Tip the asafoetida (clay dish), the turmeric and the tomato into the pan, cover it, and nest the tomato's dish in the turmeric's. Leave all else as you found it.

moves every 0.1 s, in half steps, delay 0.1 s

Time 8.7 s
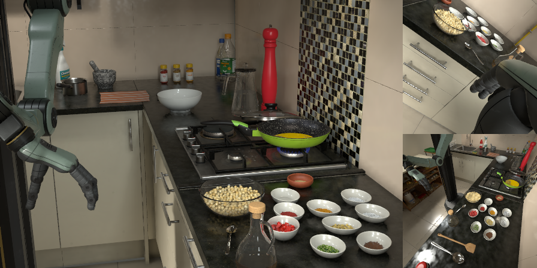C517 R411634558500600500599500513115t519487648i527625649m505626650r484626645e381603630

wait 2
Ri501500500m501500500r500488501
Ri502500500m502500500r500451492
Ri503500500m502500500r502430465
Rm502500500r503441438
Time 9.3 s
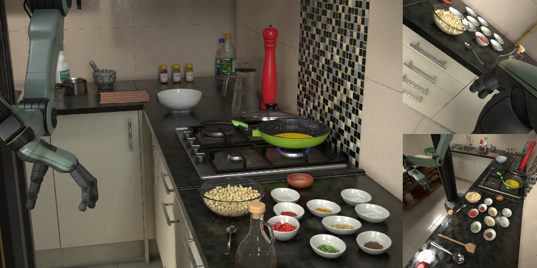C517 R411634558500600500599500513115t519487648i529625649m507626650r483591643e381603630

Rr504473445
hold
Rr500500491
hold
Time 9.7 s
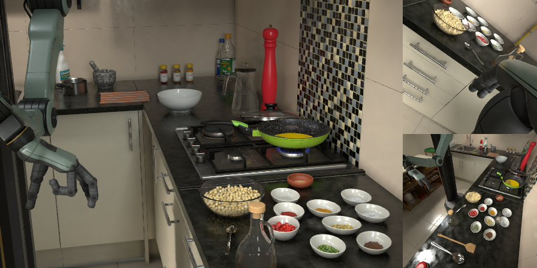C517 R411634558500600500599500513115t519487647i530625649m508626650r487549581e381603630

B503500495
B511500484
B522499469
R503500500 B530499457
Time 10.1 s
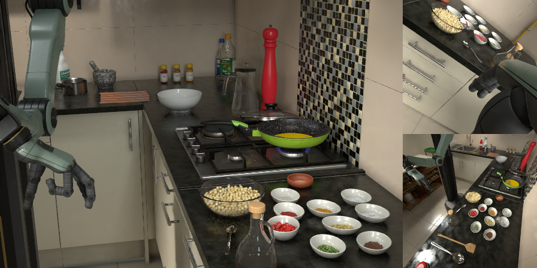C517 R409633556500600500600500510115t519487647i530625649m508626650r487549580e381603630

B533499452
B532499453
B528499459
B520499471
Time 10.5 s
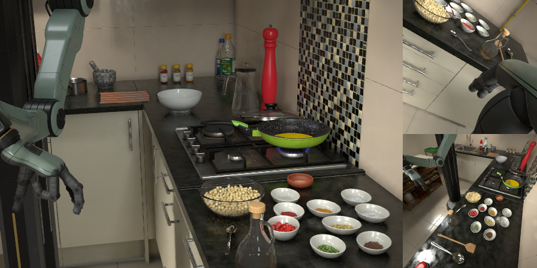C517 R404634552500600500600500495115t519487647i530625649m508626650r487549580e386603629

B509500486
R500500503
hold
hold
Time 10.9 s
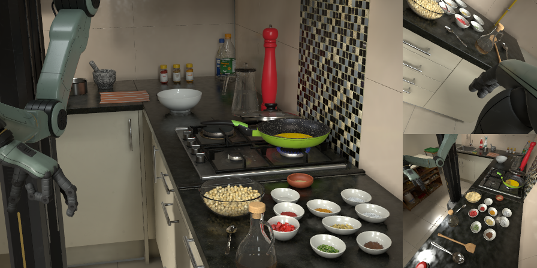C517 R402634551500600500600500491115t519487647i530625649m508626650r487549580e387603628

hold
hold
R522502507t500503501i500495501m500497500
R545502517497500500500t500506501i500493501m500494500
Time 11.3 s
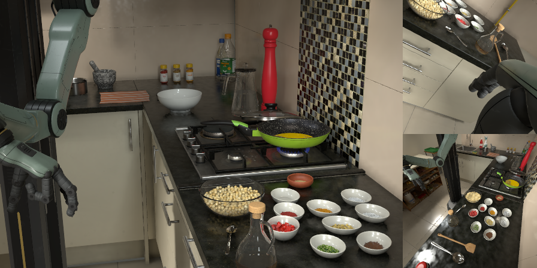C517 R403634551500600500600500491115t519487647i530625649m508626650r487549580e387603628

R573504526494498501500t500509501i500494500m500491500
R598506533494498501500i500496500m500495500
R611508539496498499500t500505500i500496500m500495500
R614510542496500499500i500498500m500498500
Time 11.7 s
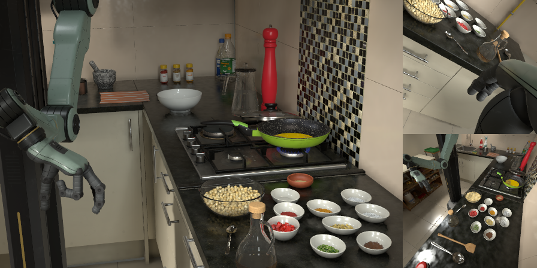C517 R421635557499600496600501492102t520496649i530617650m508617650r487549580e395609634

R612510545496500499500t500514502i500492501m500492500r500500498
R612508548493498500500t500501500i500498500m500498500r499500500
R611508549493498500500t500508500i500496500m500496500r500500499
R612508551494498498500t500494499i501502499m500502500r500500501
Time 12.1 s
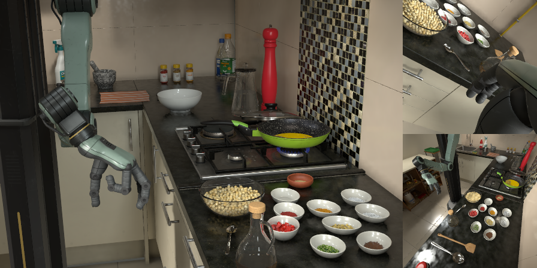C517 R446637566498600492600501493089t520503650i530611650m508612650r486549579e406615644

R612508551494498498500t500496499
R611510549496498499500i500503500
R611510549496498499500
R612508548494498498500
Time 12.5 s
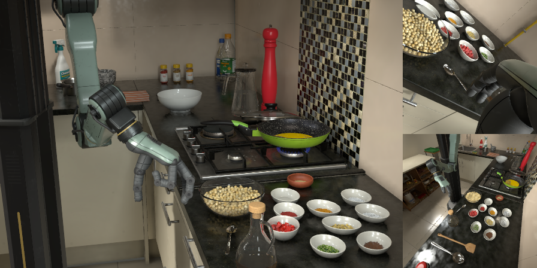C517 R471639577498599488600501494095t519500649i531613650m508613650r487549580e415619653

R611508549494498498500
R609508551494498498500
R607508554493498500500
R602508561493498500500
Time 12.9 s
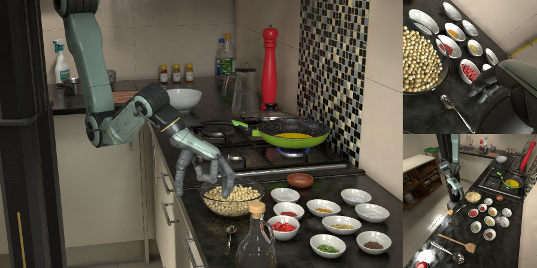C517 R496641588498599483600501495095t519499648i530614650m508613650r487549580e423620658

R594506575492498497500
R587506584492498497500
R582504590494498498500
R579504594494498498500
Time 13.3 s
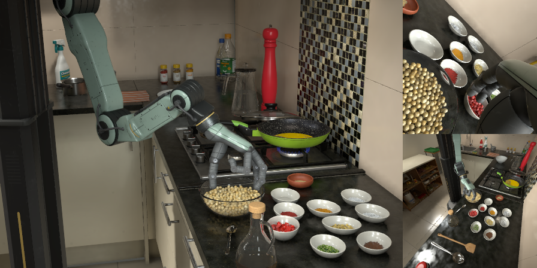C517 R517642605499597478600500496095t519499648i530614650m508613650r487549580e430621666

R578506592493498500500
R578506592493498500500
R579504594494498498500
R578504595494498498500
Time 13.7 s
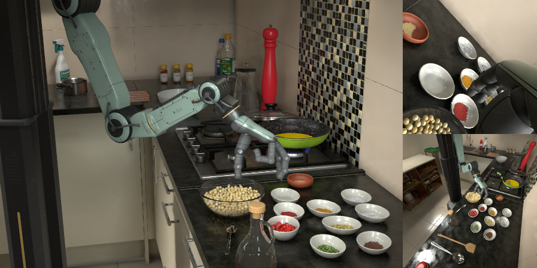C517 R535643625499596472600501497095t519499648i530614650m508614650r487549580e436621674

R578504595496498499500
R577506594496498499500
R575510596493498500500
R573512596493498500500
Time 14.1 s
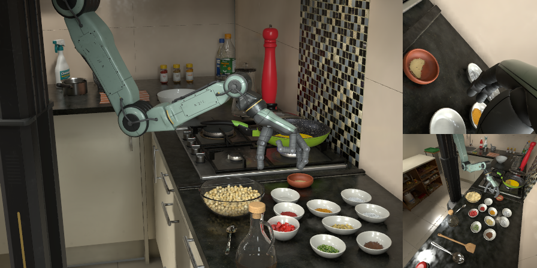C517 R553645646499595468600501498095t519499648i530614650m508614650r487549580e445618681

R567516594494498498500
R559518591495498496500
R547516574497498498500
R532512550498498499500
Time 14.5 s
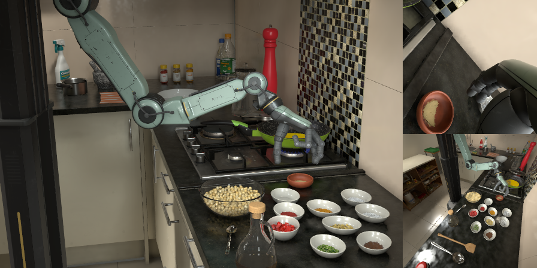C517 R568648667499593463600500499095t519499648i530614650m508614650r487549580e454614689

R516506525
hold
R500500497
R500500497500500500500
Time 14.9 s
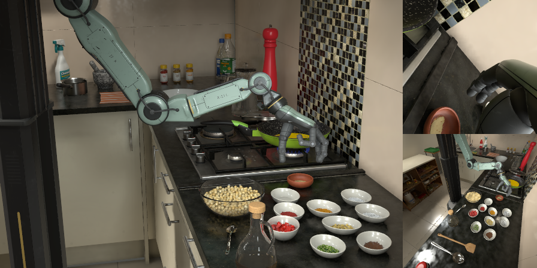C517 R571649672500593463600500500095t519499648i530614650m508614650r487549580e457613692

hold
R500502500
R499516492
R497530485
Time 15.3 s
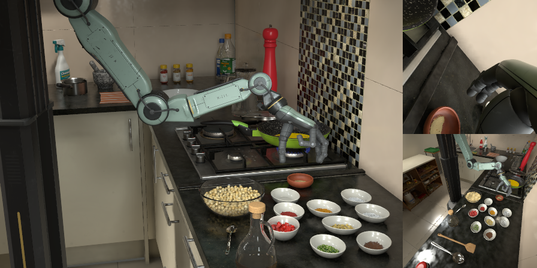C517 R571650671500593463600500500095t519499648i530614650m508614650r487549580e457613692

R496542482
R498550486
R499546492
R500536497
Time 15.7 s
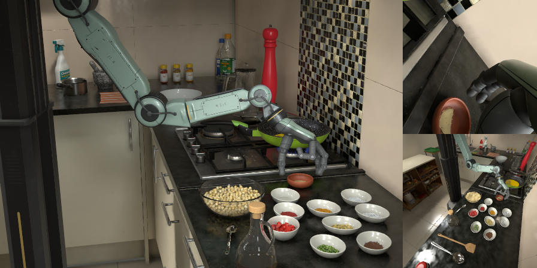C517 R570660668499593463600501500095t519499648i530614650m508614650r487549580e455613691

R500526497
R498518499
R500508500
hold
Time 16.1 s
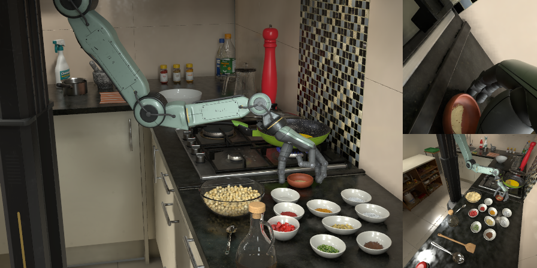C517 R570665668500593463600500500095t519499648i530614650m508614650r487549580e455614691

hold
Rt500503500i500499500m500498500
Rt500506500i500495500m500495500
Rt500509500i500492500m500492500
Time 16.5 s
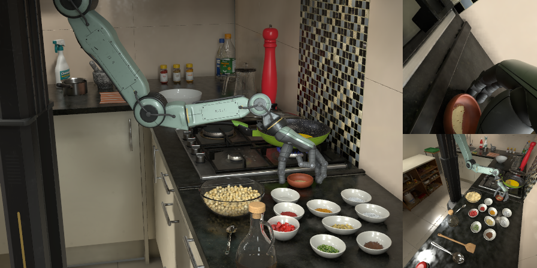C517 R570665668500593463600500500093t519501648i530613650m508613650r487549580e455614691

Rt500511500i500490500m500490500
Rt500511500i500490500m500489500
Rt500505500i500489500m500489500
Rt500497500i500501500m500493500
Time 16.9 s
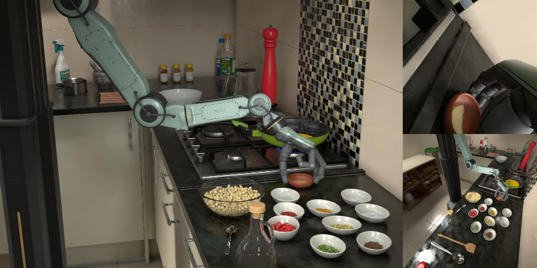C517 R570665668500593463600500500072t520511648i530603650m508601650r487549580e455614691

Rt500505500i500500499m500501500r500500499
Rt500512500i500499500m500501499r500500497
Rt501516500i500495500m500499499r500500496
R500498500t501512499m500495499
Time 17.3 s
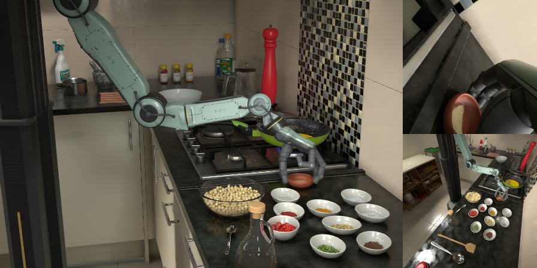C517 R570665668500593463600500500072t519511649i531603650m508601650r487549578e455614691

R500490500t501511499i500492500m500493499r500500497
R500480500i499492500r500500497
R500468500r500500497
R500460500t500512500r500501497
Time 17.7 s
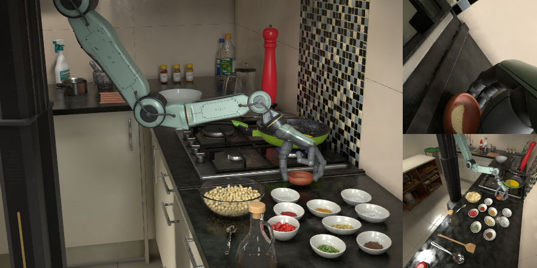C517 R570662668500593463600500500071t520512648i531603650m508600650r487549574e455614691

R500464500r500501497
R500472500
Rr500501497
R500496500
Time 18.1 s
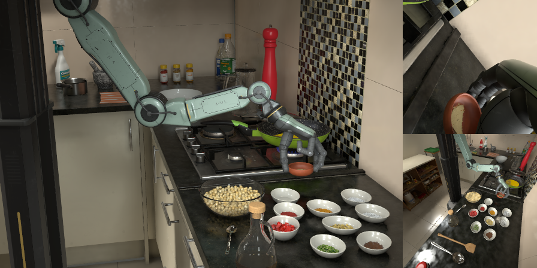C517 R570655668500593463600500500071t520511649i531603650m508600650r487550570e455614691

hold
Rr500501498
hold
hold
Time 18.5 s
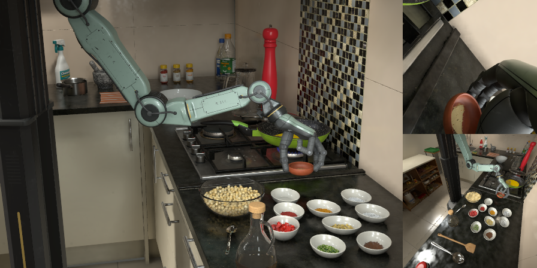C517 R570655668500593463600500500071t520511649i531603650m508600650r486551568e456613691

hold
R500482503
R501462508
R502448527500502500500
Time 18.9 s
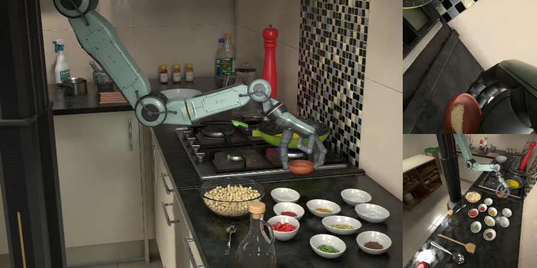C517 R571652668500593463600500500071t520511649i531603650m508600650r486551567e456613691

R504446548
R508452574500504500500
R509462593500506500500
R511470601499506502500
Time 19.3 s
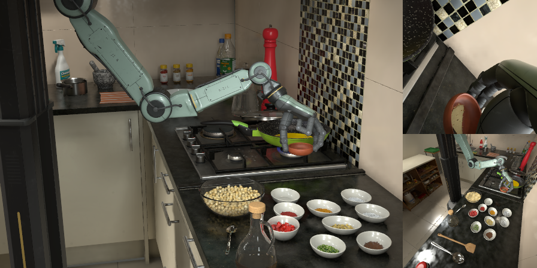C517 R572642681499593463600500497071t520511649i531603650m508600650r486551567e459611695

R511470604499506502500
R511470604500506500500
R509470603500506500500
R509472603503506500500
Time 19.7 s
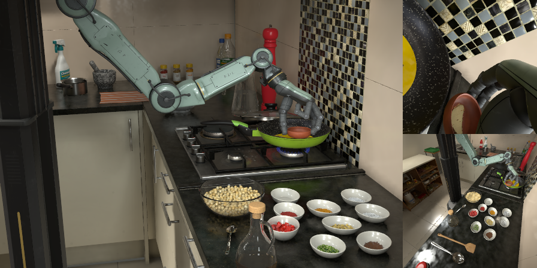C517 R574635704497593462600500492071t520511649i531603650m508600650r486551567e464607706

R509474603506504499500
R509482597511504499500
R509488590518504499500
R507496583527502498500
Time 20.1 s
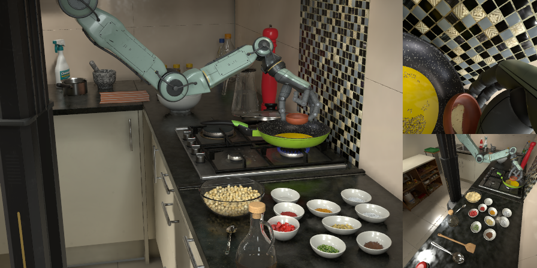C517 R577631727496595468599500488071t520511649i531603650m508600650r486551567e469600717

R506502580534502496500
R506506578536502495500
R507506573536500495500
R505506559530500497500
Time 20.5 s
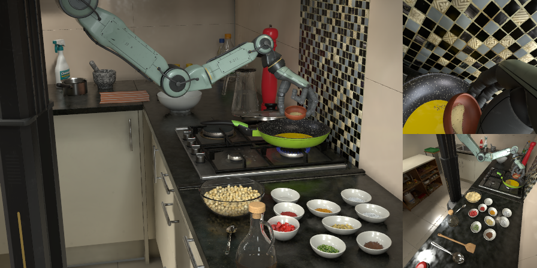C517 R578631746499600492599500487071t520511649i531603650m508600650r486551567e471597720

R504506541520502497500
R503502520512502497500
hold
hold
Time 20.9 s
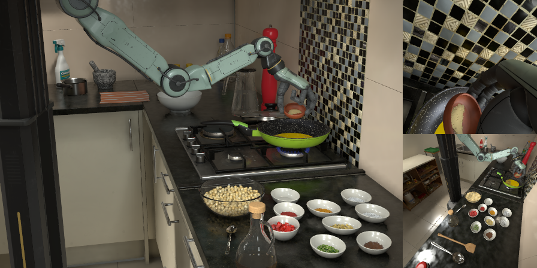C517 R579632754500600505599500486071t519511649i531603650m508600650r486551567e471597721

hold
hold
hold
R500500497506500499500
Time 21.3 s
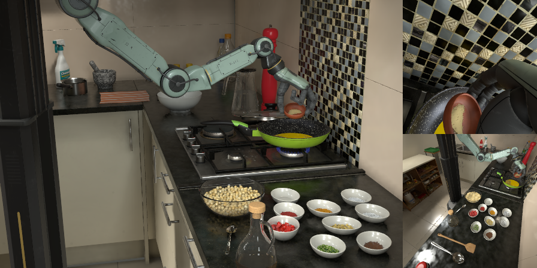C517 R579632754501600506599500486071t519511649i531603650m508600650r486551567e471597721

R498498493514500498500
R497498488524500495500
R498498486531500496500
R499500482535500497500
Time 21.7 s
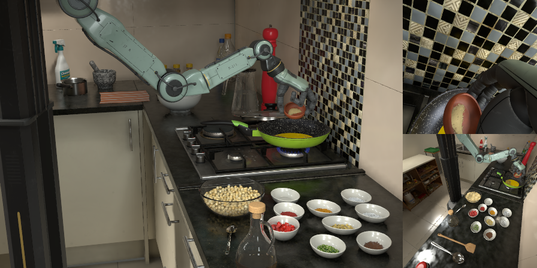C517 R579632753503598519599500486071t519511649i531603650m508600650r486551567e469600717

R499500482538500496500
R498500483539500495500
R498500483538500494500
R496500482536500495500
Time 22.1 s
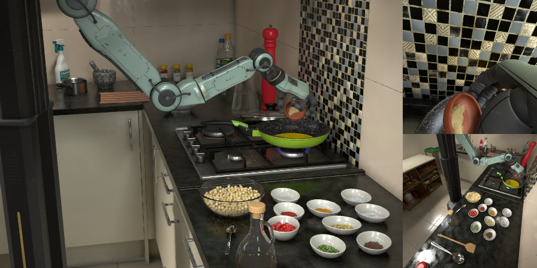C517 R579632751506589546599500486071t519511649i531603650m508600650r486551567e464606708

R497498480538500496500
R497500480538500496500
R496502479536500495500
R497502480536500495500
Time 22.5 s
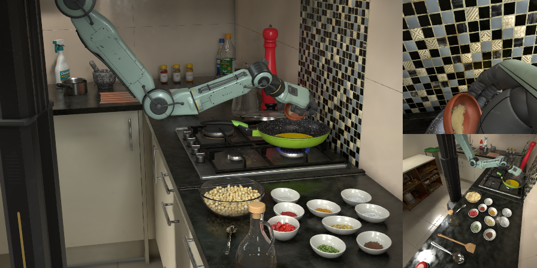C517 R578631747509572569599500487071t519511649i531602650m508600650r486551567e460611701

R496502482538500496500
R496500482539500495500
R497502480538500494500
R497502480536500495500
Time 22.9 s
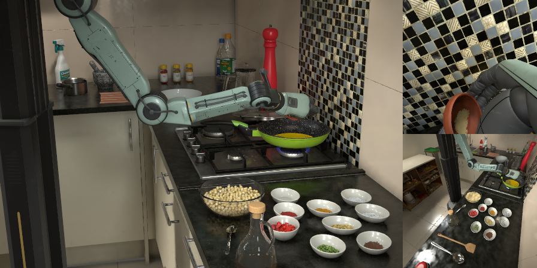C517 R578630744512549587599500487071t519511649i531602650m508600650r486551567e456614696

R498500483538500496500t502512499m500495500
R498500483538500496500
R498498483538500496500
R499492482538502496500
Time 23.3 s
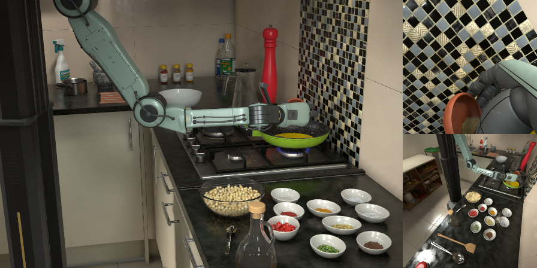C517 R577629740513522597599500487071t520512649i531603650m508600650r486551567e454614692

R498484483538502494500
R498476486538500494500
R498472486538500496500
R498466486538500496500
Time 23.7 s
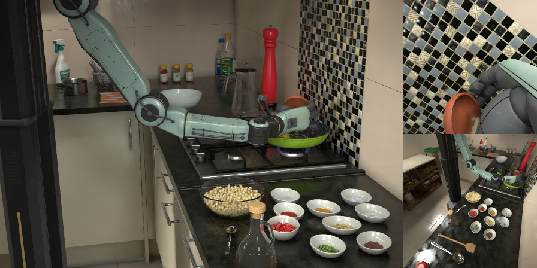C517 R577624737514493599599500486071t520511649i531603650m508600650r486551567e456613691

R497460488536500495500
R497450490536500495500
R499442492539500495500
R499438494536498495500
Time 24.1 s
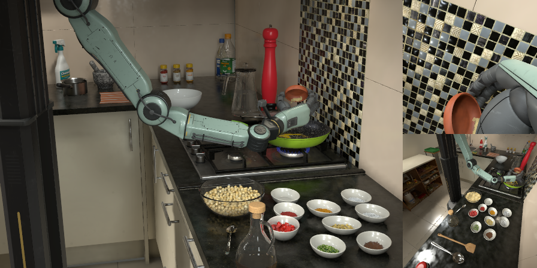C517 R577613734513465593599500486071t520512649i531603650m508600650r486551567e457612691

R498440496534498496500
R498450496528500496500
R500466497520500497500
R500482500511500499500
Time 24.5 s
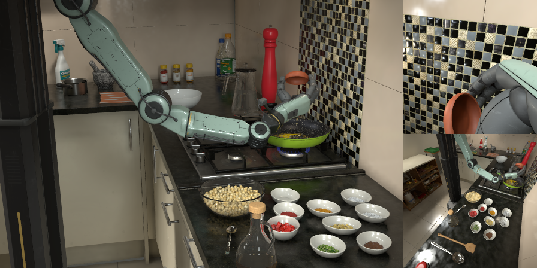C517 R576600732511444582599500487071t520512649i531603650m508600650r486551567e458612693

R500494500
hold
hold
Rt500512500
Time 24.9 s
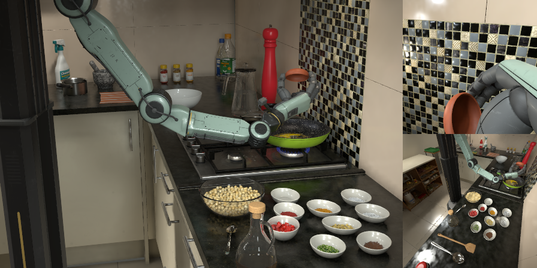C517 R576599732511441580599500486071t520512649i531603650m508600650r486551567e458612694

hold
hold
hold
R500504503492500501500
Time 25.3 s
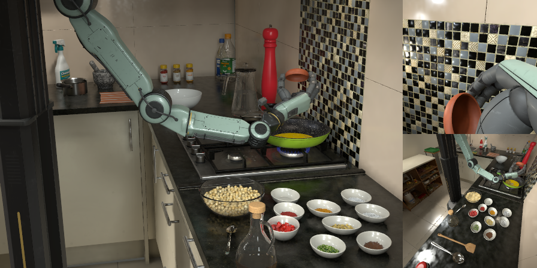C517 R576599732511441580599500486071t520511649i531602650m508600650r486551567e458612694

R499510504480500503500
R500516507469500504500
R500520510461500505500
R501524511455500506500
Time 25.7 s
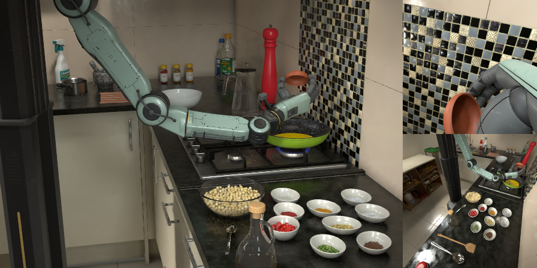C517 R576602734512457589599500487071t519511649i531603650m508600650r486551567e456613693

R501524511452500506500
R502524514452500506500
R501524511452500506500
R500526500451500505500
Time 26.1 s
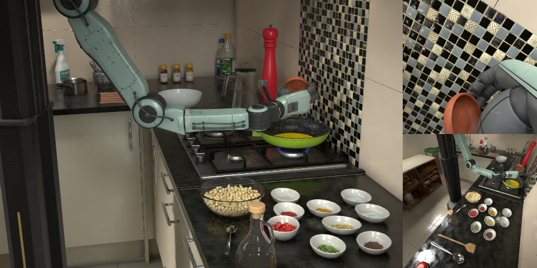C517 R577610737513492599599500487071t519511649i531602650m508600650r486551567e454615691

R499526484451498505500
R498526466451498505500
R498526450451498505500
R496526439451496505500
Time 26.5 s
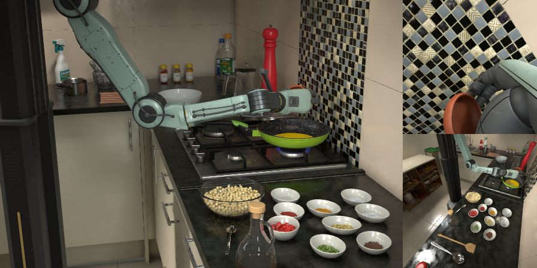C517 R576617732512529595599500487071t519511649i531602650m508600650r486551567e454614689

R496526436449496504500
R495528438449496504500
R495528438451496505500
R496528439451494505500
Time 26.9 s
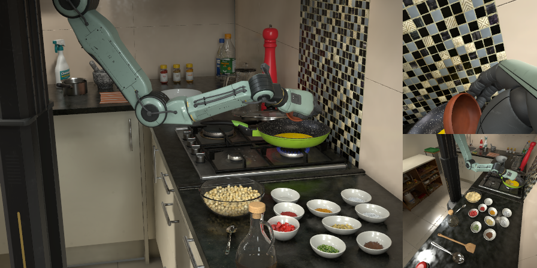C517 R575625717508563577599500490071t519511649i531603650m508600650r486551567e457612686

R496528439449494504500
R495530441449496504500
R495528441450496502500
R494530442450496502500
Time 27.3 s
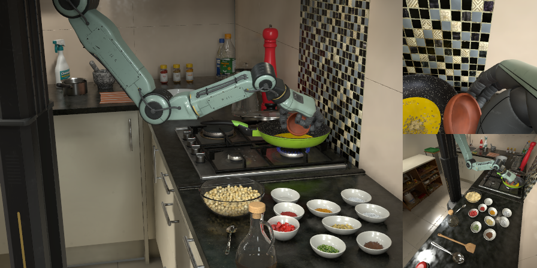C517 R574633702503587548600500493071t519511649i531603650m508600650r486551567e460610685

R495532444450496502500
R495534444450496502500
R495534444449496501500
R494536445449496501500
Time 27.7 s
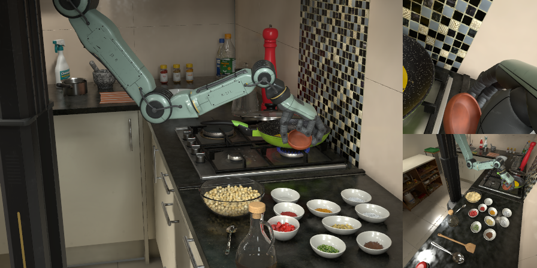C517 R572640687500599513600500496071t519511649i531603650m508600650r486551567e461610686

R494536445449496501500
R495540448452496501500
R494548452457496500500
R497558465467496500500
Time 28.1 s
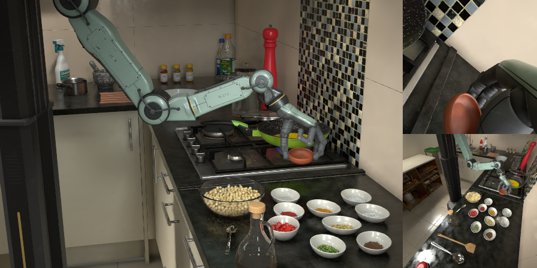C517 R571649673499597476600500498071t519511649i531603650m508600650r486551567e458612689

R499562479478498499500
R497558490
R498550499
R499534502498500499500
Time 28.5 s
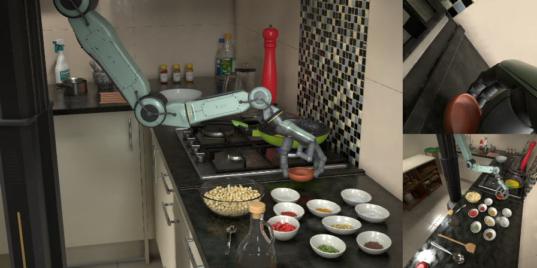C517 R570661667499593463600500499071t519511649i531603650m508600650r486551567e455614691

R499518502
R502508501
hold
hold
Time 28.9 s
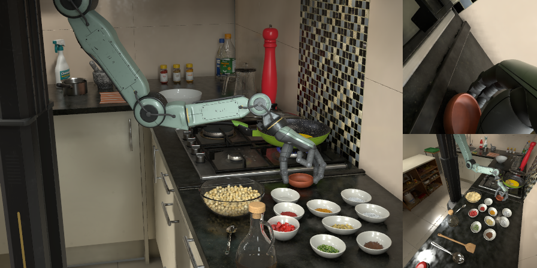C517 R571665668500593462600500499071t519511649i531603650m508600650r486551567e455614691

R499498502t501511499i499494500m500496499
Rt500504500i500498500m500498500
R500496500t500499500i500501500m500501500
hold
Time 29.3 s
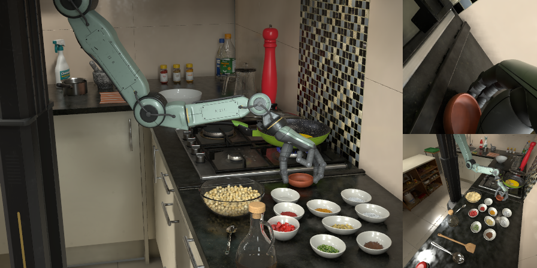C517 R571665668500593462600500499072t519511649i531603650m508601650r486551567e455614691

R500496500i500501500m500501500
R500496500t500499500i500501500m500501500
R500488500t500498500i500502500m500503500
R500478497500498500500t500493500i500506500m500507500r500499503
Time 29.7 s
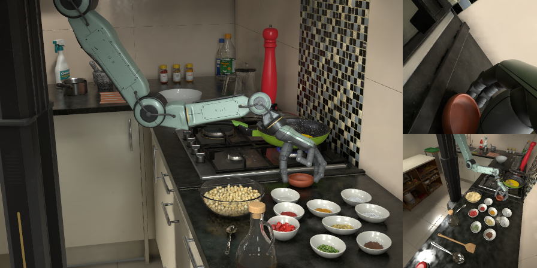C517 R571664668500593462600500499075t519509649i531605650m508602650r486551567e455614691

R502464484500494500500t500491500i500509500m500510500r500498506
R503452467499490502500t500491500i500509500m500509500r500499506
R505448441499482502500i500504500r500499507
R509450416500474500500r500499506
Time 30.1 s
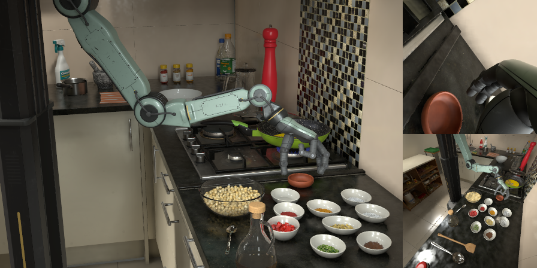C517 R571655663502592462600500506095t519500649i531614650m508613650r487550573e455613689

R509454399498470499500r500499505
R510454392496468499500r500499503
R511456390497466500500r500500502
R511454390498466499500
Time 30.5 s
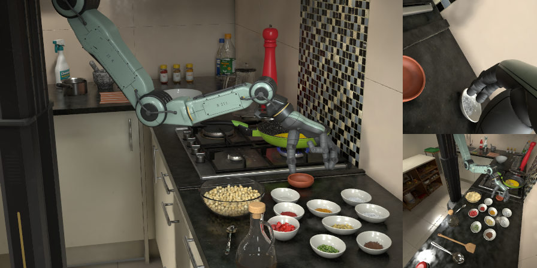C517 R574645640512592461596500529097t519498649i531614650m508614650r487548579e459610677

R510456394498468499500
R510460402498470499500
R507466422497476498500
R504476445498484499500
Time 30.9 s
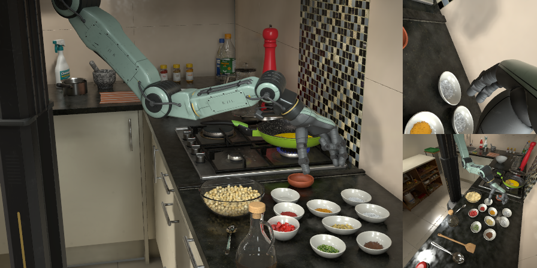C517 R576635617522591464586500552097t519498649i531614650m508614650r487549580e466599660

R502488474500492500500
R502494494
hold
hold
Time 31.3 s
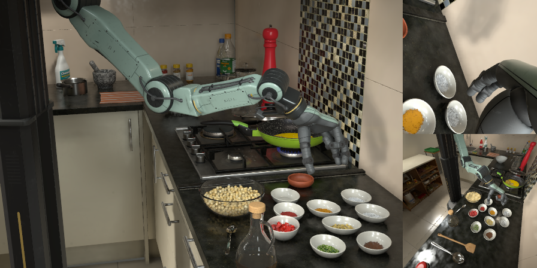C517 R577633612524591465583500556097t519498649i531614650m508614650r487549580e468593654

R500502500
R498510499e499512502
R500526500e499528502
R500540500e499540502
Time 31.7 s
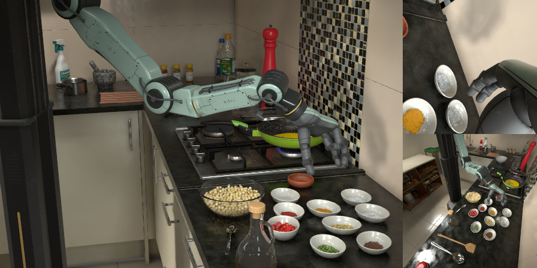C517 R577635612524591465583500556097t519498649i531614650m508614650r487549580e468594654

R500544500e499544502
R500542500e499544502
R500530500e500536500
R500512500
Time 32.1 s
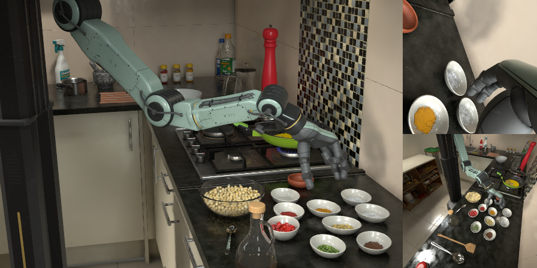C517 R577644612524591465583500556097t519498649i531614650m508614650r487549580e468603654

hold
hold
hold
hold
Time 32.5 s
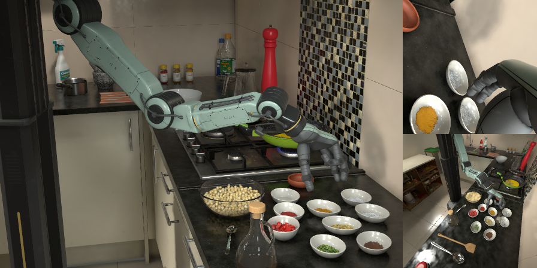C517 R577645612524591465583500556097t519498649i531614650m508614650r487549580e468605654

R500522503
R500546507
R500562507498498499500
R500566507
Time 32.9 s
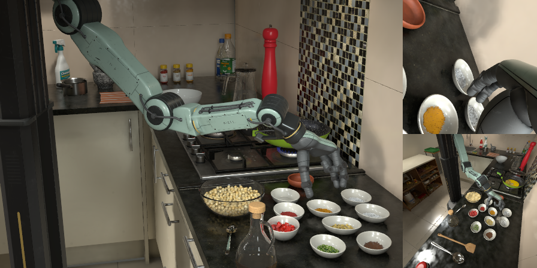C517 R577652613524591465583500556097t519498649i531614650m508614650r487549580e467606655

R499560504
R500546503
R500530503
R499518502
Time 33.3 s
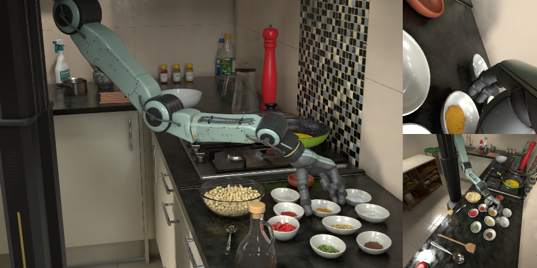C517 R577664614524590465582500557097t519498649i531614650m508614650r487549580e466608656

R500510500
hold
hold
hold
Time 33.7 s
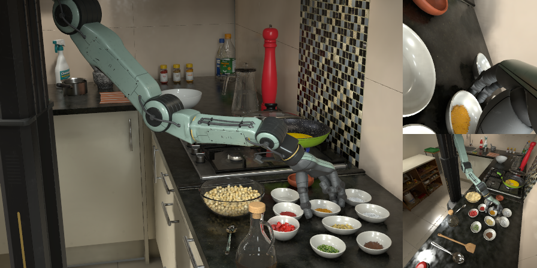C517 R577665614525590465582500557097t519498649i531614650m508614650r487549580e466608656

hold
Rt500503500i500497500m500497500
Rt500506500i500493500m500494500
Rt500509500i500490500m500491500
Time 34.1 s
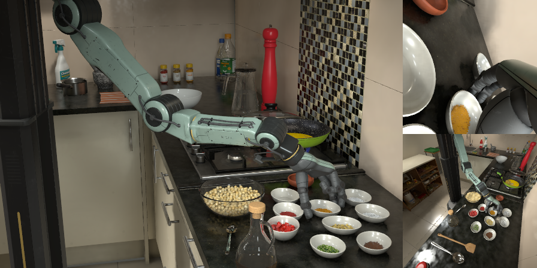C517 R577665614525590465582500557094t519500649i531613650m508612650r487549580e466608656

Rt500510500i500488500m500489500
Rt500510500i500488500m500489500
Rt500510500i500488500m500489500
Rt500497499i501488500m500500499
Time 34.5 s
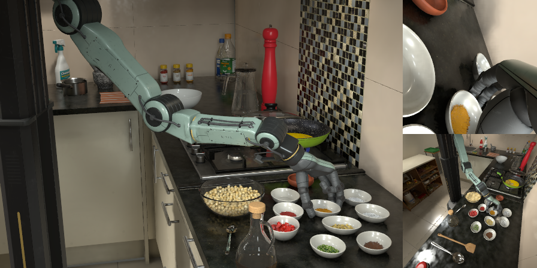C517 R577665614525590465582499557073t520510649i530601650m508601650r487549580e466608656

Rt500501500i501500500m500498499
Rt500507500i500501500m500497499r500500498
Rt500514500i499500500m500495499r500500496
R500498500i500498500
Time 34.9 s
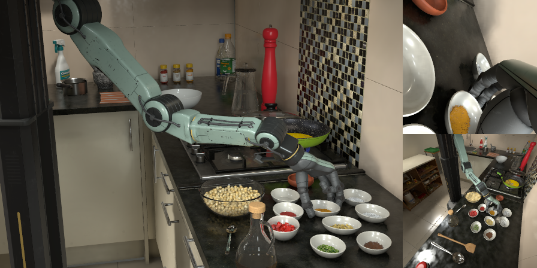C517 R577665614525590465582499557072t520509649i530599650m508601650r487549579e466608656

R500488500t500513500i500495500m500492499r500500496
R502474501t500511500i500494500m500491499r500500497
R500462500r500500497
R500460500r500501497
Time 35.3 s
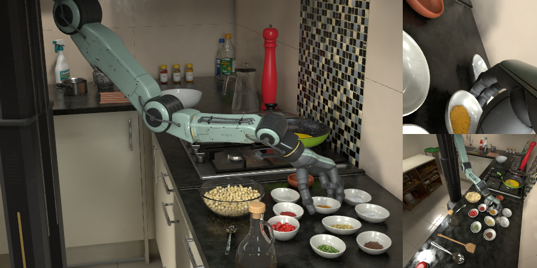C517 R577662614524590465582500557070t520511649i531599650m508601650r487549574e466608656

R500466500
R500478500r500501497
hold
Rr500501497
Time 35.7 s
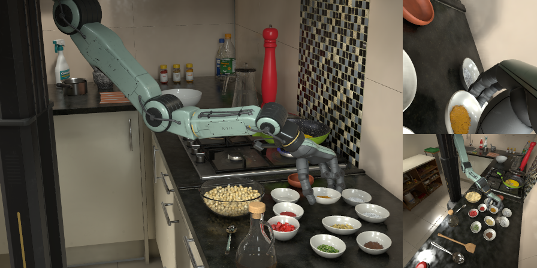C517 R577655614524590465582500557070t520511649i531599650m508600650r487550570e466608656

hold
hold
R501488508500502500500r500501499
R501474521
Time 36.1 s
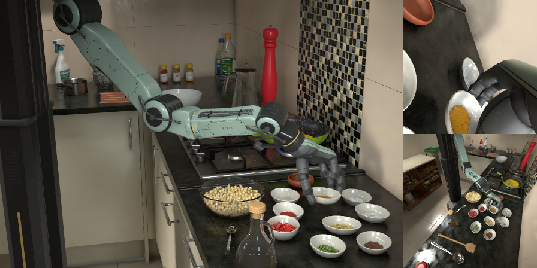C517 R577655614524590465582500557070t520511649i531599650m508600650r487551568e466608656

R500468543500506500500
R500468566500510500500
R500474586499512502500
R500478598499514502500
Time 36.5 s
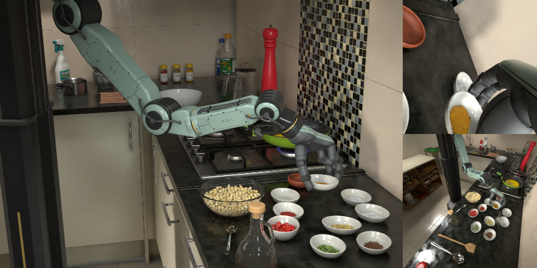C517 R577648625522590463586500552070t520511649i531599650m508600650r486552567e465612662

R501482604500514500500
R502482602500514500500
R501482601502514501500
R499480603502514501500
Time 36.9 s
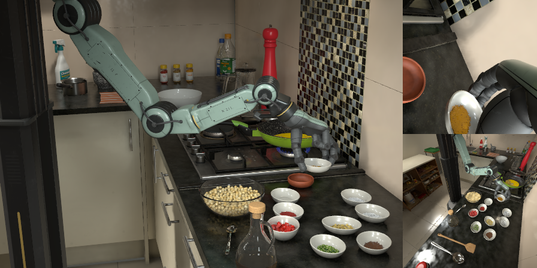C517 R577644648518590461591500542070t520511649i531599650m508600650r486552567e463618675

R501480604500514500500
R502480602500514500500
R501482601500514500500
R501482601500514500500
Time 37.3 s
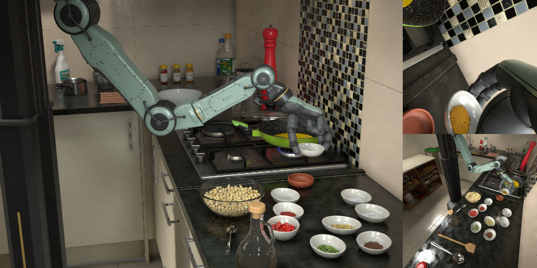C517 R577640671513590460595500531070t520511649i531599650m508600650r486552567e463620687

R499482603500514500500
R501480604500514500500
R501480604502514501500
R502480602500514500500
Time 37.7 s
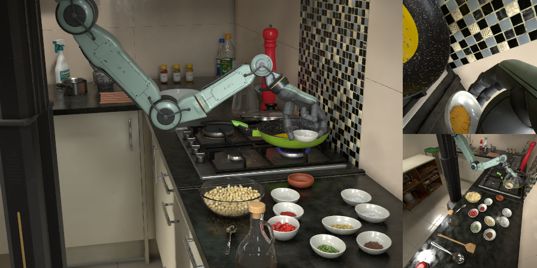C517 R577636694509591458598500520070t520511649i531599650m508600650r486552567e465619699

R501482601499514502500
R501480601500512500500
R501480601503512500500
R500484598506512502500
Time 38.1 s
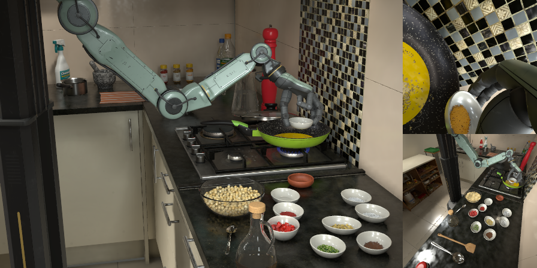C517 R578632717504591458600500510070t520511649i531599650m508600650r486552567e469614711

R501490591514510501500
R500496586522508501500
R499500580529506502500
R500502578533506500500
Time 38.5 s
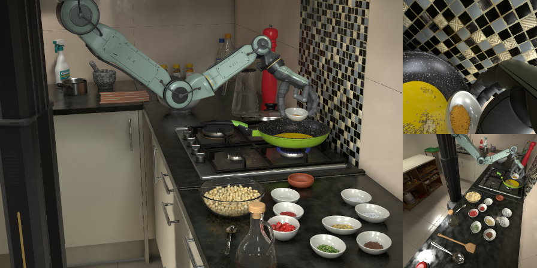C517 R578630738500595469600500502070t520511649i531599650m508600650r486552567e473607721

R500506573534506498500
R501506568533504500500
R500506553527502501500
R499502537518502499500
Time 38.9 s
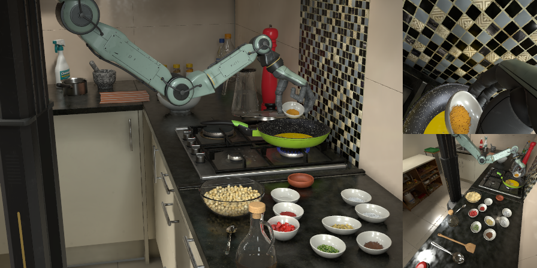C517 R578632755499600493600501498070t520511649i531598650m508600650r486552567e474605724

R500502520511502499500
hold
hold
hold
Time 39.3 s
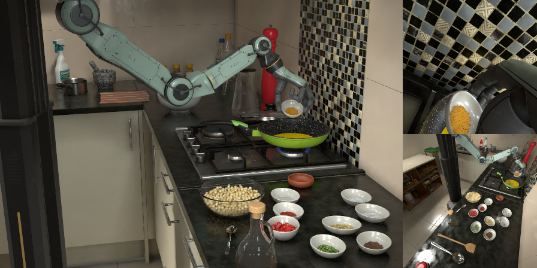C517 R578632759500600500600500497070t520511649i531598650m508600650r486552567e473605724

hold
hold
R499498494506500499500
R499496492513500500500
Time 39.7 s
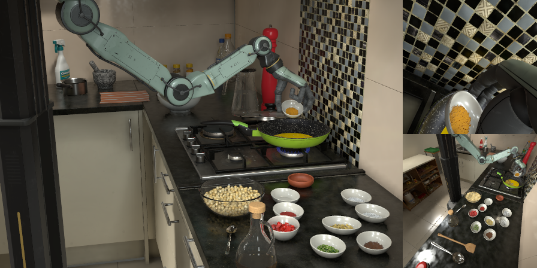C517 R578632759500600501600500497070t520511649i531598650m508600650r486552567e473605724

R500496487523500500500
R499496484530500500500
R500496480536500500500
R500496480536500500500
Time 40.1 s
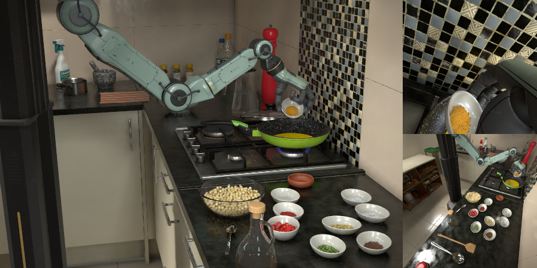C517 R578631757501598519600500497070t520511649i531598650m508600650r486552567e472609719

R499498482536500500500
R499498482536500500500
R499496482538500499500
R499498479538500499500
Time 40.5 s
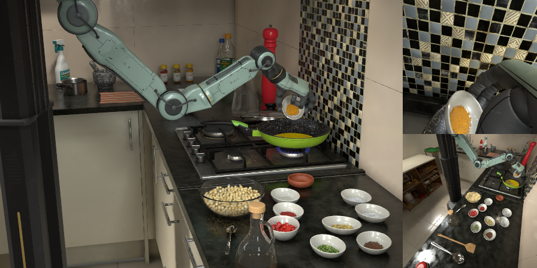C517 R578630754501589545600500497070t520511649i531598650m508600650r486552567e469614709

R500498477536500500500
R500498477536500500500m501493500
R500498477536502500500
R499500479536502500500
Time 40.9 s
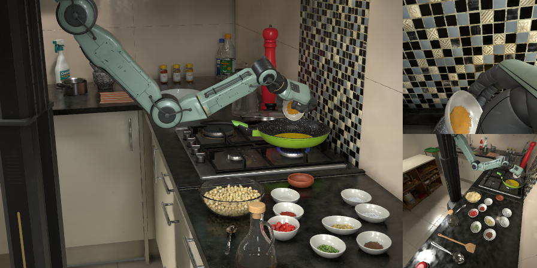C517 R578629750502573568600500497070t520511649i531599650m508601650r486552567e466618701

R499500479537500498500
R499502479538500499500
R500502477537500501500
R500504477536500500500
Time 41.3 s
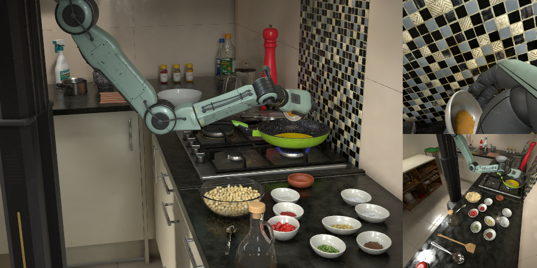C517 R577628746503551586600500497070t520511649i531598650m509601651r486552567e462621695

R499506479536500500500
R499506479536500500500
R500502480537500498500
R499498482537500498500t502512500m499492499
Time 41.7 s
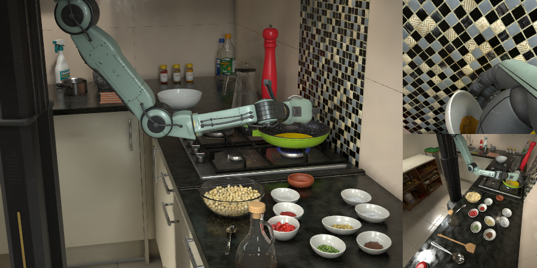C517 R577628742503525597600500497070t520511649i531598650m509601651r486552567e460623691

R499492482536500500500
R499488482537500501500
R499482482537500501500
R499476484536500500500
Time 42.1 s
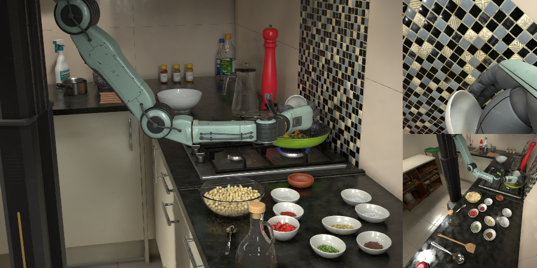C517 R577625738503497600600500497069t521511649i531599650m508600651r486552567e460623689

R500468487534500498500
R499468489533500500500
R499474492526500499500
R499480494518500499500
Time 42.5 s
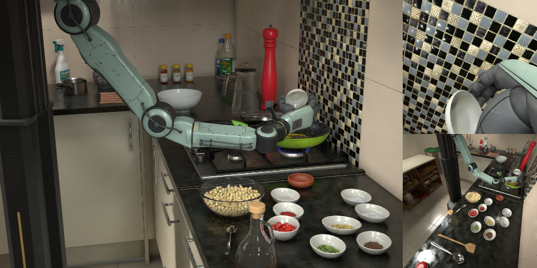C517 R577617734503472596600500497069t521511649i531599650m508600651r486552567e461622689

R500488497510500500500t499512499
hold
hold
hold
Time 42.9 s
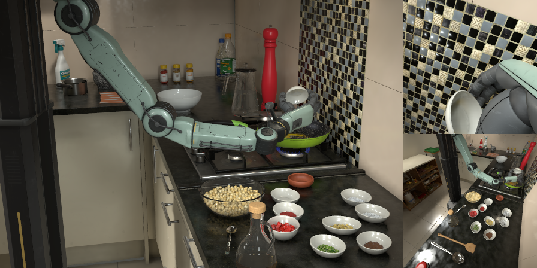C517 R577615734503466594600500497069t520511649i531599650m508601651r486552567e461622689

hold
hold
hold
hold
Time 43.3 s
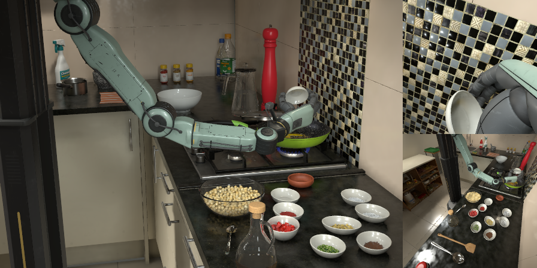C517 R577615734503466594600500497069t520511649i531599650m508601651r486552567e461622689

hold
hold
hold
R500502503492500501500
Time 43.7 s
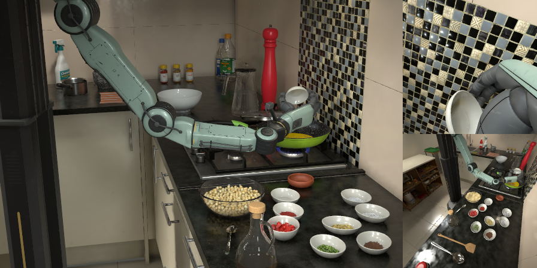C517 R577615734503466594600500497069t520511649i531599650m508601651r486552567e461622689

R500506507480500500500
R499508514467500500500
R499508517459500501500
R501510516454500500500
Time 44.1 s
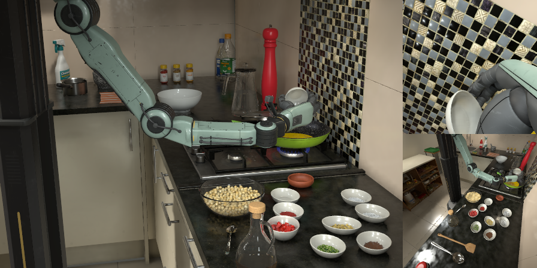C517 R577618736503485599600500497069t520511649i531598650m508601651r486552567e460623689

R501512508450498500500
R502514481450494500500
R503516450450492500500t501511500m501492499
R503518417450488500500
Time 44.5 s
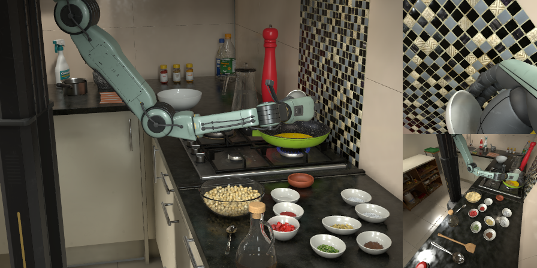C517 R577622735500522598600500500069t520511649i531598650m508601651r486552567e461622688

R503518397451484498500
R502518388452482496500
R502520388451482495500
R503520391450484492500
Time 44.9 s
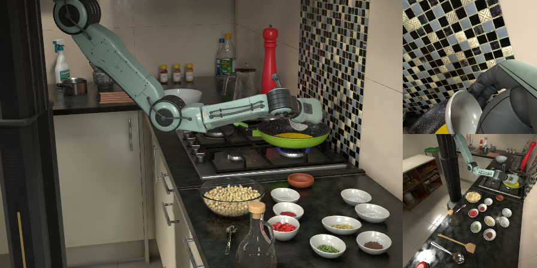C517 R577628711491556582599500511069t520511649i531598650m509600651r486552567e469614679

R503518391452484491500
R501520393453482489500
R501520393453482489500
R501522393453484489500
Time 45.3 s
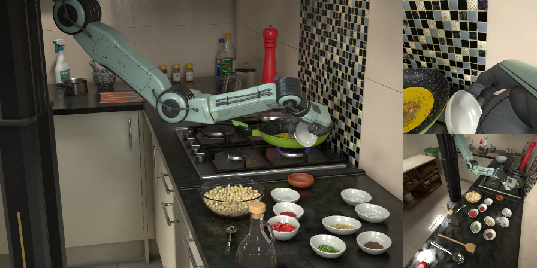C517 R577634686487582555597499524069t520511649i531598650m509600651r486552567e475605670

R499522393453484486500
R497524395455484483500
R499524393455484483500
R499524393455484480500
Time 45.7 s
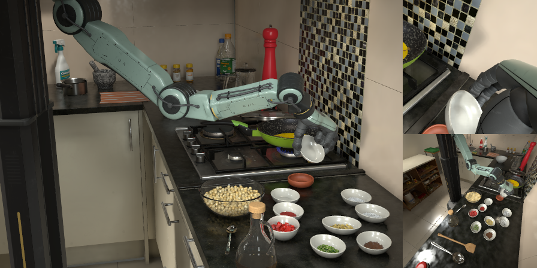C517 R577640660492597522593500536069t520511649i531598650m509600651r486552567e477601664

R499526393456484479500
R496528396456484479500
R495530395457484477500
R495534401460484477500
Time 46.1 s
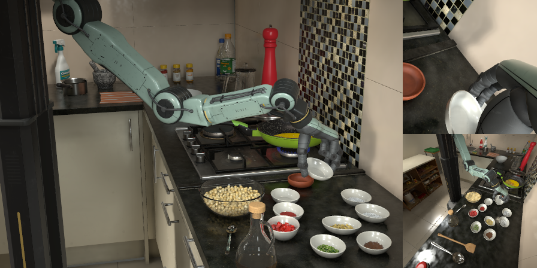C517 R577647634507599488588500548069t520511649i531598650m509600651r486552567e473603660

R496540409464486478500
R497552432475490483500
R499558459484494488500
R499556482
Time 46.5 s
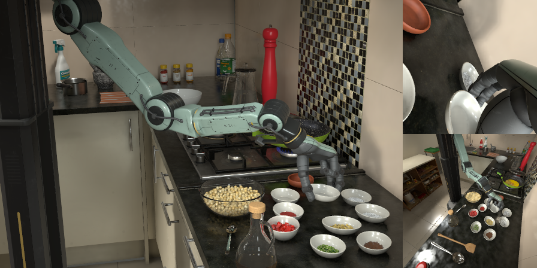C517 R577656615522592467583500556069t520511649i531598650m509600651r486552567e468607656

R500546497497500498500
R500528503
R500516503
R500506503
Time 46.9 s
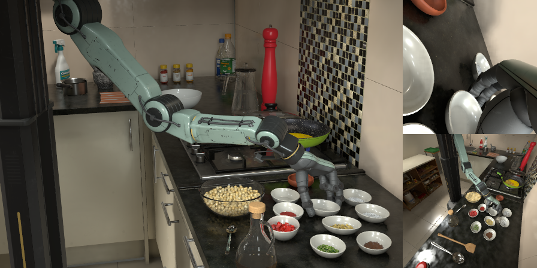C517 R577665613524590465583500556069t520511649i531598650m509600651r486552567e466608656

hold
Rt502512500m499493499
hold
Rt501509500i499497500m500494499
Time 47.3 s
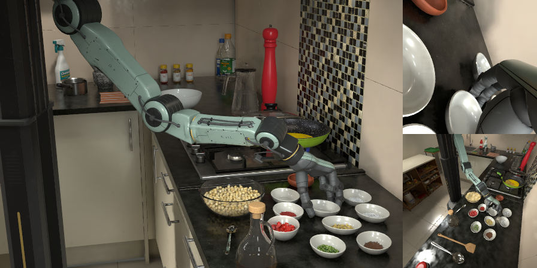C517 R577665614524590465583500556069t521511649i530598650m508600651r486552567e466608656

Rt499503500i500499500m501498500
R500500500t499500500i501500500m501500500
Rt499500500i500501500m500501500
R502498501t499500500i500501500m500501500
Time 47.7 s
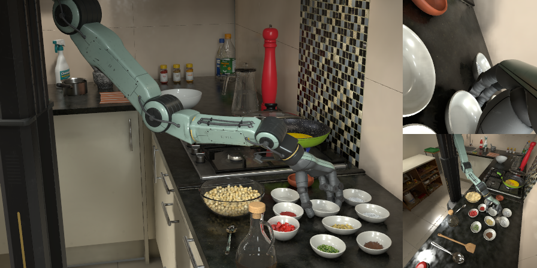C517 R576665614524590465583500556072t521509649i531599650m509601651r486552567e466608656

R502496501t499499500i500502500m500501500
R501494498t499497500i500504500m500503500
R501490498t499493500i500509500m500508500r500499503
R498484499t499491500i500511500m500510499r500499506
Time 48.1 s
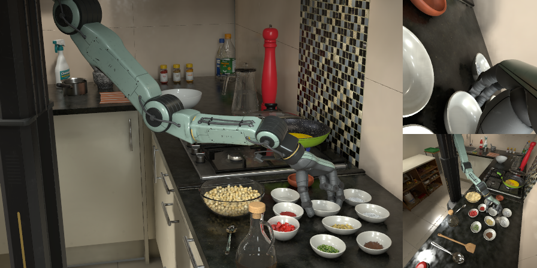C517 R577664614524590465583500556077t520507649i530602650m509604651r486551567e466608656

R494472495498504499500t499491500i500510500m500509499r500499506
R484464488498510499500t500496500r500499507
R469464474494518498500t500499500r500499506
R456470459491528496500r500498505
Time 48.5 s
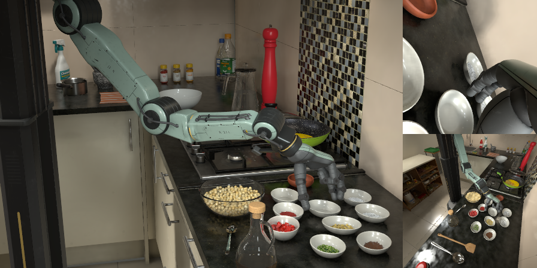C517 R574658611523590462585500552097t519498649i531614650m509614650r487550576e465610657

R446478449489538494500
R439482441486542495500
R436484439482544497500
R438486440481546498500
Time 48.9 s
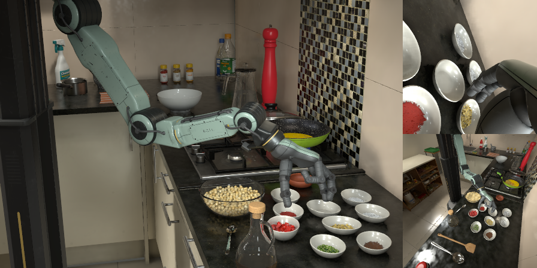C517 R561652599514585449597499525097t519498649i530614650m509614650r487548579e455619661

R441486442483544499500
R446486446484540501500
R458488456489532501500
R472494468492522501500
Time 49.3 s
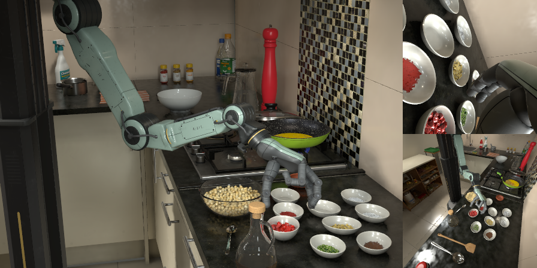C517 R547649586496578438600500494097t519498649i530614650m509614650r487548579e449624664

R485496483494512501500
hold
R500500500
hold
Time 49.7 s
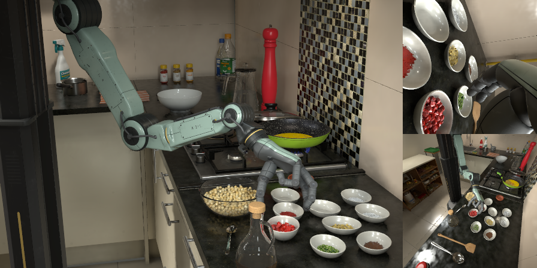C517 R544648583491577436599500486097t519498649i530614650m509614650r487548579e449624664

R500502500
R501516498
R501534498499504502500
R501546498
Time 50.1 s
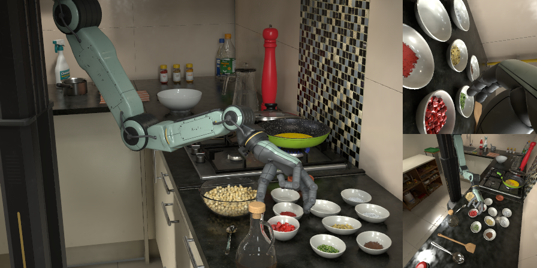C517 R544651583491577436599500486097t519498649i530614650m509614650r487548579e449624664

R502550497500504500500
R501544498
R500536500
R499526502
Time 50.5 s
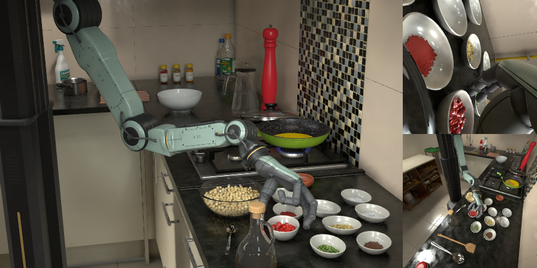C517 R545661582489576437599500483097t519498649i530614650m509614650r487548579e448625665

R499518502
hold
R500502500
hold
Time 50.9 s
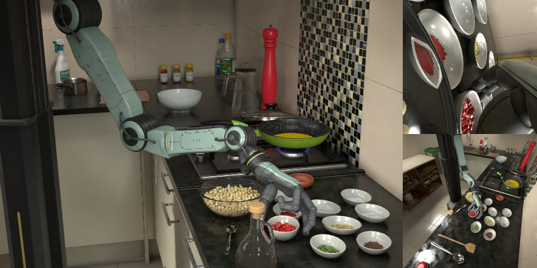C517 R545664582489576436599500483097t519498649i530614650m509614650r487548579e448625665

hold
R500500500t500503500i500497500m500496500
Rt500506500i500494500m500493500
Rt500509500i500491500m500490500
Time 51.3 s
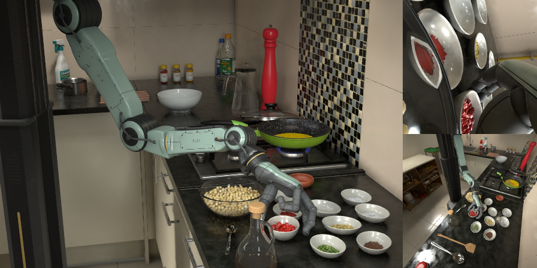C517 R545664582489576437599500483093t520500649i530612650m508612650r487548579e448625665

Rt500510500i500490500m500489500
Rt500511500i500489500m500489500
Rt500510500i500489500m500489500
Rt500498500i500489500m500501500
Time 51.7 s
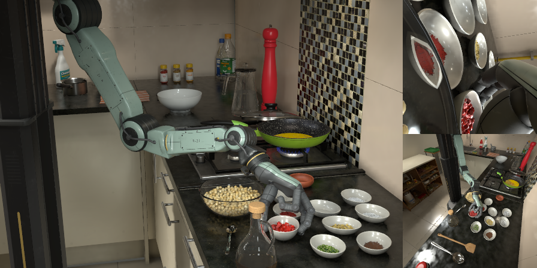C517 R545664582489576437599500483070t520510649i530599650m508600650r487548579e448625665

Rt500501500i500501500m500499500
Rt500508500i500502500m500497499r500501498
Rt500515499i500500499m500494499r500500496
R500494500t500512500i500497500
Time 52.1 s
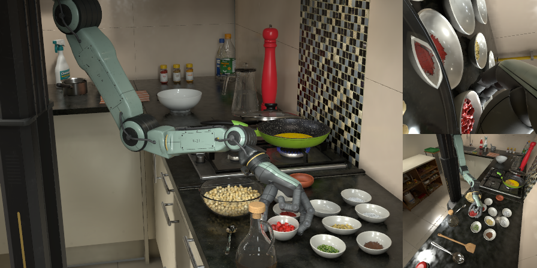C517 R545664582489576437599500483069t520511649i531598650m509600650r487549578e448625665

R500484500t500511500i499494500m499492499r500500497
R500472500i499493500m499491499r500500497
R500464500t500511499r500500497
R500462500i500495499m500492499r500501497
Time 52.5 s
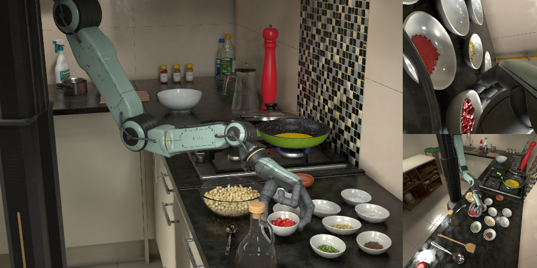C517 R545660582489576436599500483067t520512649i530597650m508599650r487548574e448625665

R500468500r500501497
R500478500
Rt499512500r500501497
hold
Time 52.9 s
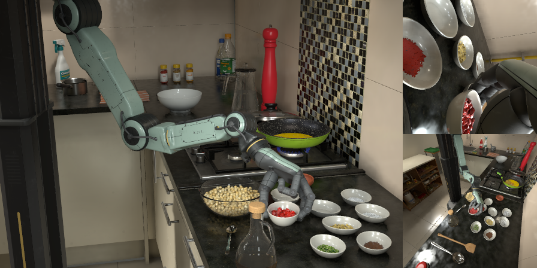C517 R545654582489576437599500483067t520512649i531597650m508599650r487549570e449624665

hold
R501486508r500502498
R504474521
R506470545
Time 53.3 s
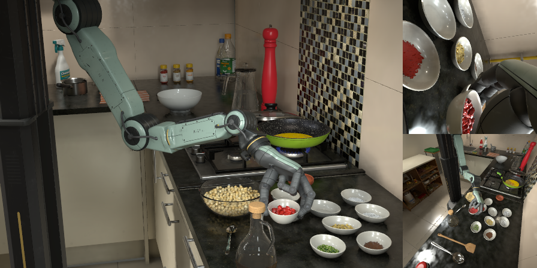C517 R545652583489576437599500483067t520512649i531597650m508599650r487551568e449624665

R511472569500498500500
R516478588
R517484599500498500500
R518486602
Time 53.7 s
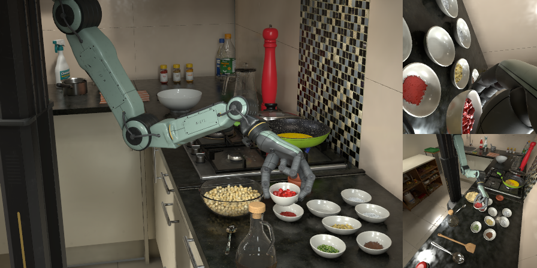C517 R548647600490576436599500484067t520512649i531597650m508599650r487552567e449626671

R517486603500498500500
R517486603
R517486603500498503500
R519486603500496503500
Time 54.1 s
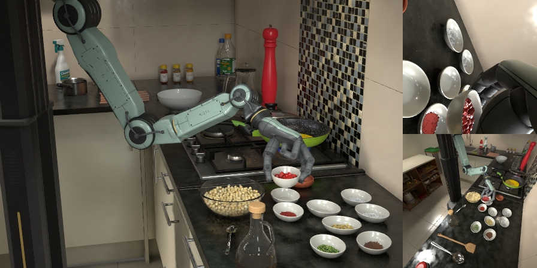C517 R552644623491576436599499486067t520512649i531597650m508599650r487552567e449628680

R519486603
R518486602
R517486603501498498500
R517486603500496500500
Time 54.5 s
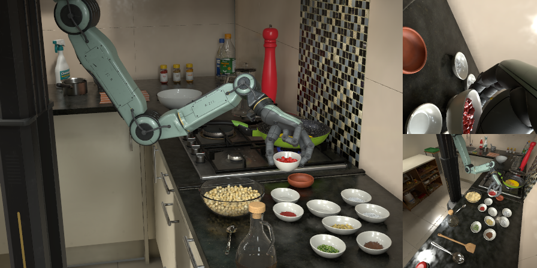C517 R556641646492576436599500488066t520512649i531597650m508599650r487552567e451628689

R518486602
R519486603502498501500
R519486603
R518486602500496500500
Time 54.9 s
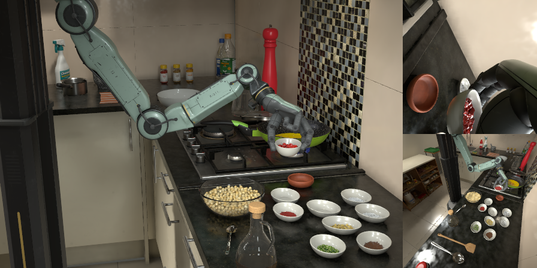C517 R560638669493576436599500490066t520512649i531597650m508599650r487552567e455626698

R517486603
R517486603
R518484602503498500500
R518486602503496500500
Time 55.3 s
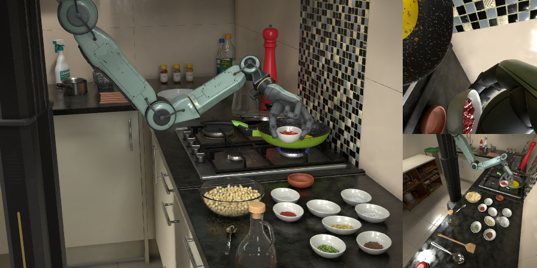C517 R565635692494576435600500491066t520512649i531597650m508599650r487552567e460622708

R518486602500496500500
R517486603
R517486603502496501500
R518486602503496500500
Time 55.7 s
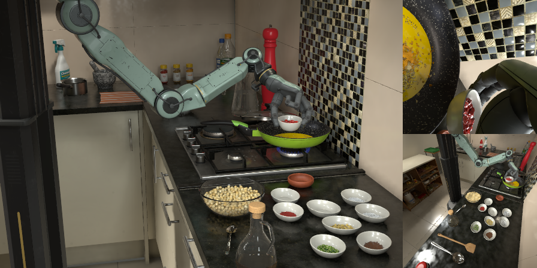C517 R569632715496576435600500494066t520512649i531597650m508599650r487552567e465615719

R517488599506498499500
R515490595513498500500
R515494589521498499500
R514500584530498497500
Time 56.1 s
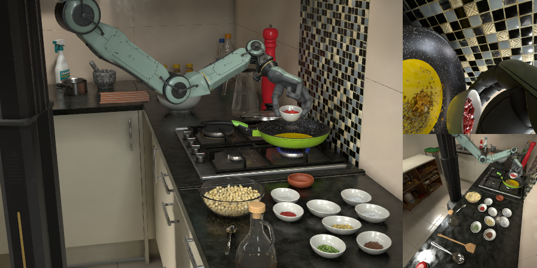C517 R573630738497580440600500495066t520512649i531597650m508599650r487552567e471605730

R515504579537498498500
R516504575537498498500
R513504568534498498500
R510502556528498499500
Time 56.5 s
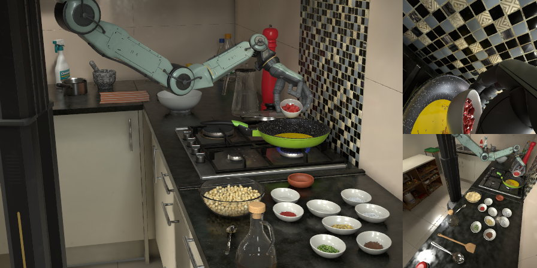C517 R577631756499592462600500496066t520512649i531597650m508599650r487552567e474599735

R508502539521500499500
R504500518511500499500
R499500504
hold
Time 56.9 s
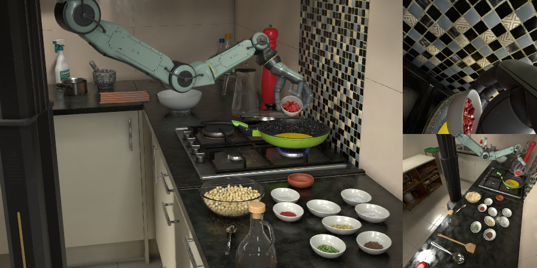C517 R578632764499596473600500497066t520512649i531597650m508599650r487552567e475597735

hold
hold
hold
R501498496507500500500
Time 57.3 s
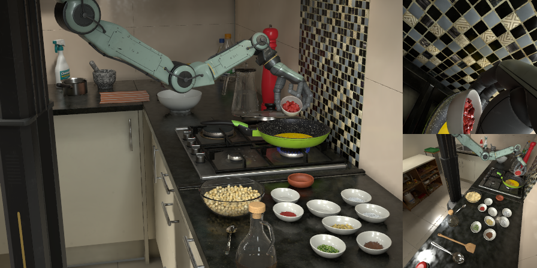C517 R578632764499596473600500497066t520512649i531597650m508599650r487552567e475597735

R500498493516500499500
R500496490524500498500
R500494487531500499500
R499494484536500500500
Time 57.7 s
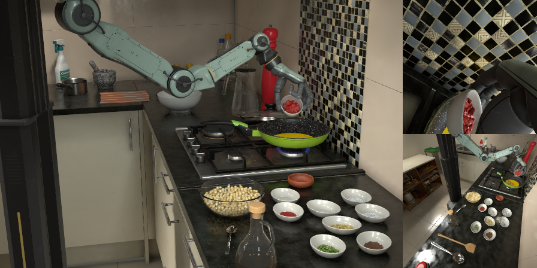C517 R578632763500599487600499497066t520512649i531597650m508599650r487552567e474600732

R499496484537500501500
R499496484537500501500
R499498484538500499500
R501496483537500498500
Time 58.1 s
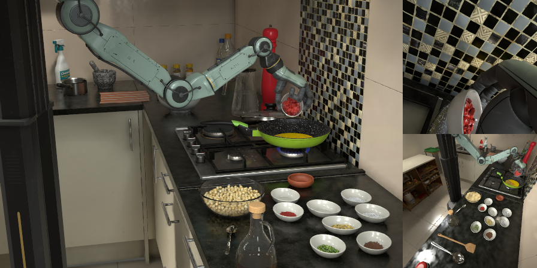C517 R578631761501599516600500497066t519512649i531597650m508599650r487552567e473607722

R499496482536500500500
R499496479537500501500
R500496477538500499500t500511499i498495500m501492498
R501494478538500499500
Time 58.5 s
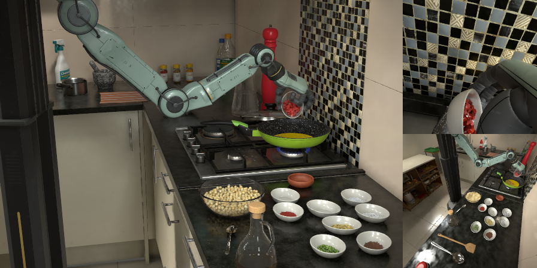C517 R578630758501590543600500497066t519512649i531597650m508599650r487552567e470613713

R499496479537500501500
R499496479537500498500
R500498477537500498500t501512499i500494499m499492499
R499500474537500501500
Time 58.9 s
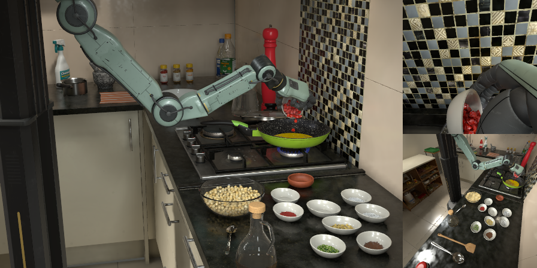C517 R578628755502575567600499497066t519512649i530597650m509598650r487552567e466617704

R499504474537500501500
R499502474538500499500
R498504473538502499500
R498504473537502498500
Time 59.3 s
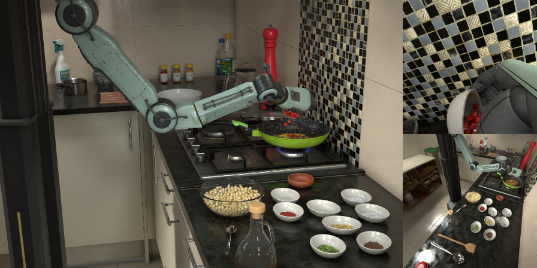C517 R578628750503552585600500497066t519512648i530596649m508598650r487552567e463621697

R498506476536500500500
R501506476537500501500
R501504476538500499500
R500500477538500499500
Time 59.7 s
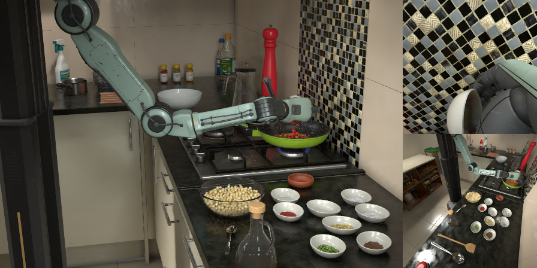C517 R578628745503526596600500497066t520512648i530596649m508598650r487552567e460623693

R499494479537500498500
R498490483536500500500
R498488483533500500500
R500488487527500501500
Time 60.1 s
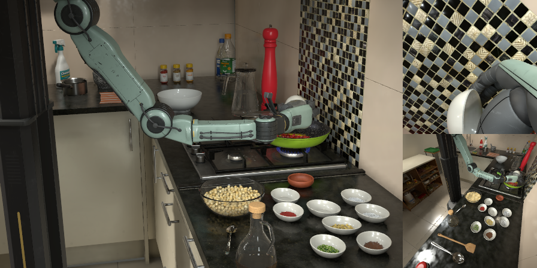C517 R577625740503498600600500497066t520512648i530596649m508598650r487552567e460623690

R500490490520500500500
hold
R500498500503500500500
hold
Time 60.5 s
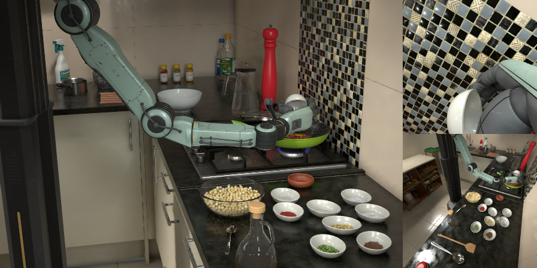C517 R577623738503487599600500497066t520512648i530596649m508598650r487552567e460622690

R500500500
hold
hold
hold
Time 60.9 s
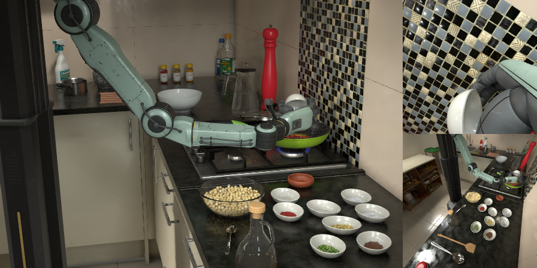C517 R577623738503486599600500497066t520512648i530596649m508598650r487552567e460622690

hold
hold
hold
hold
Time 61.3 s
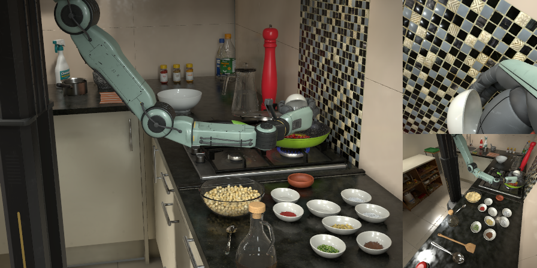C517 R577623738503486599600500497066t520512648i530596649m508598650r487552567e460622690

hold
hold
hold
R499500504490500500500
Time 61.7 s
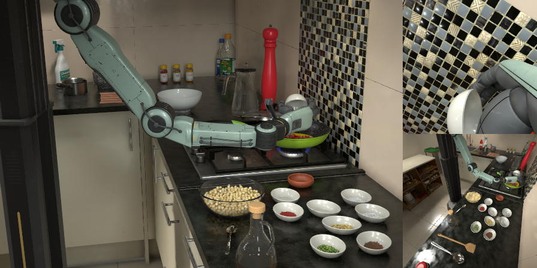C517 R577623738503486599600500497066t520512648i530596649m508598650r487552567e460622690

R499498512480500500500
R500496520469500501500
R499498524459500501500
R501498526454500500500
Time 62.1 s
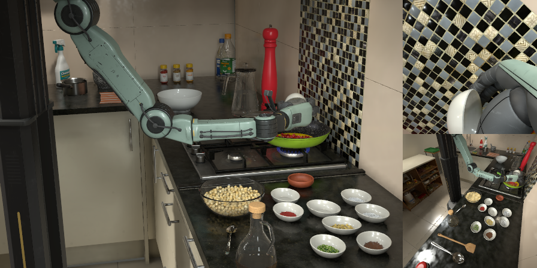C517 R577624742503505600600500497066t520512648i530596649m508598650r487552567e459623691

R502498524452498501500
R506496509450496500500
R510496490450494500500
R516494467453490499500
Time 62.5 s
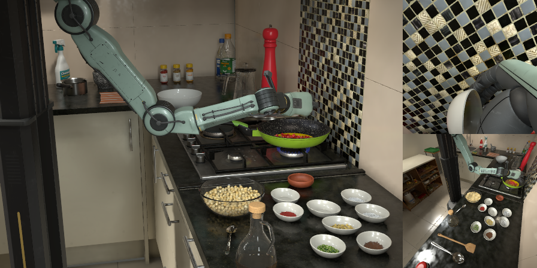C517 R578625745501541591600499499066t520512648i530596649m508598650r487552567e461622693

R519494446451486498500
R521494433451484498500
R522494429452484496500
R522494429452482494500
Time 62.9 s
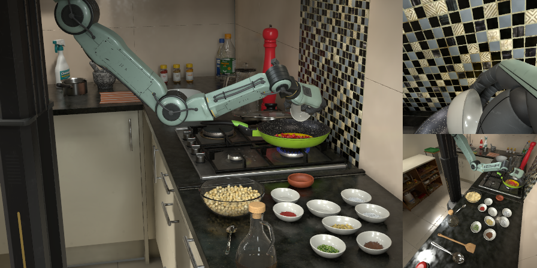C517 R582625731494571570600500509066t520512648i530596649m508598650r487552567e472613690

R522494431452482494500
R521494433452484491500
R518496433453484489500
R518496433454484488500
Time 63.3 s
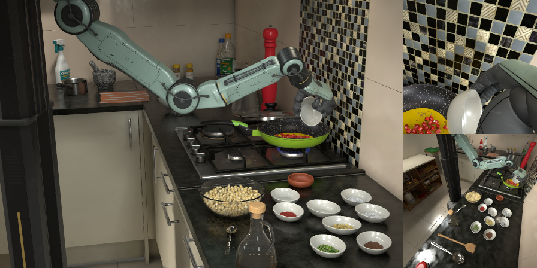C517 R586625714491592539597500522066t520512648i530596649m508598650r487552567e481603688

R521496433455484486500
R518498433454484485500
R515504434454484485500
R517518435456482482500
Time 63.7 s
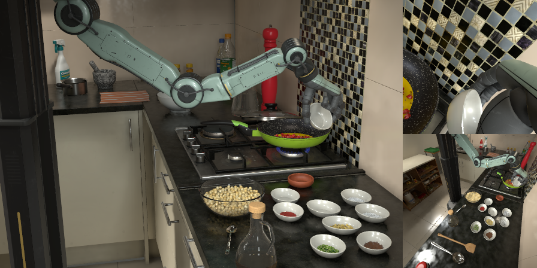C517 R591625697499600504594500535066t520512648i530596649m508598650r487552567e484598687

R518536433456482479500
R515560431456484479500
R515578431457484477500
R514590433460484477500
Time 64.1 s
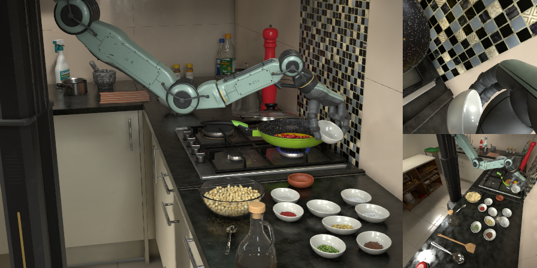C517 R595635680515595471588500547066t520512648i530596649m508598650r487552567e481603687

R513594434461484475500
R511588446469488478500
R508582460478490483500
R504566475487494487500
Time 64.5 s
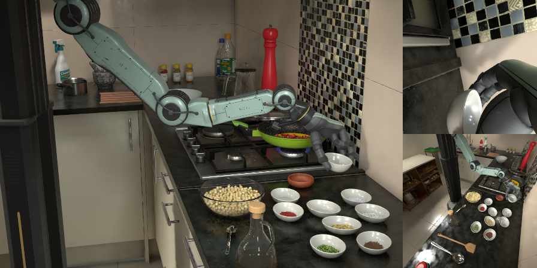C517 R599654666533580450583501556066t520512648i530596649m508598650r487552567e473611685

R500550490495498494500
R498532499t499513500i500494500
R499520502
R499508502500500500500
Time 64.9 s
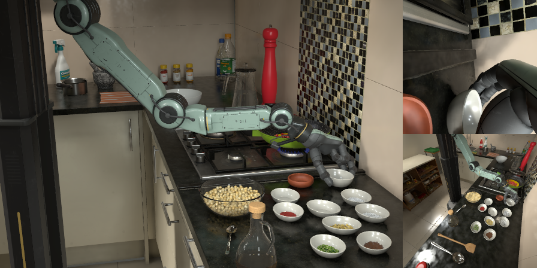C517 R599664664537576447582500558066t520512648i531596650m508598650r487552567e471614685

hold
hold
R500498500t500510500i500495500m500493500
Rt500504500i500498500m500497500
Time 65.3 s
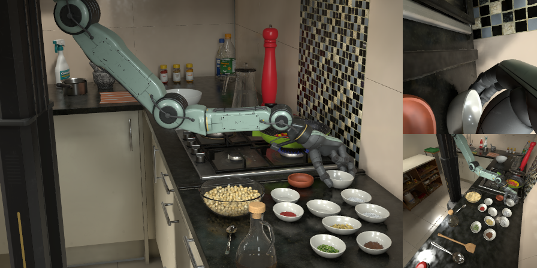C517 R599664664537576447582500558066t519512649i531596650m508598650r487552567e471614685

R500496500t500499500i500501500m500500499
R500496500m500501500
R500496500i500501500m500501500
R500494500t500499500i500501500m500501500
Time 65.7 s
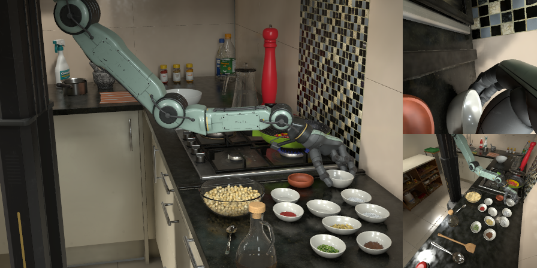C517 R599664664537576447582500558069t519510649i531597650m508600650r487552567e471614685

R500486500t500498500i500503500m500502500
R497478500t500494500i500509500m500506500r500499503
R490464507506502505500t500490500i500512500m500509500r500498506
R479452517511504511500t500488500i499514500m500510500r500499506
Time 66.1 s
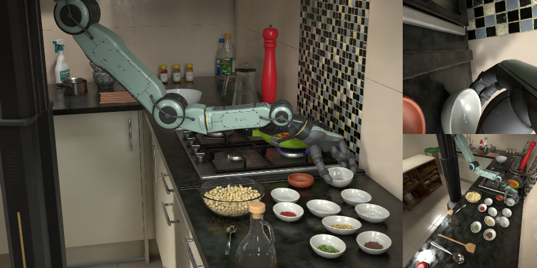C517 R599660664537577448582500558079t519506649i531604650m508604650r487551569e470614685

R466450532518506519500t500492500i499508500m500508500r500499507
R453454542526508525500t500498500r500499506
R445458546533512530500r500498505
R441460551533514533500r500499503
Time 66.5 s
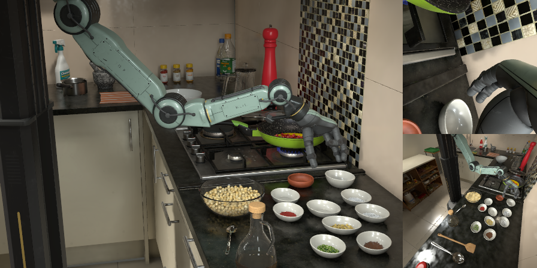C517 R590650672522589460584503554098t519497649i530614650m508614650r487549577e471614685

R440462552536514532500
R440462552537514531500r500500501
R440462549537514531500
R438464548538514532500
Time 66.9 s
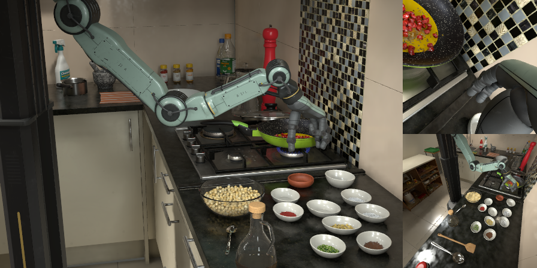C517 R575642685498599485588509546097t519498649i530614650m508614650r487549579e472612685

R438466548540516530500
R438466548538518529500
R438466548538518529500
R437466550539518528500
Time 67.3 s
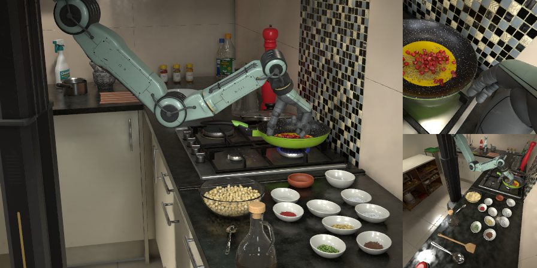C517 R561634697477596515591515539097t519498649i530614650m508614650r487549580e472612684

R437468550541518526500
R435470549542518527500
R435468549542520524500
R435470549542520524500
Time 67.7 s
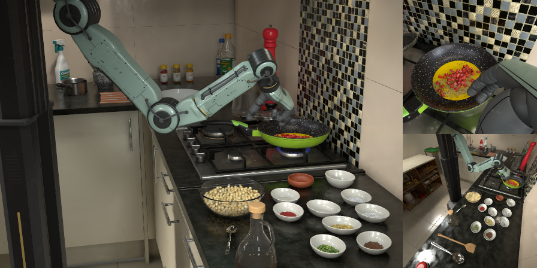C517 R546626709465582546593522531097t519498649i530614650m508614650r487549580e467617683

R435472549540520523500
R439474547537520521500
R451480538532516517500
R465486526524510511500
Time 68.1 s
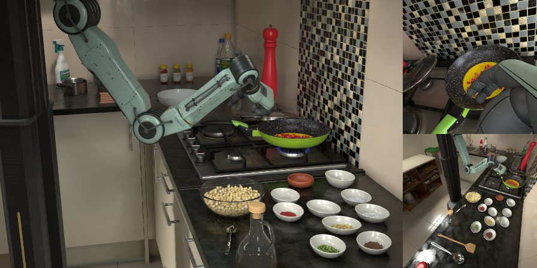C517 R533619721464560572593527524097t519498649i530614650m508614650r487549580e455625683

R482492514512506507500
hold
hold
hold
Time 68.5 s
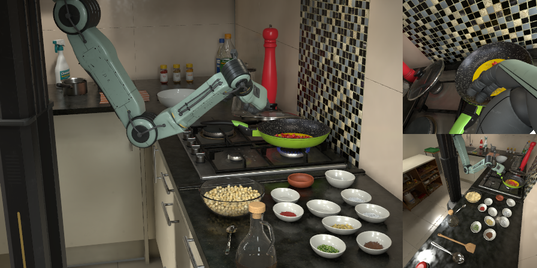C517 R529617724465552578593529522097t519498649i530614650m508614650r487549580e450628684

R507496485495502496500
R513490470487506490500
R519482452479512484500
R526478437472516481500
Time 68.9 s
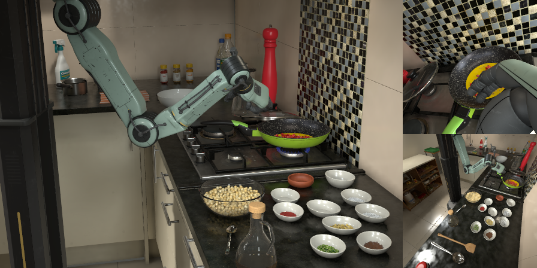C517 R532616719470559575595526517097t519498649i530614650m508614650r487549580e451628683

R529476429466518482500
R532476429463520482500
R533474430462522484500
R532476429461524485500
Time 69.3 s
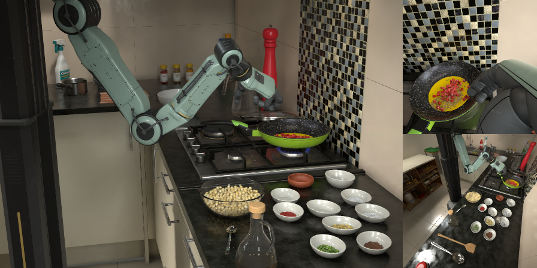C517 R539612702490579560599514497097t519498649i530614650m508614650r487549580e454625681

R532476429459526488500
R533478430459526491500
R532478432458526493500
R528478433456528494500
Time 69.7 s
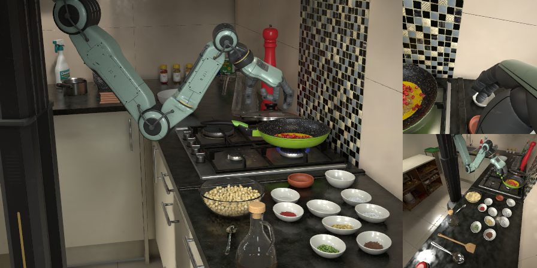C517 R547607685506594534597502475097t519498649i530614650m508614650r487549580e460622680

R521480436460528497500
R512482439460528500500
R505484441460530500500
R501482443460530502500
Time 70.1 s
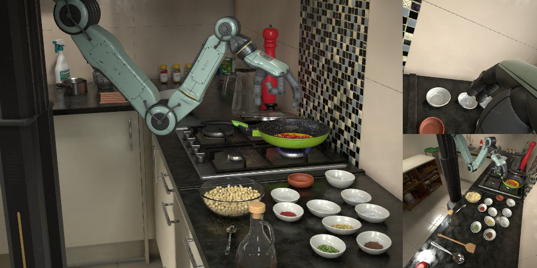C517 R551603669512599502589490456097t519498649i530614650m508614650r487549580e465619684

R500484444461530505500
R501486443462532506500
R499486442464532508500
R499484442464532510500
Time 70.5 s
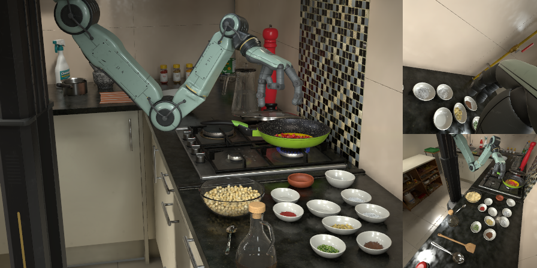C517 R550599654505596473577479440097t519498649i530614650m508614650r487549580e467617689

R502486441463534512500
R505488441465534513500
R505486444466534514500
R504488445469532514500
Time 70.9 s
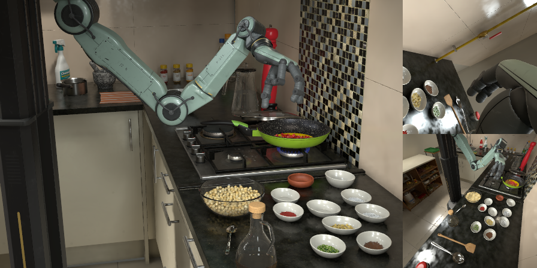C517 R550595640486586450562469428097t519498649i530614650m508614650r487549580e472613691

R503490457476526512500
R502494468483520509500
R501496483489510504500
hold
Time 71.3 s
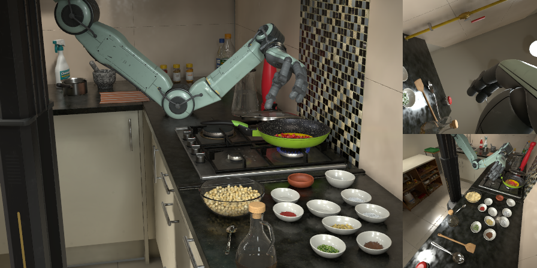C517 R549593631469575442551462423097t519498649i530614650m508614650r487549580e477608690

hold
hold
hold
B497500506
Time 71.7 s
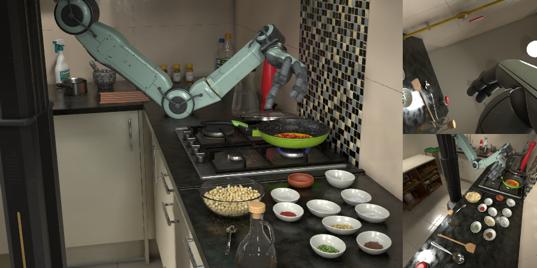C517 R549593631469574441551461424097t519498649i530614650m508614650r487549580e477608690

B492500517
B486500529
R496496505 B481499540
B477499550
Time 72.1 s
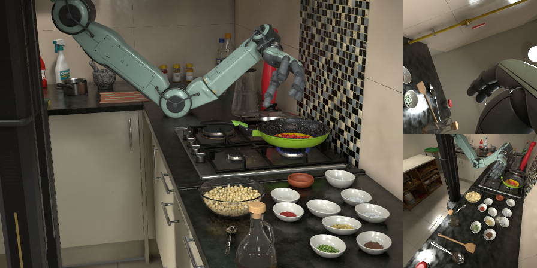C517 R549593641472574439556461427097t519498649i530614650m508614650r487549580e474608695

R499498504 B474499555
B472498558
B472498561
B472498559
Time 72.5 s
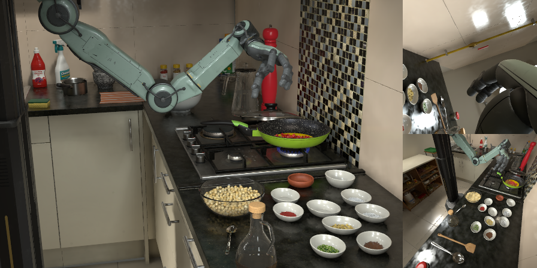C517 R544593671483574435568461438097t519498649i530614650m508614650r487549580e462607710

B474498555
B476499550
B480499541
B485499532
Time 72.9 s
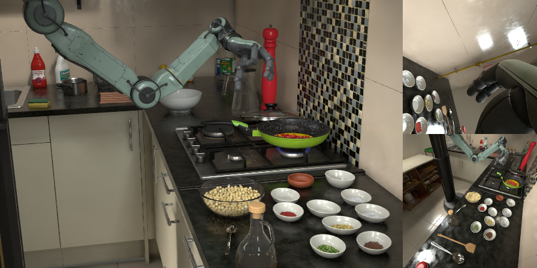C517 R534593698494574433577461450097t519498649i530614650m508614650r487549580e446608724

R501502498 B490499521
R502502497 B495499509
B503500506
B512500515
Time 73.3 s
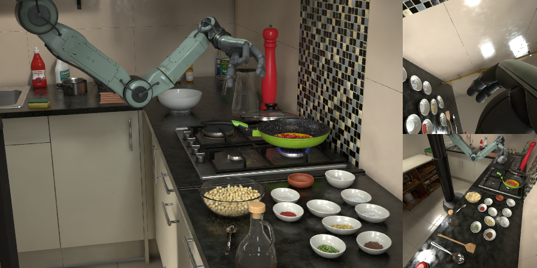C517 R530593707498574433580461454097t519498649i530614650m508614650r487549580e439608729

B520500529
R504504508 B527501542
R503502510 B533501551
B537501555
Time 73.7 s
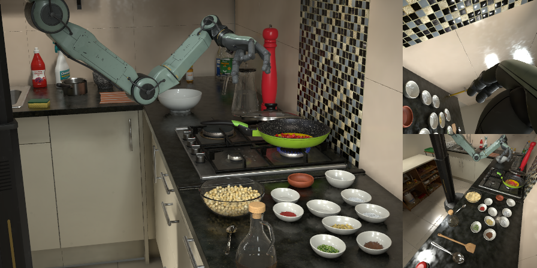C517 R537593729505575434584461462097t519498649i530614650m508614650r487549580e443608739

B537501556
B535501555
B531501549
B526501540
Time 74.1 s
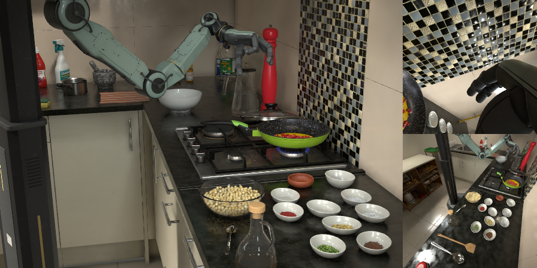C517 R544593766515574435589461477097t519498649i530614650m508614650r487549580e449608761

B518500527
R498498496 B508500513
R500498490
hold
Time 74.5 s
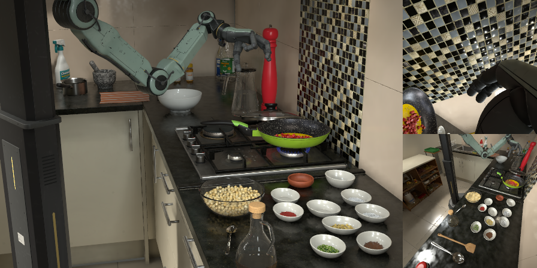C517 R544593783520574436591461483097t519498649i530614650m508614650r487549580e450608773

hold
hold
hold
hold
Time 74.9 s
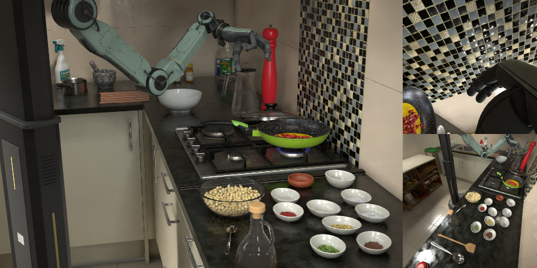C517 R544593781520574436590461483097t519498649i530614650m508614650r487549580e450608772

hold
hold
hold
hold
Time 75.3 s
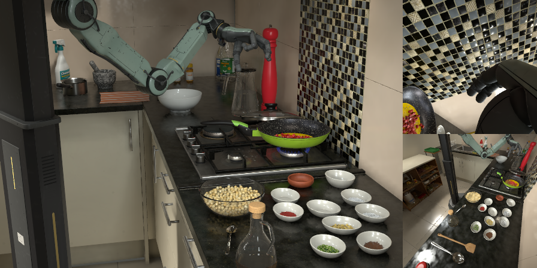C517 R544593781520574436590461483097t519498649i530614650m508614650r487549580e450608772

hold
hold
R498498499e505506504
Re506510505
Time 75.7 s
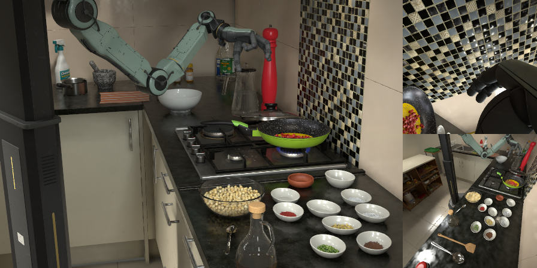C517 R544593781520574436590461483097t519498649i530614650m508614650r487549580e450608772

Re508512506
R502498501e510512507
Re510516507
Re510516510
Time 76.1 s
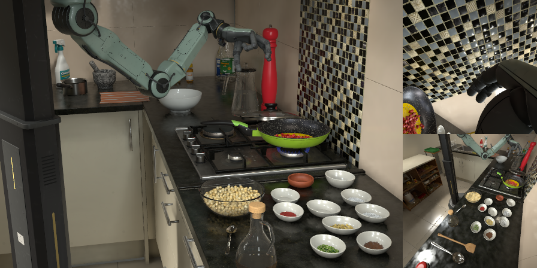C517 R544593781520574436590461483097t519498649i530614650m508614650r487549580e452610773

Re510518510
Re511518511
R500498500e511518511
Re511518511
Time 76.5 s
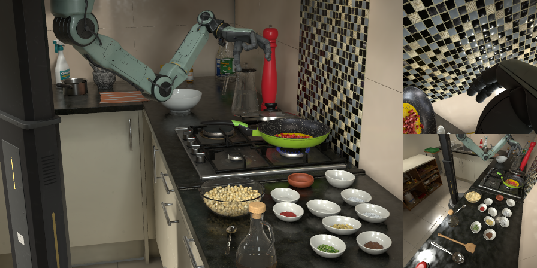C517 R544593781520574436590461483097t519498649i530614650m508614650r487549580e454614775

Re511518511
Re511516511
Re511516511
Re511516511
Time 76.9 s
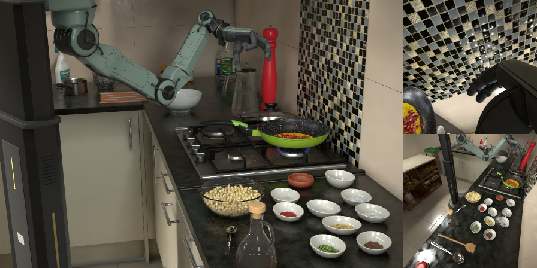C517 R544592781520574436590461483097t519498649i530614650m508614650r487549580e457618778

Re511516511
R500500500e511516511
Re510514510
Re508512509
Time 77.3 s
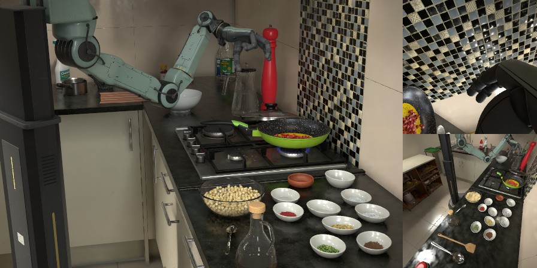C517 R544593781520574436590461483097t519498649i530614650m508614650r487549580e459622780

R500500500e507510508
Re506508505
Re505506504
hold
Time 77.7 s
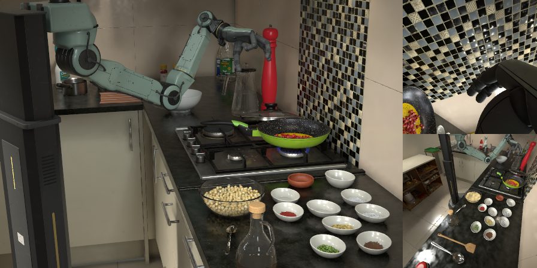C517 R544593781520574436590461483097t519498649i530614650m508614650r487549580e461624782

R500502500e502504501
hold
hold
hold
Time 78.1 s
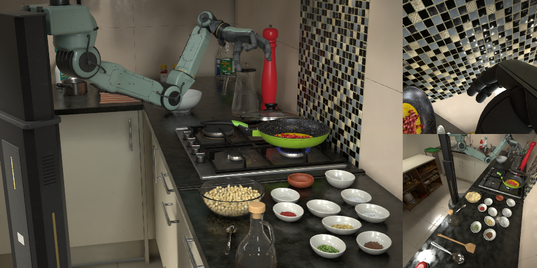C517 R544593781520574436590461483097t519498649i530614650m508614650r487549580e462625782

hold
R500510513506496502500t500503500i501498500m500497500
R505522529514492508500t500506500i501494500m500494500
R510536546521486511500t500509500i500491500m500491500
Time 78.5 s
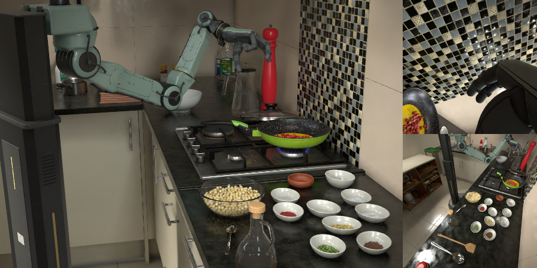C517 R544595783520577439591463483094t520500649i531613650m508612650r487549580e462625782

R513546558529482515500t500510500i500490500m500490500
R515554569534482518500t500502500i500499500m500499500
R517556573535482520500t500506500i500498500m500497499r500500498
R518558575537484521500t500501500i500498500m500497500r500499500
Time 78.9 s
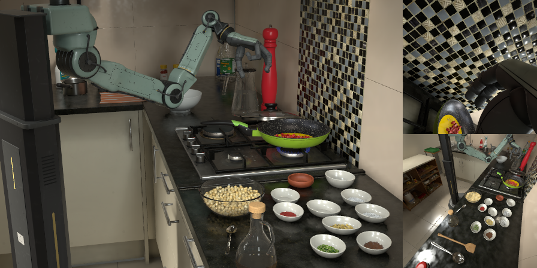C517 R547606798516590460597478489078t520508649i531605650m508604650r487549580e463623782

R518560575539484522500t500503500i500496500r500500501
R518558572537486521500i500499500m500499500r500500501
R516552565534490518500t500507500i500498500m500497500r500501498
R514542551528492516500t500501500m501500500r500500499
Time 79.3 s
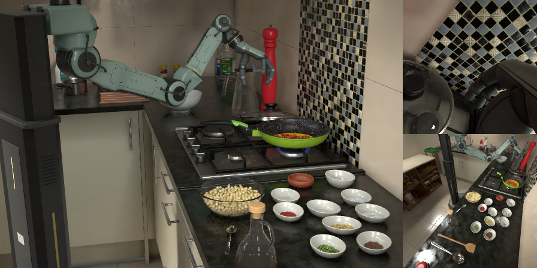C517 R551619815504599486600496496071t520511649i531602650m508601650r487548580e467620780

R509530537521494511500t500503500i500498500m500498500
R505516519t500498500m500501500r500500501
R502504504504500501500r500500501
hold
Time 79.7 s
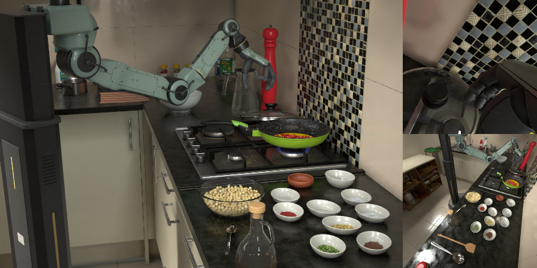C517 R552625823497600498600503499067t520513649i531600650m508600650r487549579e469618778

hold
R513512510
R526524522
R536534535
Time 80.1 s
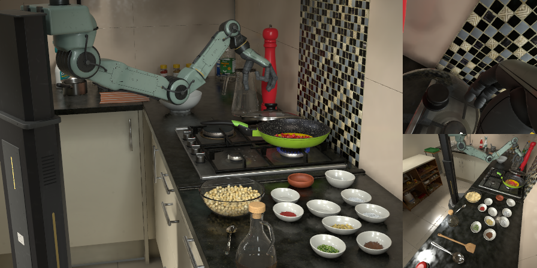C517 R554627824497600499600503499069t520512649i531600650m508600650r487548580e469618778

R544540544
R544542541
R537538534
R533534530
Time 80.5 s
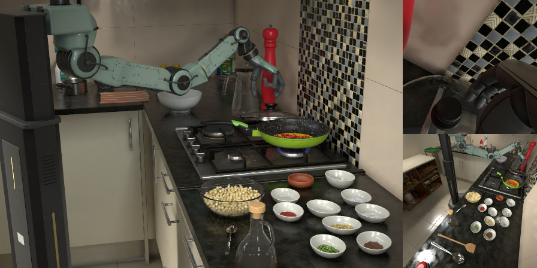C517 R563635833496600498600504499069t520512649i531600650m508600650r487548580e471610780

R527536523
R522538517500500497500
R514538508
R506532499
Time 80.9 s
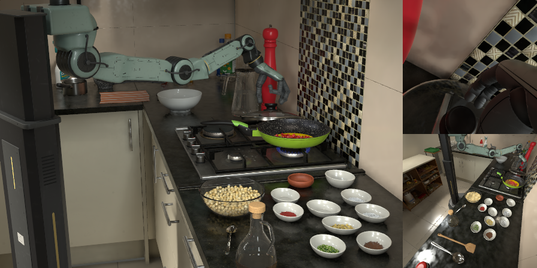C517 R568644837496600498600504499069t520512649i531600650m508600650r487548580e473600782

R502526494
R499520494
R500512497
hold
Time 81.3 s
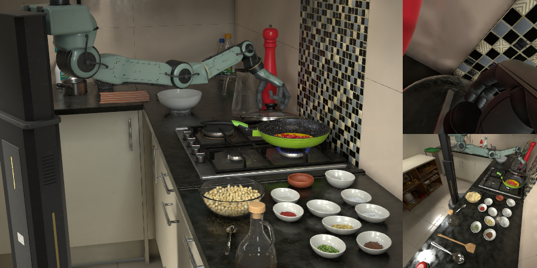C517 R569649836497600498600503499069t520512649i531600650m508600650r487548580e473603782

hold
hold
Rt500503500i500496500m500496500
Rt500507500i500493500m500493500
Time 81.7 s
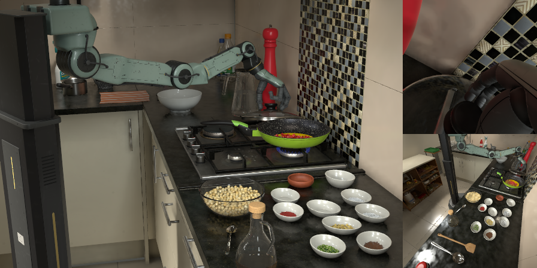C517 R569649836497600498600503499069t520512649i531600650m508600650r487548580e473604781

Rt500510500i500490500m500490500
Rt500511500i500490500m500489500
Rt500510500i500489500m500489500
Rt500501500i500489500m500501500
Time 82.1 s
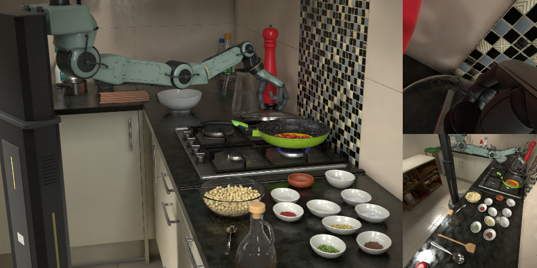C517 R569649836497600498600503499049t520522649i531588650m508591650r487548580e473604781

Rt500501499i500499499m500498499
Rt501514497i499495498m500492497r500500498
Rt502527494i498490497m500486496r500500496
Rt503533491i498485496m499483495
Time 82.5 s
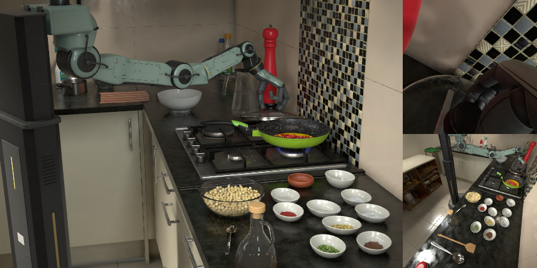C517 R569649836497600498600503499046t520523649i531586650m508590650r487548578e473604781

R500494500t503531492r500500496
R500484500t503531492i498485496m499483495r500500497
R500468500r500500497
R498454499r500501497
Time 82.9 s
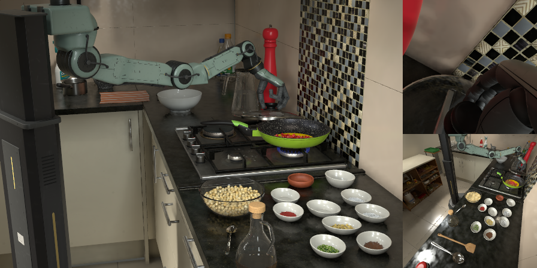C517 R569648836497600498600503499044t520524648i530586650m508589650r487549574e473604782

R498454499
R499458502i499483496m500483495r500501497
R496468505t507527493i498480496m500488497r500501497
R499482502i498479495m500494498
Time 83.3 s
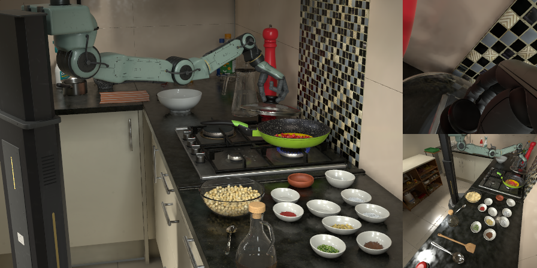C517 R569640836496600498600504499038t518527648i531588650m507580648r487550570e473600782

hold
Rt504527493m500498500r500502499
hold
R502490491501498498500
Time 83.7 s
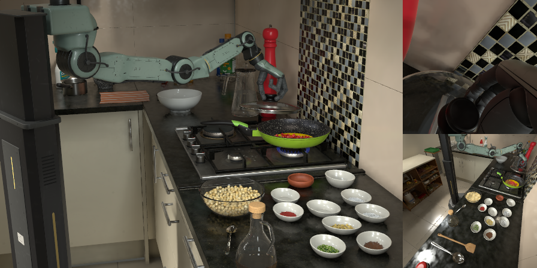C517 R568639836496600498600504499036t519528648i532588650m507578647r487551568e473599782

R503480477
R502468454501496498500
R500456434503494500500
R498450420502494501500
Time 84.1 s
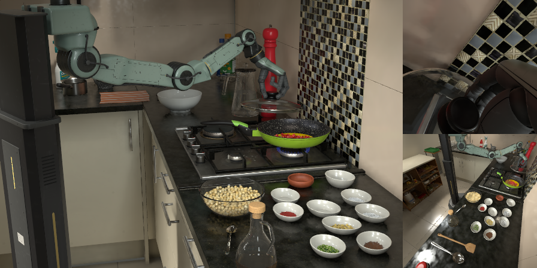C517 R569635829497600498600503501036t519528648i532588650m507579648r487552568e474605779

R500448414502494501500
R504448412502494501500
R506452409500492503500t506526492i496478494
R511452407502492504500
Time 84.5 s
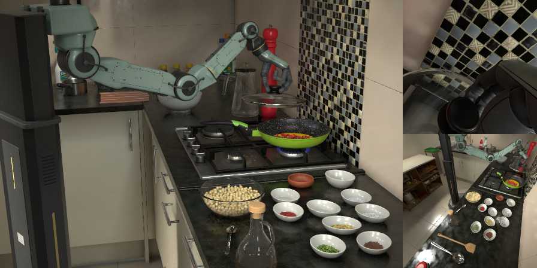C517 R569624811497600499600503506036t519528648i532588650m507579648r487552568e477612770

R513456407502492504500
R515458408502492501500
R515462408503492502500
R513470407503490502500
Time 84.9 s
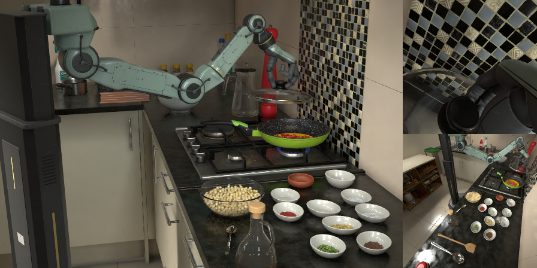C517 R572616790495600501599505513036t520529648i530588650m507578647r487552568e483612758

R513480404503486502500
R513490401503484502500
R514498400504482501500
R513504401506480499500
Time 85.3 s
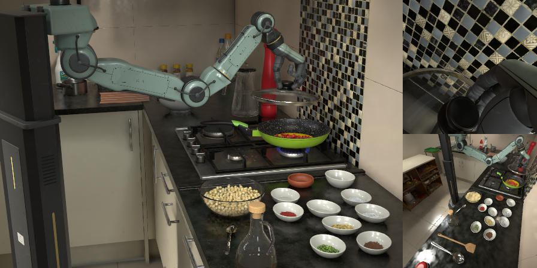C517 R575613769494600502597505524036t520529648i530588650m507578647r487552568e488612744

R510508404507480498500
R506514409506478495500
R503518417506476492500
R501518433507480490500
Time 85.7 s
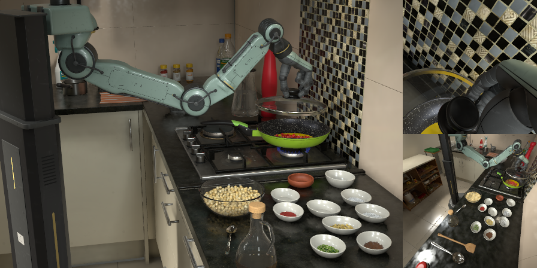C517 R577617748496600506591501540036t520529648i530588650m507578647r487552568e489615727

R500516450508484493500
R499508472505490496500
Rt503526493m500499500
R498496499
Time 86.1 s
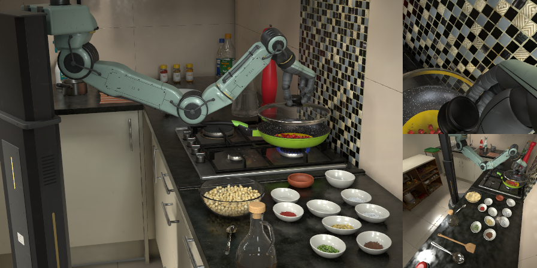C517 R578620738500600510587495550036t520529648i530588650m507578647r487552568e488619717

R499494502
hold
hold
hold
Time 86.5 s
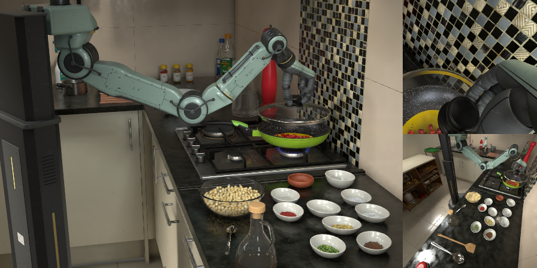C517 R578620739500600510587495550036t519529648i530588650m507579647r487552568e488619717

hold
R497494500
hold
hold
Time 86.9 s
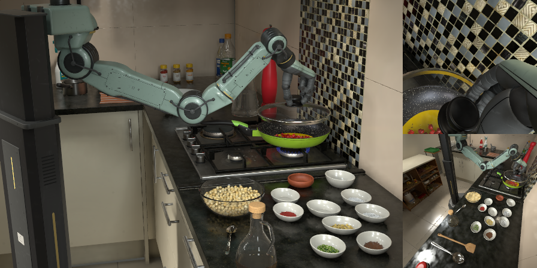C517 R578620739500600510587495549036t519529648i530588650m507579648r487552568e488619717

R498498499
R498506499
R497516498499500502500
R498526496
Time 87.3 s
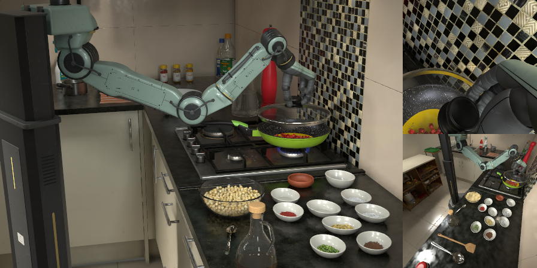C517 R578621738500600510587496549036t519529648i530588650m507579648r487552568e487620717

R500532497497500500500
R500532497497500500500
R498526499
R498516499
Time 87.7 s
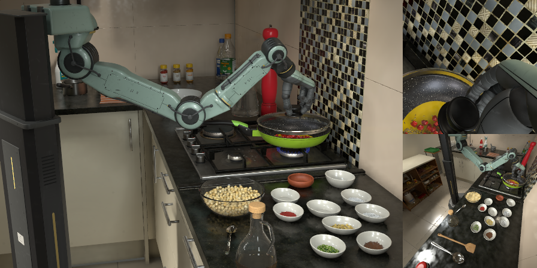C517 R578629738499600508587497550036t519529648i530588650m507579648r487552568e486624717

R498508499500500500500
hold
Rt505525493i498476493
hold
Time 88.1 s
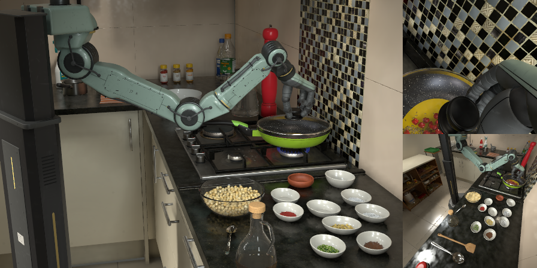C517 R578631738499600507587498550035t519529648i530589650m507579648r487552568e485625717

hold
R497502500t503513497i499488497m500499500
R497500500t499500500i499500500m499500500
Rt500499500m500501500
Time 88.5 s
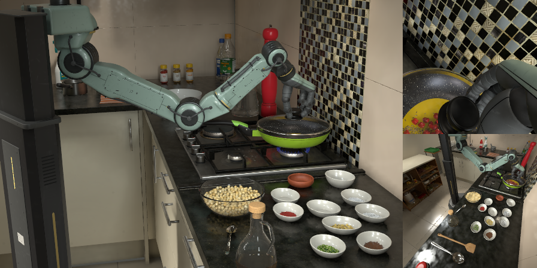C517 R578631738499600507587498550036t519529648i531589650m507579648r487552568e485625717

Rt500499500i499500500
R498500499t501499500m500501500
R498500499500500500500t501499500i500501500m500502500
Rt501494500i500504500m500506500r500500501
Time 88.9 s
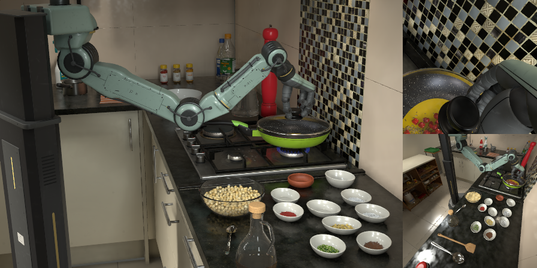C517 R578631737499600507587497550040t519527648i530592650m507581648r487552568e485625717

Rt501489500i500507499m501514501r500498505
Rt501486501i501510500m501519502r500499506
Rt500489501i500508500r500499506
Ri500504500m500506501r500499506
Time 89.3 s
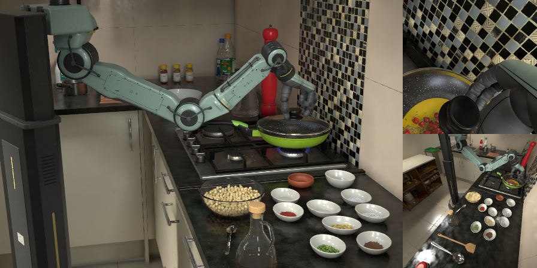C517 R577631737499600507587498550064t520515648i531601650m508597649r487551573e485625717

Rt500498500i500499500r500498505
Rr500498504
Ri500498500
hold
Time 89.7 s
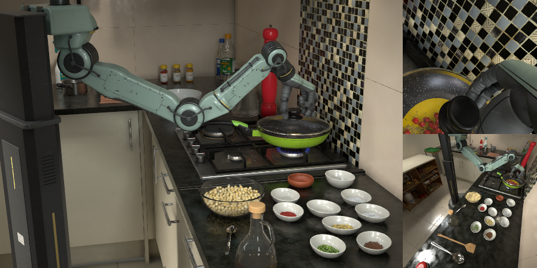C517 R577631737499600507587498550070t520512649i531601650m508600650r487549579e485625717

hold
R500488500t500496500i500503500m500504500
R501474498t500493500i500507500m500507500
R504468485497500498500t500490500i500510500m500510500
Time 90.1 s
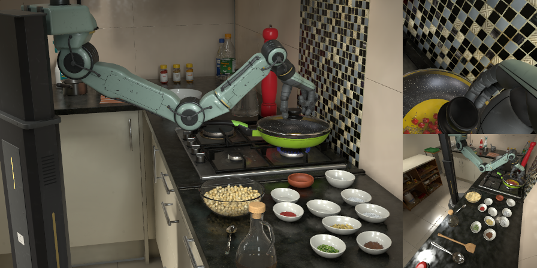C517 R578630737499600507587497550073t520510649i531602650m508602650r487548579e485625717

R509470469494500498500t500489500i500510500m500510500
R517482445491498496500i500507500m500507500
R522498421486496492500t500496500
R527512405483496489500
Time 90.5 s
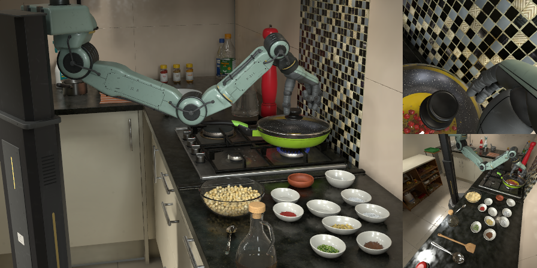C517 R581625728502600501586498551096t519498649i531614650m508613650r487548579e487620714

R529520399483498489500
R531522397482498491500
R532520396480496490500
R530520395480496487500
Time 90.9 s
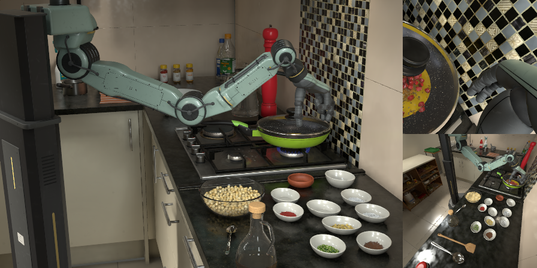C517 R587629704509599488585499553097t519498649i531614650m508614650r487548579e487617705

R530522395480496487500
R532522396481496488500
R531522397483498487500
R528528408484498488500
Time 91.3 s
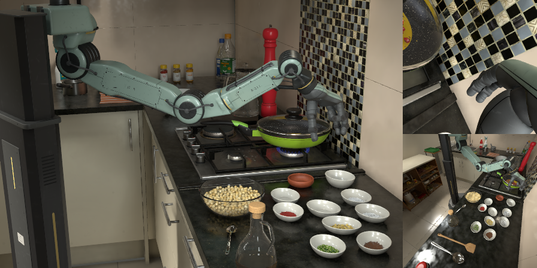C517 R595634680517595474583500556097t519498649i531614650m508614650r487548579e487613696

R523534424486498489500
R515532448489498491500
R507528470494498495500
R504516488
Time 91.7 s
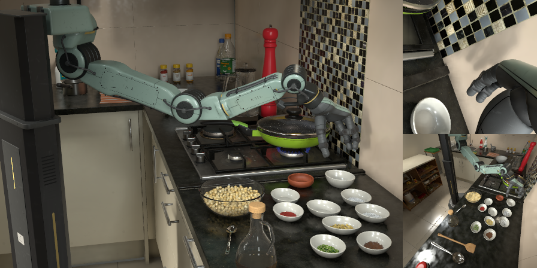C517 R599641665523591466582500557097t519498649i531614650m508614650r487548579e485612690

R501506498498500499500
hold
R500498503
hold
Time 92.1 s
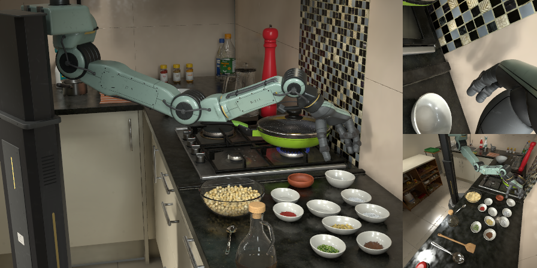C517 R599642664524591465582500557097t519498649i531614650m508614650r487548579e485612689

hold
R502500501
hold
hold
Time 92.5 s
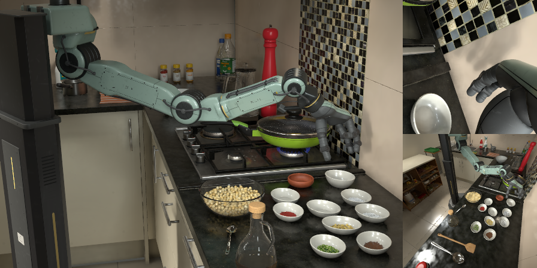C517 R600642664524591465582500557097t519498649i531614650m508614650r487548579e485612689

hold
R502520504500504500500
R504542508500508500500
R504560511500508500500
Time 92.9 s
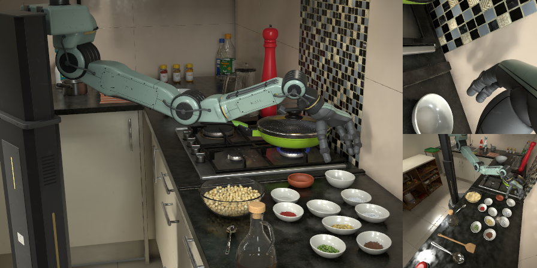C517 R600645664523591465583500555097t519498649i531614650m508614650r487548579e485612690

R503564510500508500500
R501556506500506500500
R500544503
R500530500498502499500
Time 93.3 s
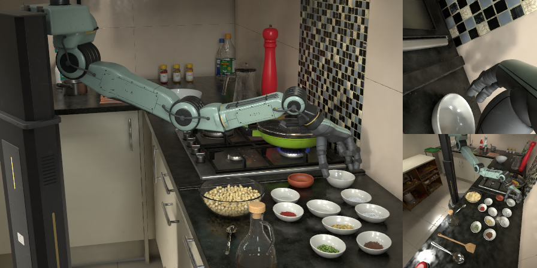C517 R600658666521591464586500551097t519498649i531614650m508614650r487548579e484618693

R500520500
R499510502
hold
hold
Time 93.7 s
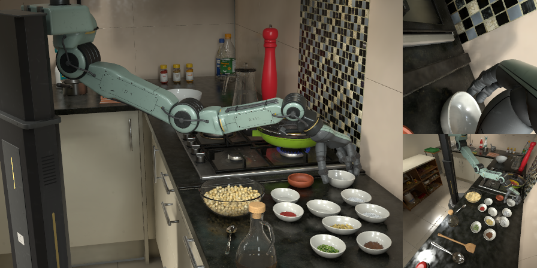C517 R600662666521591463586500551097t519498649i531614650m508614650r487548579e483620693

hold
Rt500502500i500499500m500498500
Rt500506500i500496500m500495500
Rt500509500i500493500m500492500
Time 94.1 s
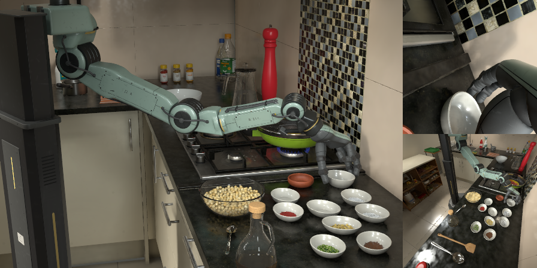C517 R600662666521590463586500551095t519499649i531613650m508613650r487548579e483620693

Rt500510500i500490500m500490500
Rt500511500i500489500m500489500
Rt500511500i500489500m500489500
Rt500498500i500490500m500501500
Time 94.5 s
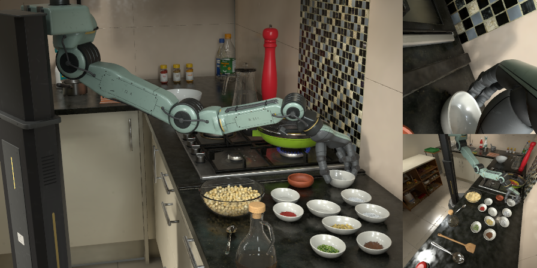C517 R600662666521590463586500551074t520509649i531602650m508603650r487548579e483620693

Rt500503500i500501499m500499499
Rt500509500i500501500m500497499r500500498
Rt501516500i499499500m500494499r500500496
R500498500t500513500i499496500
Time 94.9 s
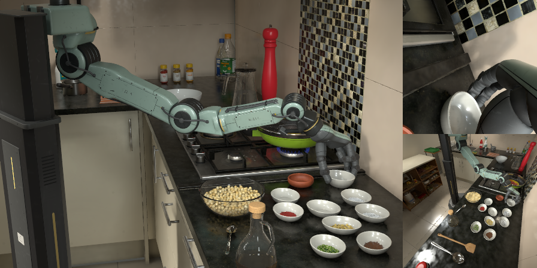C517 R600662666521590463586500551074t520509649i531602650m508603650r487548578e483620693

R500488500i499494500m500492500r500500496
R500478500r500500497
R500468500m500492499r500500497
R499462502r500501497
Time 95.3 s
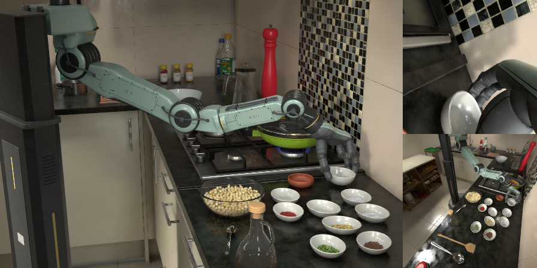C517 R600659666521590463586500551073t520510649i531601650m508603650r487548573e483619693

R500464500
R500472500r500501497
R500484500
Rr500501497
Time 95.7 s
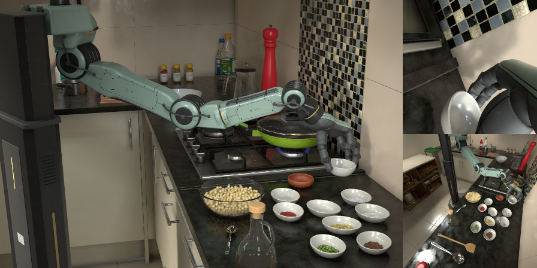C517 R601652666522590463586500551073t520510649i531601650m508602650r487550570e484617693

hold
hold
R491498483r500502499
R482494461500498500500
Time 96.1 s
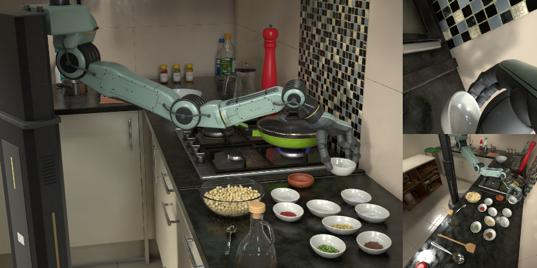C517 R600652666521590463586500551073t520510649i531601650m508602650r487550568e484617693

R470490437
R462486418502498501500
R456486406502496501500
R455486400500496500500
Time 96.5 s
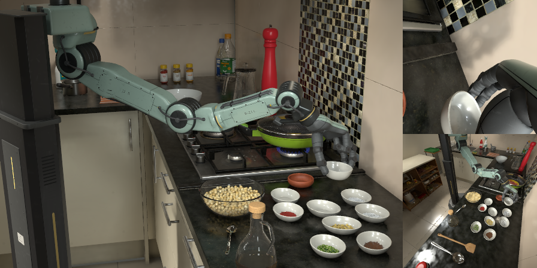C517 R593650650522591464585500552073t520510649i531601650m508602650r487552567e481618685

R454486399500498500500
R454486399500498500500
R456486403500496500500
R460486411
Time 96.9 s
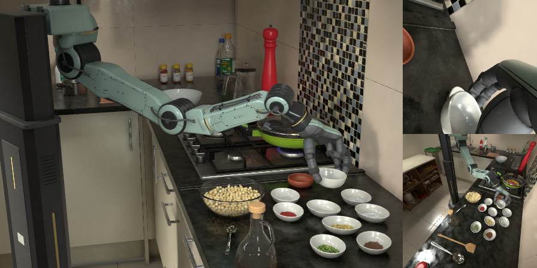C517 R583647628523591465584500554073t520510649i531601650m508602650r487552567e476615673

R469488431
R478492453
R487496477500498500500
hold
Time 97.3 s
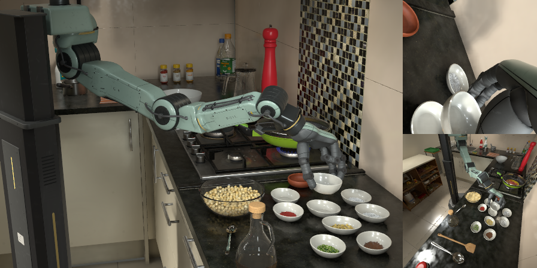C517 R577645614524591465583500555073t520510649i531601650m508602650r487552567e473609664

hold
hold
R500514500
R501532498500498500500
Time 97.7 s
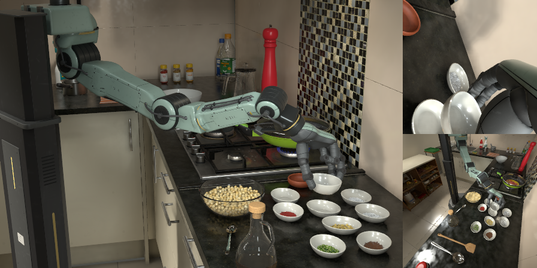C517 R576645614524591465583500556073t520510649i531601650m508602650r487552567e472609663

R501544498
R501548498500498500500
R500544500
R500534500
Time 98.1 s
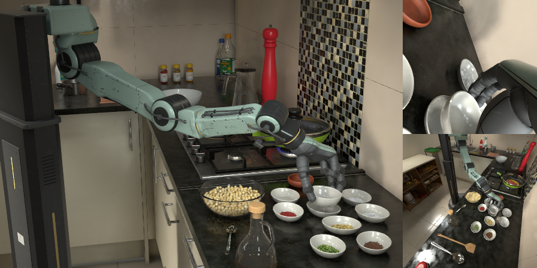C517 R577655614524591466582500557073t520510649i531601650m508602650r487552567e472610663

R500522500t499512499i500495500
R500512500
R499506502
hold
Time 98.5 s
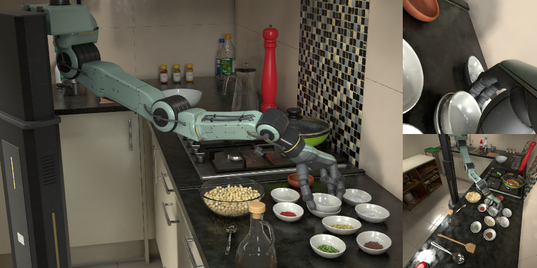C517 R577660613524591466582500557073t519510648i531601650m508602650r487552567e472610663

hold
R500498500500498500500
hold
R500498500
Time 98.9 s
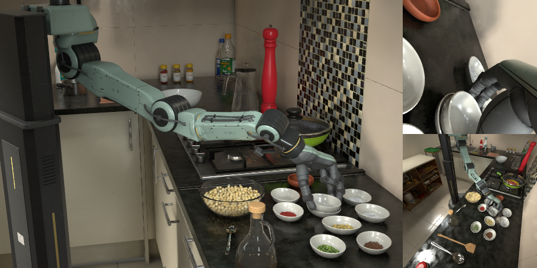C517 R577660614524591466581500558073t519510648i531601650m508602650r487552567e472610663

Rt500509500i500496500m500495499
Rt500503500i500499500m500498500
R499496502t500499500i500501500m500501500
hold
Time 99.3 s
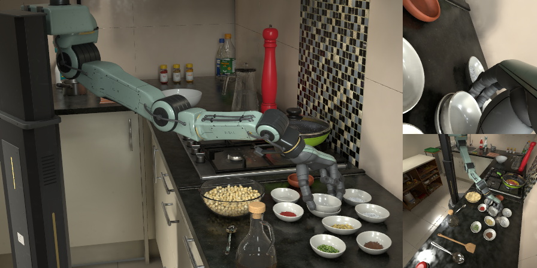C517 R577660614525591466581500558074t519509648i531601650m508603650r487552567e472610663

R500496500t500499500i500501500m500501500
R500496500i500501500m500501500
R500494500t500497500i500503500m500503500
R500488500t500493500i500507500m500506500r500498504
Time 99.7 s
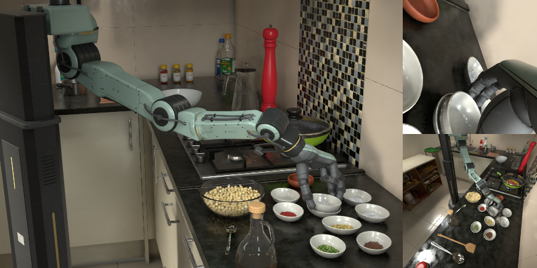C517 R577659614525591466581500558077t519507648i531603650m508605650r487552567e472610663

R499476502t500490500i499511500m500509500r500497507
R488458506r500497508
R476442512t500497500r500498507
R464440518i500501500r500499505
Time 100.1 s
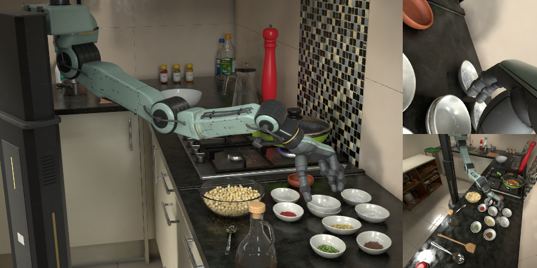C517 R575652614525591466581500558097t519498648i530614650m508613650r487549575e471611663

R456442522r500500504
R450444522
R443440525
R438436528
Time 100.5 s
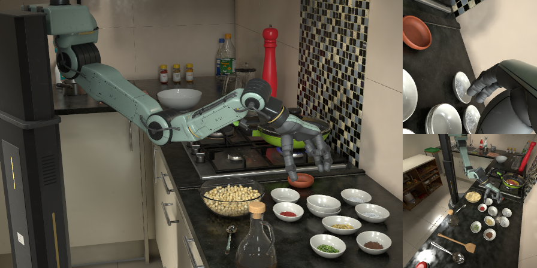C517 R565639619525590466581499558097t519498648i530614650m508614650r487548579e468621665

R445444526
R458458518
R477478510
hold
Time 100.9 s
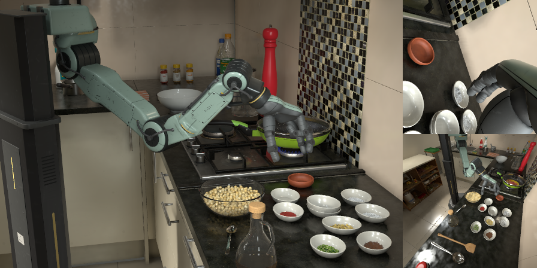C517 R554627624525590465581499558097t519498648i531614650m508614650r487548580e465626665

hold
hold
hold
hold
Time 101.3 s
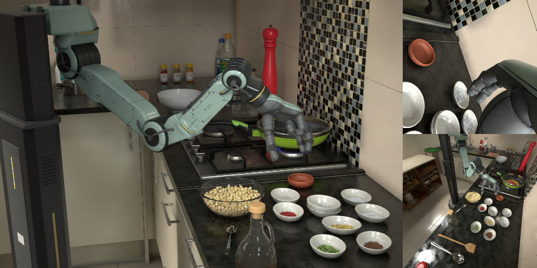C517 R554627624525591466581500558097t519498648i531614650m508614650r487548580e465626665

hold
hold
hold
hold
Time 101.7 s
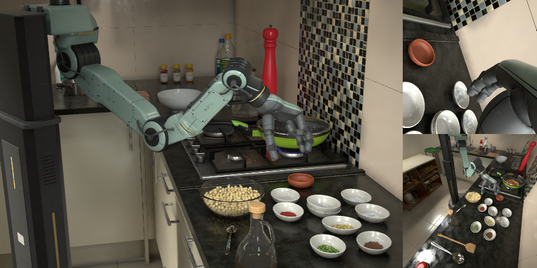C517 R554627624525591466581500558097t519498648i531614650m508614650r487548580e465626665

hold
hold
hold
hold
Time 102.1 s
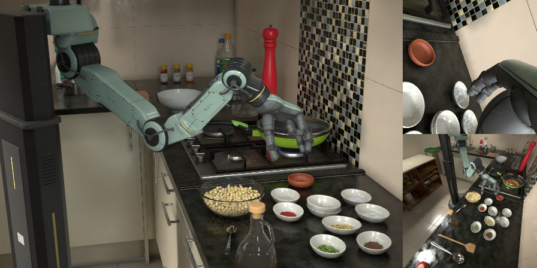C517 R554627624525591466581500558097t519498648i531614650m508614650r487548580e465626665

hold
hold
hold
hold
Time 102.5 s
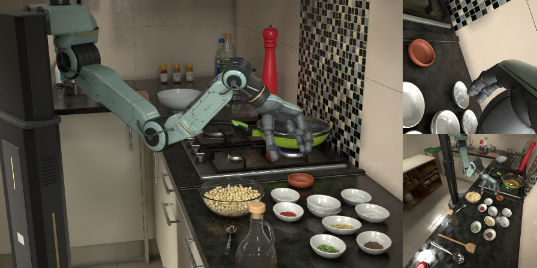C517 R554627624525591466581500558097t519498648i531614650m508614650r487548580e465626665

done
